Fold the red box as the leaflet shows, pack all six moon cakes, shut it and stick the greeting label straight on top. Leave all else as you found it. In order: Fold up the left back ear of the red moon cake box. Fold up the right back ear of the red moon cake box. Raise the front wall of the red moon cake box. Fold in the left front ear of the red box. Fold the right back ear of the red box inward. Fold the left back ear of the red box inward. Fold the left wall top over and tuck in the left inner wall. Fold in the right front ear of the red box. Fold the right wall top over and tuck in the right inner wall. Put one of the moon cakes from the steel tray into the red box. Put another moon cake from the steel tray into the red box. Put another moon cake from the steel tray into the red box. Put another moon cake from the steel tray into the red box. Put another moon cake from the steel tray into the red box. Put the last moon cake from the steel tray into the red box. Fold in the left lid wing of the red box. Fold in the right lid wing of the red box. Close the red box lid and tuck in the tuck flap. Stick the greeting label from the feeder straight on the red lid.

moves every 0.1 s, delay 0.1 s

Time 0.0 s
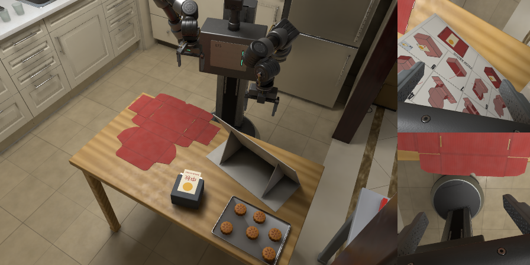C547 R482727576500600500404500528110e439645628 L558724491500600500596500472110e584664549

hold
R500498500 L500498500
R500495500e500495500 L500494500e500495500
R500489500e500489500 L500489500e501489500
R500483501e500482499 L500483500e502482499
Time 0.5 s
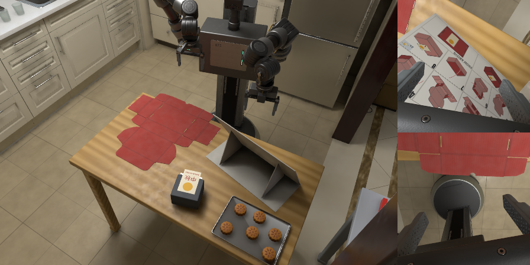C547 R482726576500600500404500528110e439644628 L558722490500600500596500472110e583663549

R501478501e500478500 L500479500e500478500
R501474500e501476501 L500474500e497476501
R500472500e501476502 L500471501e494476503
R499473500e501477502 L500472501e494477502
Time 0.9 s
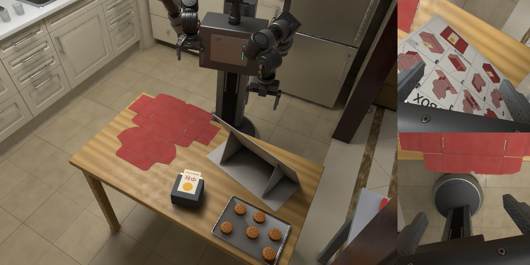C547 R482716576500600500404500528110e439636628 L558713490500600500596500472110e583655549

R500477500e500478500 L500477500e499478500
R500479500e500478499 L500479500e501478499
R500479500e500478500 L500479499e501478500
R500477500e500477501 L501477500e499478500
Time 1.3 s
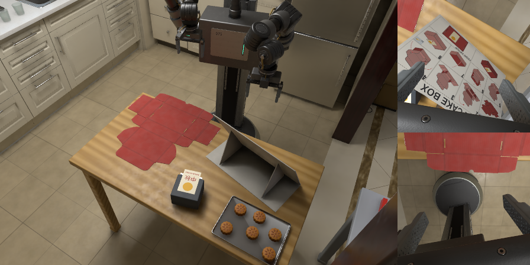C547 R482707576500600500404500528110e439627628 L558703491500600500596500472110e582646550

R500478501e500478500 L500478501e500478500
R500477500e500478500 L500478501e500478500
R500479500e500478499 L500479500e501478500
R500478500e500478500 L500478499e500478500
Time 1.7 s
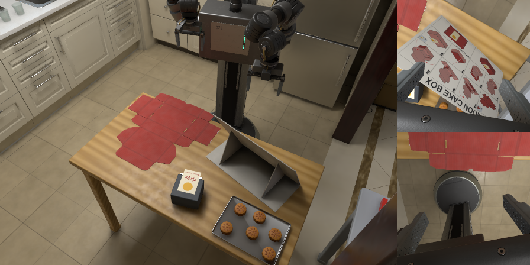C547 R482697576500600500404500528110e439618629 L558694491500600500596500472110e582637550

R500478500e500478500 L500478500e500478500
R500477500e500478500 L500477500e499478500
R500479500e500478499 L500478500e501478499
R500477500e500477500 L500477500e500477500
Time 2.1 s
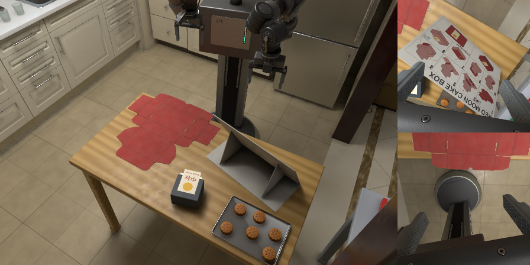C547 R482689576500600500404500528110e439609629 L558685491500600500596500472110e582628550

R500478500e500478500 L500478500e500478500
R501478500e500478500 L500478500e500478500
R500478501e500478500 L500478500e501478499
R500480501e499478499 L500480500e504478498
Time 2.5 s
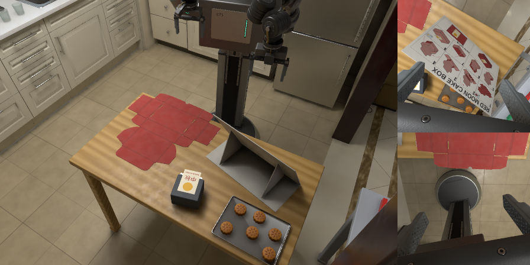C547 R482680576500600500404500528110e439600628 L558676490500600500596500472110e582619550

R500485500e498480497 L500485500e507480497
R500490500e499487497 L500490500e506486498
hold
hold
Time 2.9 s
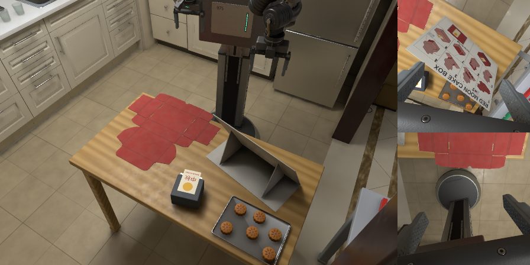C547 R482674576500600500404500528110e439592628 L558671491500600500596500472110e584611549

hold
R500499500
hold
hold
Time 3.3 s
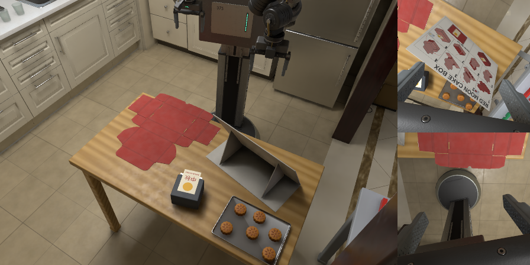C547 R482674576500600500404500528110e439592628 L558671490500600500596500472110e584611549

B500500498
B500500492
B500500484
B500500476
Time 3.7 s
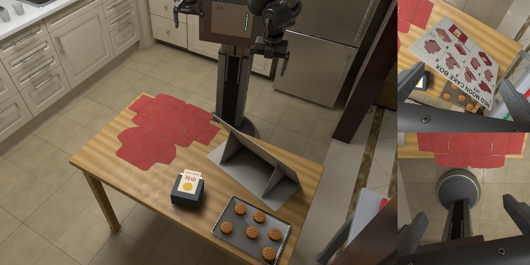C547 R481674577500600500404500529110e439592628 L556671490500600500596500471110e583611548

B500500468
L498499501 B500500460
R499500501 B500500454
B500500447
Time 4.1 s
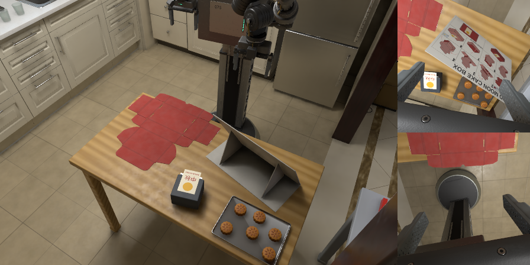C547 R474674584500600500408500538110e437592638 L540671490500600500592500462110e573611545

B500500441
L499500501 B500500435
B500500430
B500500426
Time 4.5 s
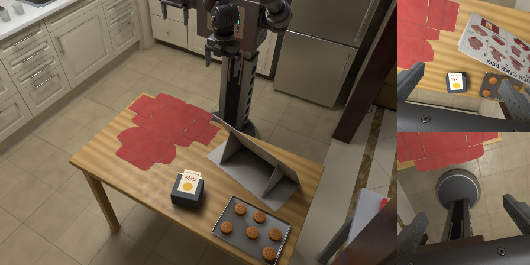C547 R463674597500600500416500554110e436592656 L511671493500600500584500446110e555611542

B500500422
R500499501 L500499501 B500500419
B500500417
B500500414
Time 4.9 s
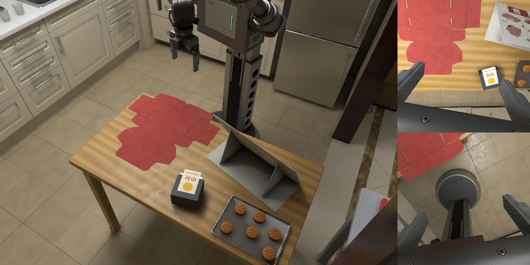C547 R452674617500600500431500572110e440592680 L475671505500600500569500428110e530611542

R500500501 B500500414
B500500413
B500500415
B500500417
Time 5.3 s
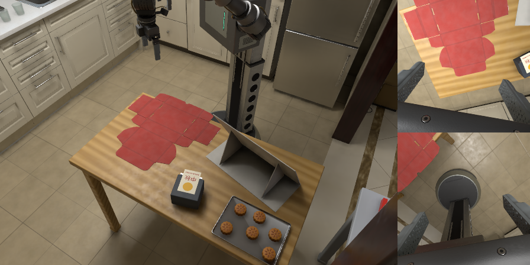C547 R447674641500600500451500587110e451592705 L440671527500600500549500413110e503611549

B500500419
B500500421
B500500424
B500500430
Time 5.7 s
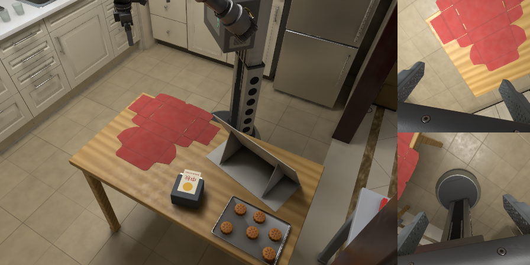C547 R447674664500600500473500596110e466592726 L414671554500600500527500404110e480611562

B500500434
B500500440
B500500447
B500500454
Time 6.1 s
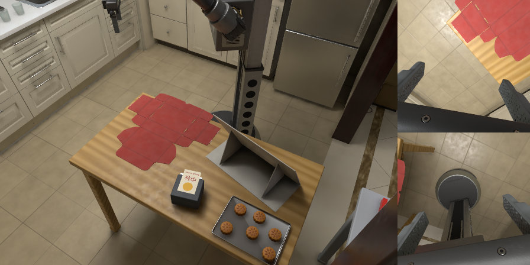C547 R451674682500600500492500600110e483592739 L398671581500600500508500400110e463611576

L500500498 B500500460
B500500467
R500500499 B500500476
L501500499 B500500484
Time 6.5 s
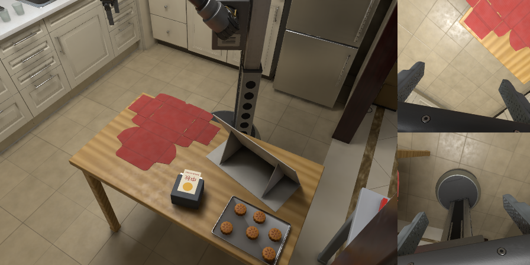C547 R455674692500600500503500600110e494592746 L391671597500600500497500400110e455611586

R500500498 L501500497 B500500491
B505500497
B518500501
B534500501
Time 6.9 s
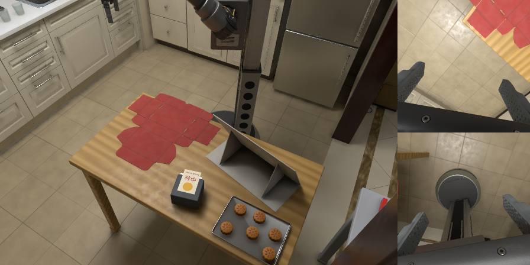C547 R456674694500600500505500600110e496592747 L390670600500600500495500400110e452611588

B545500501
B547500501
B542500501
B528500501
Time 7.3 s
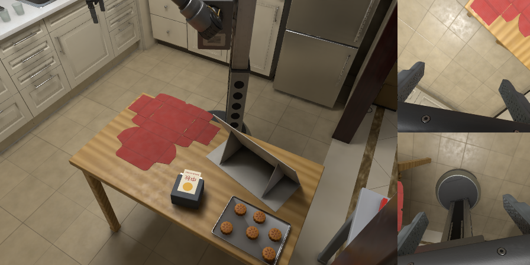C547 R435675694500600500505500600110e479592748 L370671600500600500495500400110e436611589

B512500502
B501500506
B498500514
B499500524
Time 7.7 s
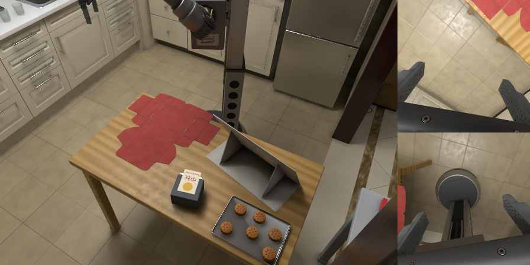C547 R431674694500600500503500600110e471592748 L366671599500600500496500400110e429611588

R496501498 B500500534
L491506498 B500500543
B500500551
B500500559
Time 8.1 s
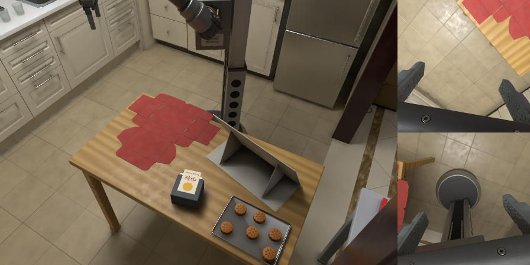C547 R426675684500600500493500600110e463592743 L372671583500600500507500400110e436611580

B500500565
L505496499 B500500570
B500500575
L497502499 B500500580
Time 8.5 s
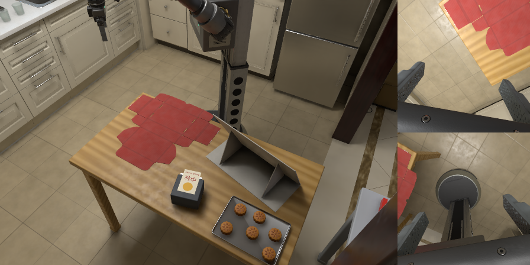C547 R424674666500600500474500596110e447592731 L391670556500600500526500403110e450611566

B500500583
L502500499 B500500584
B500500584
R503499500 B500500584
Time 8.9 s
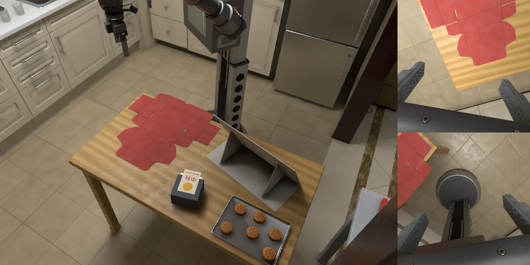C547 R422674642500600500451500587110e430592712 L417671527500600500549500413110e473611552

B500500582
B500500579
B500500576
B500500571
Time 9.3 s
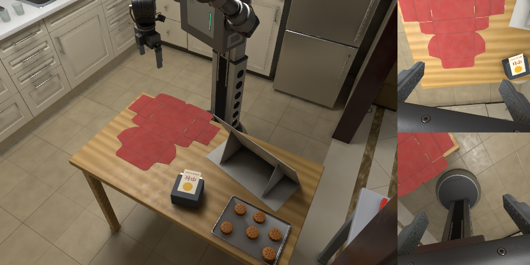C547 R428674619500600500432500573110e419592688 L449671507500600500568500427110e499611544

B500500565
L500499501 B500500558
B500500550
R498500502 B500500542
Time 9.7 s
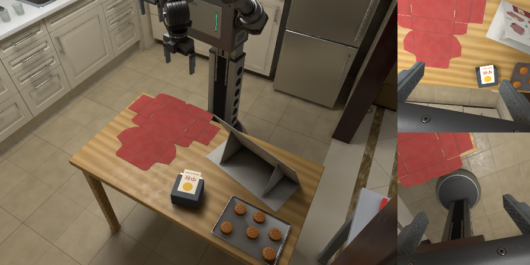C547 R436674603500600500420500559110e413592668 L478671496500600500580500440110e520611542

L498500501 B500500533
B500500525
B500500516
L499500501
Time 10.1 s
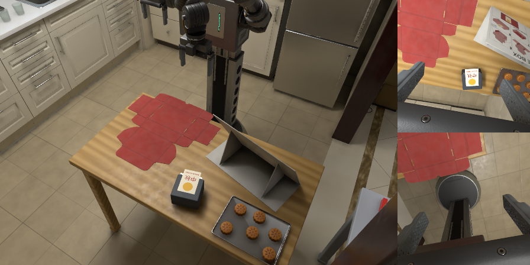C547 R440674596500600500414500552110e412592657 L492671493500600500585500448110e531611543

R499500501
hold
hold
L500499500
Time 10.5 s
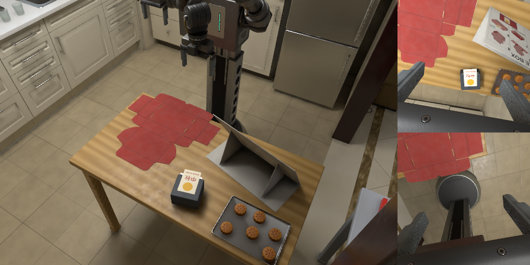C547 R440674596500600500414500551110e412592656 L492671493500600500586500449110e532611543

hold
hold
hold
R499502500500502500460 L499502501500502500460
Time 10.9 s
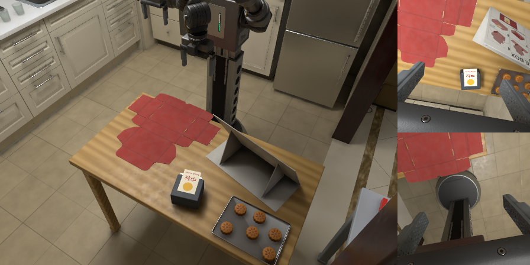C547 R441674596500600500414500551110e412592656 L492671493500600500586500448110e532611543

R496512495500513500460e486510486 L498512505500513500460e515496497
R492524489500525500460e480516476 L496524510500525500460e524494494
R490532485500533500460e482517473 L494532513500532500460e525497491
R489534485500535500468e487515474 L494534514500534500465
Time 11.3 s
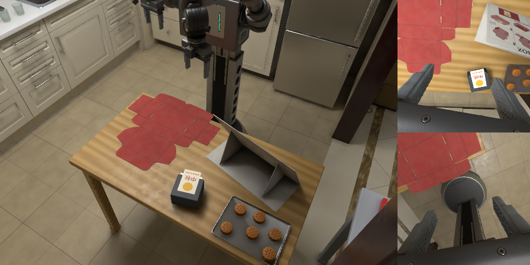C547 R438680593500600500428500570075e408595651 L491677496501600500572499430078e536610542

R489534486500535500500e488516475 L494534515500534501500
R489533486500536500500e488517475 L494533515500535501500e512512484
R489533486500536500500e489518475 L494533514500535500500e507516482
R489534485500536500500e489519475 L494534512500535500500e504519481
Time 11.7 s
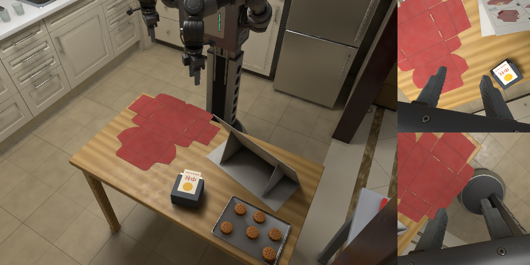C547 R434694587500600500470500596050e403602641 L488691502500600500531500405050e543612537

R489535484499536500500e489521476 L494536510501534500500e503519483
R488535484499535500500e489522477 L494535509501534501500e501518486
R488535485500535500500 L494535508500534501500e499520485
R488535486500535499500 L494534507500534501500e498520486
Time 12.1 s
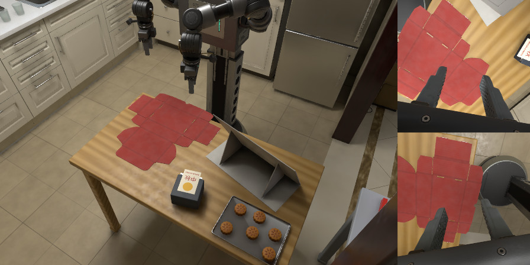C547 R429708580500600500520500598050e399610631 L486705506500600500483500401050e544619530

R489536485499536499500 L495536505500535501500e496520488
R488536484499535499500 L494536504500534501500e495522488
R488536484500536499500 L494537503500535501500e494523488
R488536484500535499500 L494537501500534501500e493522489
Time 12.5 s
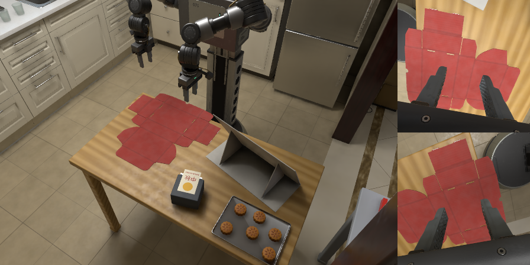C547 R425723574502600500564499576050e394621622 L483720508499600501439500421050e542628525

R488538484500535499500 L495538500500534502500e494526488
R487540483500535499500e487541483 L495540500500534502500e494528489
R486543481500535499500e485548484 L495542499499534502500e494531489
R485546480500535499500 L496546498499535502500e493533489
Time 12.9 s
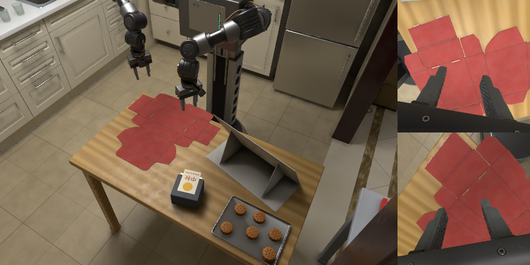C547 R420739567504600499593497537050e390634614 L481735508497600502409498458050e539638520

R484548479500532499500 L496549497499534502500e495539488
R485547479500529498500 L498552496499532502500e495540490
R486546479499527498500 L499551496499530503500e496542491
R486545479499526498500 L499550495499528503500e497541493
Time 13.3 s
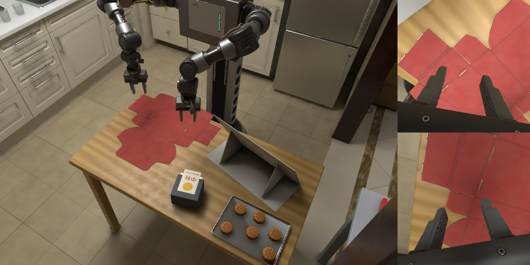C547 R414758559505600498600494493050e387653608 L480756506496600502400496503050e537653516

R486545480500525498500 L499550495499527503500e496542495
R486544480500524498500 L499549495499526502500e495539497
R487538482500521499500 L499542496500523502500
R490531486499517499500 L500534497499518502500e499532499
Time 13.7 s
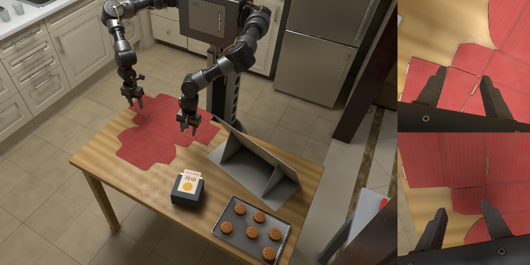C547 R408776551507600497591492459050e388669603 L479776504494600504409493540050e535669514

R495517492499510500500 L500518498499511502500
R498506497
L500499500
hold
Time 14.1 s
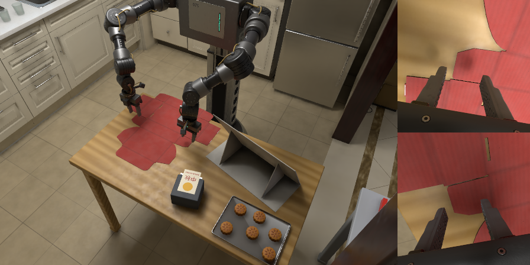C547 R406783548507600496585491448050e390678601 L479782504492600505415491552050e534678514

hold
R500510501 L499510501
R501519503 L498519502
R502522503 L498523502
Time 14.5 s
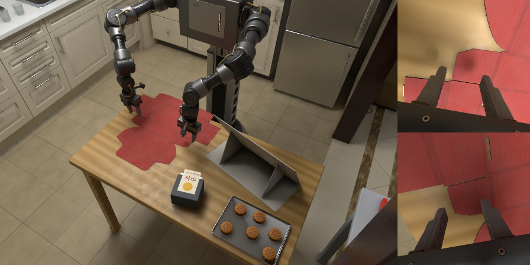C547 R406785548507600495585492448050e390678601 L479785504492600504415491552050e534679514

R501518501 L498518501
R501513501 L499513501
R501510501 L500509501
hold
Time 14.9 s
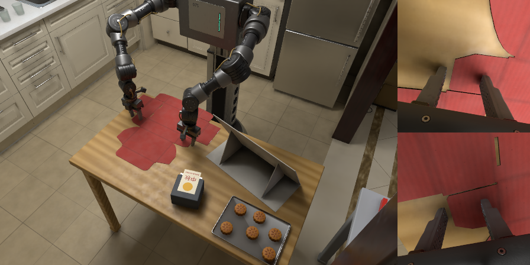C547 R406791549507600495585492448050e391684600 L478791504492600504415491552050e532685515

hold
R502502499 L498503502
R504501497 L496501503
R506500496 L494500504
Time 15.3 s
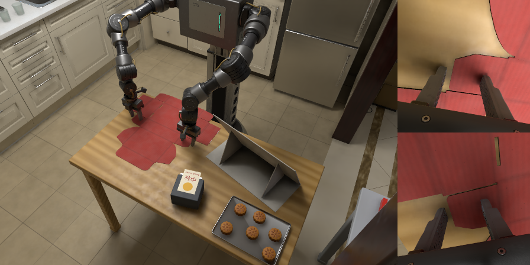C547 R407791549506600496585492448050e391684600 L478791505493600504415492552051e531685516

R508500495 L493500505
R506500497 L495500504
R504500498 L495500504
R500500499 L491500506
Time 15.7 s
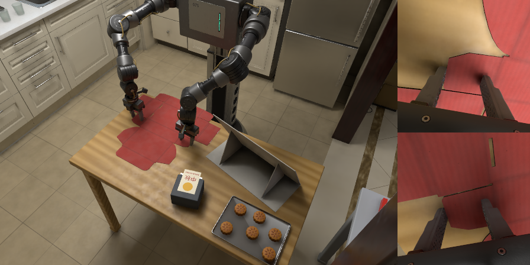C547 R408791548506600496585493448051e392684599 L477791506493600504415492552051e530685516

R493500501 L485500510501499501500
R482500505499498498500 L476500515
R474500507499497498500e486503513 L469500520501498501500
R470500509499497498500e485503514 L465500522501497502500
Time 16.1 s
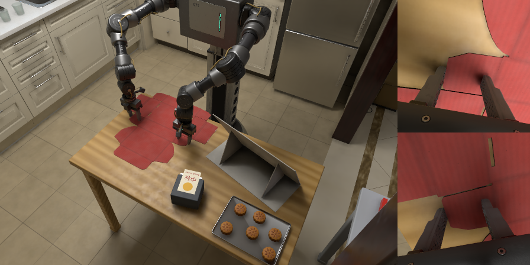C547 R403791549506600496586493449052e391684600 L472791508494600504414493550052e526686518

R471500509499497499500e486504514 L466500522501497502500
R477500507499497499500e490500510 L471500519
R485500503e494500507 L478500514501499502500
R493500500 L486499509
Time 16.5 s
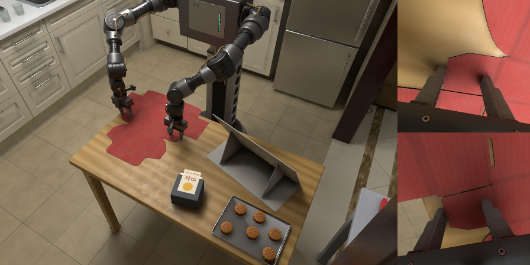C547 R391791553506600497588493452052e386685606 L462792515494600503412493547052e517688523

R500499498 L492499505
R503496498 L494495504
R505491497 L494491504
R506486496 L494486504
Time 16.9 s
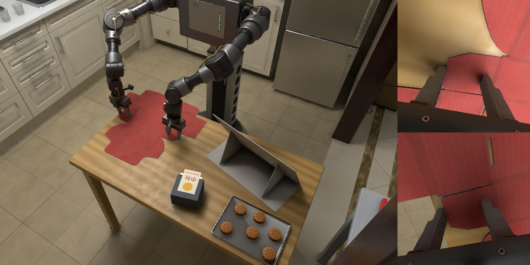C547 R389791554506600497588493452052e385685607 L460791516494600503412493547052e515688524

R508483495 L493483505
R510482495 L491482505
R511483494499499498500 L490483506
R512483493498499496500 L488483507502500503500
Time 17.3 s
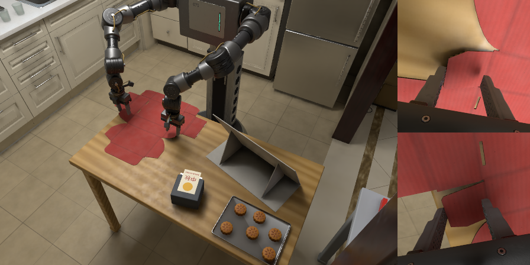C547 R390784553506600497588493452052e384680607 L459784517494600503412493547052e515684523

R514484492497499494500 L486483508504500506500
R515484491493500488500 L485484508507500512500
R516484490490500482500 L484485509510500518500
R519486489488500477500 L482486510512500522500
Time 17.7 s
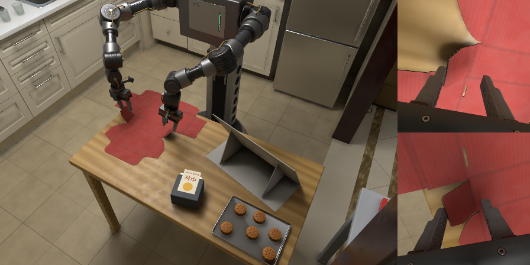C547 R395777551515598491587482453051e382676609 L454777519484598508413482546051e518680522

R521488488487499475500 L480487512514501524500
R522492487488499477500 L477491513513501522500
R523497487490500481500 L476497513511500518500
R524504486493500488500 L475503514507500512500
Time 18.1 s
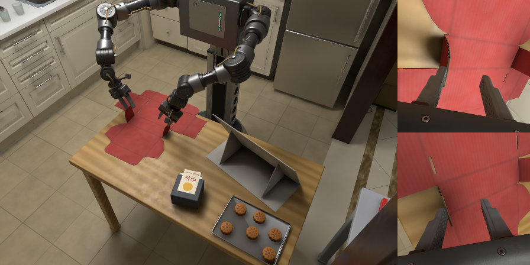C547 R403771547543587477577451459049e375680619 L446771523456587523423451541050e533684515

R524510486496500493500 L476510513504500506500
R522513487 L477513511
R517514491 L483516509
R512518495 L490518507
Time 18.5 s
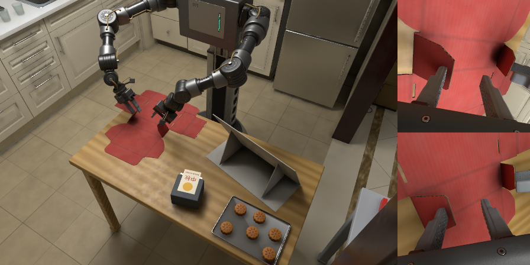C547 R411775542551582473572443462050e376687618 L437775528450582527427443539050e530691517

R508520496 L494520505
R504521498 L496520501e492511506
R502518499 L498519500e494509505
R501514500 L499514500
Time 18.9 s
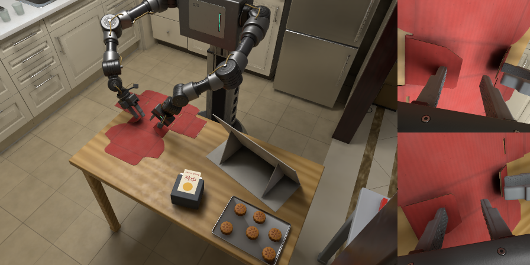C547 R414783540551582473572442462050e379692615 L435783529450582527428443539050e526696520

R500509500 L499509501
R500505500
R498502501501500501500 L502502500499500499500
R490496505504500507500 L510495495497500493500
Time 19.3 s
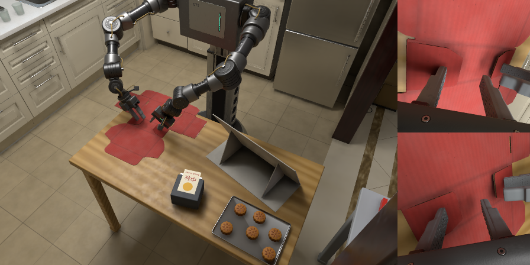C547 R415785540551582473572442462049e380695615 L435785529450582527428443539050e524698521

R481488510508500514500 L519488490493500486500
R476483513510500518500e502464488 L523483487490500482500
R476486515511500520500e507465483 L526486488489500480500
R476493514512500521500 L526493487489500479500
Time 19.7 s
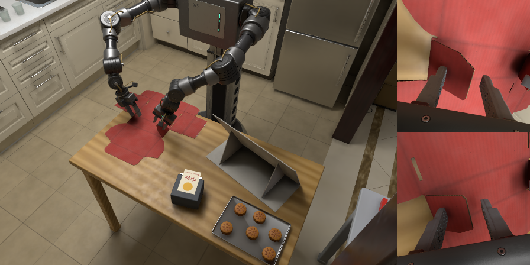C547 R407781544534592482581461457050e380687612 L442781526466592518419461544050e522690521

R477498512511500520500 L523498487489500480500
R485500507507500513500 L514500491493500486500
hold
hold
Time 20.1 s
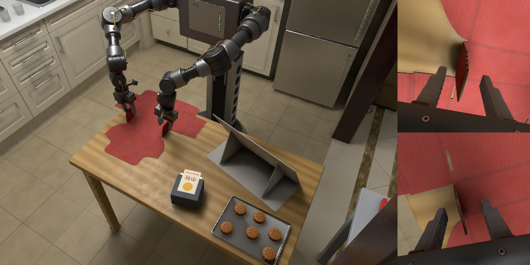C547 R399780548513599493587485453050e385678606 L449780521487599507413485547050e513682525

L501500500499500500500
R501500500
hold
hold
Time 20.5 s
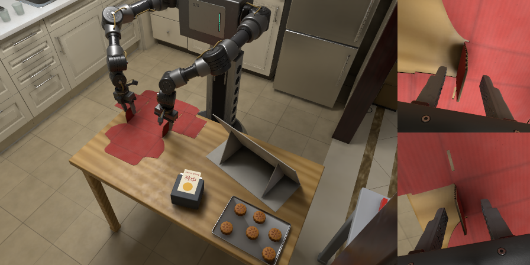C547 R400780548513599493587486453050e385678606 L449780521487599506413486547050e512682525

hold
R506503511497500506540 L507498515499500501470
R512506522493501511500 L515497531498500501500
R516507530489501515500 L522496545496500502500
R516506531488501515500 L525496554496500502500e513494492
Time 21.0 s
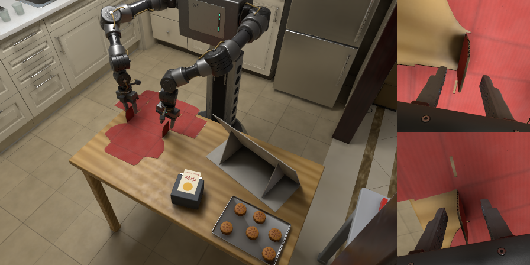C547 R402782552505599489588490454050e382678609 L452780527487599505413486547047e515681523

R515510529489501513500 L525498562496500503500
R512515523492501510500 L524501565497500503500
R508520514 L522503567498500502500
R504522507498500502500 L522504569499501502500
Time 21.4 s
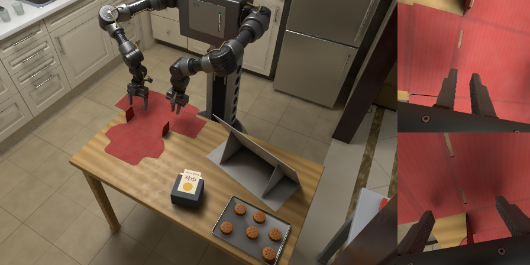C547 R407785563487596474588499453090e379681613 L462779550483598499413485547020e518681522

R501520503 L521504570499501502500e468511524
R500517502e499520505 L520505568498500502500e460511532
R499514501e499519505 L515515553495500503500e460518537
L508526534493500504500e466526537
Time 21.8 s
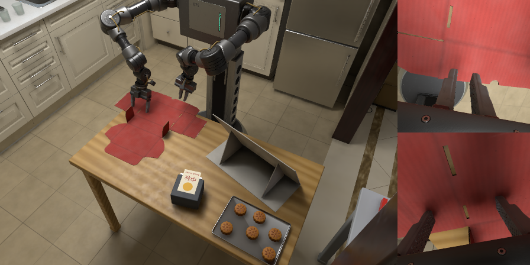C547 R408791565485595471588500453090e379686614 L470780578479598497414483548020e506685530

R499515501502500499500 L501532513492500505500e477528531
L497533500491500505500e487530523
L495532494491500505500e497535516
L495529493492500504500e503536511
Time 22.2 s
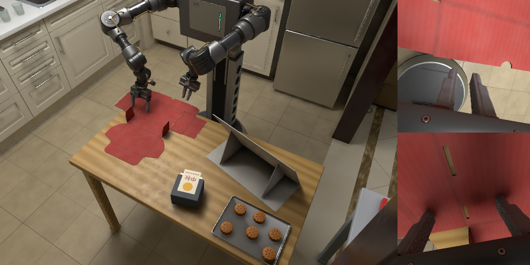C547 R408791565485595471588500453090e378688615 L472791587473595486415483550020e496696543

L495518491495500503500e506523504
L495508490
L495499492
L497496495
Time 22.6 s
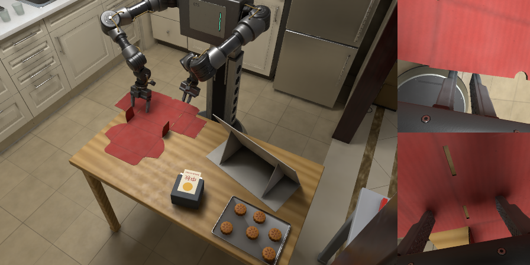C547 R408791565485595471588500453090e378688615 L470799585468592478416483552020e498706545

L498491498
L498486498501500499500
L498480498504500497500
L497476495509500495500
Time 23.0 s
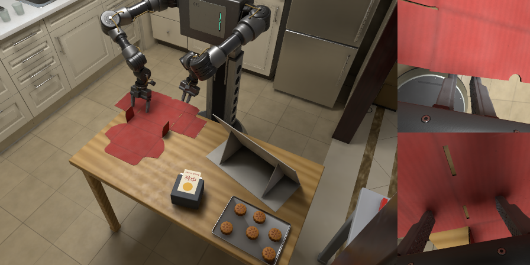C547 R408791565485595471588500453090e378688615 L470796584469593479416483552020e497703544

L494471490514500492500
L491469485517500491500
L486471478517500491500
L482478473514500493500
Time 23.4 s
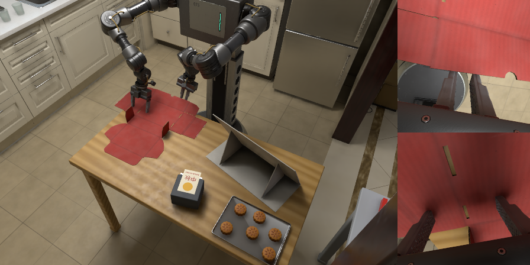C547 R408791565484594471588500452090e379688615 L469785582478598495414484549020e505693533

L478486467508499497500
L477494464503499499500
L477501467
L478505473
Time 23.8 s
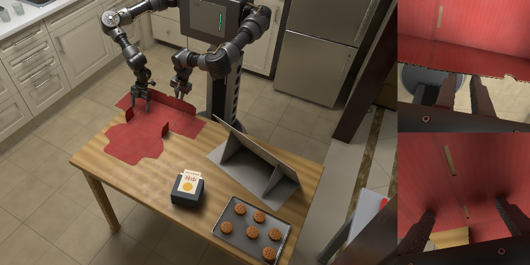C547 R408791565484594471588500452090e379688614 L463778572485599508413483547020e513687525

L481511478
L484516480
L489518482
L492516487
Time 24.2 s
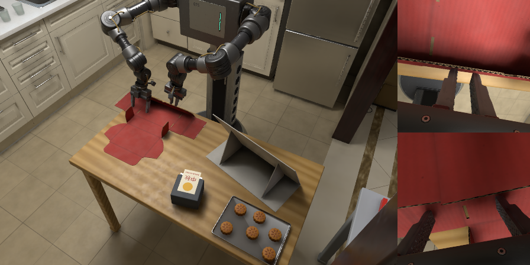C547 R408791565484594471588500452090e379688614 L457781563485599508413483546020e513688526

L495512492
hold
hold
hold
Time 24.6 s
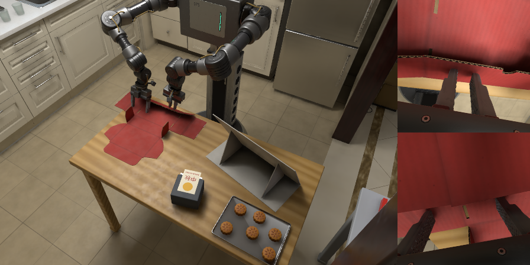C547 R408791565484594471588500452090e379688614 L455783561485599508413483546020e513690526

hold
hold
hold
hold
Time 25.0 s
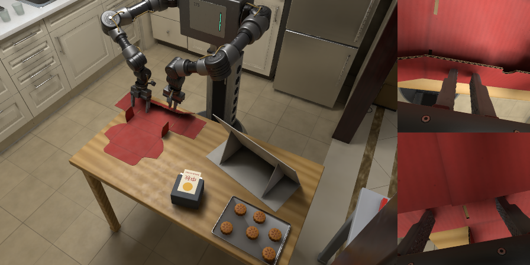C547 R408791565484594471588500452090e379688614 L455783560485599508413483546020e513690526

hold
hold
hold
L498506497
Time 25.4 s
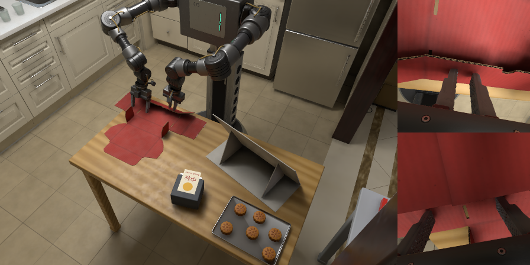C547 R408791565484594471588500452090e379688614 L455783560485599508413483546020e513690526

hold
L499504498
L506496505e504493496
L515487513499500501500
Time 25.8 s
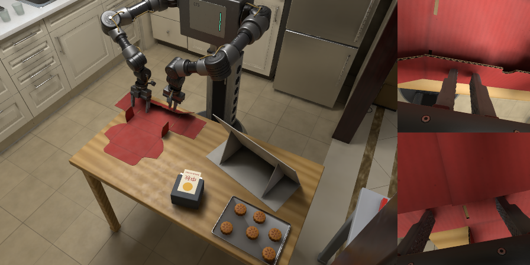C547 R408791565484594471588500452090e379688614 L455783560485599508413483546020e513690526

L528489518496500502500
L536495518493500504500
L541502516491499505500
L541505512492498505500
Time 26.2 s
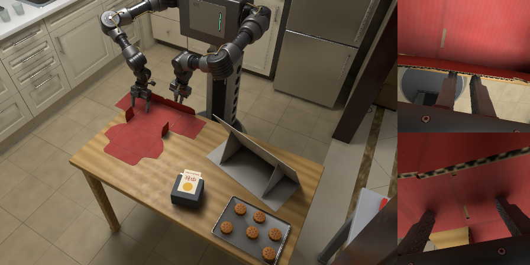C547 R408791565484595471588500452090e379688614 L465779567482598502413483547020e516687524

L539511501497495502500
L536515488502491500500
L528515474507489497500e545508478
L517512466511489495500
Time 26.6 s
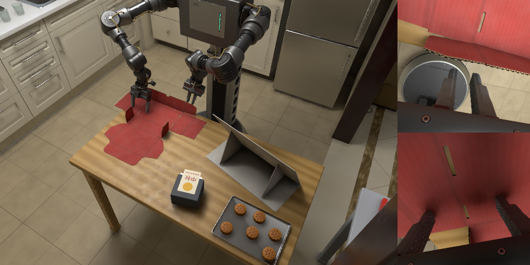C547 R408791565484595471588500452090e379688614 L482782569477597495411481542020e522691521

L498507461512490494500
L482504463511491495500
L465501473507491497500
L456501487504491498500
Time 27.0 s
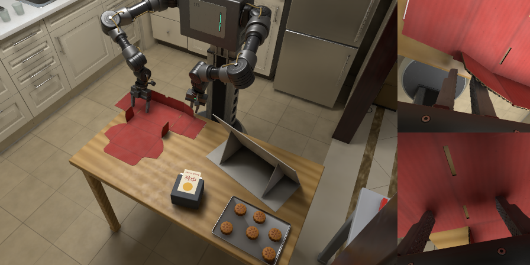C547 R408791565484595471588500452090e379688615 L484786555484598506405482526020e537691515

R500515502 L451501505501493500500
L450503521500498501500
L468503531499509501500e463502519
L482501531497517502500e472498515
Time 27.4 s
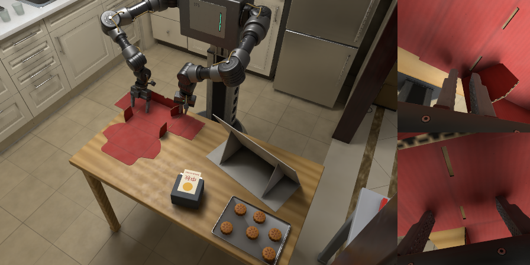C547 R408791565484594471588500452090e379688615 L468785555485599508403484517020e525692519

L493501519498514502500e486499508
L498501506e495500503
L504501489502493499500
L509499478503483498500
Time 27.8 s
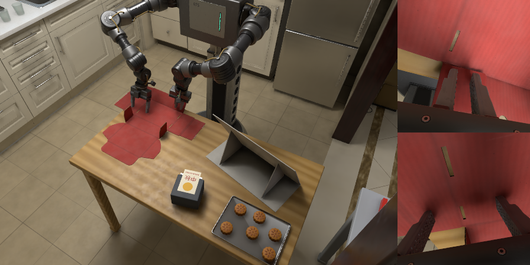C547 R408791565484594471588500452090e379688614 L463785563484598508407483533020e518691523

L516496473504477498500
R500512502 L519493473503479498500
R499501501 L517489471502489496500
R497489497504499498500 L508486469501501495500
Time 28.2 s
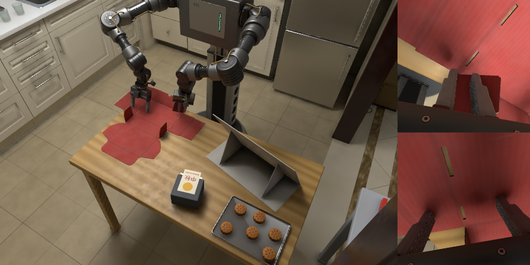C547 R408791565484594471588500452090e379688614 L470783554484598508402484507020e527691518

R491482488509499495500 L493486469500512494500
R488481479516499492500 L481488470500519493500
R486490475521500489500 L474494475502522492500
R485495473523500487500e535494459 L473500480504521492500
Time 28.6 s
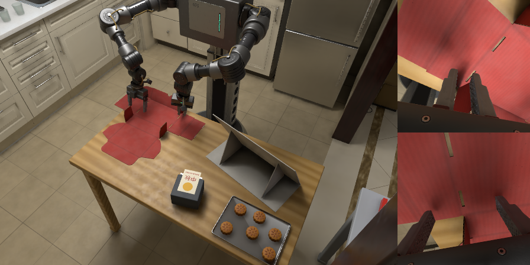C547 R405786561490598483588500453090e380682612 L469778542493599510402492518020e526684518

R487498476521500488500e542500458 L476503486505517493500
R489497480516500491500 L482503490504513495500
R492498485513501493500 L487502492503511496500
R496497489508501496500 L491501496502507497500
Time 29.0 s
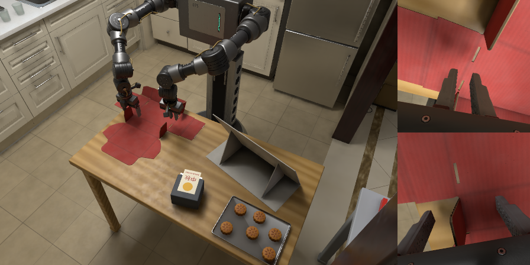C547 R400784551506599511588500453090e395682596 L459778535507598517409499541020e510682527

hold
L499501500500500500500
hold
hold
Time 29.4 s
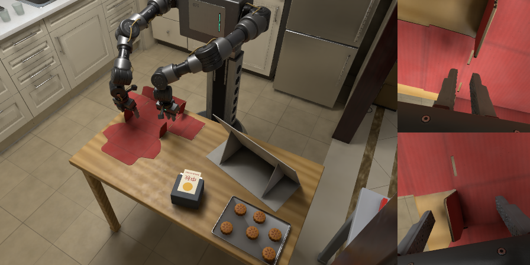C547 R399783548510598518588500453090e405686590 L457779534510598519412500547020e504682532

R496500502500502500500 L501500500
R492500503500504500500
R493500503500504500500
hold
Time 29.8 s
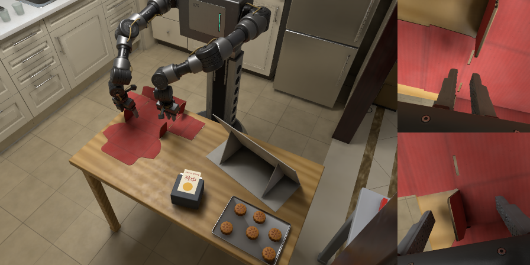C547 R398783549510598518587500451090e404686591 L457779534510598518412500547020e504682531

hold
hold
hold
hold
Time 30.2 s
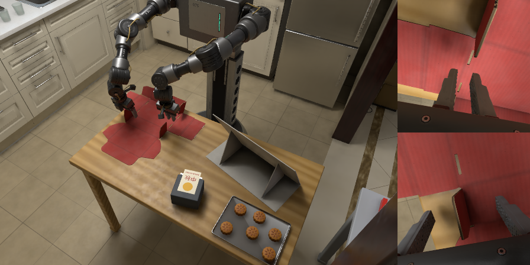C547 R397783549511598518586500449090e403686591 L457778534510598518412500547020e504682531

R500501500500500500460 L500500500500500500530
R500501500500500500460
R500500500500500500460 L500500500
R500500500500500500460
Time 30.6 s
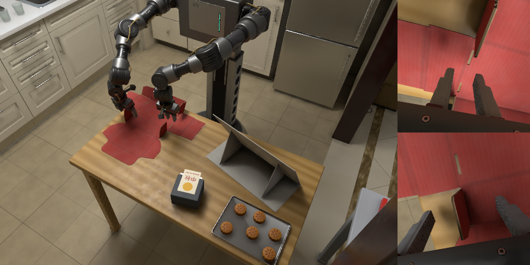C547 R397784549511598518586500449085e404686591 L457779534510598518412500547037e505682531

R500500500500500500460
R500500501500500500460
R500500500500500500460
R500500500500500500473
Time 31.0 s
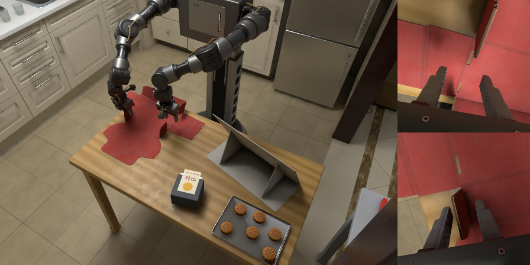C547 R397784549511598518586500449027e404686591 L457779534510598518412500547050e504682531

hold
hold
R500500502497500502500 L498500498
R501498504491500506500 L495501494500501500500
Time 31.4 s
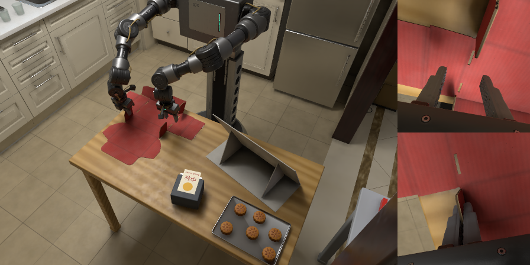C547 R397784549511598518586500449002e404686591 L457779534510598518412500547050e504682531

R502497506485500510500 L492501492500502500500
R503496507480499512500 L490501491500502500500
R505496508476499513500 L490500490500502500500
R506496509473499515500 L490501489500502500500
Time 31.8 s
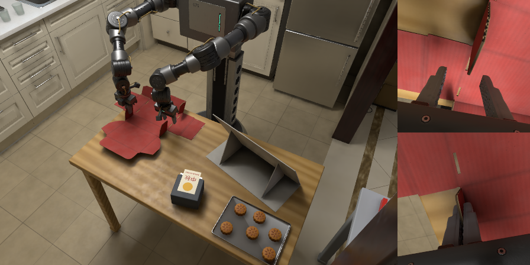C547 R398782551499600501586501449002e389681602 L454779531510598519413500549050e501683535

R507497509473500515500 L493500492499502500500
R507499510474500515500 L496500496
R506500509477500513500
R505501507482500511500
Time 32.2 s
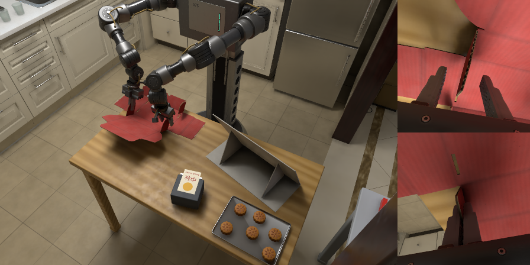C547 R400780554479591465586500449002e378681614 L451779528511598518414500551050e496685540

R503501505488500507500
hold
R500502501498500501500
R500502500
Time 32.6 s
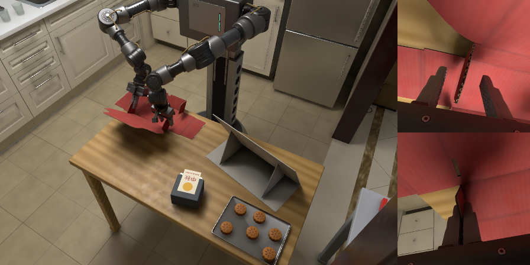C547 R401780557471581450586500449002e376686618 L451779528511598518414500551050e496685540

hold
L500500500500500500460
L501500501500500500460
L502500503500500500460
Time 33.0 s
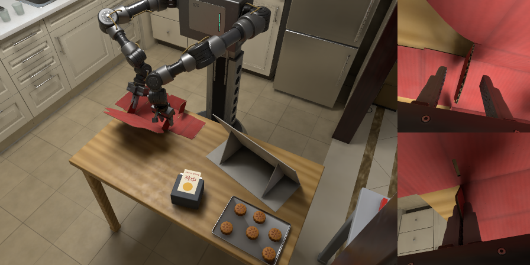C547 R401780557470581449586500449002e376686618 L451779528511598518414500551047e496685540

L501500502500500500468
hold
L500500500
hold
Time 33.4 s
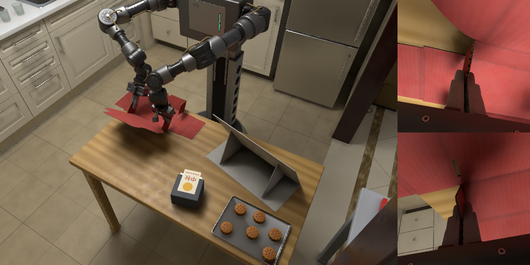C547 R401780557470581449586500449002e376686618 L452779529511598518414500551003e497684539

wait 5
L501500499
hold
L501500499500500500500
hold
hold
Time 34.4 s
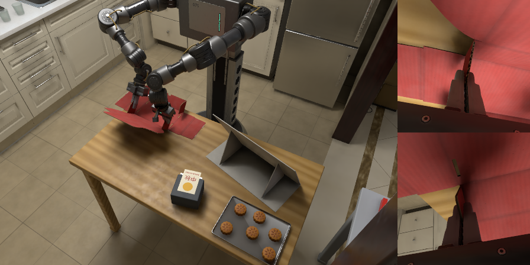C547 R401780557470581449586500449002e376686618 L452779529510598518414500551003e497684538

R500500500500500500500
hold
hold
hold
R500500500500500501514
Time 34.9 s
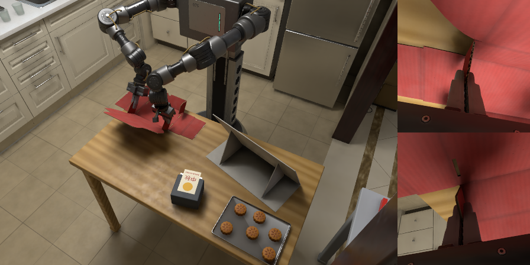C547 R402780557471581449586499449002e376686618 L452779529511598518414500551003e497684539

hold
hold
hold
hold
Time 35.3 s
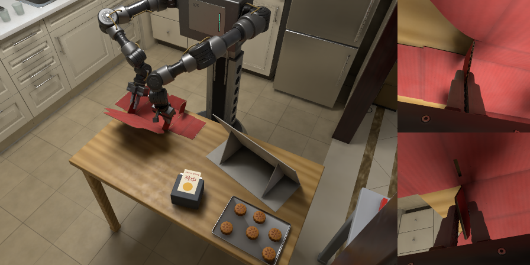C547 R402780557470581449586500449016e376686618 L452779528511598518414500551003e497684539

R502503504503500498500 L501501502497500502500
R505508508507500496500 L502501503493500504500
R507510511509501495500 L504502505488500507500
R508509511509501495500 L505503506484501510500
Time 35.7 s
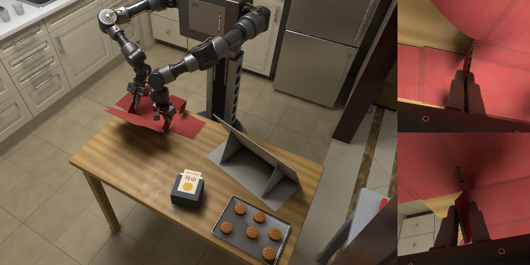C547 R403782559473585454586500449016e376686618 L452779529508599512414500551003e500683535

R508509512510500494500 L506504508480501512500
R508509513510500494500 L506505510478500514500
R507510513510500494500 L506507511477500514500
R506510512509500495500 L505508510477500514500
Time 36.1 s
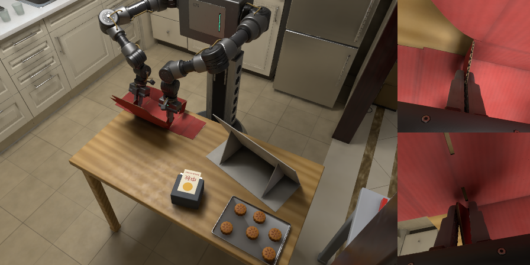C547 R406786564480592466586500449016e377686616 L455780532490598484414500551003e510681527

R504510508506500496500 L504508509479500512500
R503510504503500498500 L503507507484500510500
R501510502 L502506505489501507500
R501510501 L501504503493501504500
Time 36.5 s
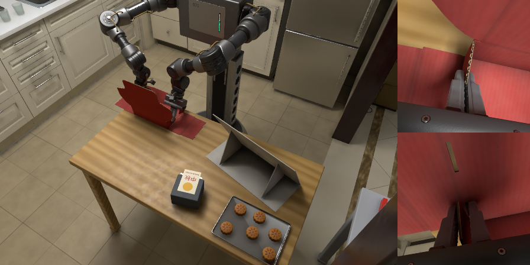C547 R407790567484595473586500449016e378688616 L456782535475588459414500551003e509684528

R501509501 L501503502496500502500
R501511501
R501512501
hold
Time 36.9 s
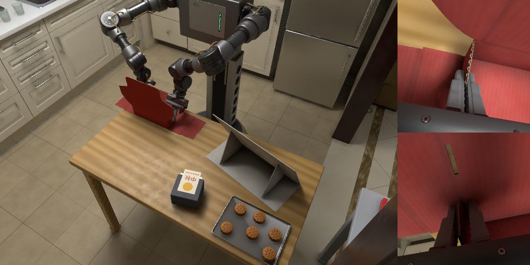C547 R407791567483595472586500449016e378689616 L457783536473585454414500551003e507686530

hold
R501512501501500499484
hold
hold
hold
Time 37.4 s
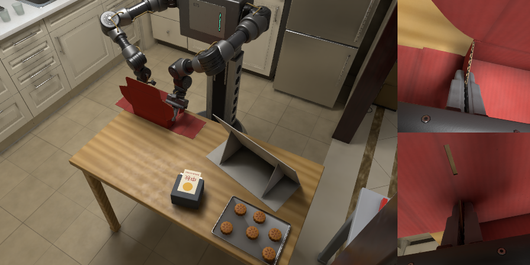C547 R408791567483595472586500449003e378689616 L457783536472584454414500551003e507687530

hold
hold
R499512501502500499500 L499501499501500499523
hold
hold
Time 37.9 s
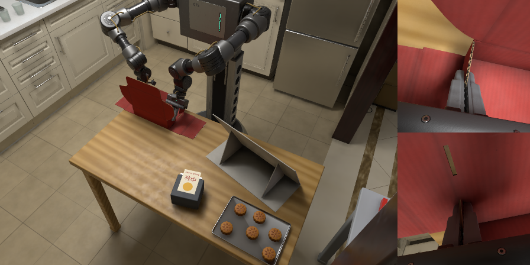C547 R408791567483595472586500449002e378689616 L457783536472584454414500551003e506687530

hold
hold
L498501498501500500500
L500496501
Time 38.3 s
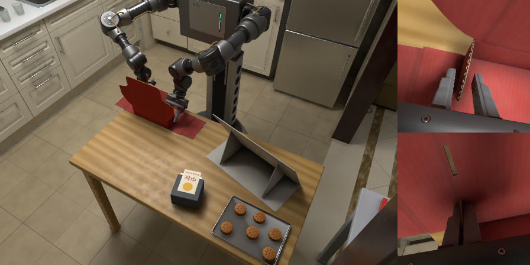C547 R408791567483595472586500449002e378689616 L457783536473585454414500551026e507686530

L504485507e496485502
L510475511504497500500
L516472509512490502500
L521476503520483504500
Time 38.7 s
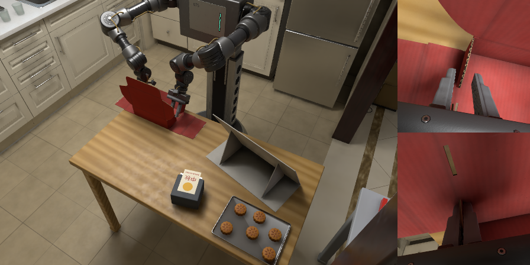C547 R408791567484595472586500449002e378689616 L460776540473586457413497549026e506681530

L522483497525478505500
L520490495526477504500
L519495495526475504500
L518498497525474503500
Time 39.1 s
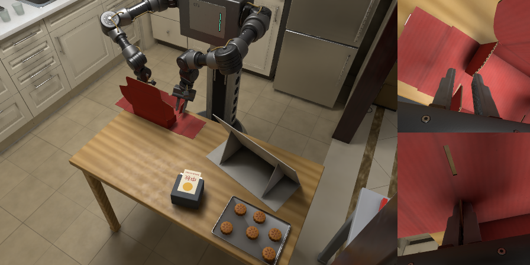C547 R408791567483595472586500449002e378689616 L469769540476595479404480517026e523676519

L518501498523473503500
L517504499522472502500
L517507500521471500500e535513491
L516508501520470499500e533513493
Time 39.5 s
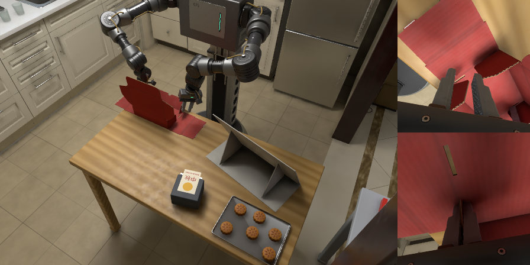C547 R408791567483595472586500449002e378689616 L476769540476597501407477473026e541681512

L516508502519471499500e533516495
L513508502517475500500e532514496
L507505500510485500500e519508498
hold
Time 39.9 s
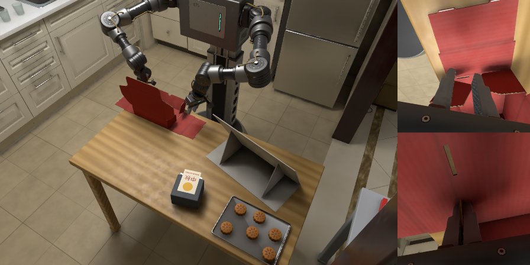C547 R408791567483595472586500449002e378689616 L483772541473595515424489436026e554686510

hold
hold
hold
hold
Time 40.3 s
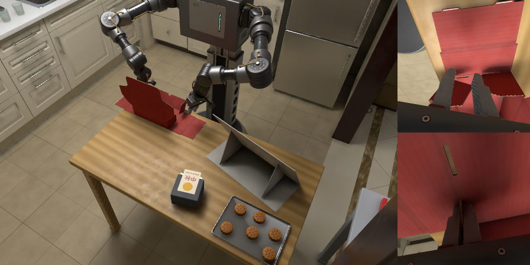C547 R408791567483595472586500449002e378689616 L483772541473595515425489435026e556687510

L498501498
L496502497
hold
hold
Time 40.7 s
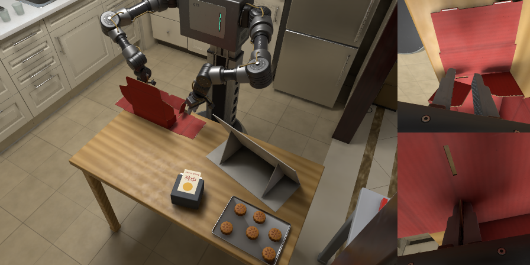C547 R408791567483595472586500449002e378689616 L482772540473595515425489435026e555687510

hold
R499509501501500498500 L511503499504494501540
R499505501500500496500 L524506499509488503540
R498501501499500495500 L537509498512482505540
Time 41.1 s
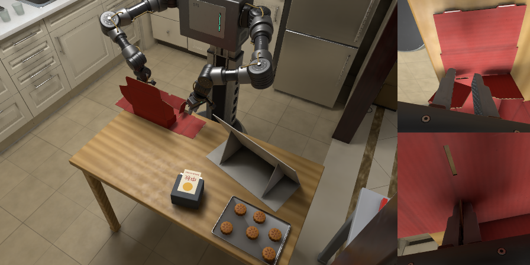C547 R408791567485595471586499449002e378689616 L485773541471594517428491431026e557688510

R498497501499501495500 L543510497513480505540
R499496501498501495500e494496510 L543512494512484506540
R499496500497500495500 L538516491510489507540
L527522490507495507539
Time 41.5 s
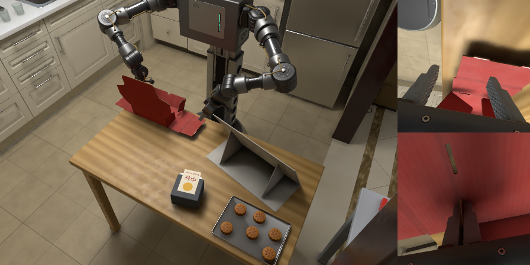C547 R407789567490595470586493449002e375688620 L501777539459588524447499415078e584694512

R500500500498500498500 L517527492504498505500
R500501500 L503526498502500503500
L493523504
L484513509
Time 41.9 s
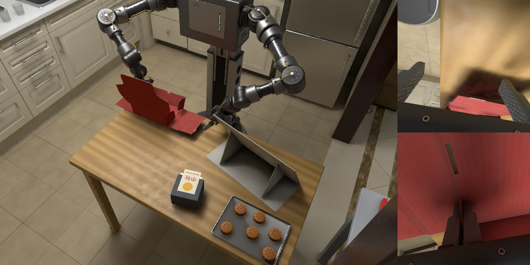C547 R407789567493595469586490449002e373688623 L506787537453584528450500414110e596700517

L482504511e481505496
L486493509499500499500
R500501500500500500500 L493485505
R501501500501500502500 L496480502
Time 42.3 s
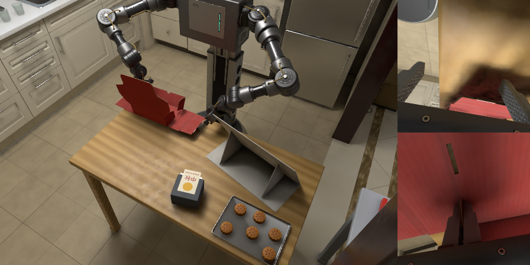C547 R407789567493595469586490449002e373688623 L501788540454584527450500414110e589703516

R501502499502500504500 L495481503501500501500
R501506499502500505500 L491481504
R501510499502500505500 L489482507
R500511500502500504500 L485480509497500500500
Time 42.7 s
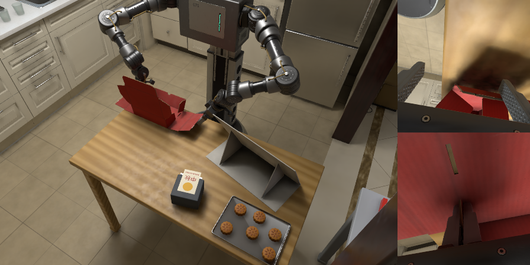C547 R408790567487595471586496449002e375688619 L498780541453584528450500413110e589699515

R500512501503500503500 L481479511494500499500
L478481512491500497500
L474485513488500496500
L470490516483499493500e427482493
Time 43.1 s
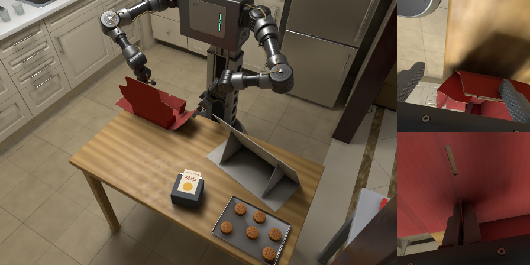C547 R408791567483595472586500448002e378689615 L491772546455587519450493413110e580696512

L466494520480498491500e402477500
L464500522478497488500
L466504520478496486500
L470506517478495487500e378470548
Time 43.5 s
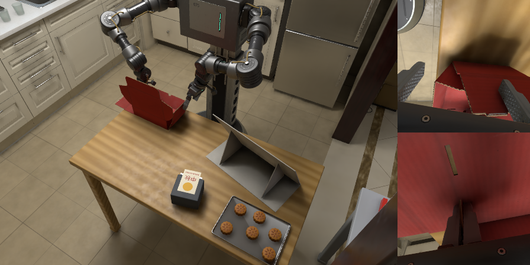C547 R408791567483595472586500449002e378689615 L479770554467594493452476416110e545688512

L474508514481495490500e397467557
L479508509486496493500e427474550
L483507502492497495500e462493530
R500512501 L484506493
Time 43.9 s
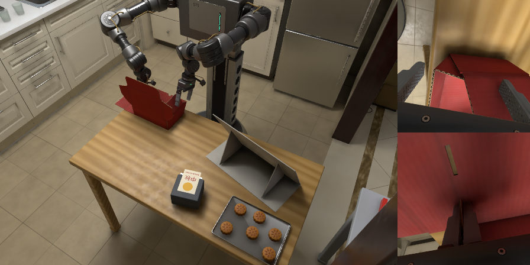C547 R408791567483595472586500449002e378689615 L470772559480593469453463420110e505677531

L484506485
L483506480
L482507481502501498500
L483512489504501497500
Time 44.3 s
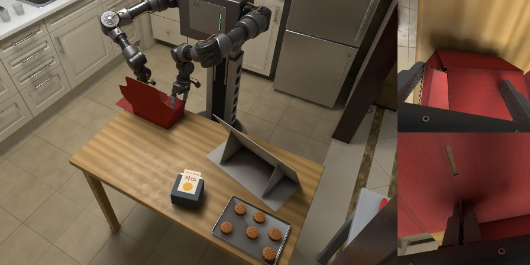C547 R408791567483595472586500449002e378689615 L464774554481593468454463420110e503678532

L485517497507500496500
L488520501509500495500
L491520501511500494500
L494520501511500492500
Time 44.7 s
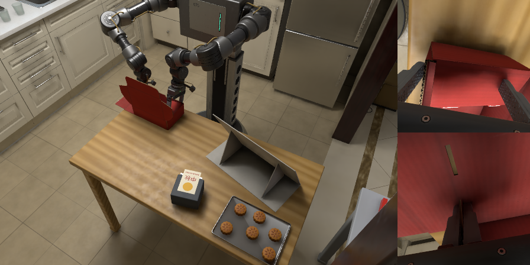C547 R408791567483595472586500448002e378689615 L459778553486596475452471417110e504682532

L495524501512500489500
L498522499512500488500
L504519498510501489500
L512514502508511491500
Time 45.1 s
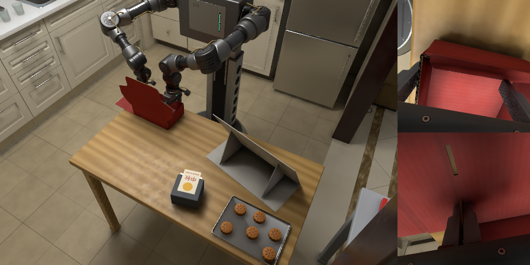C547 R408791567483595472586500448002e378689615 L457785553499599488450489414110e503686533

L520509506506522493500
L523504503504531496500e510492490
L522502497503536498500e510488489
L519501492501538498500
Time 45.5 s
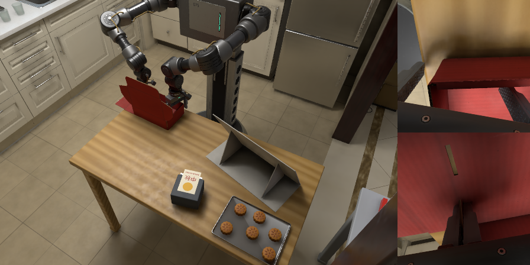C547 R408791567483595472586500448002e378689615 L464788556502600494424498435110e504687532

L515501490499539498500
L511500489498539498500
L506499488497539499500
L500500485496538500500
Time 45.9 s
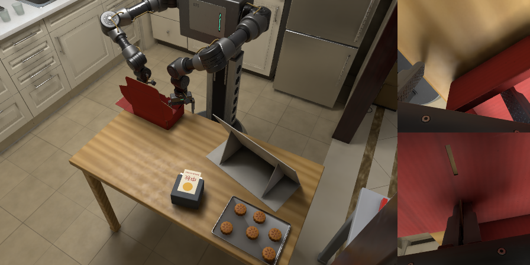C547 R408791567483595472586500448002e378689615 L469787552500600492401499485110e508682529

L496500484494538500500
Re501506500 L492500482492538501500e502495498
L489499483492535501500e503498498
L492500488495523501500e503498498
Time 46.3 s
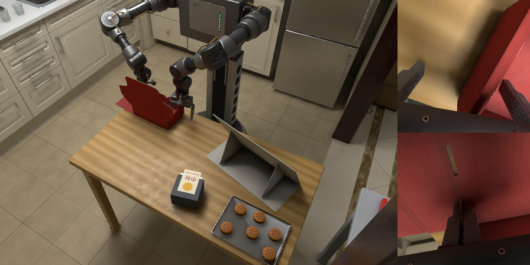C547 R408791567483595472586500448002e378689615 L468787546492598484407499538110e509678528

Le501499499
hold
hold
hold
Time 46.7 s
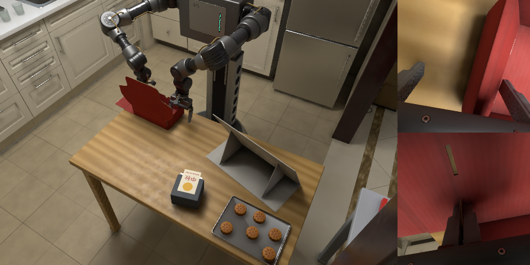C547 R408791567483595472586500448002e378689615 L466787545489598483414499550110e510678527

hold
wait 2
L500502499
hold
hold
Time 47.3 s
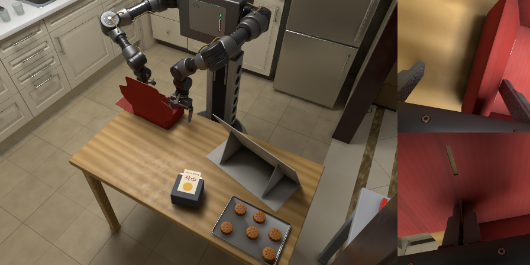C547 R408791567483595472586500448002e378689615 L466787545489598483413499550110e510678527

hold
L495502498499501499460
L492503498499502499460
L491504499500502499460
L492504500
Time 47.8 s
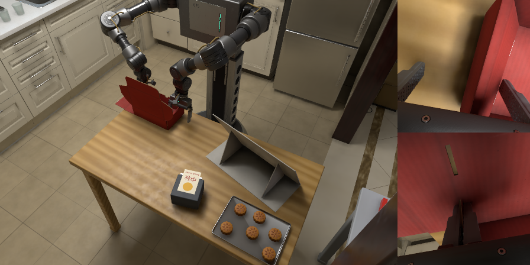C547 R408791567483595472586500448002e378689615 L465787544489598482414500551109e508678528

L493503501500500500460
L494502502500500500460
L496502501500500500460
L498501500500500500460
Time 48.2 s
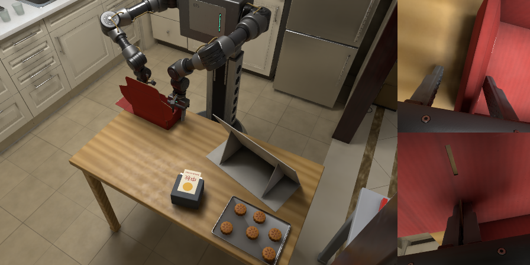C547 R408791567483595472586500448002e378689615 L463788545489598482415500552052e507680529

L501500497500500499461
L504499496
L502499497
L498499499
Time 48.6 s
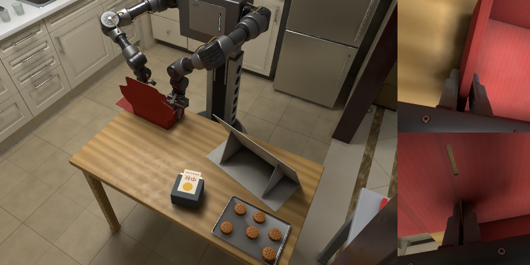C547 R408791566483595472586500448002e378689615 L462787545489598483415500552009e507679529

L498498499
L498497499
L499497499
R499512502502499500500 L499497499
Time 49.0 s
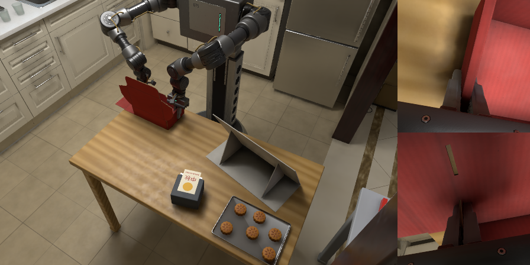C547 R408791566484595472586499448002e378689616 L462786546490598482415501552009e506679530

hold
hold
hold
L499504499
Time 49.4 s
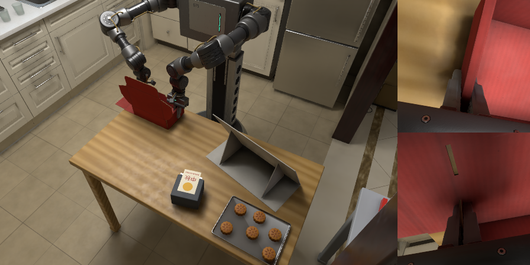C547 R408791566485595472586498449002e377689616 L462786546491598481415502552009e506678530

L499508499
L499511499
L499511499
L498513499
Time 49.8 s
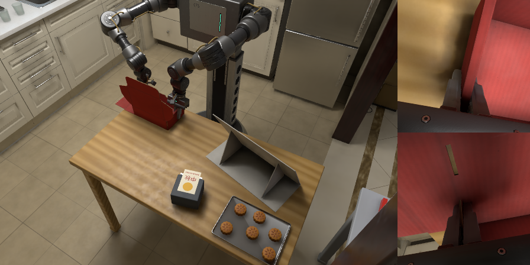C547 R408791566483595472586500449002e378689615 L462787546489598482415500552009e507679529

L498515499e502516500
L499516499e503518499
L499515499e503516499
Le502514500
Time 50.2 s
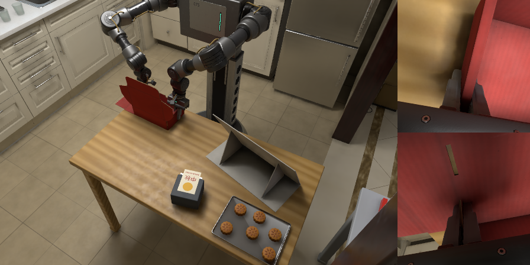C547 R408791566483595472586500449002e378689615 L462788545489598482415500552010e508682529

hold
hold
hold
hold
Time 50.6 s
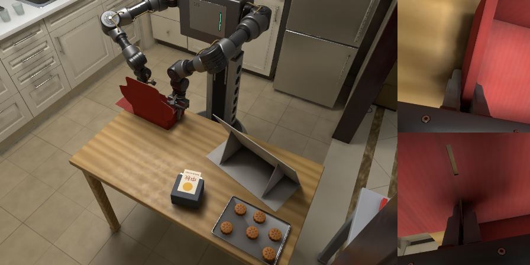C547 R408791566483595472586500449002e378689615 L462789545489598482415500552010e508683529

hold
R498502498500500500500
hold
hold
hold
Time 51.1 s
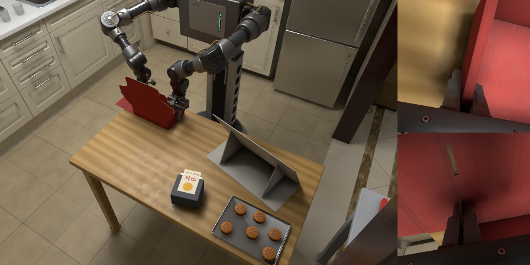C547 R408791566484595473586500449002e378689615 L462789545489598482415500552010e508684529

R499501499500500500500
hold
hold
hold
R499501499500500500518
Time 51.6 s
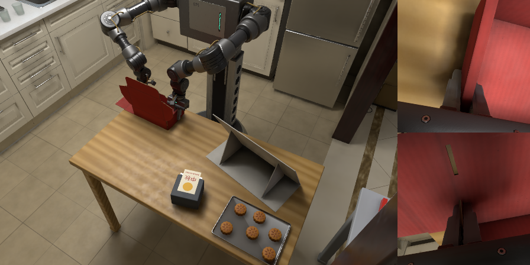C547 R408791566484595473586500448002e378688615 L462789545489598482415500552009e508684529

hold
hold
hold
hold
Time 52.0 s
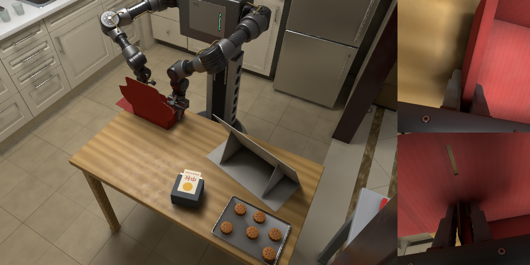C547 R408790566483595473586500448020e378688615 L462789545489598482415500552009e508684529

R501496502501499499500
R503486508
R505474514502500498500
R506464520503502496500
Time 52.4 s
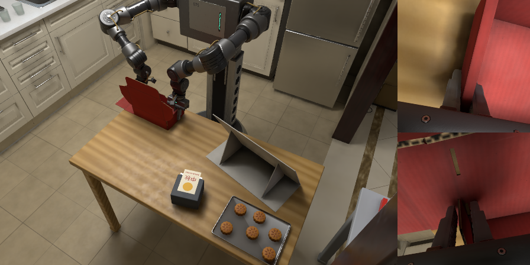C547 R409787569485595473586500449020e377687616 L462789545489598482415500552009e508684529

R505463527505505490500
R504468537509508483500
R504478545511509479500e476483545
R507485551512509479500e479490548
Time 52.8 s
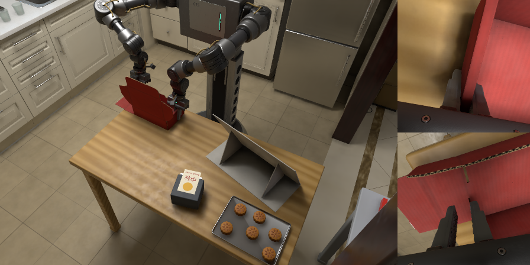C547 R411772582498598482581491442020e371677625 L462789545489598482415500552009e508684529

R513496549510507483500e485500539
R519506545508504489500
R517519534505501495500
R508531521503500498500
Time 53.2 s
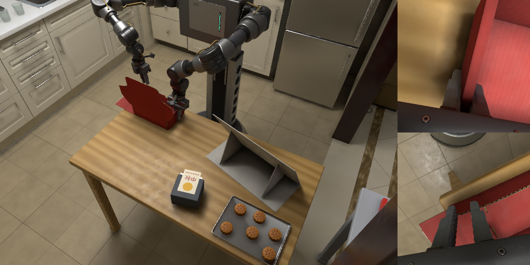C547 R417771601516598493574483434020e364675640 L462789545490598482415500552009e508684529

R493534504501501499500
R481531490499502500500
R475522477498504501500
R476512466498505502500e504503488
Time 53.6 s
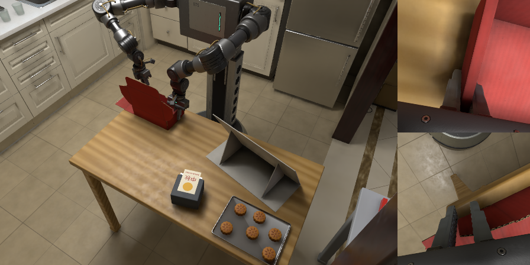C547 R414784602517598494572483433020e364684643 L462789545490598482415500552009e508684529

R487505458499507501500e508498475
R503502455500509500500
R521501461501508500500
R535501472
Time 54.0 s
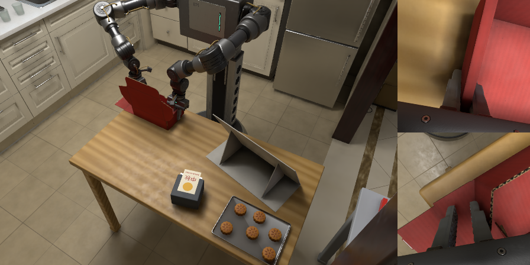C547 R411786586515598491565483426020e367685635 L462789545489598482414500552009e508684529

R540501487499495501500
R537501500497485501500
R525501506497484501500
R512501504499490500500
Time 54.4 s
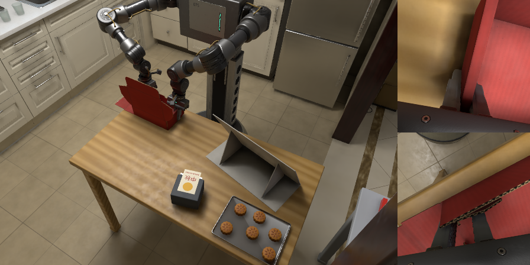C547 R426786582514599491573483434021e373687623 L462789545489598482415500553010e508684529

R494500500501503499500
R479499498503515498500
R466496500504522498500
R461493506504524498500e485491527
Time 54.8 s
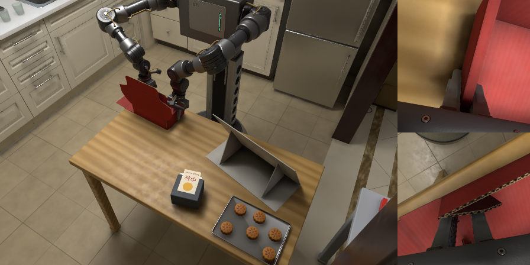C547 R423785582515598491567483428020e373687623 L462789546489598482415500553009e508684529

R463489511504524496500e484487531
R470487514503524495500
R476486512503525494500
R481487508503525493500
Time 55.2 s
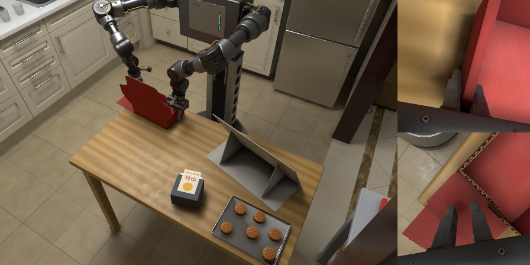C547 R409780587517598490538484409020e366683635 L462789546489598482415500553009e508684529

R484488503503525492500
R485489502503526492500
R485489502503526492500
R484489503503526492500
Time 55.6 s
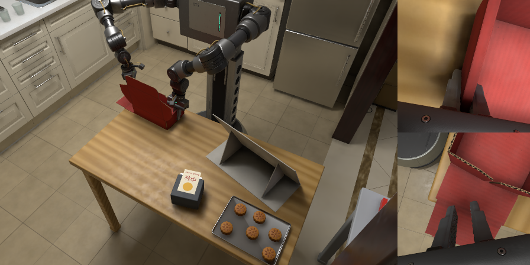C547 R403775589523596487502486401020e363682647 L462789546489598482415500553009e508684529

R488492501502519494500
R494497500502509497500
R499500498501502499500
hold
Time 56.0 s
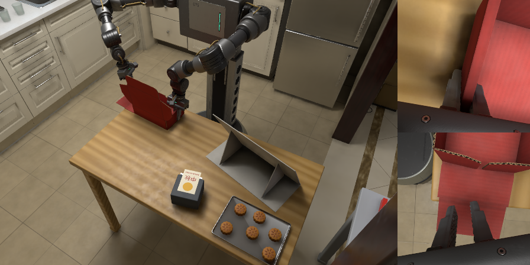C547 R399772590526595484479489403020e361681654 L462789546489598482415500553009e508684529

hold
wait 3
R499502498
hold
hold
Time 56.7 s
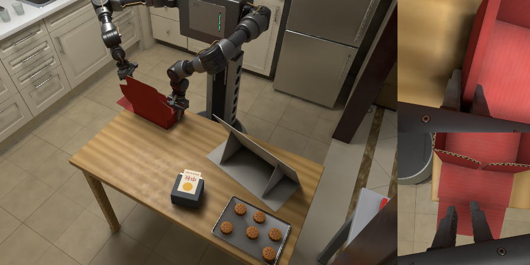C547 R399772590526595484479489403020e361681653 L462789546489598482415500553009e508684529

hold
R491503508500508496540 L501507499501498501500
R482506517501515491540 L501505499502498503500
R474509526501521486540 L501503499503498504500
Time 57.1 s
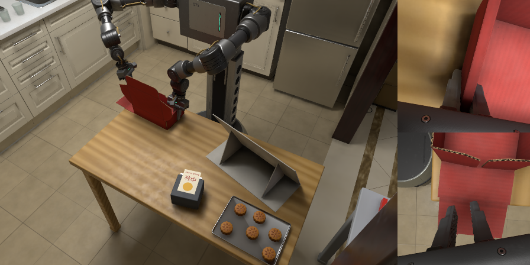C547 R397773592528594482472490404020e361682655 L462789545488598483415498553009e509684528

R472510528501522485540e499505548 L500502499503499504500
R470514528500518486540e501505542 L501501499504500504500
R473516523498511489540 L501501499504500504500
R479522516497505492540 L501502499503500503500
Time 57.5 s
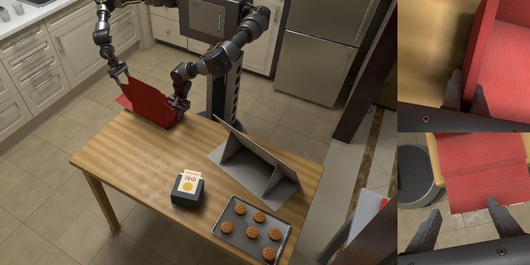C547 R385778603541588474448499415074e360685673 L462789545482597487415491552009e513684525

R487526509497502495528 L501502500502499502500
R499526501
R508521495 L501502501501500500500
R515512490
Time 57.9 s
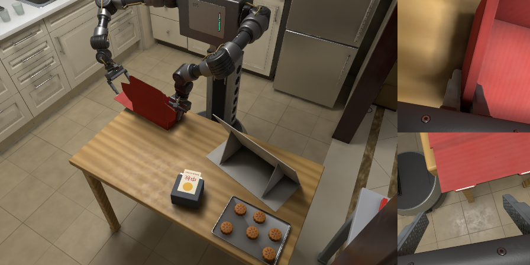C547 R382787605546584470445500416110e360690676 L462789545479597488415488551009e516685523

R517503488
R513491491501500501500
R507483495501500502500 L500502501500500498500
R504480497 L500502501499500497500
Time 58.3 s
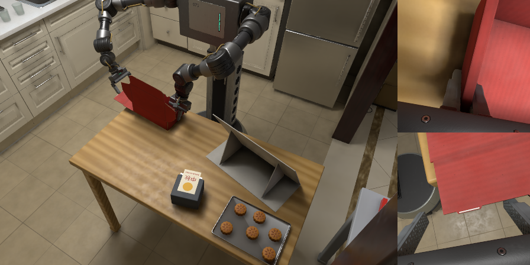C547 R387787602545585471445500416110e361692673 L462789545479597488415488552009e516685523

R506481497500500499500 L500502501498500495500
R508482494499499498500 L500504501497500494500
R510483492 L500507501497500494500
R514481490499500502500e499491499 L500508501497500495500
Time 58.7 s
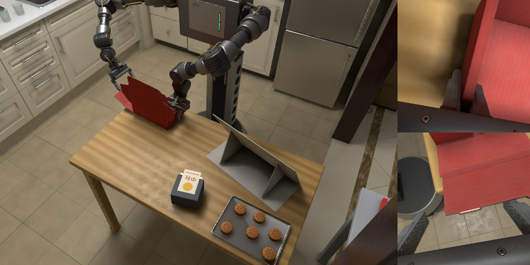C547 R390779600545584470445500416109e360688675 L462789545486598484415496552009e512684526

R517480488499500505500e499489497 L500509501
R520481485498500509500e499491494 L500509501499500498500
R523485483498500513500e499494485
R528489480498501518500e499495472
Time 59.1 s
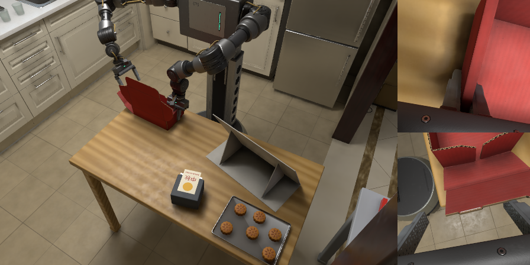C547 R397772596537587468445493417110e360685673 L462789545489598482415500552009e508684528

R532494479499502522500e502496451
R534499478501504525500e508496425
R531504479503505525500e519495404
R528507481502505524500
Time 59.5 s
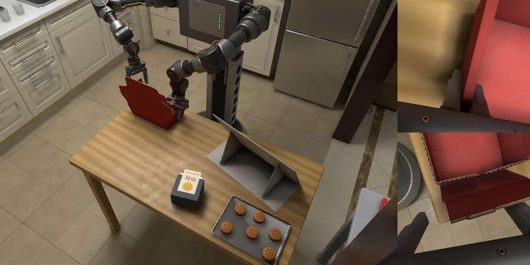C547 R409770588507594467446475419110e361683655 L462789545489598482415500552009e508684529

R524508484501505521500e544491396
R518507486501504515500e544487416
R512507488501502509500e536490445
R505507490501501504500
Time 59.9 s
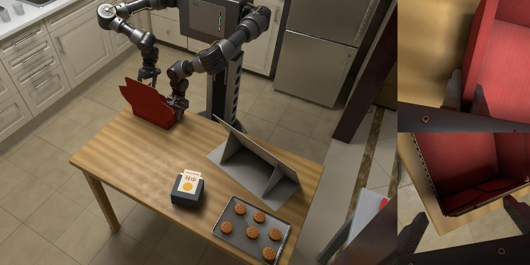C547 R418772582481593468449463423110e376680617 L462789545489598482415500552009e508684529

R500506490
R497506490502500499500
R499507489503499498500
R503512490505499497500
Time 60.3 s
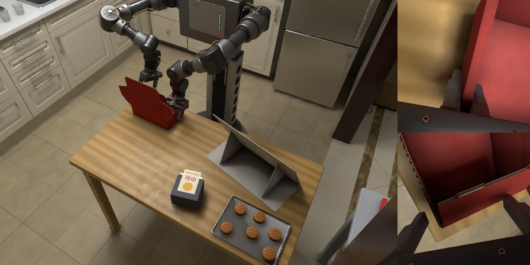C547 R419773579480593468449462423110e381679611 L462789545489598482415500552009e508684529

R506517491507500496500
R507520492509500494500
R505520493510500494500
R503519495512500494500
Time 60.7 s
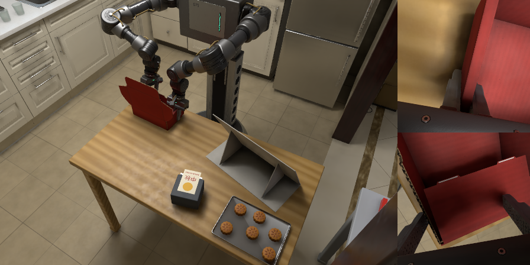C547 R421779576484596477447472420109e382682610 L462789545489598482415500552009e508684529

R501519497514500495500
R499520499515500495500
R497518503515499496500
R497513513512490497500
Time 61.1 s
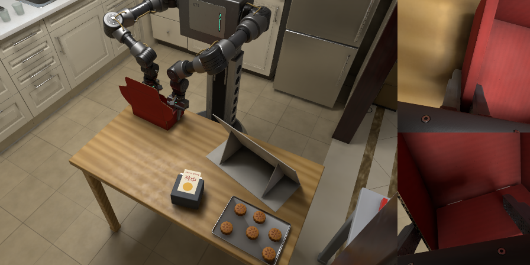C547 R423785574490599493447489416110e384686607 L462789545489598482415500552009e508684529

R497508522508479498500
R493504523505469498500
R488502520503464499500
R484501514502462500500
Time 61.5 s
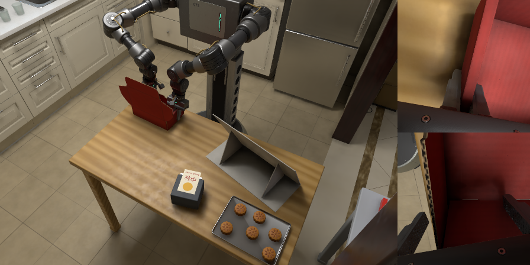C547 R421788581493600500476498403110e383687609 L462789545489598482415500552009e508684529

R484500510502461501500
R485500506501461502500
R486499501499461503500
R487499495498462505500
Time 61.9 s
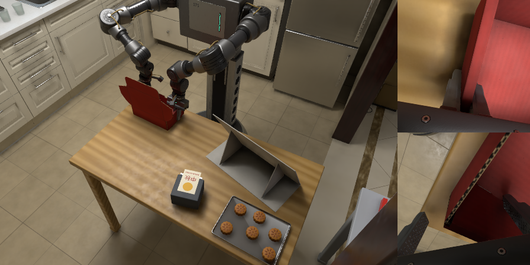C547 R416787585493600496531499405110e379685614 L462789545489598482415500552009e508684529

R487499490497462506500e499493502
R488499485496462507500e497492502
R489499484495464507500e497494504
R493500489497477505500
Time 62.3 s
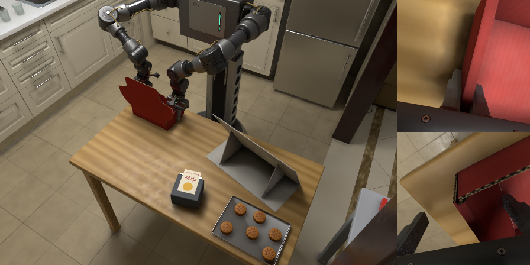C547 R411786580489598486575499434110e377682616 L462789545489598482415500552009e508684529

R496501495499491502500
hold
R499501499500500500500
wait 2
R500502495500499500460
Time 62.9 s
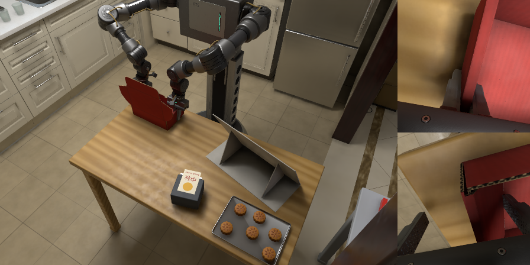C547 R410786579488598482584500446110e376681617 L462789545489598482415500552009e508684529

R501503492500497500460
R503504491500498500460
R504504494500499500460
R504503495500500500460
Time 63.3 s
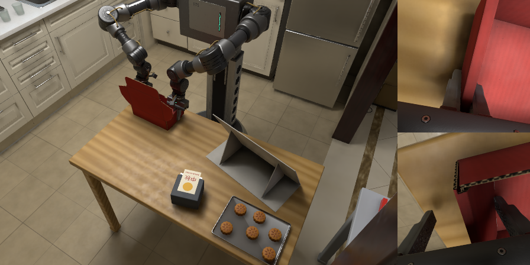C547 R411787576489598482585500448079e377682615 L462789545489598482415500552009e508684529

R504502496500500500460
R502501497501500500460
R498501500501500500463
L503509499
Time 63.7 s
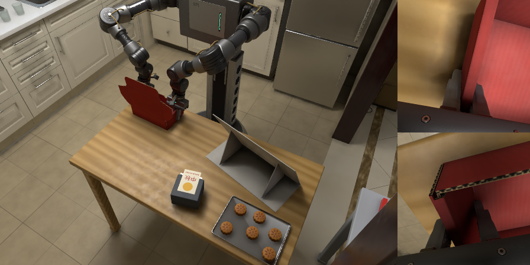C547 R414788574490598482585499448026e379683613 L461789546489598482414500552009e508684529

R497500502
R499500500
R501499499
R502498498
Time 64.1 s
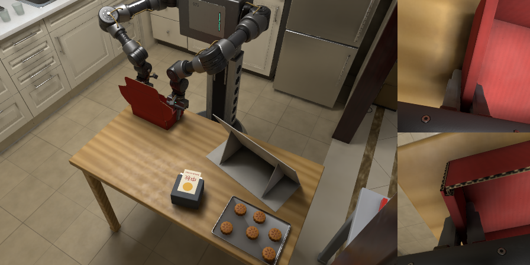C547 R412787575489598482585499448009e378682614 L461789545489598482415500552009e508684529

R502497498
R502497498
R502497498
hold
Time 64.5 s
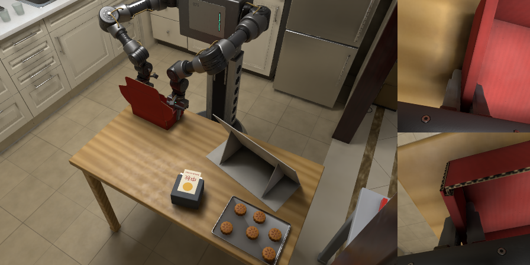C547 R412786575488598483585501448009e379681613 L461789545489598482415500552009e508684529

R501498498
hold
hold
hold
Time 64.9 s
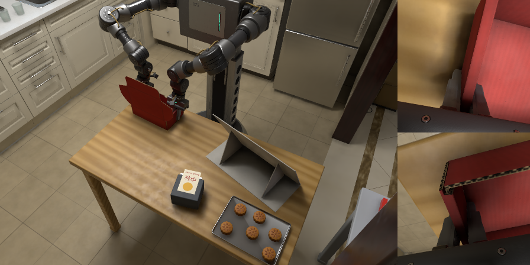C547 R413785575489598482585501448012e379681613 L461789545488598482415499552009e508684528

hold
hold
R502500498500500500500
hold
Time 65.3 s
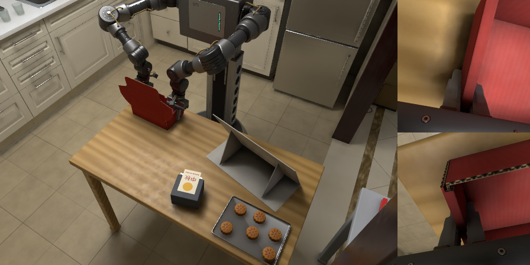C547 R412785575489598482585500448009e378681614 L461789545489598482415500552009e508684529

R502498498
R502497498
R502497498
hold
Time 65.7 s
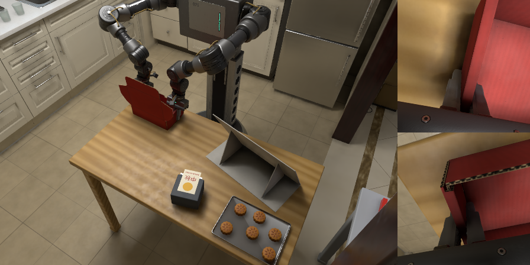C547 R413785575488598483585501448009e379680613 L461789545488598482415499552009e508684528

R502499498
hold
hold
R502506498
R502512498
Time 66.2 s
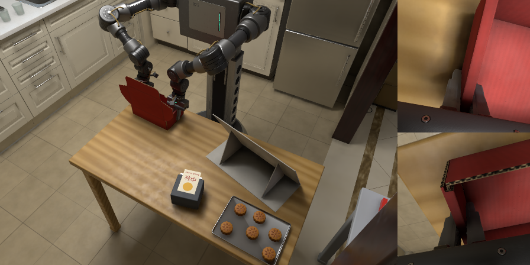C547 R413785575488598483585502448009e379680613 L462789545488598482415499552009e509684528

R502514498
R502515499
R502518499
R502520499
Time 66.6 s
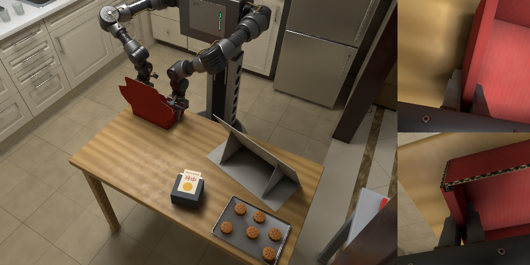C547 R413786575488598482585501448009e379682613 L462789545489598482415500552009e508684529

R501519499
R501515499
hold
hold
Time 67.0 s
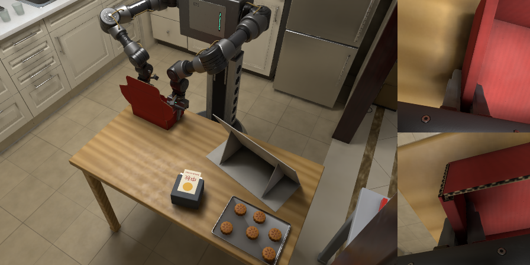C547 R413789575488598482585501448009e379684613 L462789545489598482415500552009e508684529

R501504499 L500504499
R500498499500500500500 L499499499
R500492498 L499494497500501500500
R501488497500501500500e503488496 L499489495500502500500
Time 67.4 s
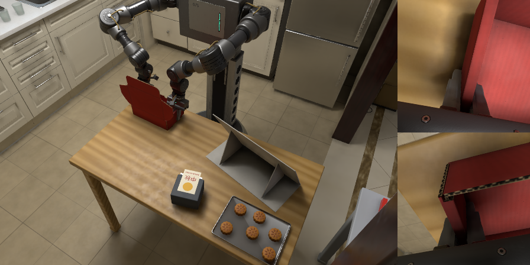C547 R413788575488598482585501448009e379684614 L462789545489598482415500552009e508684529

R504488494500503500500 L499488489500504500500
R505491490500506501500 L497491481500506500500
R506496484500508501500 L495496471500508500500
R507498480500510500500 L493498463500510500500
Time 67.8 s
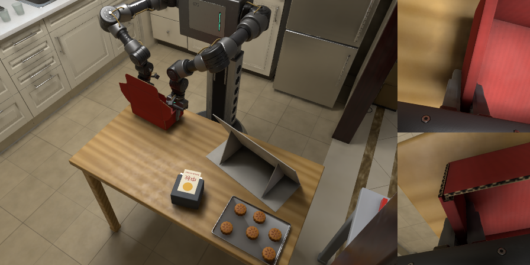C547 R414784572487598483582501443009e381680611 L461785539488598482418500558009e511680527

R508500476500512500500 L491499458500512500500
R510500475500513500500 L491500456500513500500e514506491
R511500474499513500500 L491500456500513500500e512507493
R511500473499513500500 L490501456500513500500e506506497
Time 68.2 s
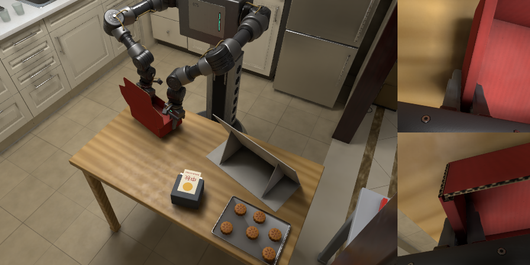C547 R417784563484598486571501429009e387681604 L458785522485598485430500571009e516679523

R511500473500513501500 L489500456500513500500e497503501
R511501474500513501500 L489502458500512500500
R510502476499512501500 L490502463499511501500e494511503
R509503478499510501500 L491503468499510500500e493516506
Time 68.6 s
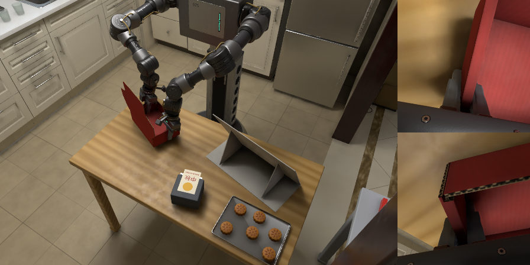C547 R421784552482598489556501417009e396682596 L453785505483598489444500583009e516681523

R507505482500507500500 L493506475499507500500e491514508
R505507487500505500500 L495508482500505500500e491515508
R503508493499503500500 L496508490500503500500e494514507
R502508497499502500500 L498508495e496513505
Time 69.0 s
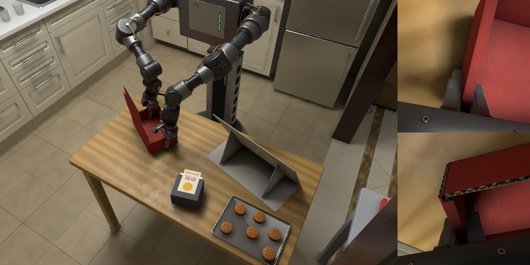C547 R424786546481598491547501412009e404685591 L451788495481598491453500588009e513687525

R501506498 L499507498
R501505499 L500506500
R500503500
hold
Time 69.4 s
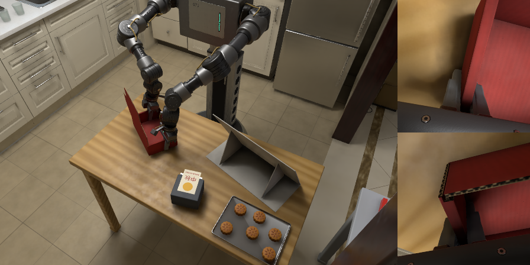C547 R424789545481598490546500411009e405688590 L451789494481598490454500589009e512691527

R500502500 L501503501500500500500
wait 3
R500500500 L500500500
hold
hold
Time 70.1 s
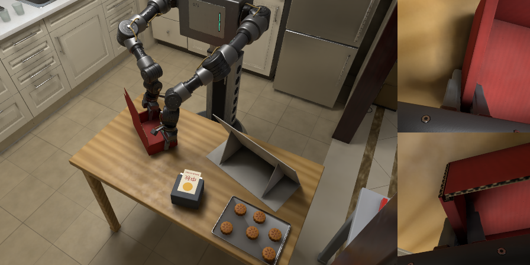C547 R424789545481598490546500411009e405688590 L451789494481598490454500589009e512691527

hold
R500500500500500500536 L500500500500500500540
L500500500500500500540
L500500500500500500538
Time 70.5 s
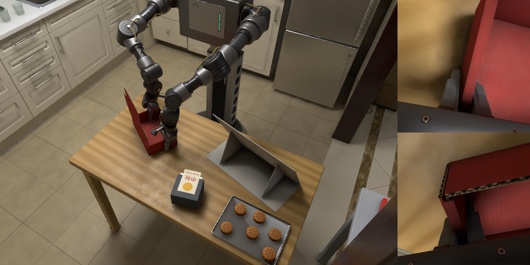C547 R424789545481598490546500411009e405688590 L451789494481598490454500589020e512691527

hold
hold
hold
hold
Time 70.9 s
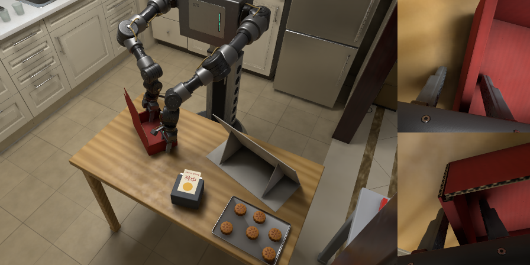C547 R424789545481598490546500411045e405688590 L451789494481598490454500589051e512691527

R501492501 L501491501
R502480501 L502478501
R502467501 L502463500
R503459501 L502454501
R505453502500501499500 L504447502
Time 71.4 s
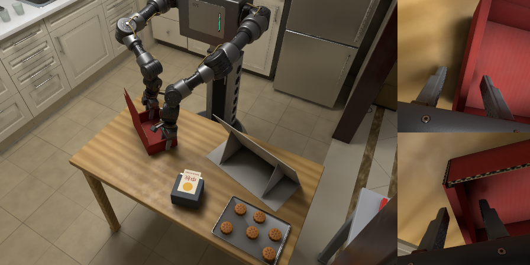C547 R425782545481598490546500411045e404683591 L451782494481598490454500589051e515684524

R506450503500503499500 L508443503501498500500
R509447504499505500500e507447499 L512439506501495501500
R513444506498506501500e515434499 L515436509501492502500
R514441510498506501500e515431505 L518436515501490502500
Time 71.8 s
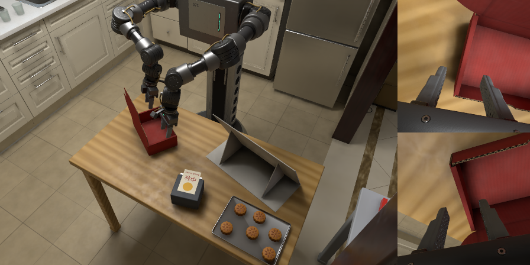C547 R427762546481598490543499410045e402668591 L453760495481598490451499587051e522668520

R513440515498506500500e508442512 L519438524501487502500
R509443521497504498500e499445522 L517445535501485501500
R503446527496501496500e489448532 L515452544501483500500
R498450534496498494500e478455542 L515457551500481499500e507464510
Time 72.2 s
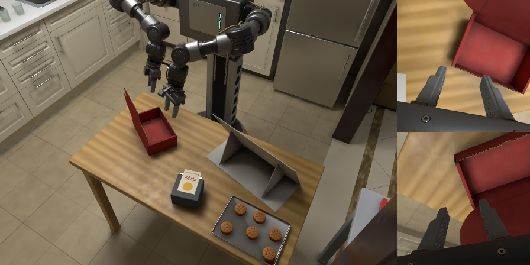C547 R432739551480597487536495407045e406643596 L461735504479597487437497578051e534651518

R496453538495496493500 L516460554500480499500e500456518
R495457539495495494500 L516463553500481499500e496449525
R495461537495495494500 L515465550501482499500e495452527
R496469529496496495500 L513471542501485499500e495465523
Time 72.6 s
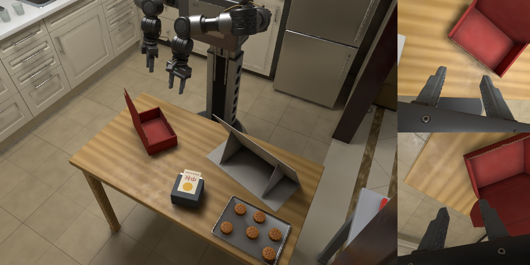C547 R431719566488597479539486409045e395627614 L467719525483597481419497559051e535634524

R497476522498497496500 L510479532501488499500e496474520
R498485512499498497500 L506488519501493499500e497483514
L503495508
hold
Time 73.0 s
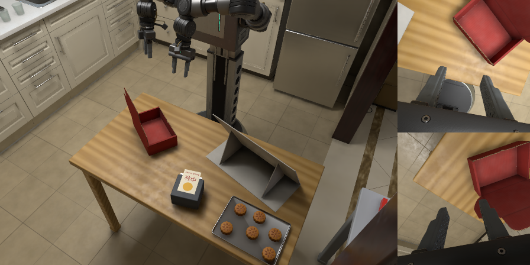C547 R429709576495597475542479412045e388621629 L471709538487597479411498545051e534622532

hold
hold
hold
hold
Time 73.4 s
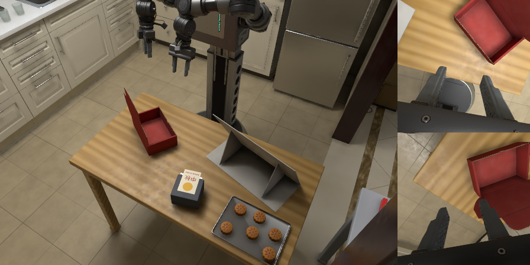C547 R429709575495597475542479412045e388622630 L471709538487597480410498544051e534622532

R500499502 L500499501
L500498501
R501499501 L501498501
hold
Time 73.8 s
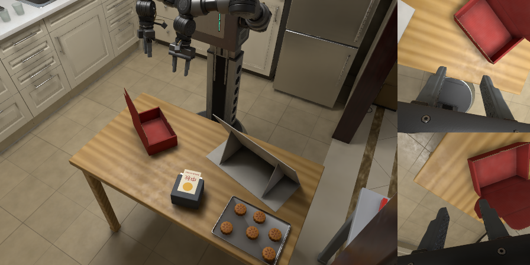C547 R429708576495597475542479412045e388621630 L471709539488597480410498544051e534621532

hold
hold
hold
B500500504
B500500512
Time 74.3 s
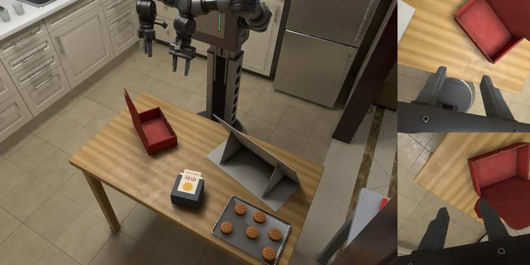C547 R430708576495597475542479412045e388621630 L471708539488597480410498544051e534621532

B500500524
B500500535
L502500499 B500500545
R502500499 L502500499500499500500 B500500554
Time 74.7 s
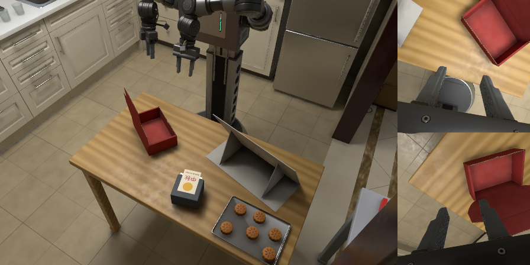C547 R434708571497597474547479415045e389621622 L478708536489597479408498539051e541621534

B500500561
R501499499 B500500568
B500500574
L501500500 B500500578
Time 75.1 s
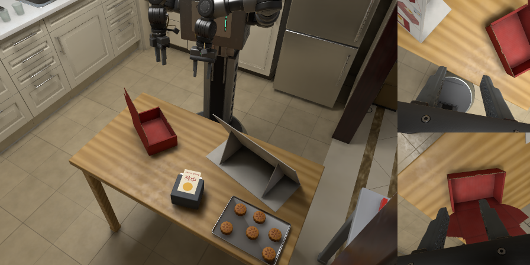C547 R450708557501597474562479424045e397621600 L499708531493597477402498521051e561621539

R502500500 L502500500 B500500581
B500500582
B500500582
B500500580
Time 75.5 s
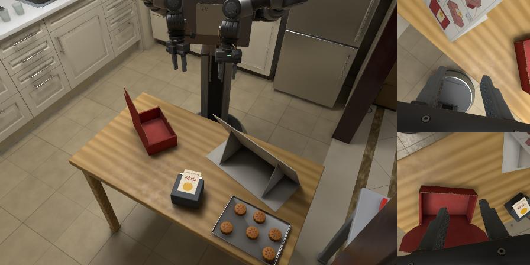C547 R474708543507597476578479441045e413621573 L528708529499597476400498498051e587621552

B500500578
B500500571
B500500566
B500500559
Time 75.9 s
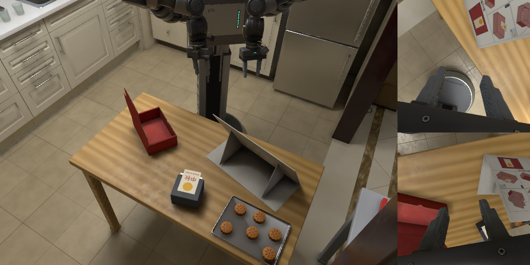C547 R500708536512597478589479460045e433621551 L556708535504597476403498476051e608621570

B500500550
R498500500 B500500541
L498500500 B500500532
R498500500 B500500520
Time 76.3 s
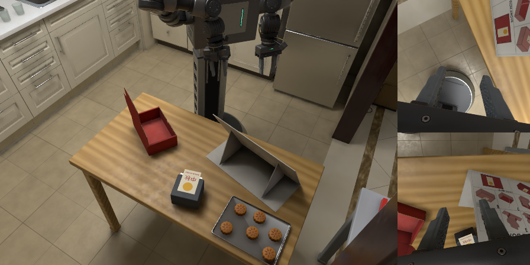C547 R518708535516597480594479474045e450621539 L573708542507597477408498461051e619621585

B500500509
R498500500 L498499499 B504500502
B512500500
L499500499500501500500 B522500500
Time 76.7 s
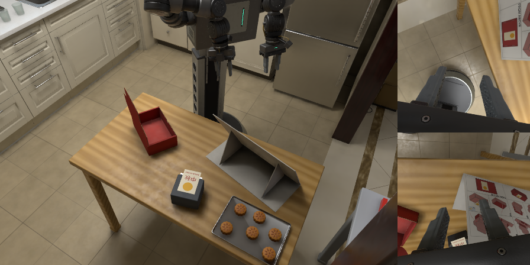C547 R522708535517597480595479477045e454621536 L577708544508597477409498458051e622621588

B533500500
B543500500
L502502496 B550500500
B557500500
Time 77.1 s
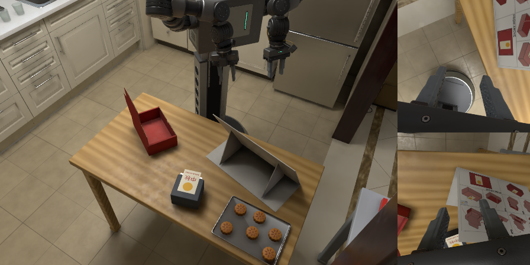C547 R527708523517597480595479478045e458621524 L581708532508597477409498458051e626621576

B562500500
B567500501
B570500501
B571500501
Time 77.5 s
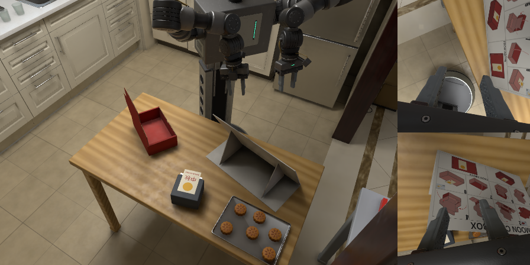C547 R535708498517597480595479478045e467621499 L590708508508597477409498458051e635621552

B569500501
B568500501
B563500501
B558500501
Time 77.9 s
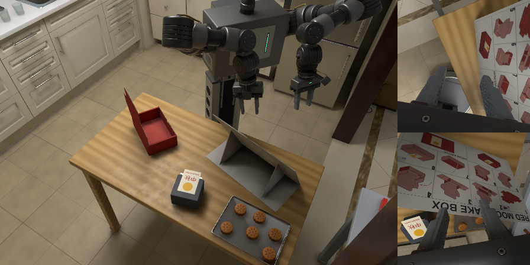C547 R546709470517597481595479478045e478621472 L601709479508597478409498458051e645621525

B551500501
B543500501
B535500500
B524500500
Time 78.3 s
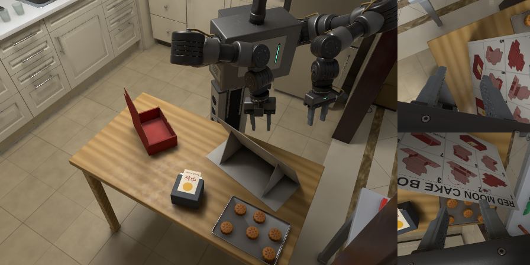C547 R554709449517597481595479478045e486621451 L609709459508597478409498458051e653621504

B513500500
B504500499
B500500494
B499500488
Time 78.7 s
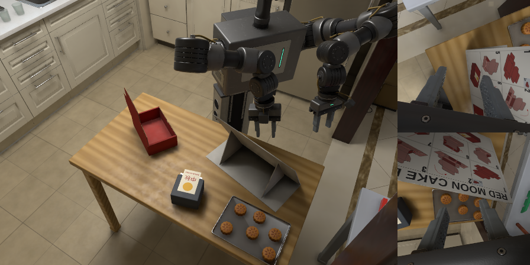C547 R557709443517597481595479478045e488621444 L611709452508597478409498458051e655621498

B500500480
L500501498 B500500473
L499501498 B500500466
R498500500 B500500461
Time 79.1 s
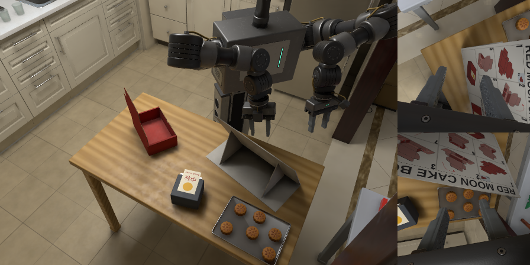C547 R550708443516597480594479473045e482621448 L605708450507597477407498463051e652621493

B500500454
L499499501 B500500448
B499500442
R499500500 B500500438
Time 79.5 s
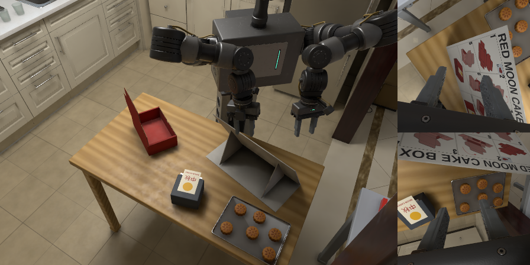C547 R535708445513597478590479461045e467621458 L590708444504597476403498475051e642621480

B500500432
B500500429
B500500425
B500500421
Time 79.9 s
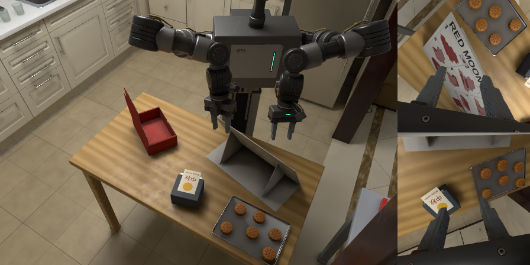C547 R512708450508597476580479444045e449621477 L567709439499597476400498494051e625621465

L499500501 B500500419
B500500417
B500500414
B500500414
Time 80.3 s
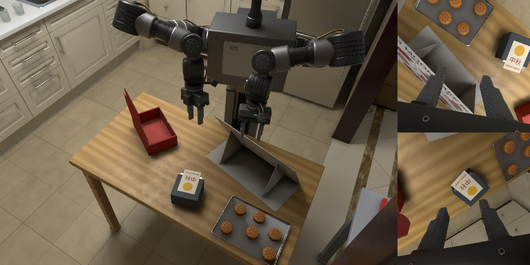C547 R487708463502597475565479427045e432621504 L537709439494597477402498518051e600621450

B500500413
R500499501 B500500413
B500500412
B500500415
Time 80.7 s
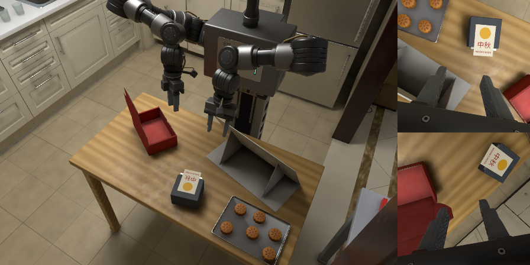C547 R465708483496597475544479413045e422621536 L507709447488597479409498542051e570621442

L500499500 B500500416
R501500500 B500500417
B500500421
B500500425
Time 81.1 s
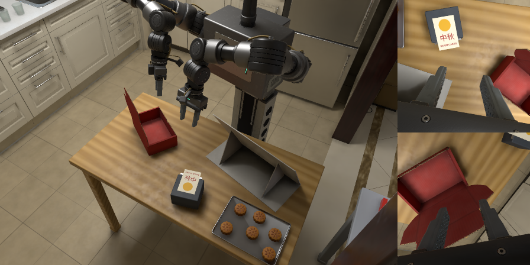C547 R448708507490597476521479405045e419621569 L480708462483597483423498563051e540621441

B500500429
B500500432
B500500437
L501500500 B500500443
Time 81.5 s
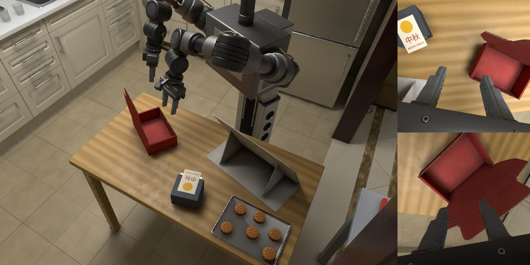C547 R439708531485597479501479402045e424621597 L460708479480597487438498578051e515621447

B500500447
L501500499 B500500454
R501500499 B500500460
B500500467
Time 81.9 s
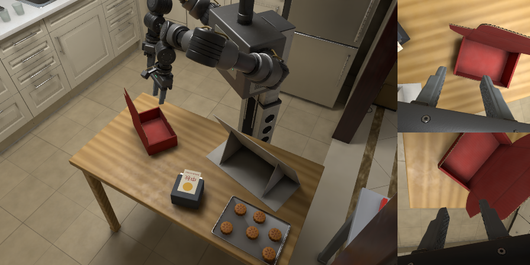C547 R436708549482597482485479403045e432621617 L449708495478597490451498587051e497621454

B500500473
R500500499 L501500499 B500500480
B500500487
R500500498 B500500494
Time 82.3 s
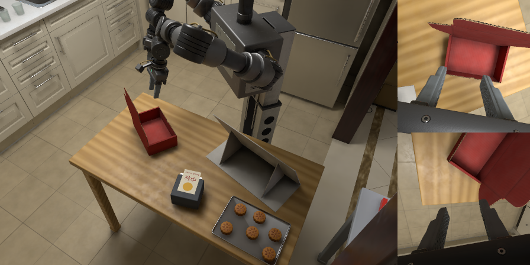C547 R435708558480597483477479405045e437621627 L444708504477597492458498591051e489621459

hold
hold
R500499500 L500500499
hold
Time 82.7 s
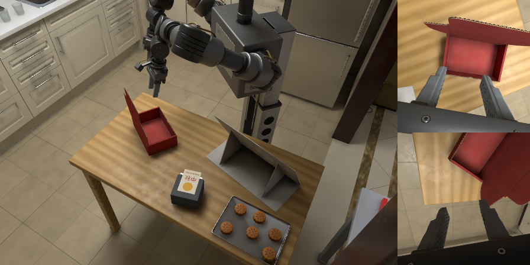C547 R435708559480597484476479405045e437621628 L443708505477597492459498591051e488621459

hold
hold
hold
R491508502496504494500 L508504488500502500511
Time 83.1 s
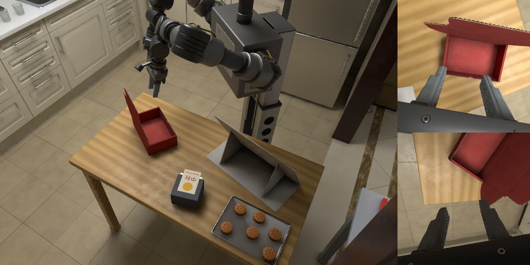C547 R435708559480597484476479405045e437621628 L443708504477597492459498591051e488621459

R482517505491508487500 L518508474501504499500
R473526507486512481500 L526513460502506499500
R468530507484513479500 L531516452502507498500
R466531507483514478500 L536517446502508498500e537515442
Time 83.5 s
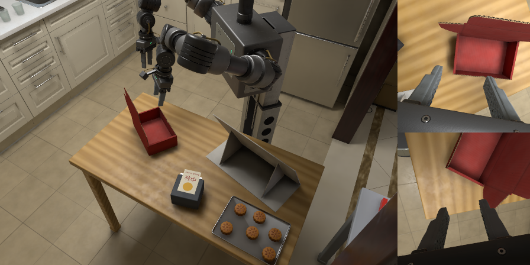C547 R427716561496596472461473412045e433632638 L451712493478597495465497594062e492624448

R466529506483515477500 L539517444501508498500e544517442
R468527503484515477500 L539519444501508498500e548522444
R468526499485514476500 L538521445502508498500e552528447
R468524492486513475500 L537523445502508498500
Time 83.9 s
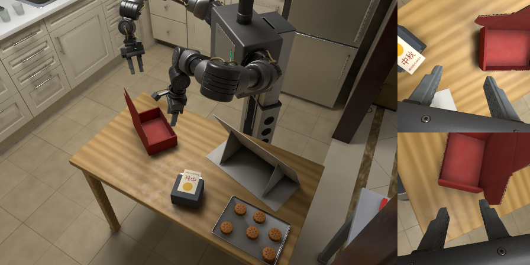C547 R414727563518585451435473429045e429653652 L466719471479598500476495597062e509631425

R469523487487513475500 L537525445502508498500
R472520483488512476500 L536527446501507498500
R475517482489511477500 L536529447501507499500
R477514482490510479500 L535531448501507499500e563537477
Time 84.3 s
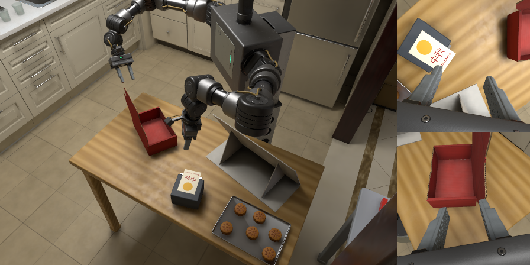C547 R402736557535565433417488445045e425670649 L481730449482598505486493599062e533646407

R480512485492508482500 L535532449501507498500e560537484
R488508491495505488500 L534533449501506499500e558538490
R496503496 L534535450501506499500e552535496
R500500499499501500500 L534536450500506499500
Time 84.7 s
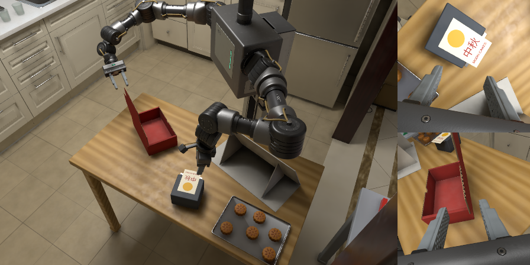C547 R395740552541550424412503453045e423681640 L495743429484598509495491599062e558662400

L534536451500506499500
L534536451501506499500
L533536450501506498500
L531534452500506499500
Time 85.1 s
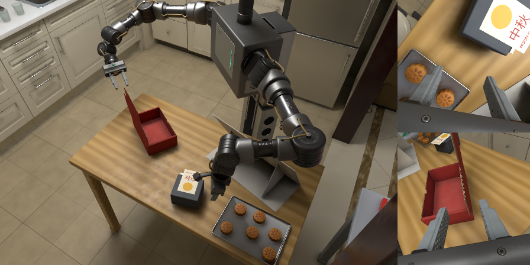C547 R395740552541550424411502454045e423682640 L510758409486598512504488599062e576674401

L528531456500505499500
L523525464500504499500
R500499501 L517518473500503499500
L509510485
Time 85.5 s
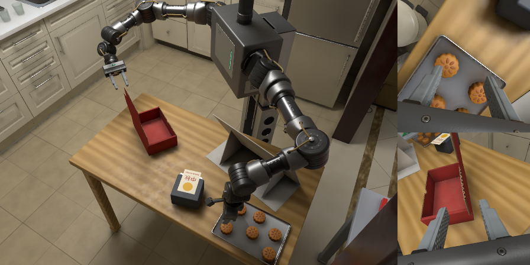C547 R395740552541550424411502454045e423682640 L521770393489598514510487599062e581678402

hold
hold
hold
hold
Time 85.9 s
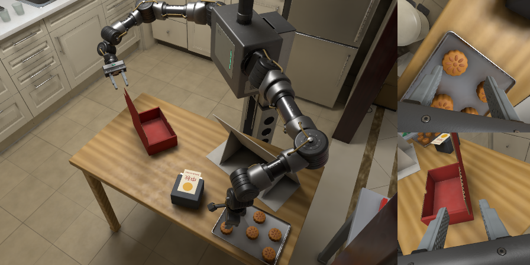C547 R395740552541550424411502454045e423682640 L522772390489598514511487599062e581678402

hold
L499500500
L498500500
hold
hold
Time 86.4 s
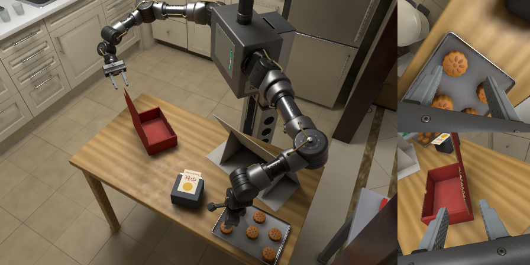C547 R395740552541550424411502454045e423682640 L522772390489598514511487599062e581678402

hold
L501511498500490500504
L501523496500480500500
L502531495500476500500
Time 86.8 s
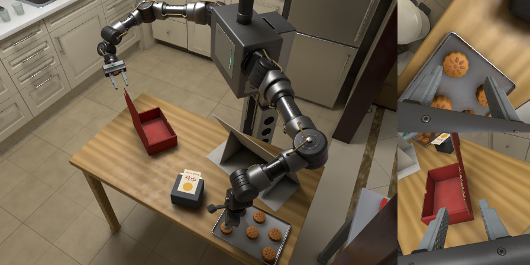C547 R395740552541550424411502454045e423682640 L522774390488598513502487599062e581678402

L501531495499478501500
L501529497499486501500e492505499
Re500499500 L501523499500494500500e492507499
L500514500500498500500
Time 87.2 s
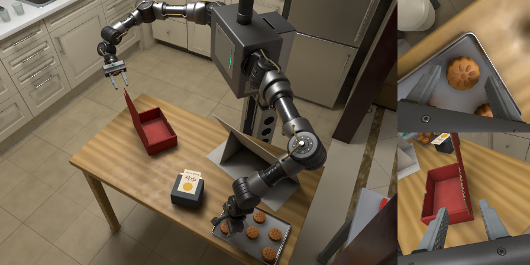C547 R395740552541550424411502454045e423682640 L522787388485598509478488597066e578679401

hold
hold
hold
hold
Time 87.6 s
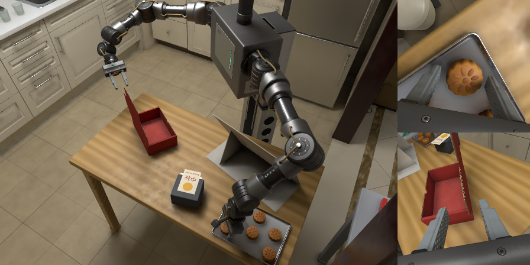C547 R395740552541550424411502454045e423682641 L522789388485598509477488596066e577681401

L500500500500500500479
hold
hold
hold
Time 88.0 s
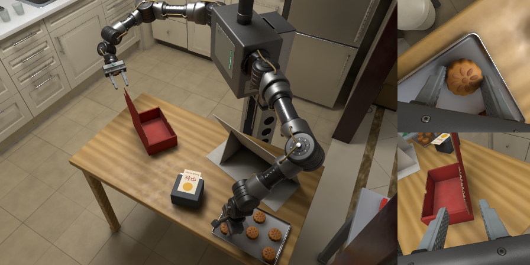C547 R395740552541550424411502454045e423682641 L522789388485598509477488596051e577681401

hold
hold
L500492500
L500479500
L497468507500498500500
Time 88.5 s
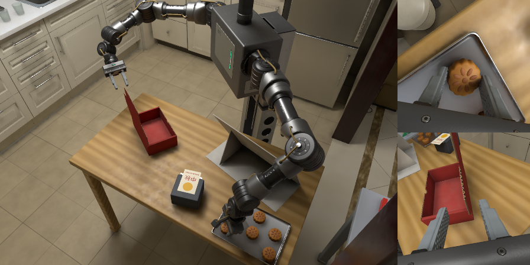C547 R395740552541550424411502454045e423682641 L522788388485599509477488596047e577681401

L493465520500495500500
L487469536500491500500
L481477549500487500500
L478483557500484500500
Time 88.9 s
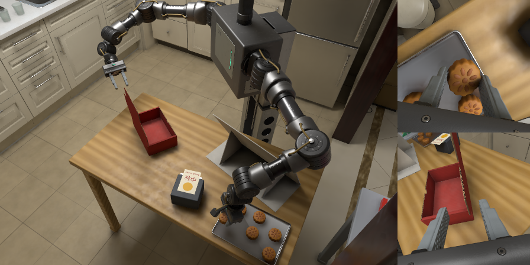C547 R395740552541550424411502454045e423682640 L519775395484598508470488595046e583679403

L477485559501483500500
L475486559501483500500
L474487559501483500500
L471489557501484500500e439492494
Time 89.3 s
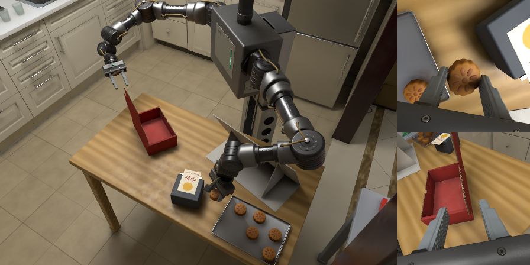C547 R395740552541550424411502454045e423682641 L510769418483598504450488585046e576678401

L468491556501484499500
L463493554500485500500
L462496553500485500500
L459497551501486500500
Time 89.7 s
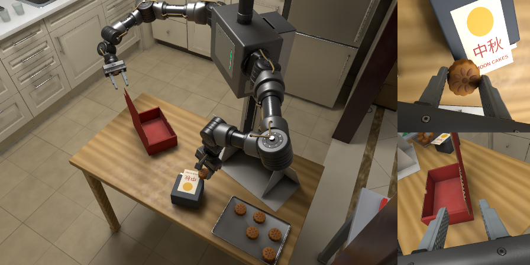C547 R395740552541550424411502454045e423682640 L497765441482598500432488572046e548675399

L457499550501486500500e409493532
L456501547501487500500
L454501547500487500500
L454501547500488500500
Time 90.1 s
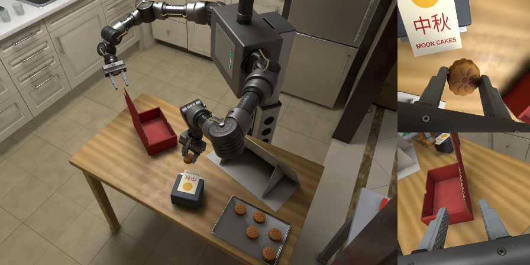C547 R395740552541550424411502454045e423682640 L480765461483598497420488558046e512673411

L456502548500489500500e439494553
L458502550500490500500e445488557
L459502551500492500500e452490559
L462501553500494500500
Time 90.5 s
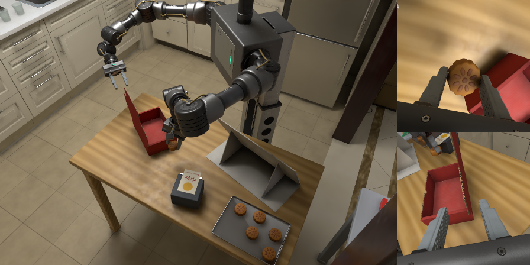C547 R395740552541550424411502454045e423681640 L461766480484599494411488545046e486671432

L465501554500495501500
L466501556501496501500
L467502556501496500500
L467501556500496500500
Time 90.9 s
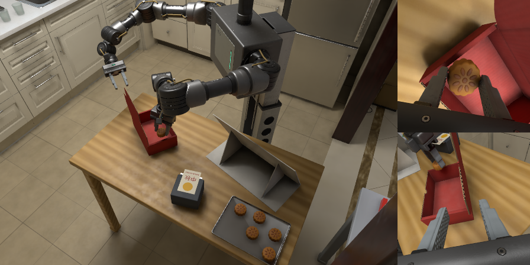C547 R395740552541550424411502454045e423682641 L446767502484599493408488538046e471671454

L467501556500496501500e483502562
L469501553500497501500
L472501546500497501500
L481501533
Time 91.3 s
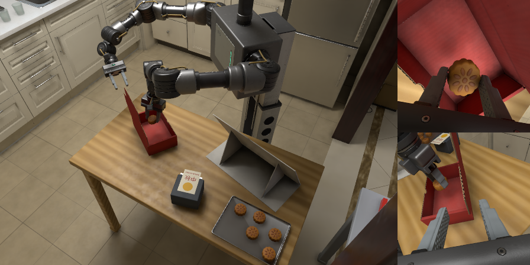C547 R395740552541550424411502454045e423682641 L432767524485599492406488533046e464673479

L491500515
hold
hold
hold
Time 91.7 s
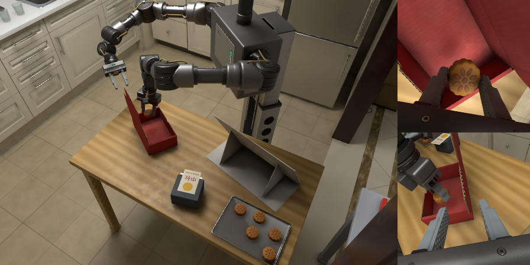C547 R395740553541550424411502454045e423682641 L427768533485599492406488531046e463674489

hold
hold
L495512497
L491524495
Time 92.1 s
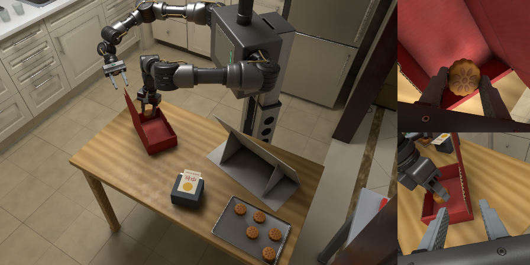C547 R395740552541550424411502454045e423682641 L427768533484598492406488531046e463674489

L489531494
L490531495
L493530496
L496526498
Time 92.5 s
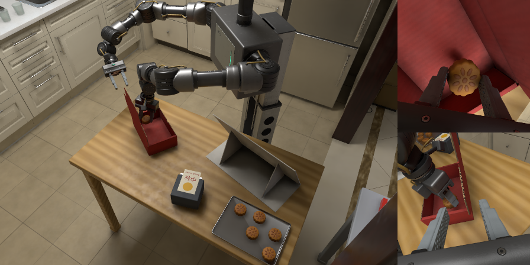C547 R395740552541550424411502454045e423682641 L423778530485599492406488531046e463682490

L498522499
L500518499
L500511500
L500504500
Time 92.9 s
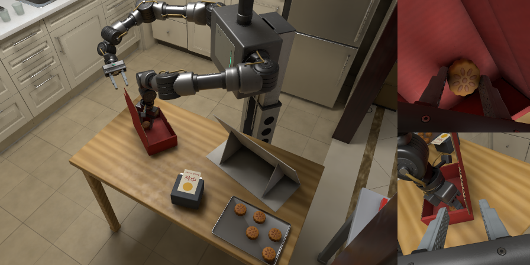C547 R395740552541550424411502454045e423682641 L422788530485599492406488531046e464690492

hold
hold
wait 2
L501500500
hold
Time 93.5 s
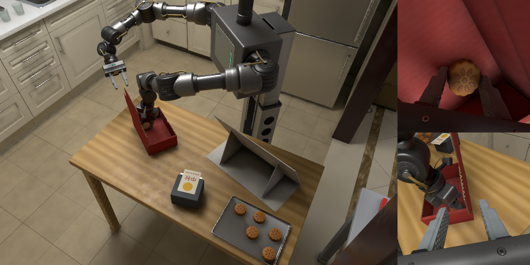C547 R395740552541550424411502454045e423682641 L422789530484598492406488531046e464690492

hold
hold
L501500499500499500515
hold
L500499500500500500500
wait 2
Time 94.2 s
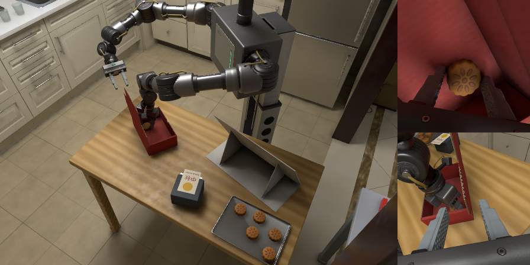C547 R395740552541550424411502454045e423682641 L423789530484598492406488530061e464690492

hold
L501498500
L501484500
L502468500e497475495
L508453502e497464491
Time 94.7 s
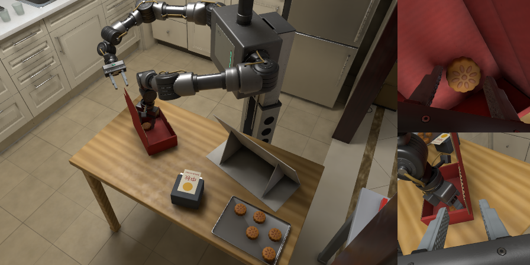C547 R395740552541550424411502454045e423682641 L423785530484598492406487531061e464689492

L518449500e499461484
L528460482500501500500
L534475460500503500500
L537490444500504499500
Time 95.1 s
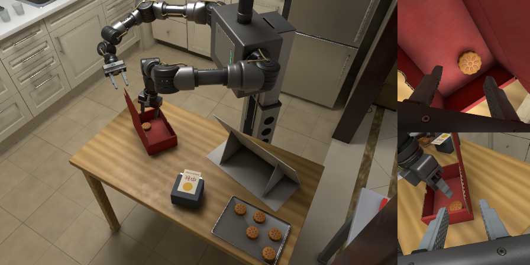C547 R395740553541550424411502454045e423682640 L431768526484598492406487532061e463675484

L537496438500504499500
L538499437500504499500e522492435
L539499438500504499500
L540499439500505499500
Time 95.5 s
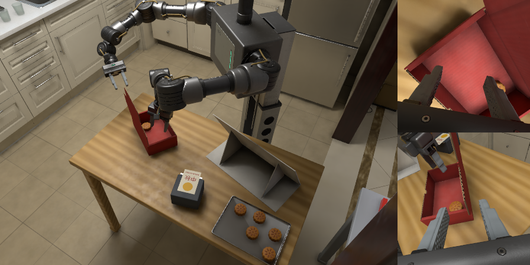C547 R395740552541550424411502454045e423682640 L446766502483598493408487537061e470671458

L541498440500506499500
L543498441500508499500
L546497444500509500500
L549496448500511500500e556496446
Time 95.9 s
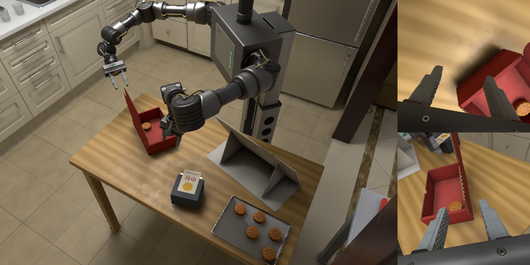C547 R395740552541550424411502454045e423682640 L463765478483598495412487546061e485670432

L552495450499512500500
L552495452499513499500
L552496451500513499500
L552497450500514499500
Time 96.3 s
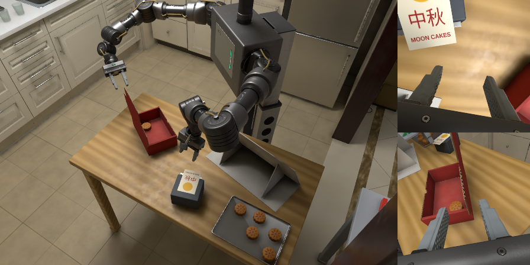C547 R395740552541550424411502454045e423682640 L483763459482598497421488560061e511669411

L551498449500514500500
L550500448500514500500
L549501447500514500500
L548503447499514500500
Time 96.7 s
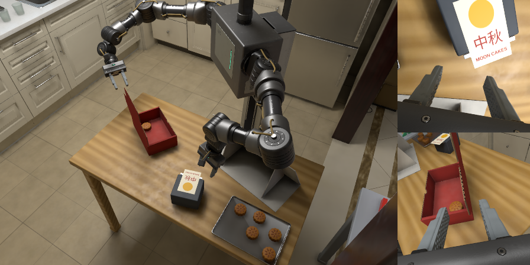C547 R395740552541550424411502454045e423682640 L504762438482598501434487574061e553673399

L547505445499514500500
L545506444499514500500e574516521
L544507444500515500500e558515521
L543508445500515500500e546513520
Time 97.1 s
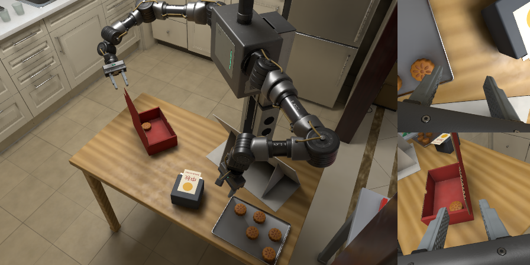C547 R395740552541550424411502454045e423682640 L523764416483598504450487585061e589679404

L544509444499515500500e532503515
L542508445499514499500
L539507449499513499500
L531505459499511500500
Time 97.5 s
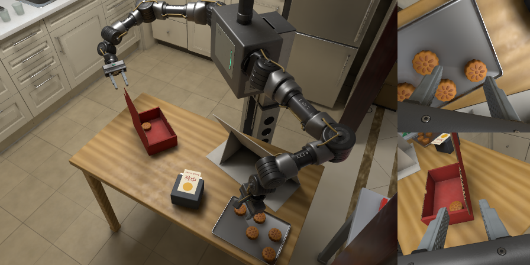C547 R395740552541550424411502454045e423682641 L540767394484598508468487594061e604682411

L523504470499508500500
L512502483
hold
hold
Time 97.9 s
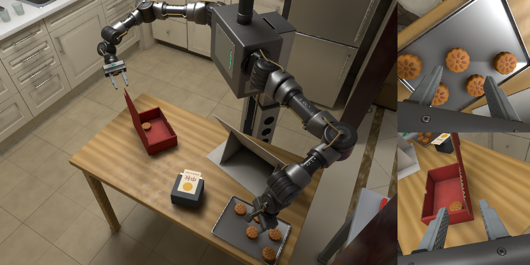C547 R395740552541550424411502454045e423682641 L549769384484598509476487596061e605680412

hold
hold
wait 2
L499500500
hold
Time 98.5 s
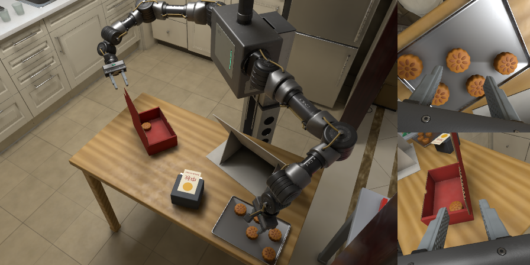C547 R395740552541550424411502454045e423682641 L548769384485598509476488596061e605680412

hold
hold
L500511500500492500505
L499521500500484500500e499506499
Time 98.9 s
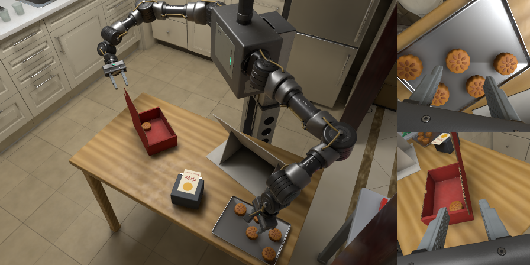C547 R395740552541550424411502454045e423682641 L548769384485598509476488596061e605680412

L499527500500479500500e500508501
L498527499500479500500
R500500500 L499527500500481500500
L500526500499486500500
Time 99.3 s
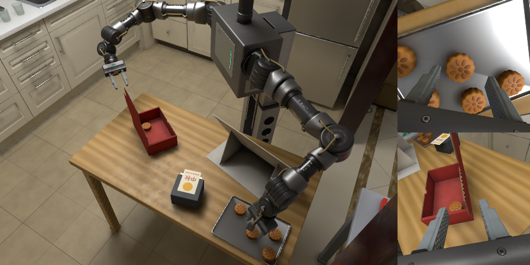C547 R395740552541550424411502454045e423681640 L548780384483598505450487586066e604682411

L500522500499492500500e490496494
L500518500e489495494
L500510501e493497496
L500503500e498498499
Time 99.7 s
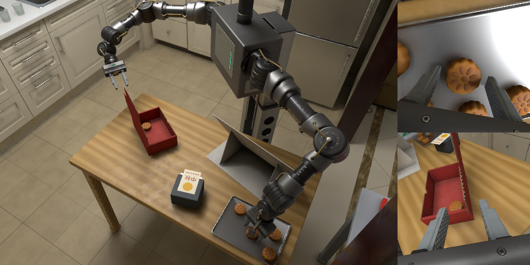C547 R395740552541550424411502454045e423682640 L548789384483599502441488580066e600681409

hold
hold
hold
L500500500500500500479
hold
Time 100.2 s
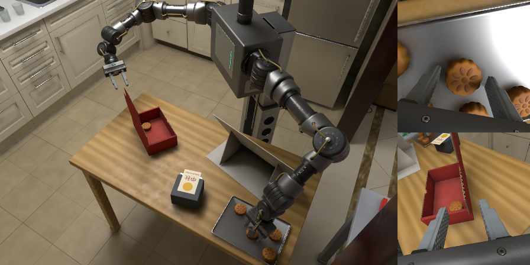C547 R395740552541550424411502454045e423682640 L548789384483599502442488580066e599681409

hold
hold
hold
hold
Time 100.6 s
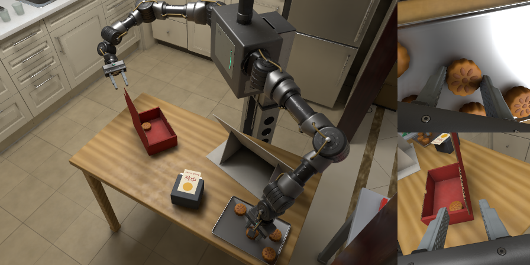C547 R395740552541550424411502454045e423682640 L548789384483599502442488580050e599681409

L500492500
L500479500
L495468507500499500500
L487465518500497500500
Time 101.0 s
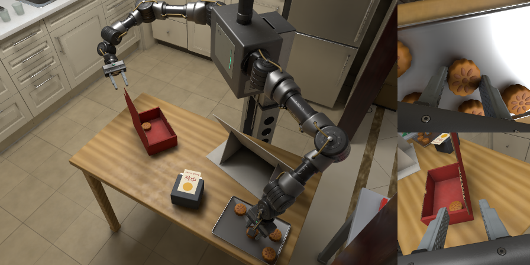C547 R395740552541550424411502454045e423682640 L547786383483599502442488580047e601681410

L476470531500495500500
L467478543501494500500e496502498
L461484550501493500500
L460486552500492500500
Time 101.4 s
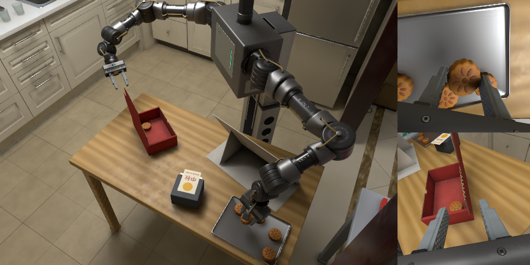C547 R395740552541550424411502454045e423682640 L539774394483598501437488577047e604680411

L461486552500492500500
L460486552501492500500
L460487552501492500500
L459488552501492500500
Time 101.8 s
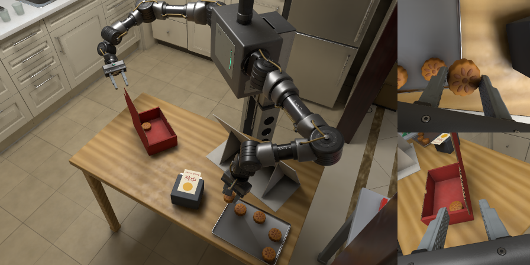C547 R395740552541550424411502454045e423682640 L523768415483598499429488569047e591679405

L458490551501492500500e422492485
L457491550501492500500e411488491
L457493549500492500500e404488501
L456495549500491500500
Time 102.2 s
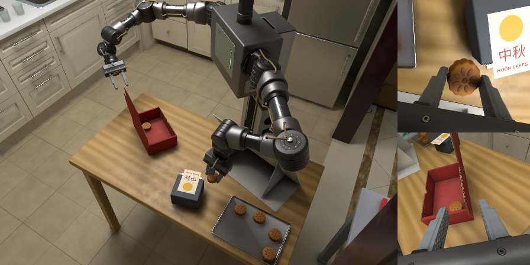C547 R395740552541550424411502454045e423682640 L506764435483598498422488561047e561676399

L454498548501492500500
L453500547501492500500
L453502547501492500500e414492539
L453503546500492500500e420486547
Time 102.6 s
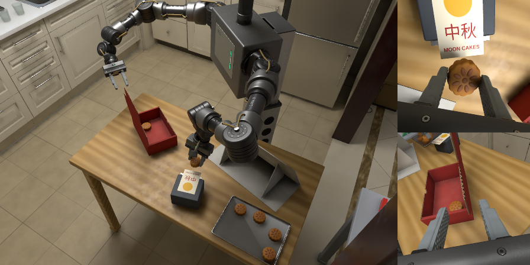C547 R395740552541550424411502454045e423682641 L487763454483598496415488552047e522673406

L452504546500492500500e430489550
L453504546500493500500e442498549
L454503548501494500500e450501549
L457504549500494501500e454503552
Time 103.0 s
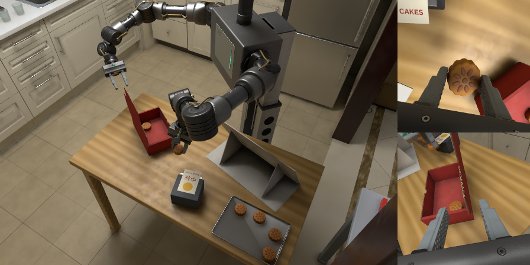C547 R395740552541550424411502454045e423682641 L468765473484599494410488542047e493669425

L459504552500495501500e458504556
L462504555500496500500e464505555
L463502555500497500500e469505557
L465502556500497501500e474504556
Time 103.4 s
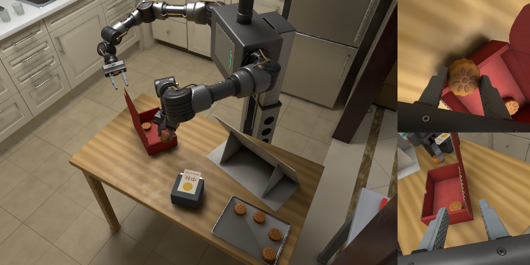C547 R395740552541550424411502454045e423682640 L451766493485599493407488536047e475671446

L468503552500497501500
L471502546500497501500
L480501532
L490500516
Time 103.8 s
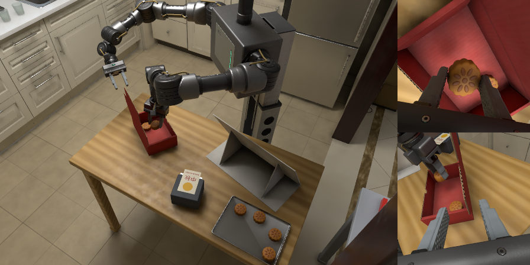C547 R395740552541550424411502454045e423682641 L437768514485599492406488531047e466673469

hold
hold
hold
L500500500
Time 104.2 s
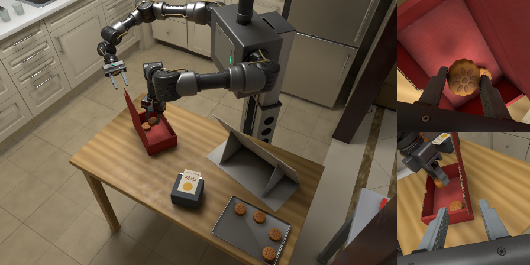C547 R395740552541550424411502454045e423682641 L435768518485598492406488531047e465674473

hold
L498506499
L494517496
L490527494
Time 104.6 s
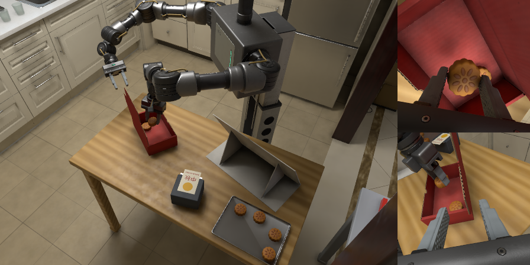C547 R395740553541550424411502454045e423682641 L434768518484598492406488531047e465674473

L489532494
L491531496
L495528498
L498524499
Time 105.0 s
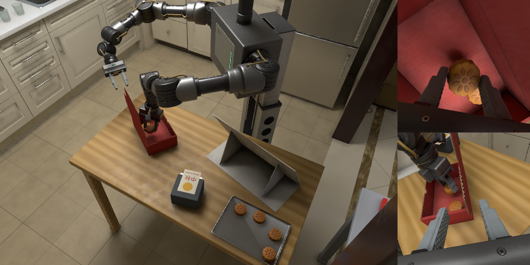C547 R395740552541550424411502454045e423682641 L430780516485599492406488531047e465683474

L500521500
L500514499
hold
L500501500
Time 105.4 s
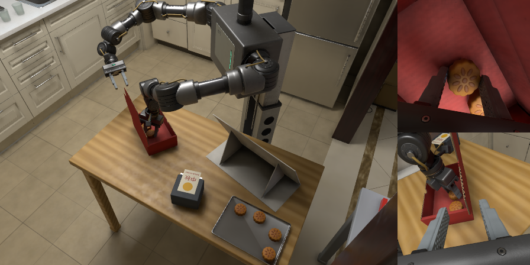C547 R395740552541550424411502454045e423682641 L430789516485598492406488531047e465689475

hold
hold
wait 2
L500500500500499500515
hold
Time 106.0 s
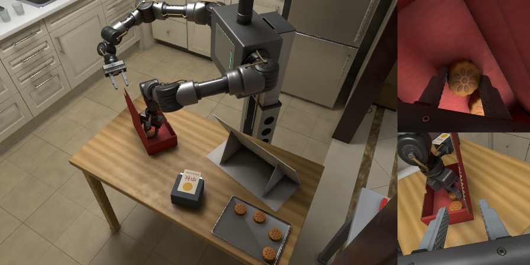C547 R395740552541550424411502454045e423682641 L430789516484598492406488531047e465690475

hold
L500499500
hold
hold
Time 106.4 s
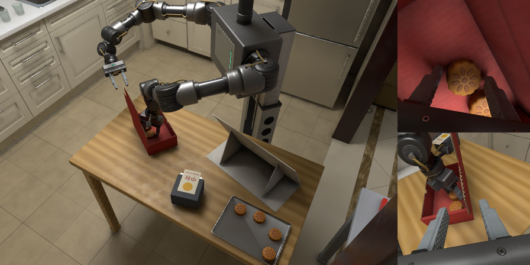C547 R395740552541550424411502454045e423682641 L430789516484598492406488530062e465690476

L500492500e499491500
L501477500
L505461501
L512451503
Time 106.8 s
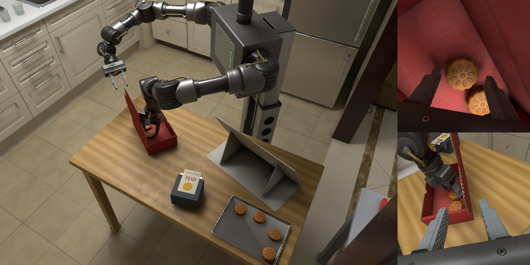C547 R395740552541550424411502454045e423682640 L430783516484598492406487530062e465686475

L521454493
L530466474500498499500e509467466
L536481455500496499500e515468454
L539491443500495499500e520478448
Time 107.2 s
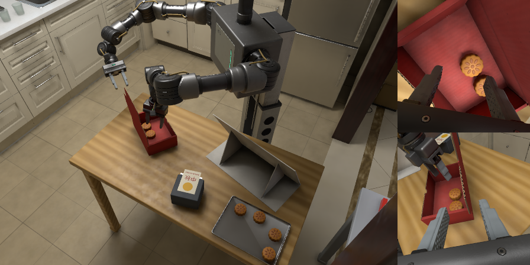C547 R395741553541550424411502454045e423682640 L439767510484598492405487529062e467673467

L540496440500495499500e526489441
L541499441500495499500e530496442
L542499441500494499500e535496443
L543497445500493500500e538495447
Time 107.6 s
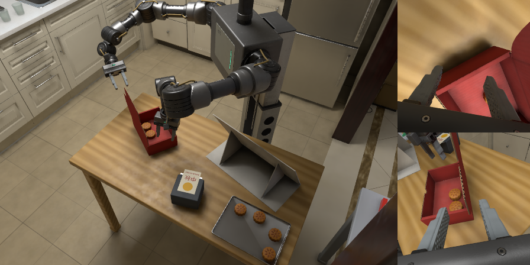C547 R395740552541550424411502454045e423682640 L455766487485598491403487522062e477667445

L547496446500492500500e542496450
L549495449500491499500e546496452
L550495450500490499500e551497454
L551496451500489499500e557499456
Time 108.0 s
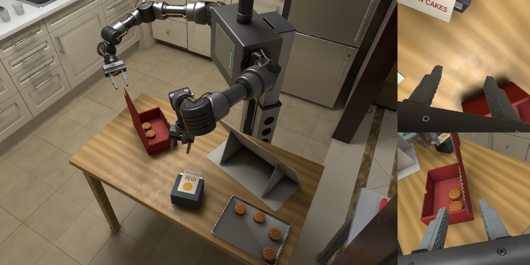C547 R395740552541550424411502454045e423682640 L474764466486599490401487511062e494666424

L550497450499489500500e564500458
L550498449499490500500
L549500449500490499500
L548502448500490499500
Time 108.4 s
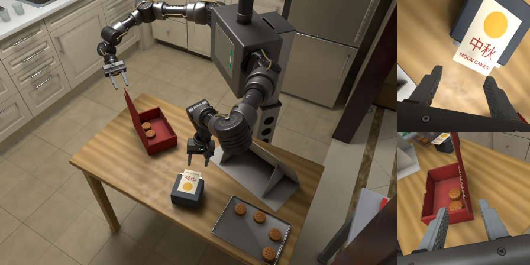C547 R395740552541550424411502454045e423682640 L494763446488598488401487496062e520666407

L546505447500490500500
L545507446499491500500
L544510446499491500500
L544511445499491500500
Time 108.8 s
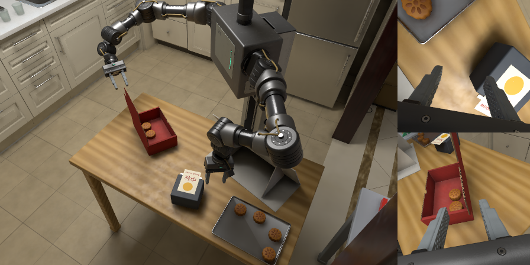C547 R395740552541550424411502454045e423682640 L513765425490599486402488483062e559672399

L543512445500491500500
L542512444500492500500
L541513444499492500500e549508518
L541513444499492500500e539505517
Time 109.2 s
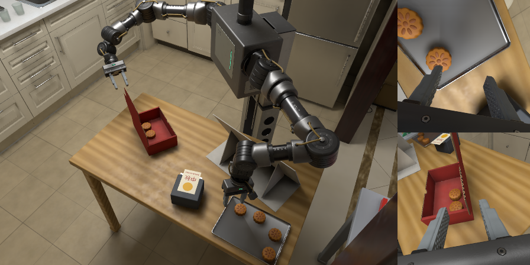C547 R395740552541550424411502454045e423682641 L531770403491599486405488472062e590681405

L541513444499491499500e530505514
L541512444499491500500
L540512445499492500500
L538511448499492500500
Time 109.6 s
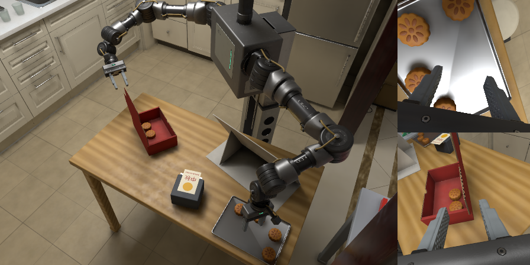C547 R395740552541550424411502454045e423682641 L548775381494599485409488461062e603683411

L532510454499493500500
L524508464499495500500
L515504477499497500500e498502499
L506501489
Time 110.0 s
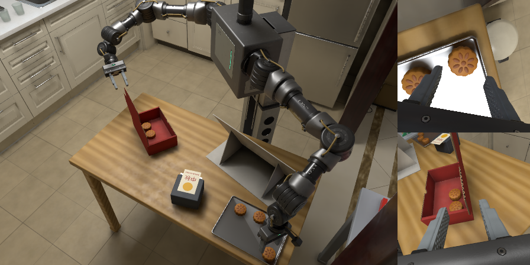C547 R395740552541550424411502454045e423682640 L561779364495599484412488453062e605682411

hold
hold
hold
L498512500500494500503
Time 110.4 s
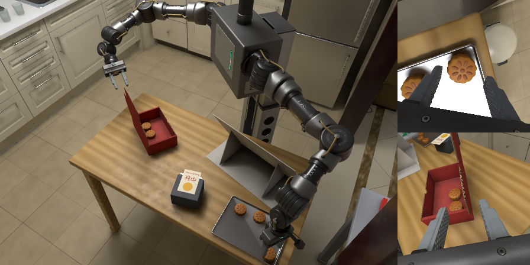C547 R395740552541550424411502454045e423682641 L561779363495599484413488453062e604683411

L498523499500489500500
L499525499500491500500e481496490
L499520499e484494492
L500512500e491495496
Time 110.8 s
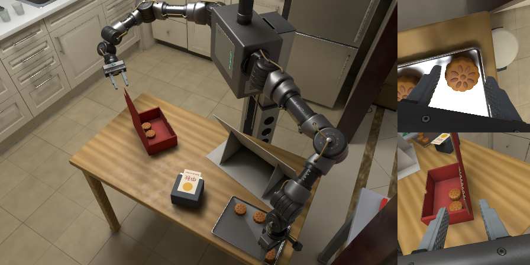C547 R395740552541550424411502454045e423682641 L561787362497599484418488444065e599682409

hold
L500499501
hold
hold
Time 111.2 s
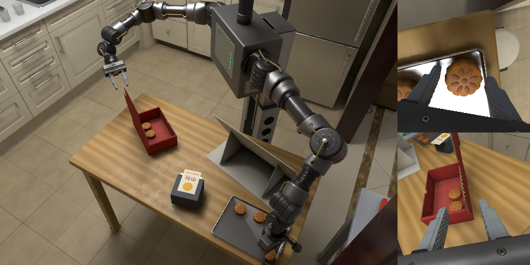C547 R395740552541550424411502454045e423682641 L561789362497599483418488444065e597681408

L500500500500500500481
hold
L500500500
hold
hold
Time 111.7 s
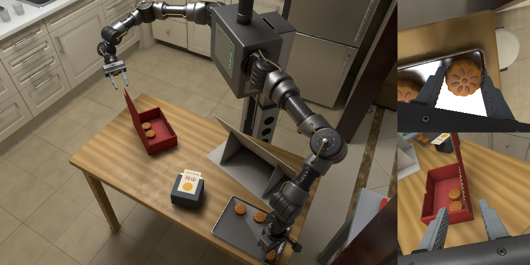C547 R395740552541550424411502454045e423682641 L561789362497599483418488444051e597681408

hold
L500493500
L500480500
L495469506500501500500
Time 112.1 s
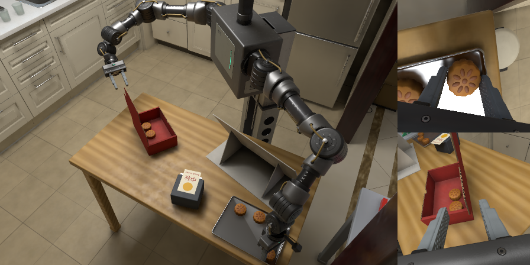C547 R395740552541550424411502454045e423682641 L561789362497599483418488444048e598681408

L488465517500502500500
L477471530500505500500
L469480541500507500500
L463487549500508500500e495500498
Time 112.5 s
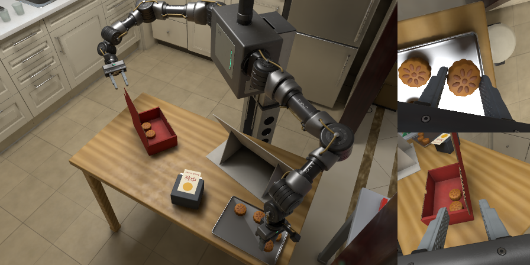C547 R395740552541550424411502454045e423682640 L556776368496598483416488446047e604680411

L461490552500509500500e490502495
L461490552500509500500e481500491
L461490552501509500500e474498488
L460489552501509500500e465496485
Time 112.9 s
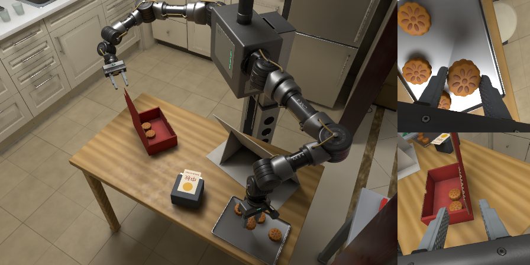C547 R395740552541550424411502454045e423682640 L541772388494598483411487457047e600680409

L461490552501509500500
L461490553500509500500
L461490553500509500500
L461490552501509500500
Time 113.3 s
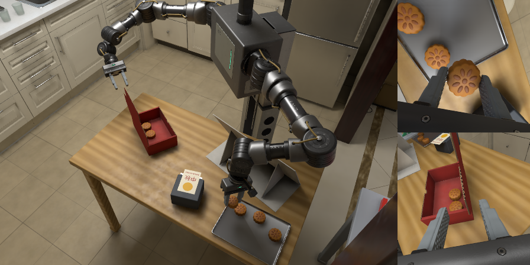C547 R395740552541550424411502454045e423682640 L525767408492598484406487468047e585678403

L460491551501509499500e423492491
Re500499500 L458493551501509499500e414484498
L458495550500509500500e408477507
L458496549500510500500e410478516
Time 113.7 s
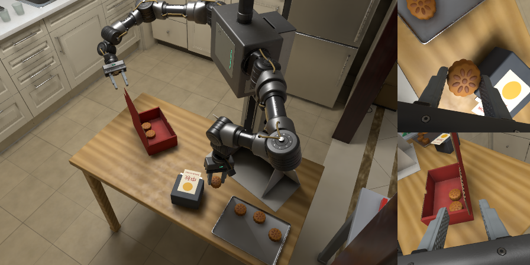C547 R395740552541550424411502454045e423681640 L509764429491598485403488480047e554675399

L457496549500510500500e414485524
L457498548501510500500e424493529
L456501547501510500500e430494534
L455503546501511500500e435489539
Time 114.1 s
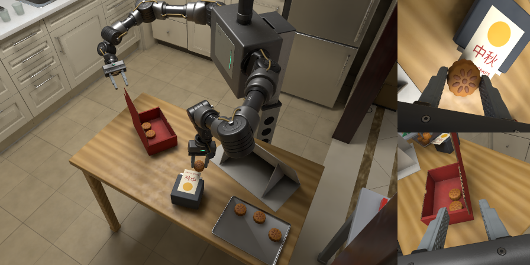C547 R395740552541550424411502454045e423682641 L491763448489598486401488493047e519669407

L454504546500511500500e439491544
L454504545500511500500e448497544
L454504547500511500500e455502542
L455504547501511501500e461504542
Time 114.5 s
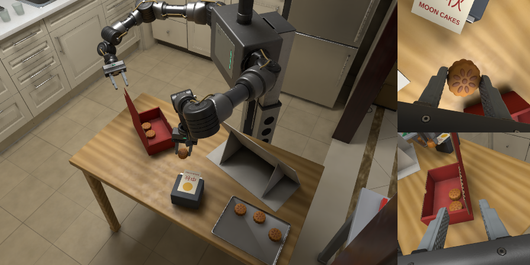C547 R395740552541550424411502454045e423682641 L473764467487598488401488508047e494666424

L457504548501510501500
L459504549500509501500
L460504551500508500500
L464504549500507500500
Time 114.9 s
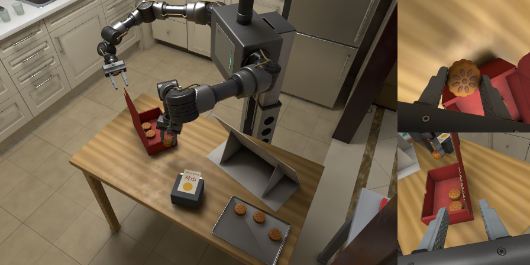C547 R395740552541550424411502454045e423682641 L455766486486599491403488522047e479668442

L469503543500506501500
L479503530500504501500e486502532
L490501514
hold
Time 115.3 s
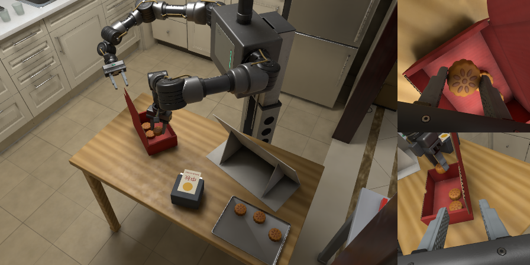C547 R395740553541550424411502454045e423681641 L442768503485599491405488530047e470670459

L501500499
hold
hold
hold
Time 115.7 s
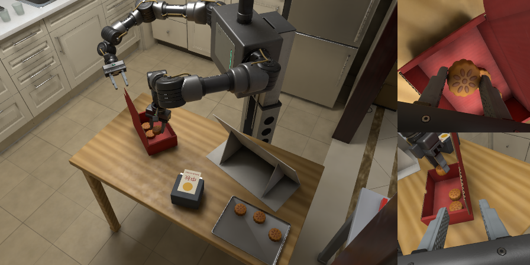C547 R395740552541550424411502454045e423681640 L442768504485598492405488530047e469670460

L496511498
L492523495
L490531494
L491531495
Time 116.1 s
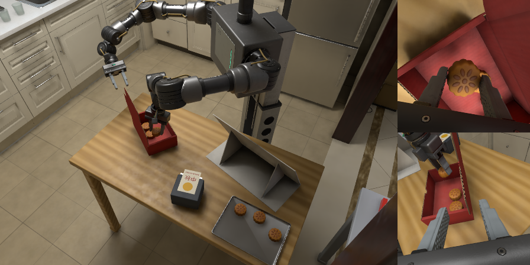C547 R395740552541550424411502454045e423681640 L440772503485598492405488530047e469673460

L493529497
L496526498
L499521499
L500518500
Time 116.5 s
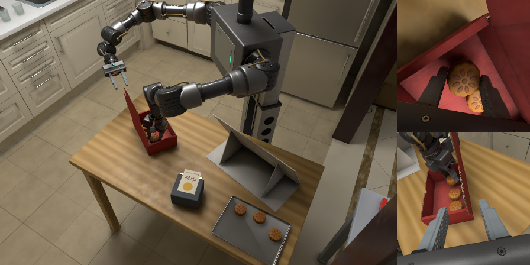C547 R395740552541550424411502454045e423681640 L437784501485599492405488530047e469683461

L500511500
hold
hold
L501499500
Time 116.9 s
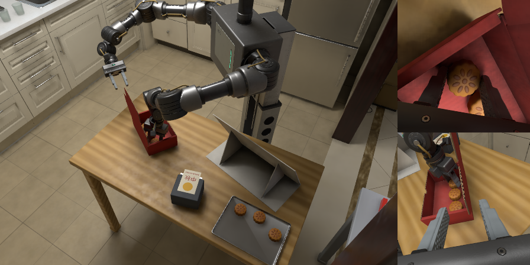C547 R395740552541550424411502454045e423681640 L437789501485598492405488530047e469686462

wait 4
L501499500
hold
hold
hold
L500500500500500500514
hold
hold
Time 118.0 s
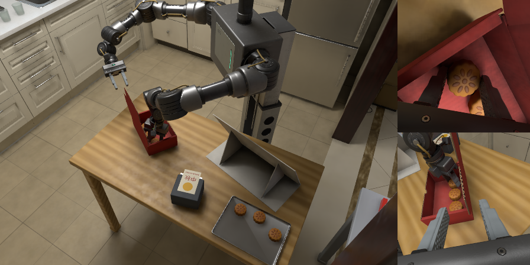C547 R395740552541550424411502454045e423681640 L437789501485598492405488530047e469686461

hold
hold
hold
L501492500
L501477500e499480497
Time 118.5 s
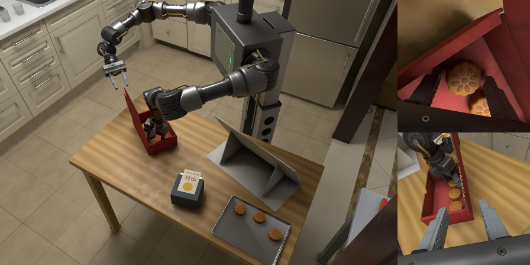C547 R395740552541550424411502454045e423681640 L437789501485598492405488530061e469686461

L505460501e500468493
Re500501500 L513449503e502461492
L524452493501499499500e508463481
L534467472501496499500
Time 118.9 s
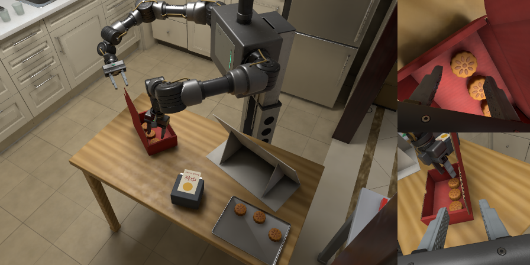C547 R395740552541550424411502454045e423681640 L440773502484598492406487530061e469676459

L541482454502494498500
L545492445502493498500
L547496443502492498500
L550497446502491497500e545495444
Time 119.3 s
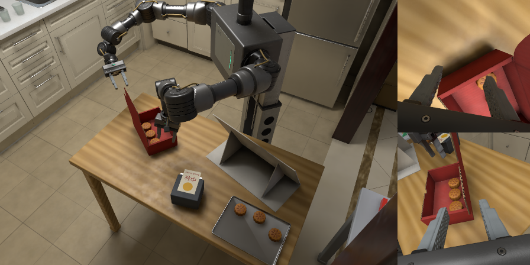C547 R395740552541550424411502454045e423682641 L457765484486599493403488522061e479668441

L552495450503490497500e550494448
L553495452503489497500
L554495452502489497500
L555497451502489497500
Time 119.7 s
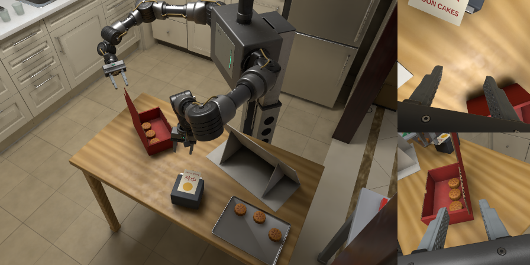C547 R395740553541550424411502454045e423682640 L478763464490599495401491508061e500666419

L555498452503489497500
L555500452503489497500e585505467
L554502453502490497500
L553505453502491498500
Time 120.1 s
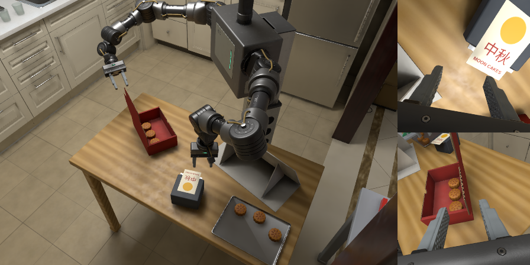C547 R395740552541550424411502454045e423682640 L500763445494600498400494493061e531668403

L553508452502490498500
L553510452502490498500
L553512452502490497500
L552514453502491497500
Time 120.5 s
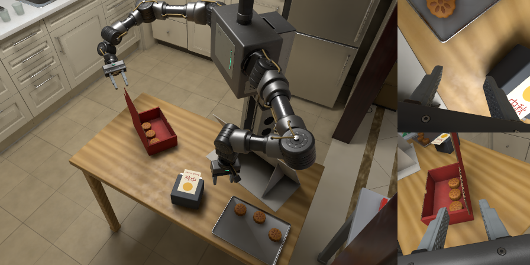C547 R395740552541550424411502454045e423682640 L521766426497600501402497479061e570675400

L552514452502491498500e563513519
L552514451502491498500e552503519
L553514450501491498500e541499518
L552514451501491498500e532500516
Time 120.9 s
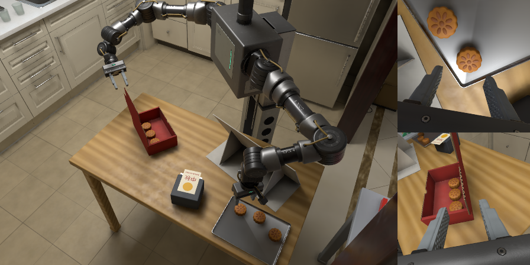C547 R395740552541550424411502454045e423682640 L543772407500600505406501467061e597680407

L550514452501491498500e521501511
L547514455501491498500e512500506
L541512460501492498500e506500504
L532509469501494498500
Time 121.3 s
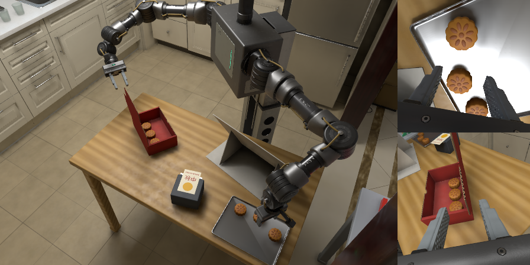C547 R395740552541550424411502454045e423682640 L563778389502600508410505456061e606680413

L519505480
L509503491500499499500
L501500497499499500500
hold
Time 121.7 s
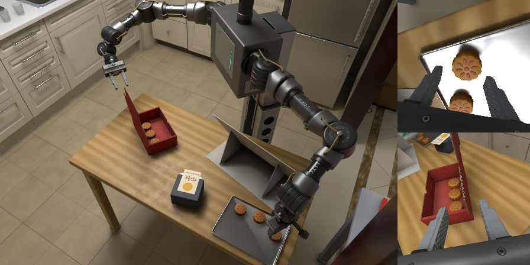C547 R395740552541550424411502454045e423682640 L571780382502600509412507452061e606680412

hold
L500500500
hold
L500506500500500500505
L500516500
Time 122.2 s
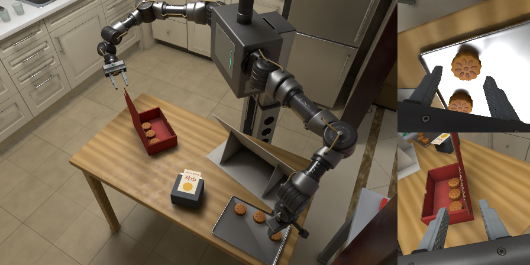C547 R395740552541550424411502454045e423682640 L570780382502600508413506452061e607680413

L500523500
L499523499
L499517499
L500508500
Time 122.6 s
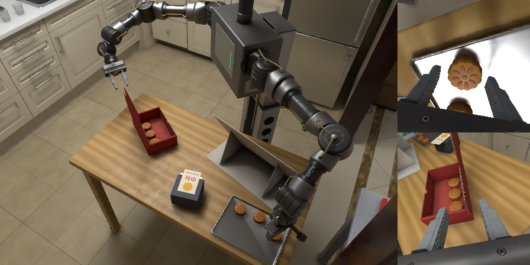C547 R395740552541550424411502454045e423682640 L570787382502600509413506452066e603681410

L500502501
hold
hold
hold
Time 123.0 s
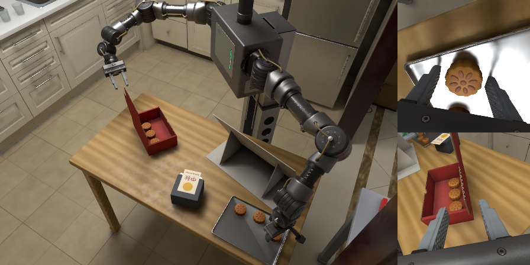C547 R395740552541550424411502454045e423682640 L570790382502600508413506452066e601681410

hold
hold
hold
L499500500
hold
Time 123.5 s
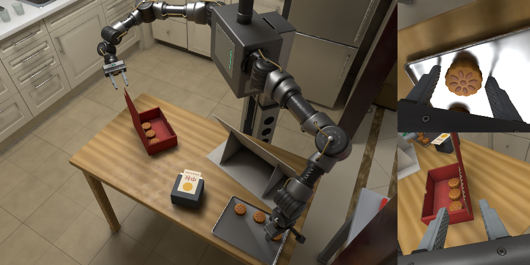C547 R395740552541550424411502454045e423682640 L570790382502600508413506452066e601681410

hold
hold
L500500501500500500479
hold
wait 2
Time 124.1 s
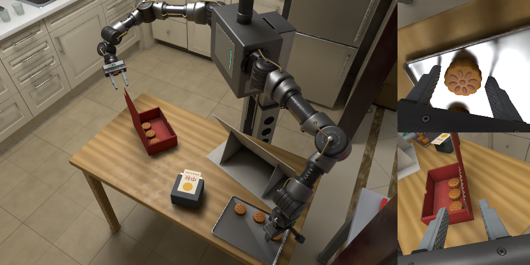C547 R395740552541550424411502454045e423682640 L570790382502600508413506452066e601681410

hold
hold
L501497500
L501486500
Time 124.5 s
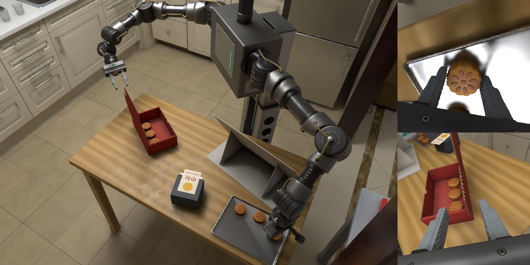C547 R395740552541550424411502454045e423682640 L570790382502600508413506452048e601681410

L499474501500501500500
L490466509500502500500
L480467519500503500500
L467475530500506499500
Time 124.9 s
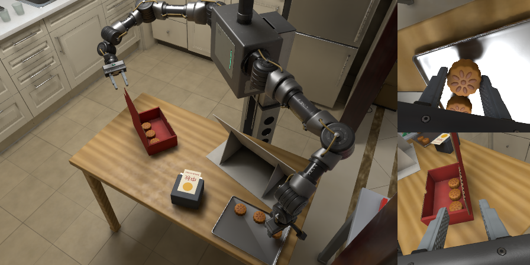C547 R395740552541550424411502454045e423682640 L569781383502600508412506453047e605679412

L458484539500508499500
L453488544501508500500
L453489544501508500500
L455489543501508500500
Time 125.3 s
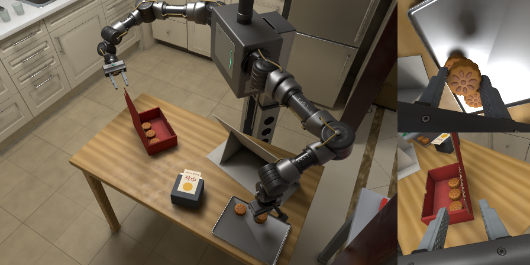C547 R395740552541550424411502454045e423682640 L553773397503600508408506461046e602678410

L453488544501508500500
L454488544501508500500
L453489543500508500500
L453489544500509500500
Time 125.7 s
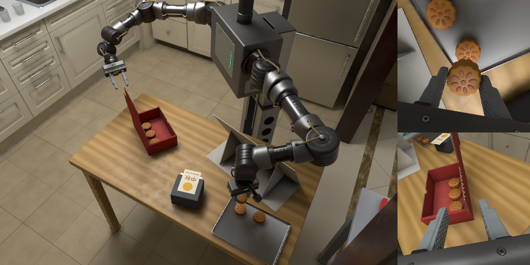C547 R395740552541550424411502454045e423682640 L535768414504600508404506471046e587678404

L453489544501509500500
L454491543501508500500e432496493
L453493544501508500500e426487499
Re500500500 L453494543500509500500e423484505
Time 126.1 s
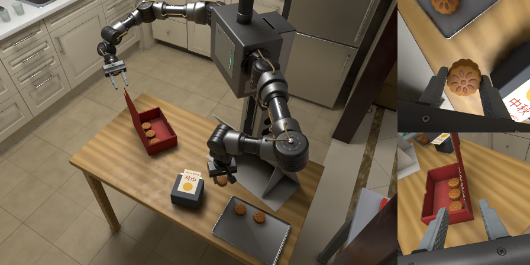C547 R395740552541550424411502454045e423682640 L515764431505600507402507483046e562677399

L453495543500509500500e422483512
L453498543500509500500e424484518
L452498542501509500500e428487525
L452501543501510500500
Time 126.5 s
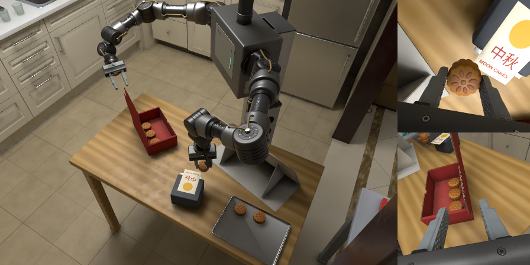C547 R395740552541550424411502454045e423682640 L496763448506600506400507495046e530671403

L452503543501510501500
L452504543500510501500
L452504543500509501500
L454504545500509500500e448500544
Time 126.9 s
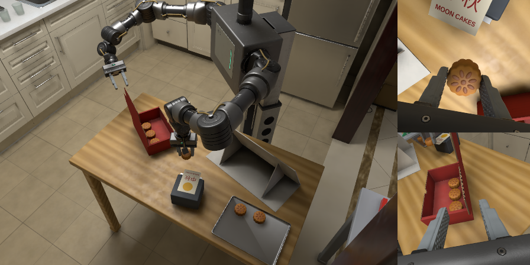C547 R395740552541550424411502454045e423682640 L477764465507600506401507509046e504670416

L457504547500508500500
L461503550500507501500
L465503553500505501500
L470502555500504501500
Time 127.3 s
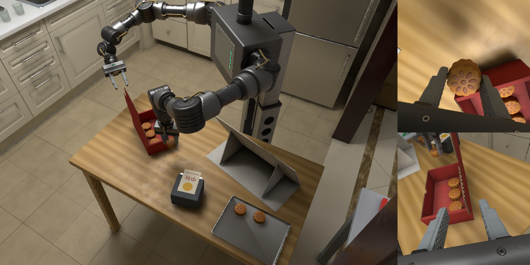C547 R395740552541550424411502454045e423682640 L459766484508600505402507520046e484671434

L473502557500504501500
L474502559500503501500e472502555
L473502559500503500500e475501560
L473501559500503500500
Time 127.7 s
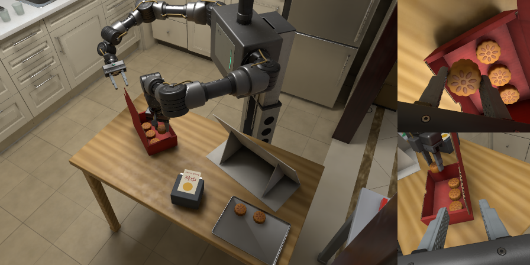C547 R395740552541550424411502454045e423682640 L447767507508600504404506526046e471673456

L475502558501503500500
L478502551501502501500
L482501542500502501500
L489500524
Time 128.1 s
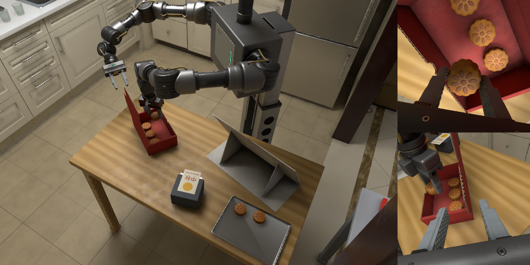C547 R395740553541550424411502454045e423682640 L437768530509600504405507529046e464675480

L496500509
hold
hold
hold
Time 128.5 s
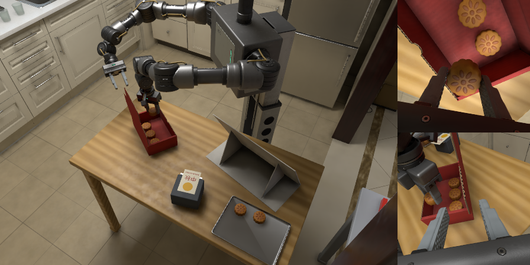C547 R395740553541550424411502454045e423682640 L434768536508600504405507530046e463676488

hold
hold
hold
hold
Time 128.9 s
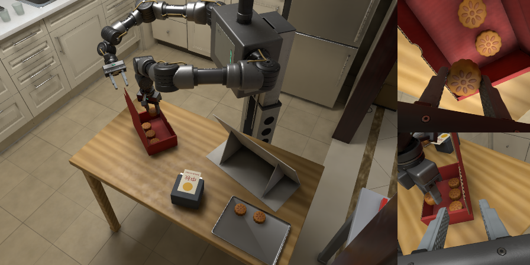C547 R395740553541550424411502454045e423682640 L434768536508600504405506530046e463676488

L502512500
L504525501
L504533502
L503532501
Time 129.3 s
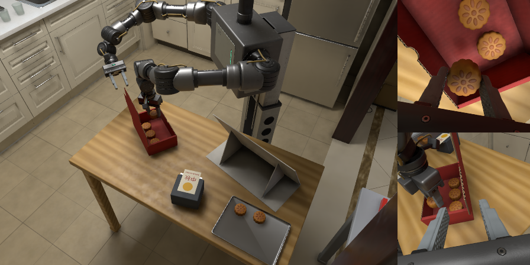C547 R395740552541550424411502454045e423682640 L435774536508600504405506530046e463679489

L503530500
L502526501
L501522500
L500518500
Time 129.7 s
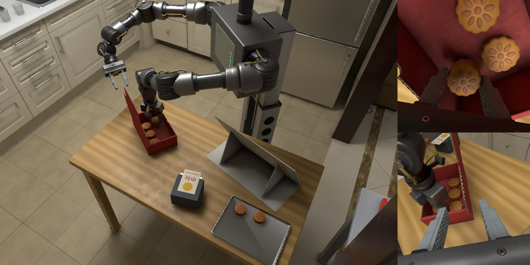C547 R395740552541550424411502454045e423682640 L435786536508600504405507530046e463688491

L500511500
hold
hold
hold
hold
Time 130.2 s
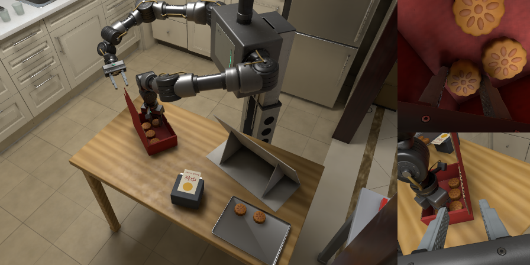C547 R395740552541550424411502454045e423682640 L435790536508600504405506530046e464691492

L500499500500500500515
hold
hold
hold
L500498500
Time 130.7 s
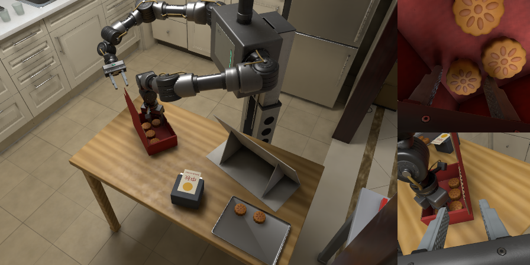C547 R395740552541550424411502454045e423682640 L435789536508600504405506530061e464691492

L500485500e499485496
L499469499
L498454497
L500448492
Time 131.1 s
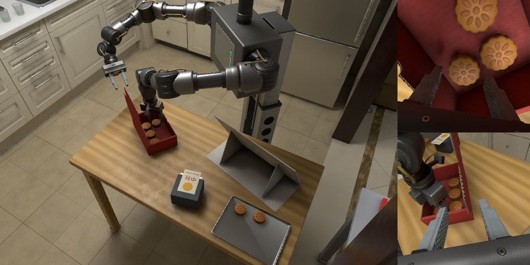C547 R395740552541550424411502454045e423682640 L435781536508600504405506530061e463686491

L509458474
L519473454
L528488441
L531495437e517492432
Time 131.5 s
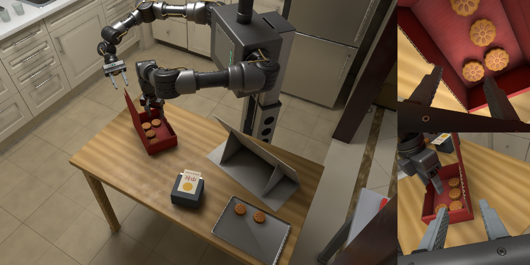C547 R395740553541550424411502454045e423682640 L440766524507600504405506530061e464675477

L532499436e522494434
L533499437e527494437
L534499439e531495441
L535499439e536496441
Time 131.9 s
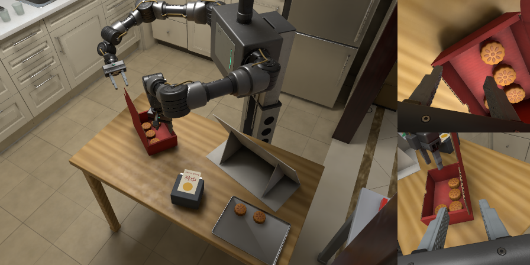C547 R395741552541550424411502454045e423681640 L453766499507600504405506530061e473672451

L539498440e540494445
L543497444
L546495448
L549495452
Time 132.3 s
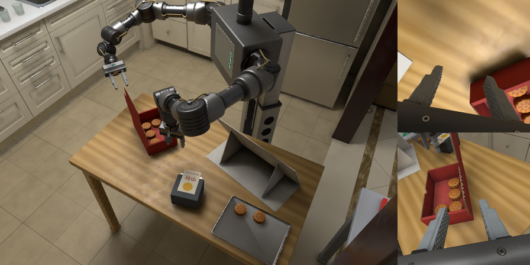C547 R395740552541550424411502454045e423682641 L469765475507600504405506530061e489670428

L552495453500499499500
L552496453
L553499453e568498463
L553501453
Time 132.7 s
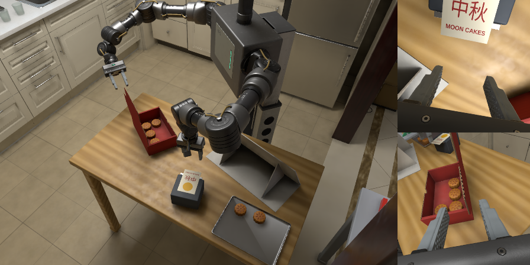C547 R395740552541550424411502454045e423682640 L490763457508600505405506529061e513669410

L553503454
L552506455
L552510455499499500500
L552513455
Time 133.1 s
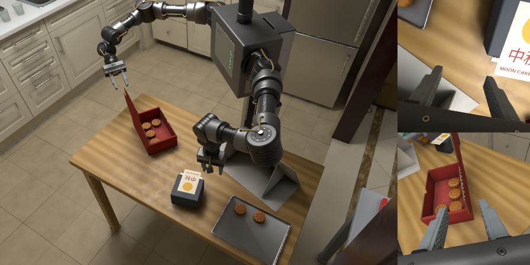C547 R395740552541550424411502454045e423682640 L511765438508600505405506529061e544671400

L553515455
L553516456
L552518457500500500500
L551518457
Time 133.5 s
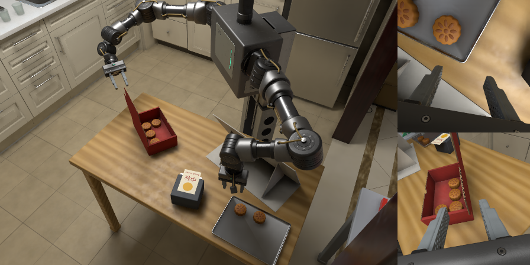C547 R395740552541550424411502454045e423682640 L532771421508600505404506529061e576677401

L549517458
L545515461499499500500
L537513468
L527509477
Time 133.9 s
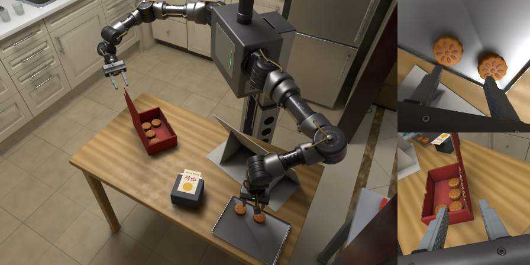C547 R395740552541550424411502454045e423682640 L552778405507600505404506528061e598680408

L514505487
hold
hold
hold
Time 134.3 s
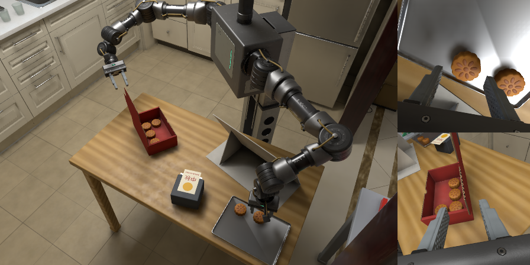C547 R395740552541550424411502454045e423682640 L557780400507600505404506528061e603680410

hold
hold
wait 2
L499510500500500500504
L500521501
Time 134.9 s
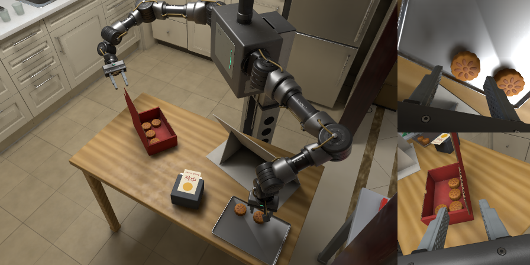C547 R395740552541550424411502454045e423682640 L557780400507600504404506528061e602680410

L500526501
L501522500
L500513500
hold
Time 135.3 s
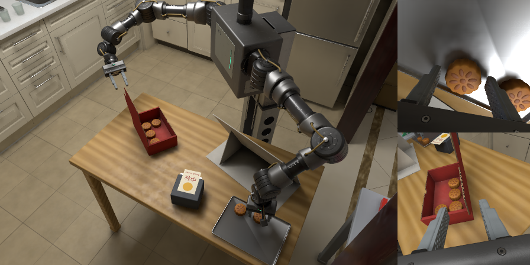C547 R395740552541550424411502454045e423682640 L557789400508600505404506528065e597680408

hold
hold
hold
L500500500500500500480
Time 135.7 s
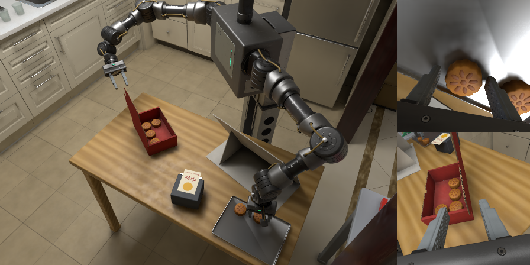C547 R395740552541550424411502454045e423682640 L557789400507600504404506528065e597680407

hold
hold
hold
L500492500
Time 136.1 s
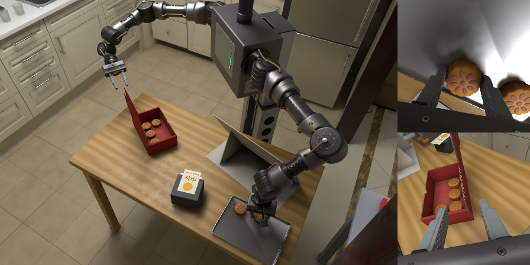C547 R395740552541550424411502454045e423682640 L557789400507600504404506528049e597680407

L500479500
L494469505
L486465513
L473469523
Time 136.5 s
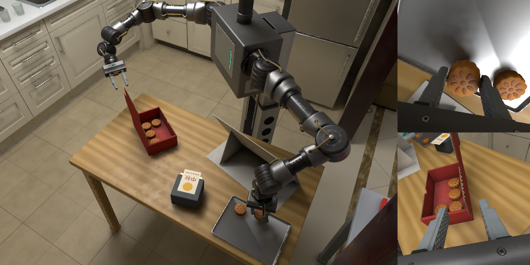C547 R395740552541550424411502454045e423682640 L556781401507600504404506528047e600680409

L461477532500501499500
L453483539
L451486541
L451485542
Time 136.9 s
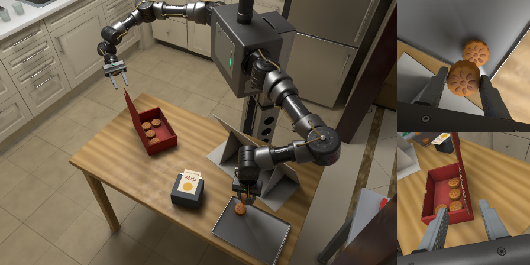C547 R395740552541550424411502454045e423682640 L540772414508600504404507528047e591679405

L452485541
L452486542
Re500501500 L452488541e428490495
L452490542501501500500e424484502
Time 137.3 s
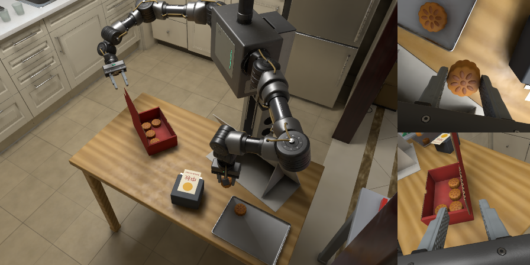C547 R395740552541550424411502454045e423682640 L520766431508600504404507528047e567678399

L452491542e422479508
L452493542e424485515
L452495542e428490520
L452498543e431497526
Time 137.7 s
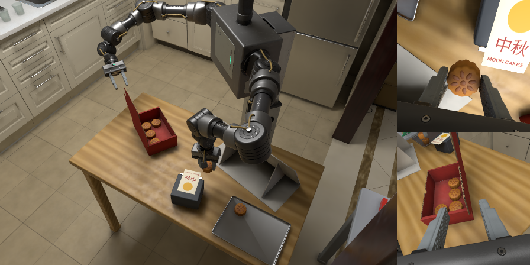C547 R395740552541550424411502454045e423682640 L501763447508600504405507529047e535671402

L452501543e435498529
L453502542e440500534
L452503543e443501538
L454504545500501501500
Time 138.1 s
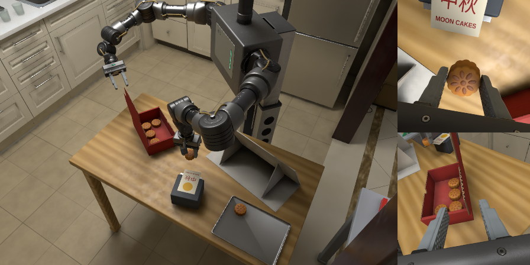C547 R395740552541550424411502454045e423682640 L481763464508600504405507529047e508670413

L455504545
L458505548
L460504550
L464503553
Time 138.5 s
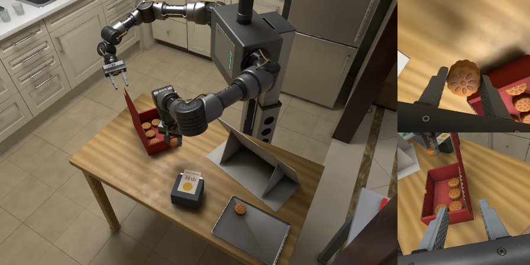C547 R395740552541550424411502454045e423682640 L463766483508600504405507530047e488672430

L467503555e465502552
L470503556
L471503557
L474503554e478497557
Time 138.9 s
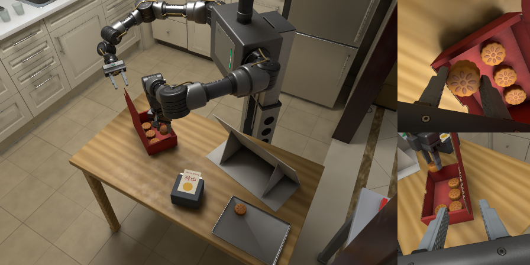C547 R395740552541550424411502454045e423681640 L449767505508600504405507530047e473673451

L477502547e483492552
L483501533
L492499516
hold
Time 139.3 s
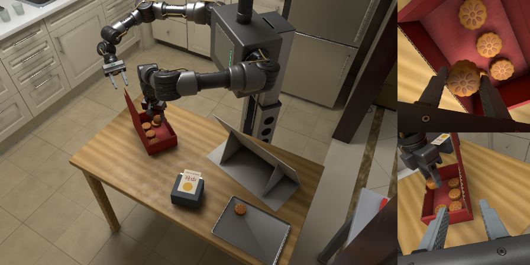C547 R395740553541550424411502454045e423682640 L441768522508600504405506530047e465672471

hold
hold
hold
hold
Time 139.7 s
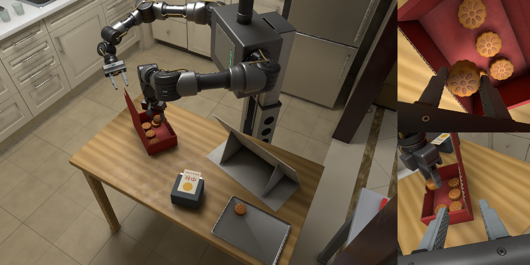C547 R395740552541550424411502454045e423682640 L441768522508600504405506530047e465672472

L501500501
hold
hold
hold
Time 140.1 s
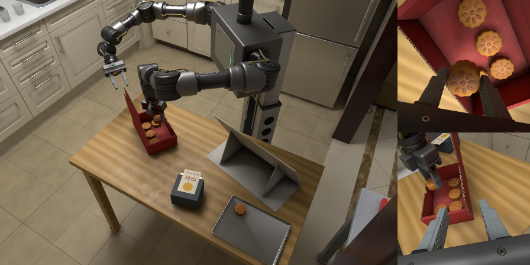C547 R395740552541550424411502454045e423682640 L441768522507600504405506530047e465673472

hold
L502512500
L503525500
L504533501
L502532501
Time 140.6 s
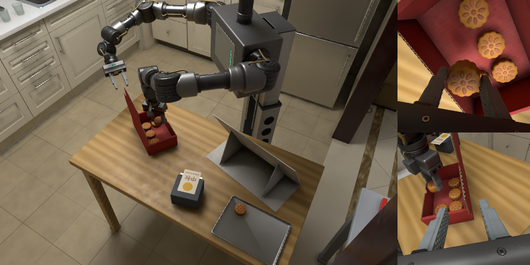C547 R395740552541550424411502454045e423682640 L442773522508600504405506530047e465676472

L502530501
L501526500
L501522500
L501518500
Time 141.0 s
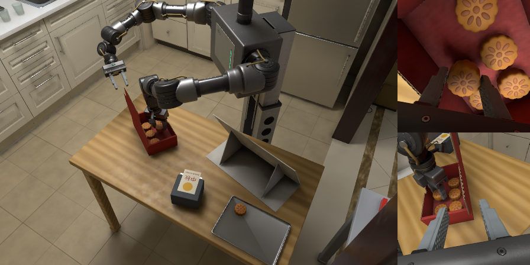C547 R395740552541550424411502454045e423682640 L442785522508600504405506530047e465685474

L500510500
hold
L500499500500500500500
hold
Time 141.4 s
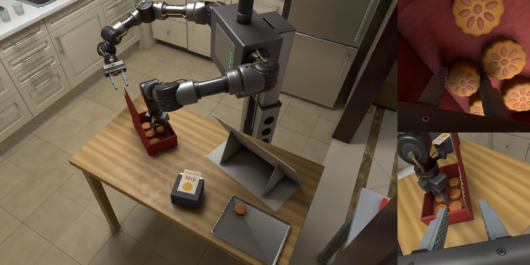C547 R395740552541550424411502454045e423682640 L443790522508600504405506530047e465689475

hold
L500500500500500500515
hold
hold
hold
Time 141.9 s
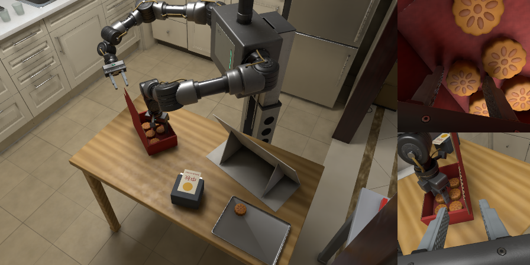C547 R395740552541550424411502454045e423682640 L443790522508600504405506530062e465689475

L500491500
L500476500
L499459498e499467492
L499447494
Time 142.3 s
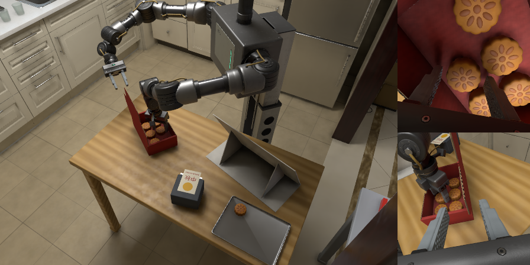C547 R395740552541550424411502454045e423682640 L442786522508600504405506530062e465686474

L504451480
L516467460
L527484442
L532493434
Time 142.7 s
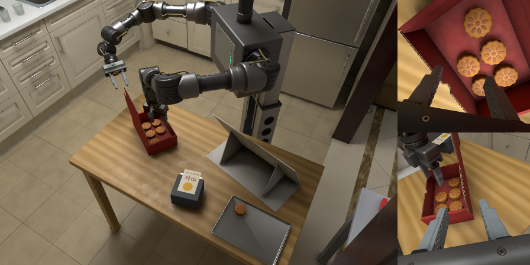C547 R395740553541550424411502454045e423682640 L445768515507600504405506530062e467672464

L534497434e532492438
L537498437e536491442
L541497441
L545496443
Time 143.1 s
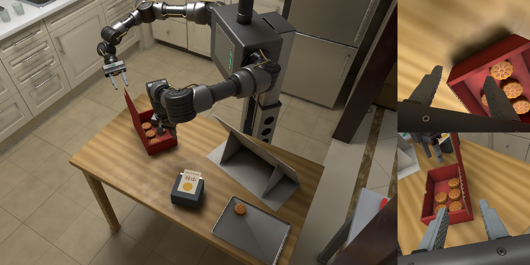C547 R395740552541550424411502454045e423682640 L458766489507600504405506530062e480669439

L548495445
L552495448
L553495451e560497456
L553496451500499499500e565498461
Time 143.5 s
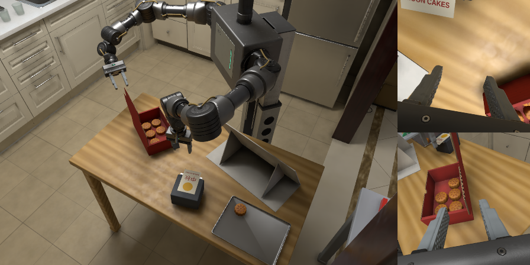C547 R395740552541550424411502454045e423682640 L478764467507600504405506530062e501667418

L553500451e571501464
L553504450e576506469
L553508449e580511475
L552512449e580514483
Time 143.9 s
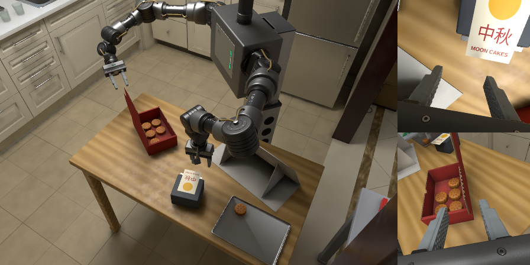C547 R395740552541550424411502454045e423682640 L499763447508600505405506529062e530668403

L550516451499499500500e580516489
L549521451e575517497
L547523452e569518504
L544524454
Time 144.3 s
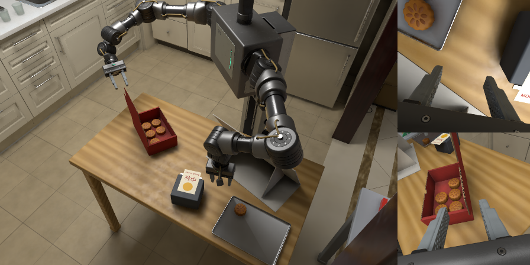C547 R395740552541550424411502454045e423682640 L520770427508600505404506529062e562674399

L538521460
L530517468
L519510480
L508504491
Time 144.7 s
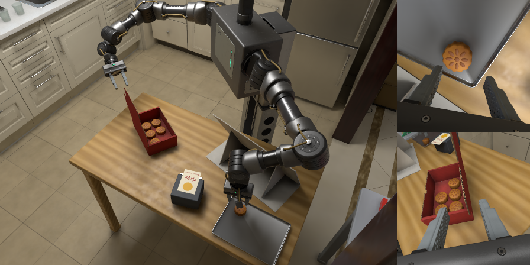C547 R395740552541550424411502454045e423682641 L536778411508600505404506529062e582680402

hold
L499499500500499500500
hold
hold
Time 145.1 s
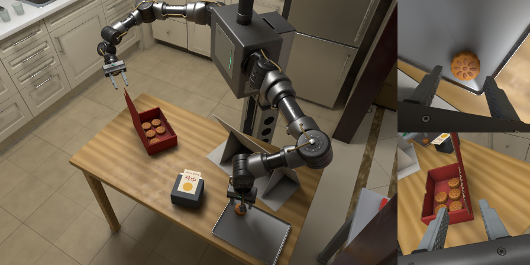C547 R395740552541550424411502454045e423682641 L538779409508600504404506528062e585680403

L500511500500500500504
L500521500
L501525500
L500522500
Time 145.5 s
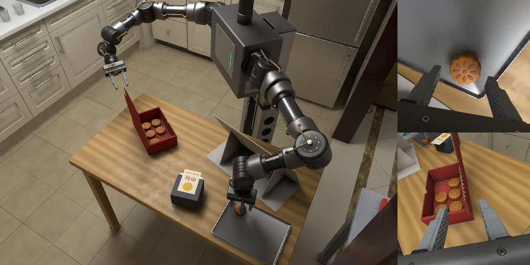C547 R395740552541550424411502454045e423682641 L538783409508600505404506528066e582680402

L500514500
hold
hold
hold
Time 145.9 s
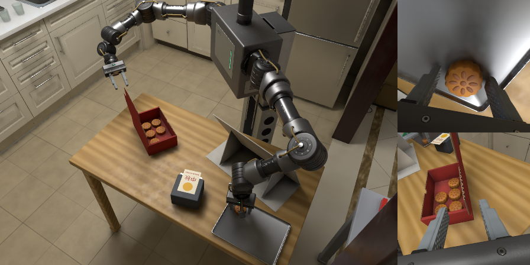C547 R395740552541550424411502454045e423682641 L538790409508600505404506528066e579681401

hold
L500500500500500500479
hold
hold
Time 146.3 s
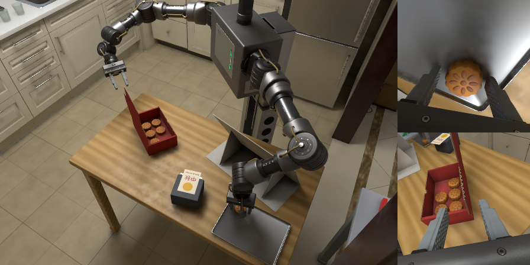C547 R395740552541550424411502454045e423682641 L538789409508600505404506528062e579681401

hold
hold
hold
L500492501
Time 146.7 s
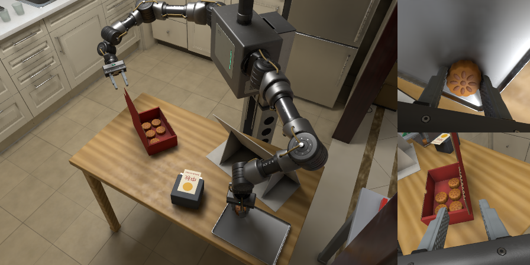C547 R395740552541550424411502454045e423682641 L538789409508600505404506528047e579681401

L500479501
L495468506
L486463514
L475466526
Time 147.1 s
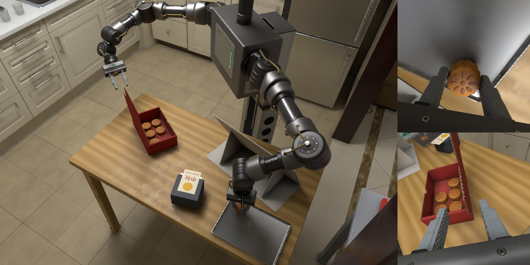C547 R395740552541550424411502454045e423682640 L538783409508600505404506528046e583680402

L464472537500501500500
L457478544
L456480545
L456482546
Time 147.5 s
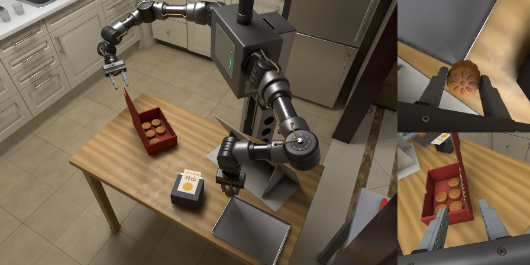C547 R395740552541550424411502454045e423682641 L525771422507600504404506528046e571677400

L456484547500501499500
L454488547
L453491547e423487516
L452494546e427486521
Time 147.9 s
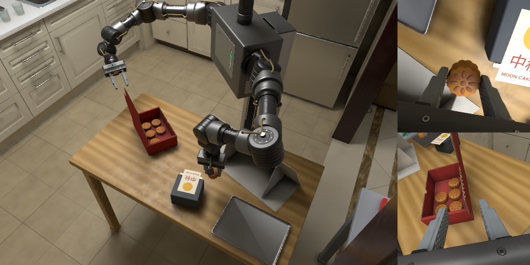C547 R395740552541550424411502454045e423682641 L506764441508600503405507529046e541673400

L452497545e429490528
L452500545
L452503545
L452504545501501501500
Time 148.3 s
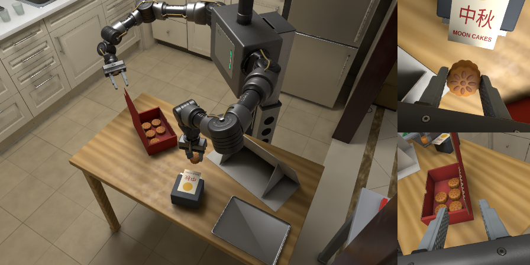C547 R395740552541550424411502454045e423682640 L487763459508600503405507529046e512669411

L453505546
L455504547e452504546
L457504550e454501550
L461505553e459504550
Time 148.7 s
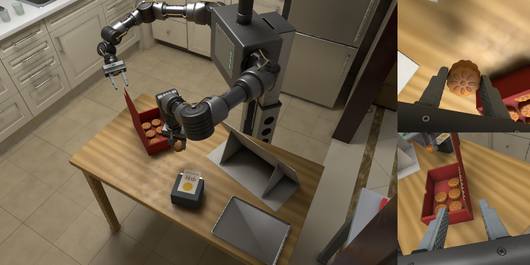C547 R395740552541550424411502454045e423682641 L468765477508600504405507530046e490671427

L465505556e463506553
L471505553e468508551
Re500498499 L475503548
L484503534
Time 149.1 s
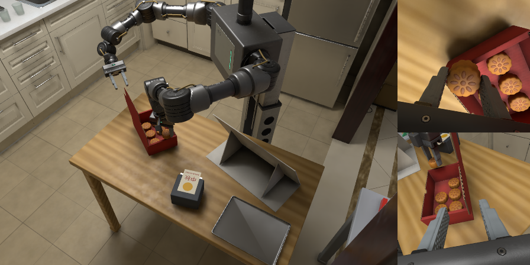C547 R395740552541550424411502454045e423681640 L453767499508600504405507530046e475673448

L493502517
hold
hold
hold
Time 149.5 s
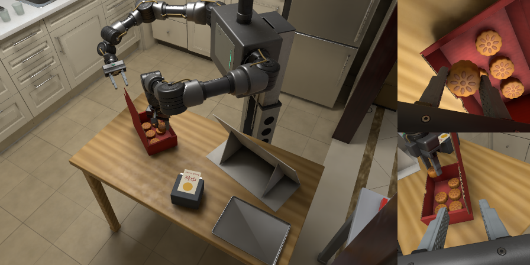C547 R395740553541550424411502454045e423682640 L448768508508600504405506530046e470675456

hold
hold
L501513500
L502525500
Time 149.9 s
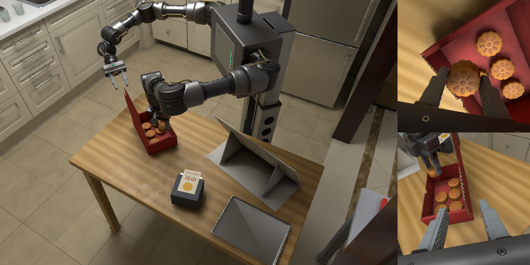C547 R395740552541550424411502454045e423682640 L449768508508600504405506530046e471675456

L504533501
L503532501
L502529501e498518507
L501526500
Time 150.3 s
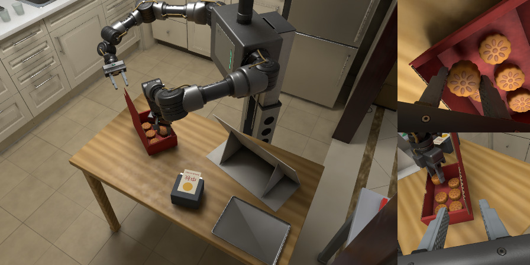C547 R395740552541550424411502454045e423682640 L450779508508600504405506530046e470683457

L501522500
L501518500
L500510500
hold
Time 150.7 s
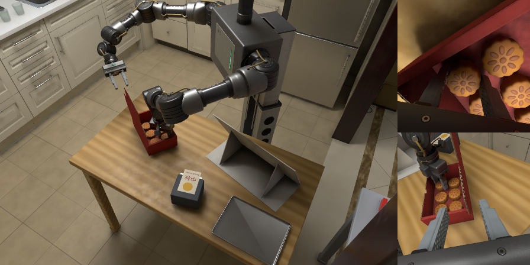C547 R395740552541550424411502454045e423682640 L450789508508600504405506530046e470689459

L500500500
hold
hold
L500500500500501500515
hold
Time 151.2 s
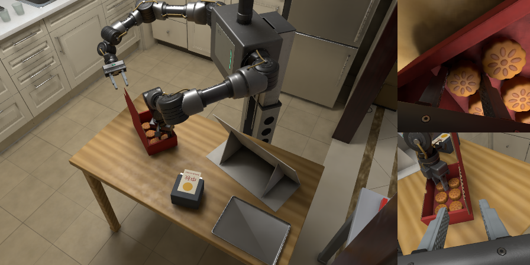C547 R395740552541550424411502454045e423682640 L450790508508600504405506530046e470690459

hold
hold
R504500493 L501491500
R509502481 L501477500
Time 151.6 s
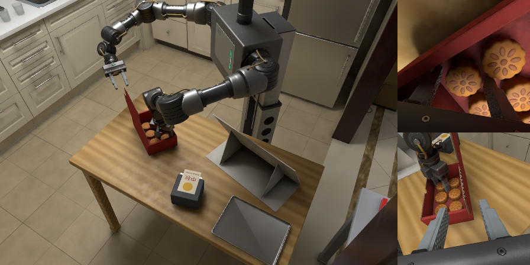C547 R395740552541550424411502454045e423682640 L450790508508600504405506531061e470690459

R515503469 L499460498500499500500
R518504464 L497449495
R520503463 L499449483504497502500
R520504463 L504459465511492506500e533474437
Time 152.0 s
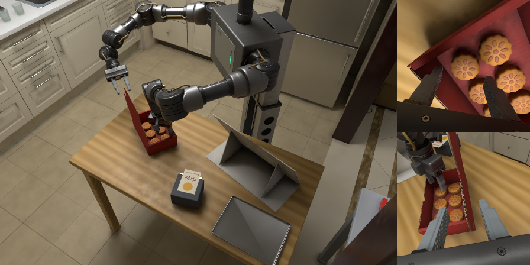C547 R400742542541550424411502454045e422685637 L449776507507600504405506530061e471680456

R518503464 L509470448516488509500
R517503466 L511477439519486511500
R512501476 L507481440522484509500
R506501489 L497482448525482507500
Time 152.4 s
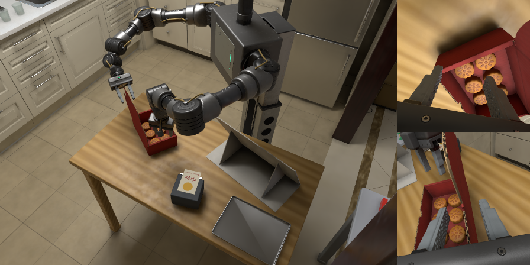C547 R407743528541550424411502454045e421689630 L452762490494597523402490516061e490674427

L483483459528481504500
L471485470529481501500
L464487477530482499500
L460488480531482498500
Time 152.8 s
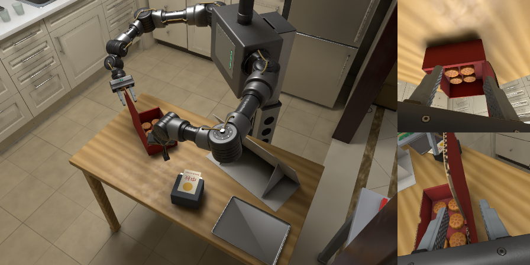C547 R409743525541550424411502454045e421690629 L447755472478582553403484485061e516681409

L461489482529483498500
L463489485527485497500
L473492490520489498500
L486496495
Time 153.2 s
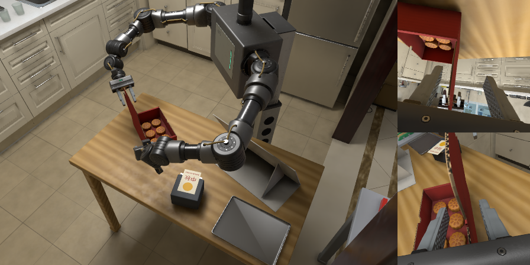C547 R409743525541550424411502454045e421690629 L432750464465557575409498459061e518691409

L497499499503498500500
L500499501
hold
R500500500500500499460 L500500501500500500489
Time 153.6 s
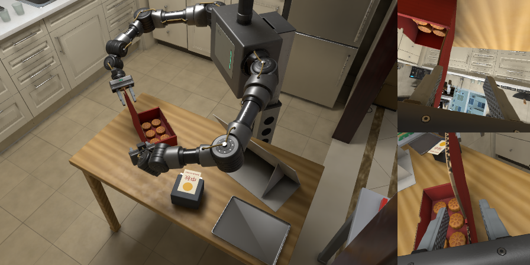C547 R409743525541550424411502454045e421690629 L428749463462550578411503454061e518694409

R500500500500500499460
R500500500500500500460
hold
R500500501500500500469
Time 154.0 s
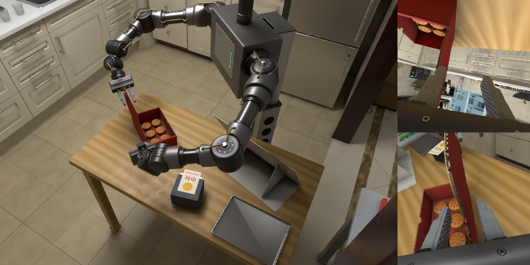C547 R409743525541550424411503454031e421690628 L428749463462550578411503454050e518694409

hold
hold
R501500500
L500499502
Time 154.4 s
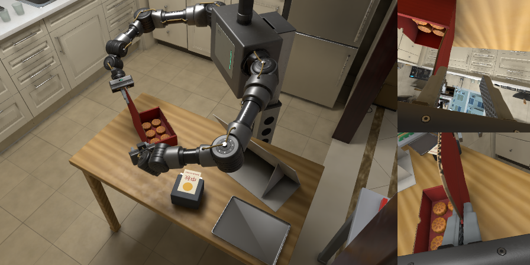C547 R409743525541550424411502454003e421690629 L428749463462550578411503454050e518694409

L496499512e495499502
L495500524e494501504
L503500528e501502501
L514499525
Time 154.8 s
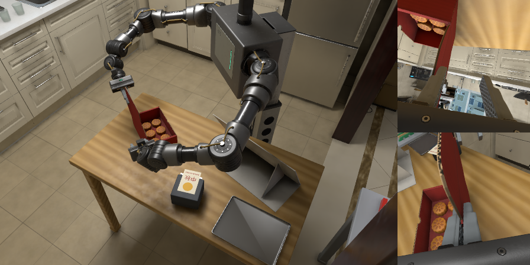C547 R409743525541550423411502454002e421690629 L427750469462550578411503455050e516694410

L519498524500499501500
L516499528
L510499532
L503499534
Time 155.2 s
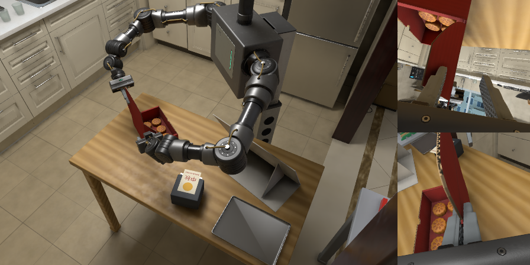C547 R409743526542550424412503452003e421689628 L433749479461550577411502454050e520695409

L496499533
L491500530
L484500524
L480500517500500500500
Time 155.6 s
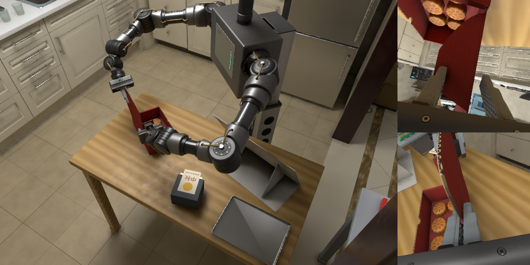C547 R409743526541550424411503454002e421690628 L431749491461550577411502454050e516698411

L485500508
hold
L499500500
hold
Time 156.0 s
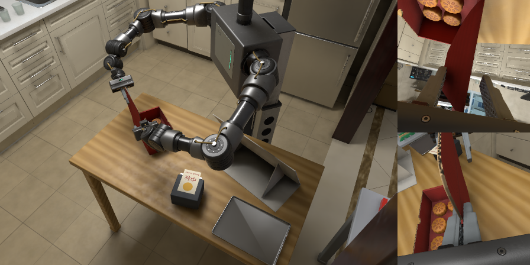C547 R409743526541550424411503454002e421690628 L426749494461550577411502454050e510699415

hold
R500500500500500500540 L499500500500500500460
R500500500500500500540 L499500500500500500460
R500500500500500501540 L500500500500500500460
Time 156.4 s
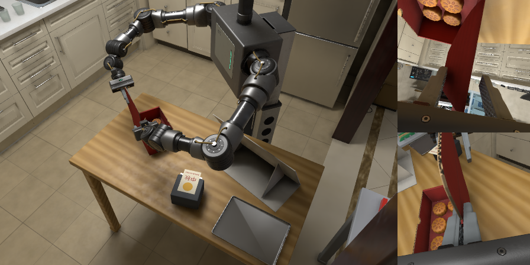C547 R409743525541550424411503454002e421690628 L426749494462550578411502454041e510699415

R501500500500500501540
R500500500500500500531 L500500500
hold
hold
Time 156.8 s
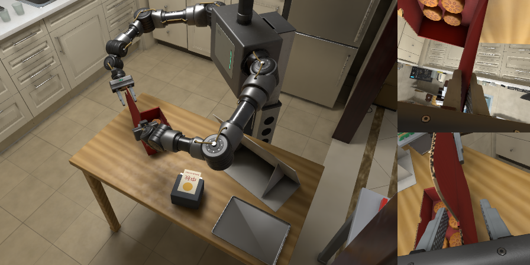C547 R409743525541550424411502454050e421690629 L426749494462550578411502454009e510699415

L500500500500500500497
R497500507
R490500520
R482500535
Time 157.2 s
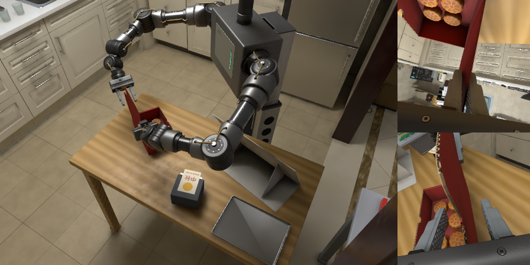C547 R408743527541550424411502454050e421690629 L426749494462550578411502455008e510699415

R478501545
R475502548e501488518
R472503546
R469507530
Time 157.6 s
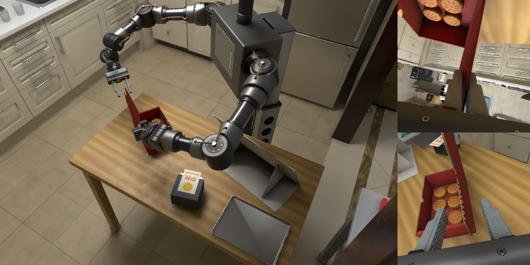C547 R399744545541550424411502454050e422687636 L426749494462550578411502455008e510699415

R465513506
R473514483 L500500500
R491511469
R511506471
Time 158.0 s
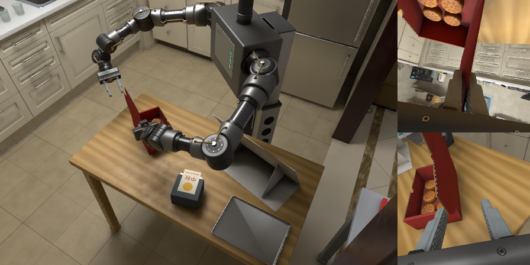C547 R387748546541550424411502454050e421686626 L426749494462550578411502455008e510699415

R525502485
R530499496
R533499499
R533499493
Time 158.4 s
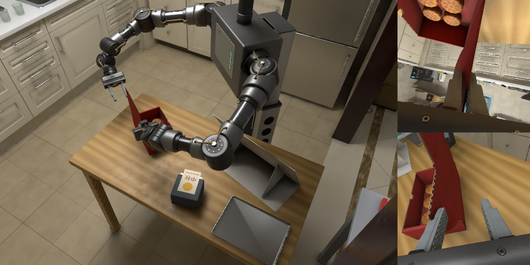C547 R396749541541550424411502454050e421689628 L427749494462550578411502455008e510699415

R532499485
R528499479
R523499476
R515499475e498502489
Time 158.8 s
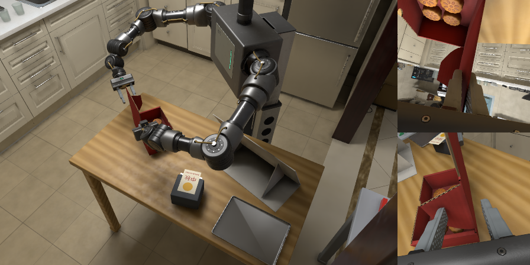C547 R408749535541550424411502454050e423692635 L427749494462550578411502455008e510699415

R505500473
R498500477
hold
R499500497
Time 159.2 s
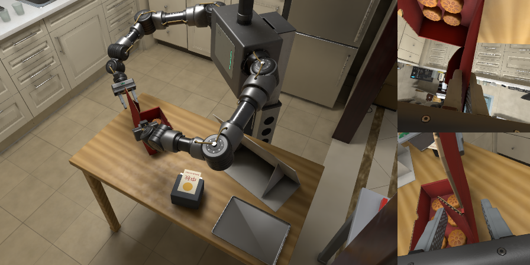C547 R410749525542550424412503453050e422692628 L427749494462550578411502455008e510699415

hold
R500500500
hold
hold
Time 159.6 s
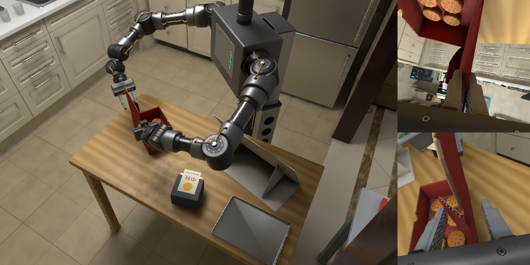C547 R410749525541550424411502454050e422693628 L426749494462550578411502455008e510699415

hold
R500500500500500500460 L500500501500499500540
R500500500500500500460 L500500501500499500540
R500500500500500500460 L500500501500500500540
R500500500500501500470 L500500501500500500540
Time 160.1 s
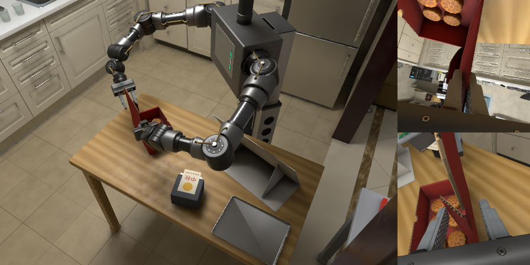C547 R410749525542550424412503453038e422693628 L426749494461550577411502454010e510699415

hold
hold
hold
hold
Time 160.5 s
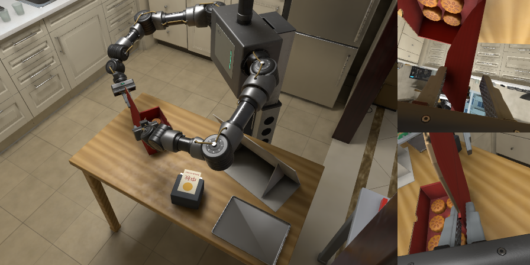C547 R410749525541550424411502454009e422693628 L426749494461550577411502454050e510699415

R500500500500500500497 L503500492
L510500479e514493490
L516498464499500499500
R501500499 L518494453497500499500
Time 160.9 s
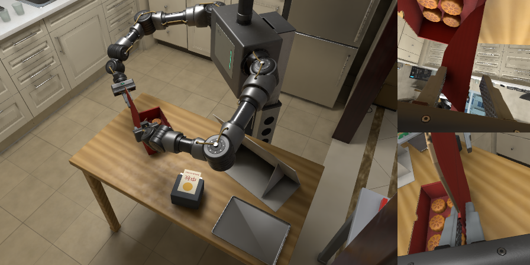C547 R410749525541550424411502454008e422693628 L428749491461550577411502454050e513698413

L507484453491500496500
L488469459482501491500
L473459479475501487500
L467457504471501484500
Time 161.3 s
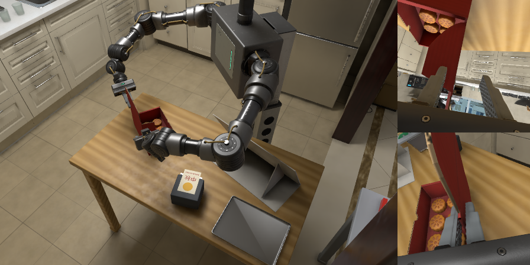C547 R411749525541550424411502454008e422693628 L431743473465561571411502454050e516687409

L468461526469501484500e427428559
L471465540469501485500
L474471547469500487500
L476479551471500490500e445446604
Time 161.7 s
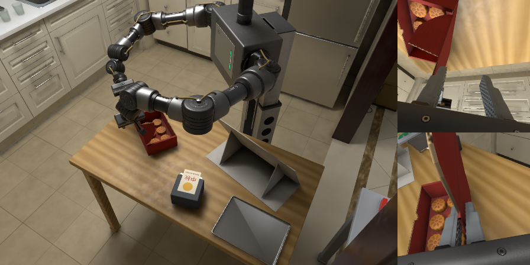C547 R410749525541550424411502454008e422693628 L418728479481589541411503454050e490661429

L478488549474499494500e461455603
L480497545477499499500e473472593
L485502541481499502500
L491503538486500503500
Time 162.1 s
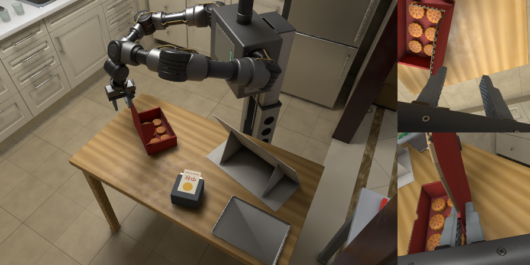C547 R410749525541550424411502454008e422693628 L409722498491599507412495453050e472644467

L500503534491500503500
L511504529e500494519
L520509523e503491504
L524516517
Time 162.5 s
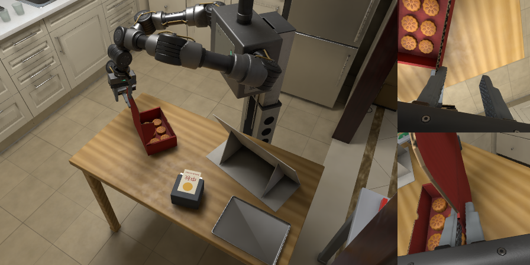C547 R410749526541550424411502454008e422693628 L408723512487599493412486455049e469642485

L523525515501500499500
L518531512
L512533509
L507530506
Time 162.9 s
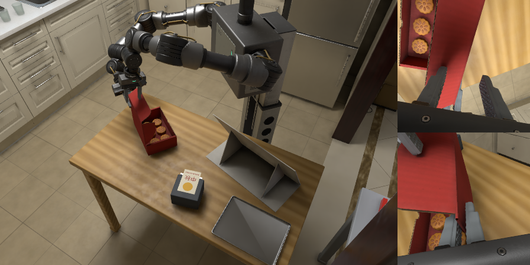C547 R411749526542550424412502453008e422693628 L417731517487599492412485455049e469644483

L504522504
hold
L501505501
hold
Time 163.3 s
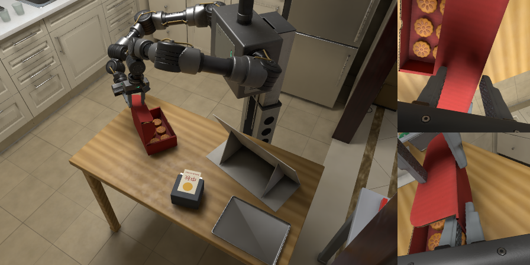C547 R411749526542550424412502453008e422693628 L419739518488599493412486454049e468649482

hold
R499500499500501500540
R499500499500501500540
R499500499500501500540
R499500499500500500540
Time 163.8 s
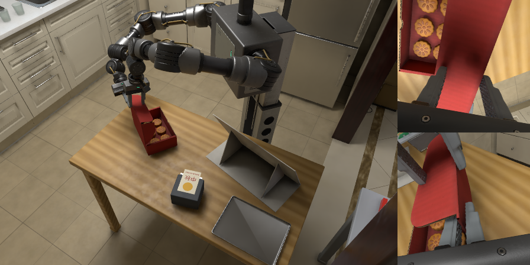C547 R410749526541550424411502454013e422693628 L419739519488599493412486454050e467649482

R500500499500500500533
hold
hold
hold
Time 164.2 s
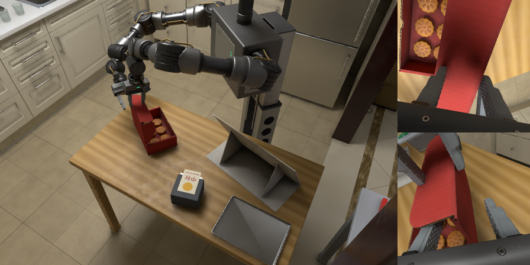C547 R410749525541550424411502454060e422693628 L419739519488599493412486454050e467649482

R499499502
R493493511
R488486523501500500500
R486483535503500501500
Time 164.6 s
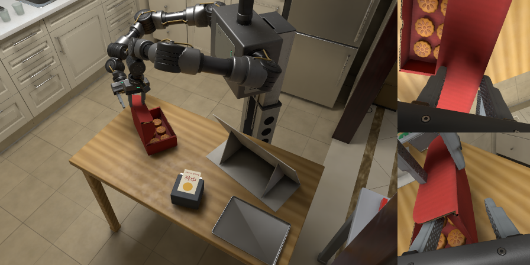C547 R409747528541550424411502454060e422692629 L419739519488599493412486454050e467649482

R491487541506500503500
R507506538513500507500
R525526531520499511500
R536538525523499513500
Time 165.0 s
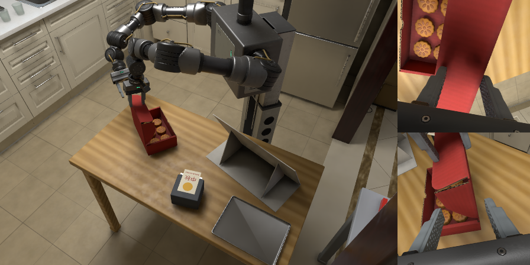C547 R408746543537562430411502454060e423684639 L419739519488599493412486454050e467649482

R536540524524499513500e500489502
R535540520522500512500e497492493
R530538512518500510500e496500485
R522533500511500506500
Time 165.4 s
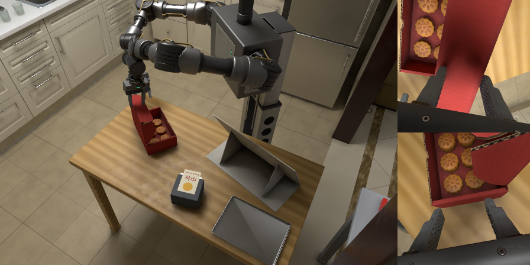C547 R422762552524585453411500454060e423681641 L419739519488599493412486454050e467649482

R513527491
R506516491
R502506496501499500500
hold
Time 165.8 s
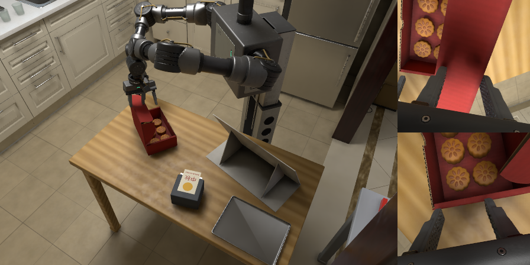C547 R427771550521589459411500454060e422685635 L419739519488599494412486454050e467649482

R500499500500500500500
hold
R501502499
R503507497500502500500 L500502500500502500500
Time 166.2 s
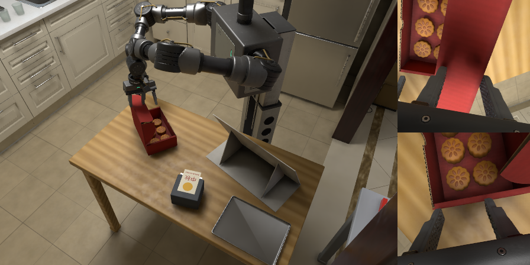C547 R427771550521589460411500454060e422685634 L419739519488599493412486454050e467649482

R503511497
R502512498
R500510500 L502502501
R500509500 L508505503
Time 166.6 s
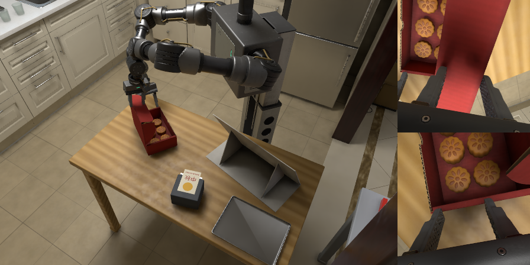C547 R428774549520589459411500455060e422687634 L419739519488599494411486456050e467649482

R500510501 L514509507
L519513509
L521517510
L521520510
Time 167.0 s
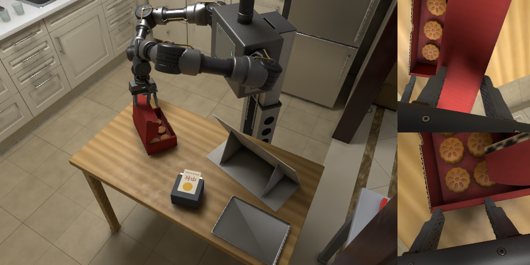C547 R428774549520588458410499455060e422688634 L426742522487599494411486456050e467650481

L519522509
L517523508e497512503
L514523507e497512504
L510522505e497512503
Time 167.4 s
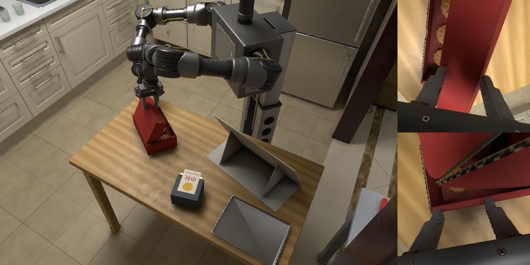C547 R428774549520588458410499455060e422688634 L434750526487599493411486456051e466654481

L507521504
L505520502
L504519502499500502500
L503518501498500506500
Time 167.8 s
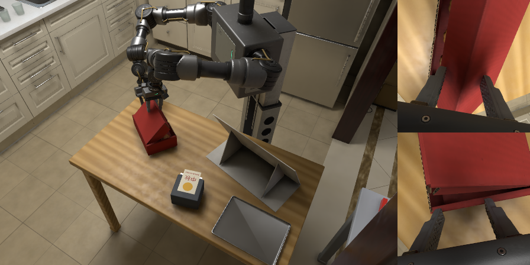C547 R428774549520588458410499455060e422688634 L437757528487599493411486456051e465659482

L502516501497500508500
L502515501496500508500
L502514501497500506500
L501512500498500504500
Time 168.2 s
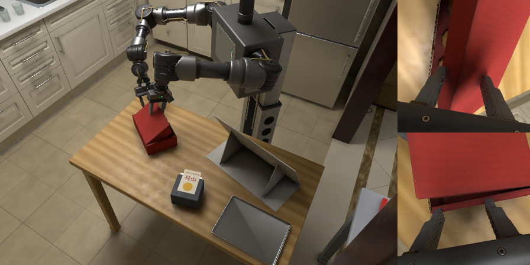C547 R428774549520588458410499455060e422688634 L439763529476596488413474458052e464662486

L500511500499499502500
L500510500
L500508500
hold
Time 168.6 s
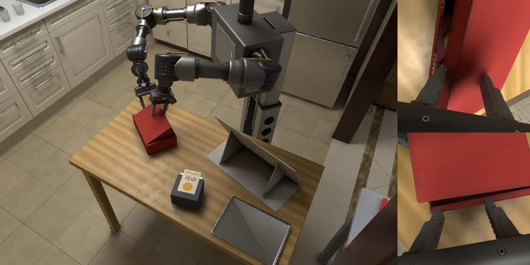C547 R428774549520588458410499455060e422688634 L440766529473595487415470457051e463665489

hold
hold
hold
R499501502 L504506502503500494503
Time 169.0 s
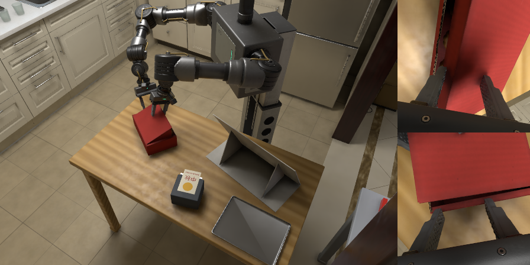C547 R428774549520588458410499455060e422688634 L441766529473595487415470457051e463665489

R498493505 L509509504506500489500
R495486509 L509511504507500485500
R493481515 L507512503507500485500
R491481521 L506512503506500488500
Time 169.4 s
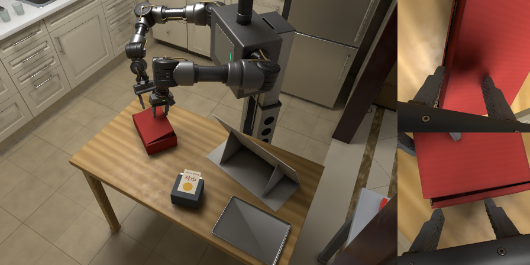C547 R427771551520589459410500456060e422686636 L443769530488599493411486456055e463668485

R489484524e505484521 L504511502505500492500
R488488524 L502511501503500495500e500507498
R491491520 L500510500502500496500
R495494511
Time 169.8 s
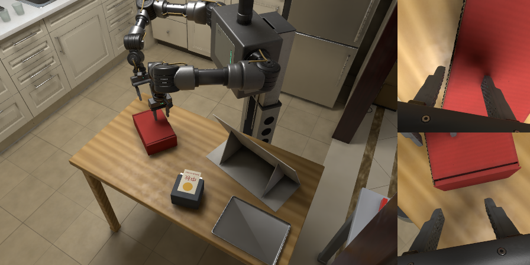C547 R422765560520589459410500456060e424680644 L444774531498600499410498456054e463673482

hold
hold
hold
hold
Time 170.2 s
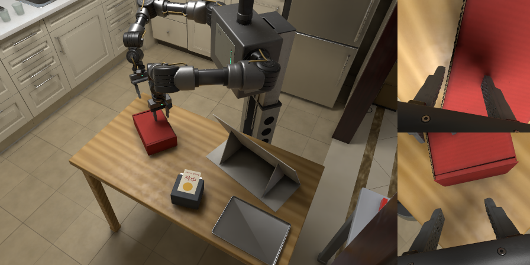C547 R422764562520589459410500455060e424679646 L444774531500600500410500456054e463673482

hold
hold
R499501500
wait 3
R500500500500500500485 L500489500500500500480
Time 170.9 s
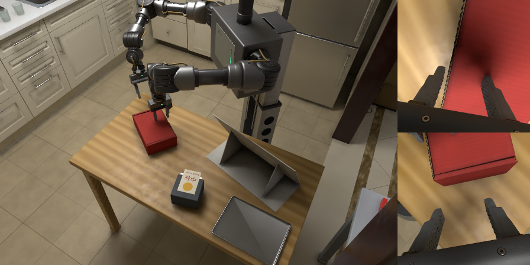C547 R421764562520589459410500456060e424679646 L444774531500600500410500456054e463673482

L500476499
L499465497500502500500
R502499498499500501500 L497463495500506500500
R508496487497497505500 L488464485501516501500
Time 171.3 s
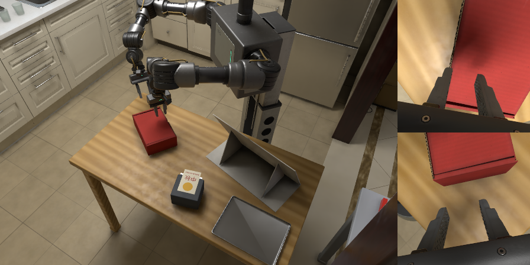C547 R421764562520589459410500455045e424679646 L444765530499600500410499457034e464667481

R515493475495493509500 L480468476502526502500
R523490460492489514500 L474473468502533503500e510472476
R528487450489487517500 L473477465502536504500e511474477
R532485445488486519500 L473479466502536504500e512476478
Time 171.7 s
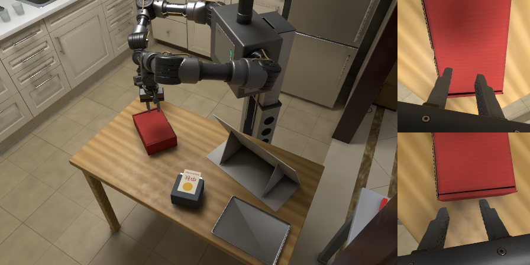C547 R428761551512588453417483447045e423680643 L436752521497600503400497493034e467656473

R533485443487485519500 L473479467502536504500
R534488442487485518500e493508458 L473479468502536504500
R532491441488486517500e495510452 L473479467502536504500
R531494439489488517500 L476481470502533504500
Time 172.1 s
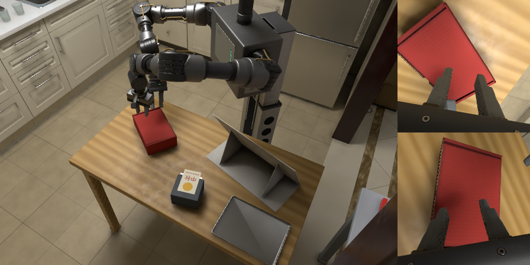C547 R442756528502580440437454437045e420682629 L425744507494599508410491542034e472648466

R531497439490489516500 L480484474502528503500
R531499438491489514500 L488490485501517502500
R530501439491490513500e509522445 L495496495
R529504438491491512500e513523446
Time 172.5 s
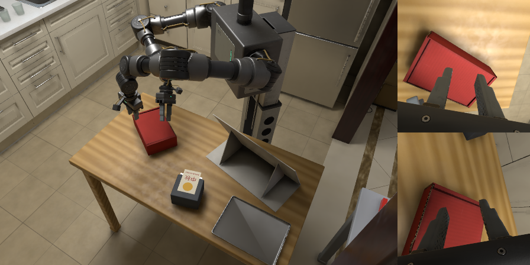C547 R454754503497571430459435436045e421689607 L418738499494599512428487568034e474643462

R528506438492491512500e517524447 L500500500500500500500
R527507438493491512500e520523449
R528507439492491512500e523519450
R526507442492492511500
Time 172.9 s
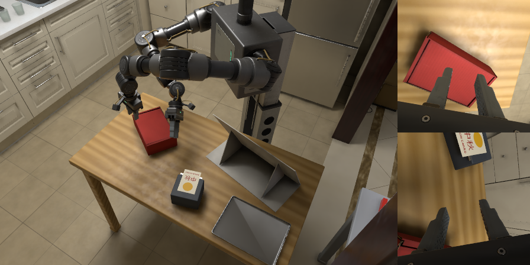C547 R466757478495562422479423440045e428698585 L418738499494599512428487568034e474643462

R524506447493493510500
R520505457495494508500
R514503469496495506500
R507502483
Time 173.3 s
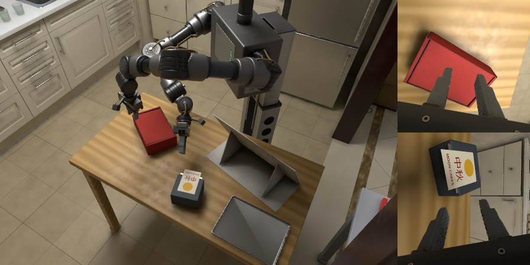C547 R476759459496554416495416446045e438704568 L418738499494599512428487568034e474643462

hold
hold
hold
hold
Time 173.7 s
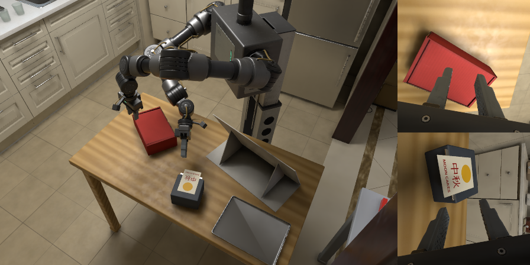C547 R477759456496553415497415447045e440705565 L418738499494599512428487568034e474643462

R506509497491500501485e505517503
R512518495482499501500e511533506
R516523495477499501500e521552508
R515521495476499501500e531563512
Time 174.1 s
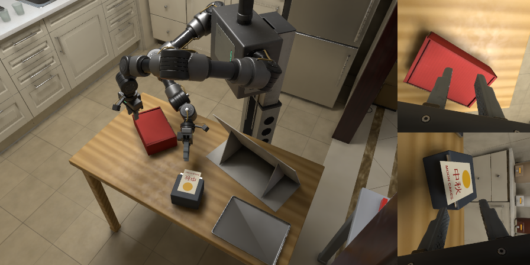C547 R480764454497540408498408460037e442711566 L418738499494599512428487568034e474643462

R516521494476500501500e543570513
R515520492477500502500e551566510
R510514487483500502500e545546502
R505508483490500501500e534524493
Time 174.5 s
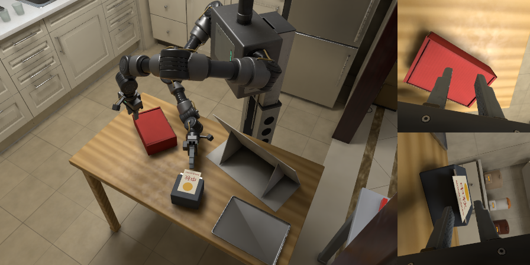C547 R486772451497511401500401489030e457736570 L418738499494599512428487568034e474643462

R501503482
R500502484
R499501490
hold
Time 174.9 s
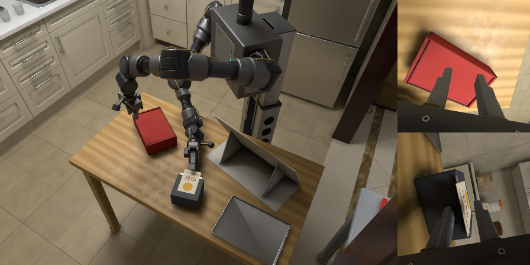C547 R486773444497505400500400495030e467741566 L418738499494599512428487568034e474643462

hold
hold
R500500500500500500470
hold
hold
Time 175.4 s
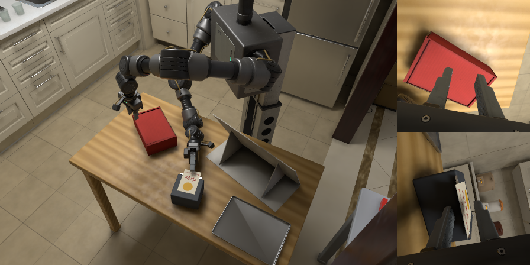C547 R486773444497505400500400495028e468741566 L418738499494599512428487568034e474643462

hold
R500500501
hold
R501497503
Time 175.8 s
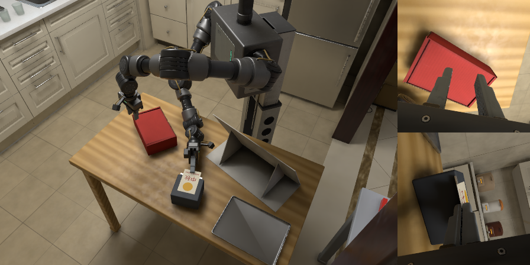C547 R486773444497505400499400495000e468741566 L418738499494599512428487568034e474643462

R502491508
R503485512
R503482514
R503479516
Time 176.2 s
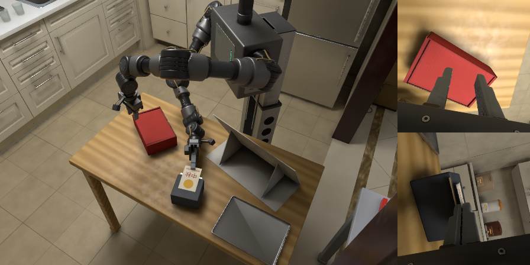C547 R487769447497505400500400495000e465741568 L418738499494599512428487568034e474643462

R502476521
R500474527500501500500
R497473535500502500500e474491524
R491476542500505500500e477494528
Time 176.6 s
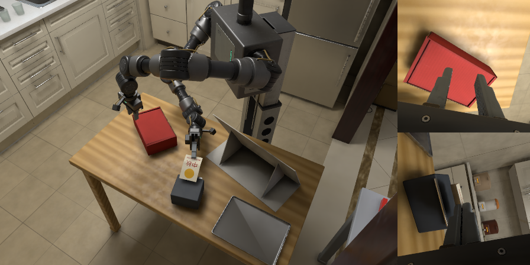C547 R488760457496506400500400494000e456738574 L418738498494599513428487568034e474643462

R482482546499509500500
R474490547499514500500
R468496547499517500500
R465500547500519500500e508521533
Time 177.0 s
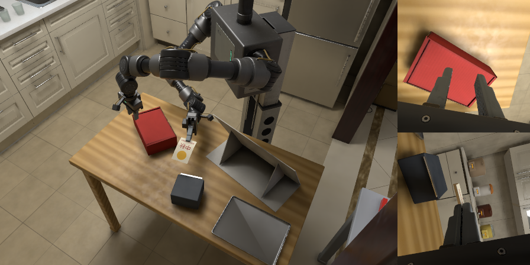C547 R479753475482505402499400495000e450739587 L418738499494599512428487568034e474643462

R464501548500520500500e512521531
R465501548499520500500e520526534
R465501548499520501500e532533542
R465501549499521501500e542537545
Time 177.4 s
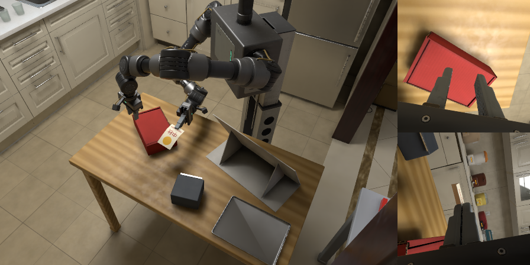C547 R465753494458506410497400495000e453747601 L418738499494599512428487568034e474643462

R465501550500521500500e547534544
R465501550500520500500e549529540
R465501550500520501500e550524535
R469501546499519501500e543518526
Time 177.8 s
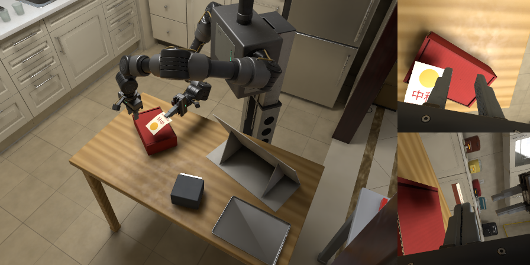C547 R451753514435506424496400495000e470760619 L418738499494599512428487568034e474643462

R475501538499515500500e536513518 L500500500
R483501526499511500500e526509511
R492501512e515505504
hold
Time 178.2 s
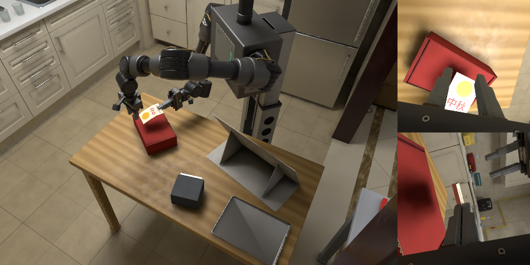C547 R442753527422505437496400497000e484765628 L418738499494599512428487568034e474644462

hold
hold
R500511500 L503512510498506500500
R500522500500499500500 L506524521496511499500
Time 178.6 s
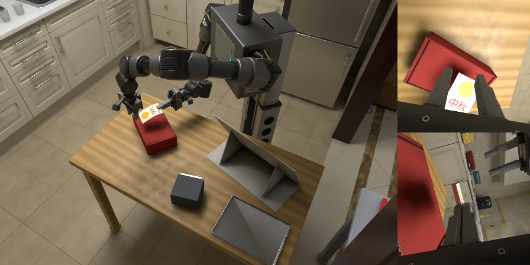C547 R442754527422505438496400497000e485766628 L418739499494599512428487568034e474643462

R500528500 L508534530494516498500
R500527500500499500500 L508537533493517498500e483524536
R501522499 L508540532493517498500e484529537
R501517500 L508540528494515499500e487533530
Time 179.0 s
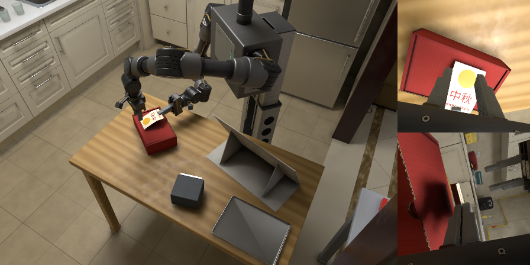C547 R442764527422505437496400497000e486765630 L421752511499600505445495583034e469650473

R500513500 L506538519496510500500e490536520
R500511500 L504536511498505500500e493537509
R500507499 L501531505e496529503
L501525502e498523502
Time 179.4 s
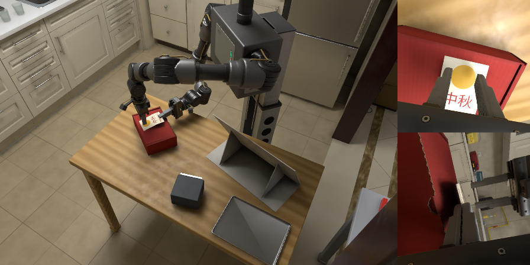C547 R442769527422505437496400497000e486766631 L423768518500600500455500590034e464664482

Re497499500 L501518501e498517502
L500514501e499515501
L500507500
hold
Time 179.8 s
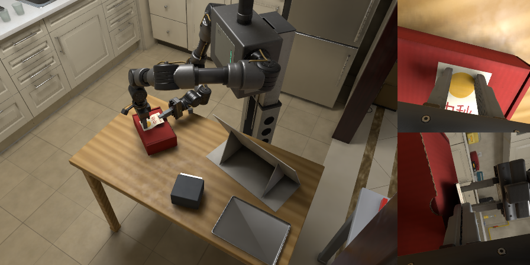C547 R442770527423505437496400497000e486765630 L423774518500600500455500589034e463672483

hold
hold
R500500500501500500510
hold
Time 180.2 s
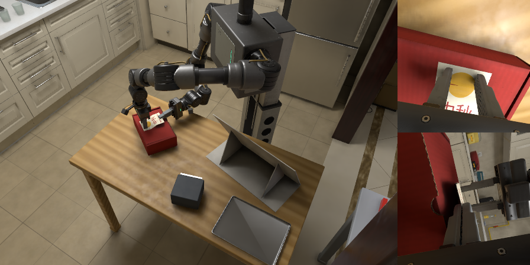C547 R442770527422505437496400497000e486765630 L423774518499600500455500589034e463672483

hold
hold
R503500503
R511500509
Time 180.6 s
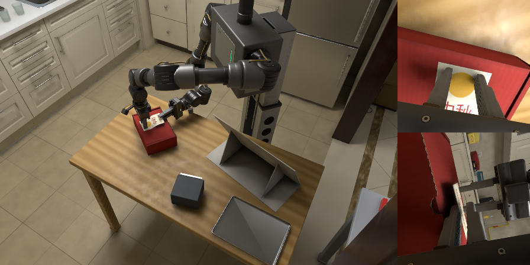C547 R442770527422505437496400497010e486765630 L423774518499600500455500589034e463672483

R517500515
R519499518
R512494521 L502501501
R501488526 L506494502
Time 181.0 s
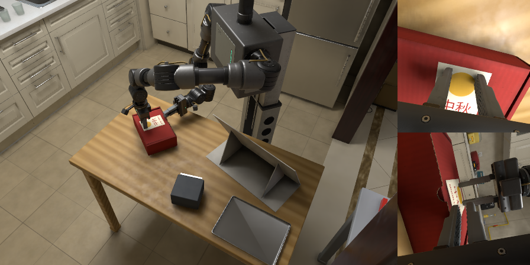C547 R448769533423506437496400496010e490766635 L423774518499600500455500589034e463672483

R489483530 L512491506
R482480532e481484533 L520492509
R478478533e477481533 L522499511
R476477532e477479533 L518505508
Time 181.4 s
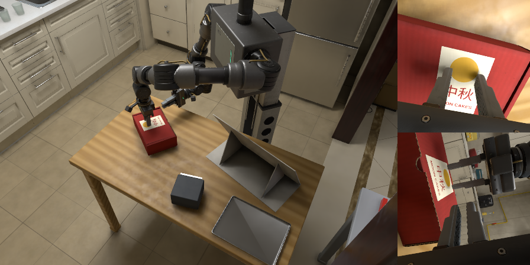C547 R444762545423506437496400496010e487762646 L429771521500600500455500590034e464670481

R477481529 L511509505
R481483524 L506511502
R488489516 L502509500
hold
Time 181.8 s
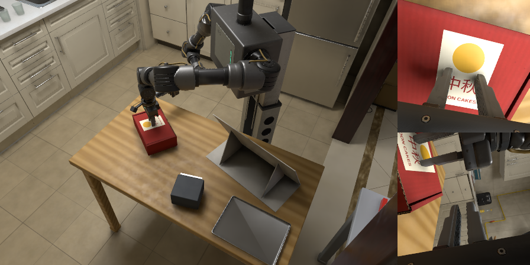C547 R435755556423506437496400496010e479753659 L433774523499600500455500589034e464671481

R498499502 L502501501
L506493503
R499500500 L512489506
L520491509
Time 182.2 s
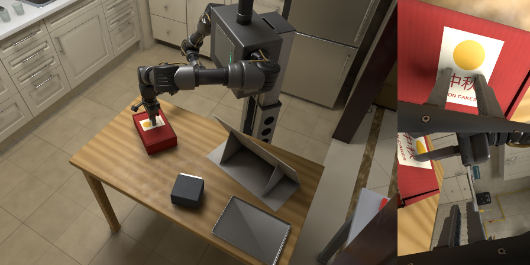C547 R434754557423506437496400496010e478752661 L434773523500600500455500589034e464671481

L523499511
L519506509
L511510505
L505511502
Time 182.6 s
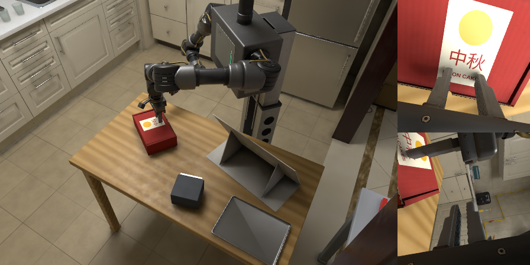C547 R434754557422505437496400496010e478752661 L442773527499600500455500589034e464670480

L501509500
L500505500
hold
hold
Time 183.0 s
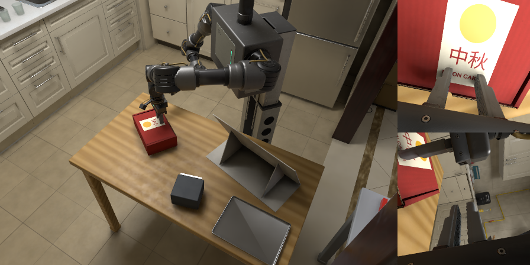C547 R435754557422505437496400496010e478752661 L442774528499600500455500589034e464672480

hold
hold
R499500500
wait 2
R499500500500500500540 L500489500500501499526
R499500500500500500540 L501474498501500500500
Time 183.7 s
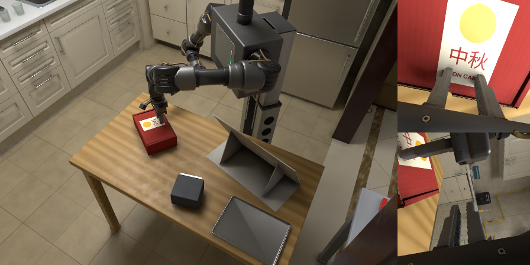C547 R435754557422505437496400496010e478752661 L442774528499600500455500589034e464672480

R499500500500500500540 L502461489503497502500e507468477
R501500499500500500540 L505458477505495503500
R501500499500500500530 L507462464507492505500
L508468456509490506500
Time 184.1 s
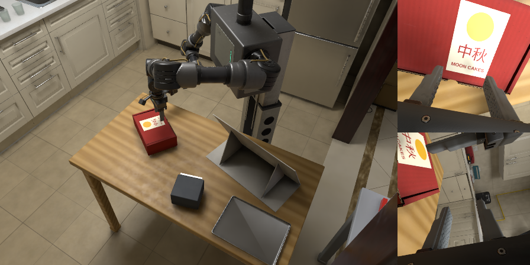C547 R434754557423505437496400497044e478752661 L443762524497600503453496588060e466661472

L509473452510489507500
L508474453510489507500
L508477460509491506500
L506482469507493504500e532493458
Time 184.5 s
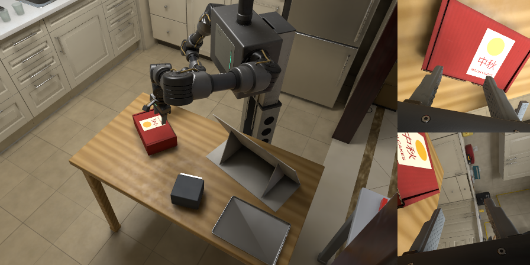C547 R434754557423505437496400496060e478752661 L447750505486598514442480579060e479656445

L503490483504496502500
hold
hold
hold
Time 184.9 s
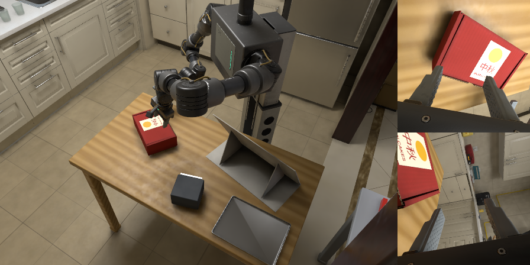C547 R434754557423505437496400496060e478752661 L449745497481596520438472573060e488654433

hold
hold
hold
R501499500 L501501499
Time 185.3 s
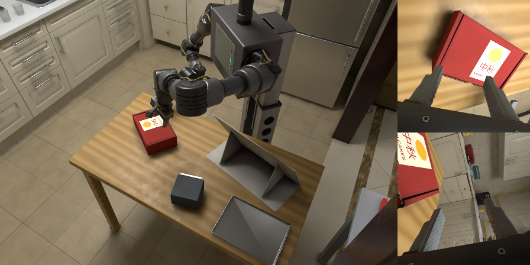C547 R434754557423505437496400496060e478752661 L448745497481596520438473573060e488654433

hold
hold
hold
hold
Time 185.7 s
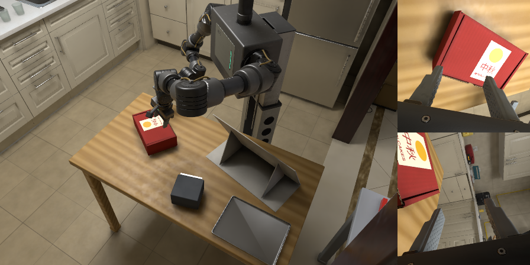C547 R434754557423505437496400496060e478752661 L449745497481596520438473573060e488654433

hold
hold
hold
hold
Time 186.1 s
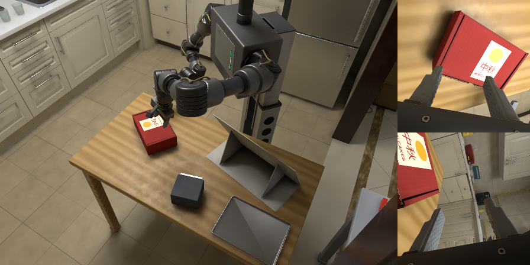C547 R434754557423505437496400497060e478752661 L449745497481596520438473573060e488654433

hold
hold
hold
hold
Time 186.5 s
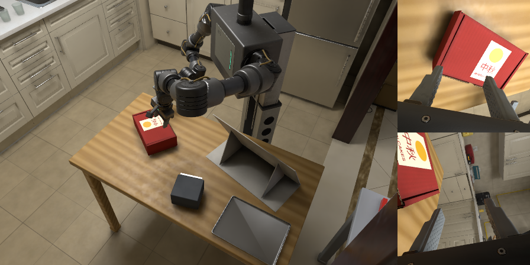C547 R434754557423505437496400496060e478752661 L449745497481596520438473573060e488654433

done
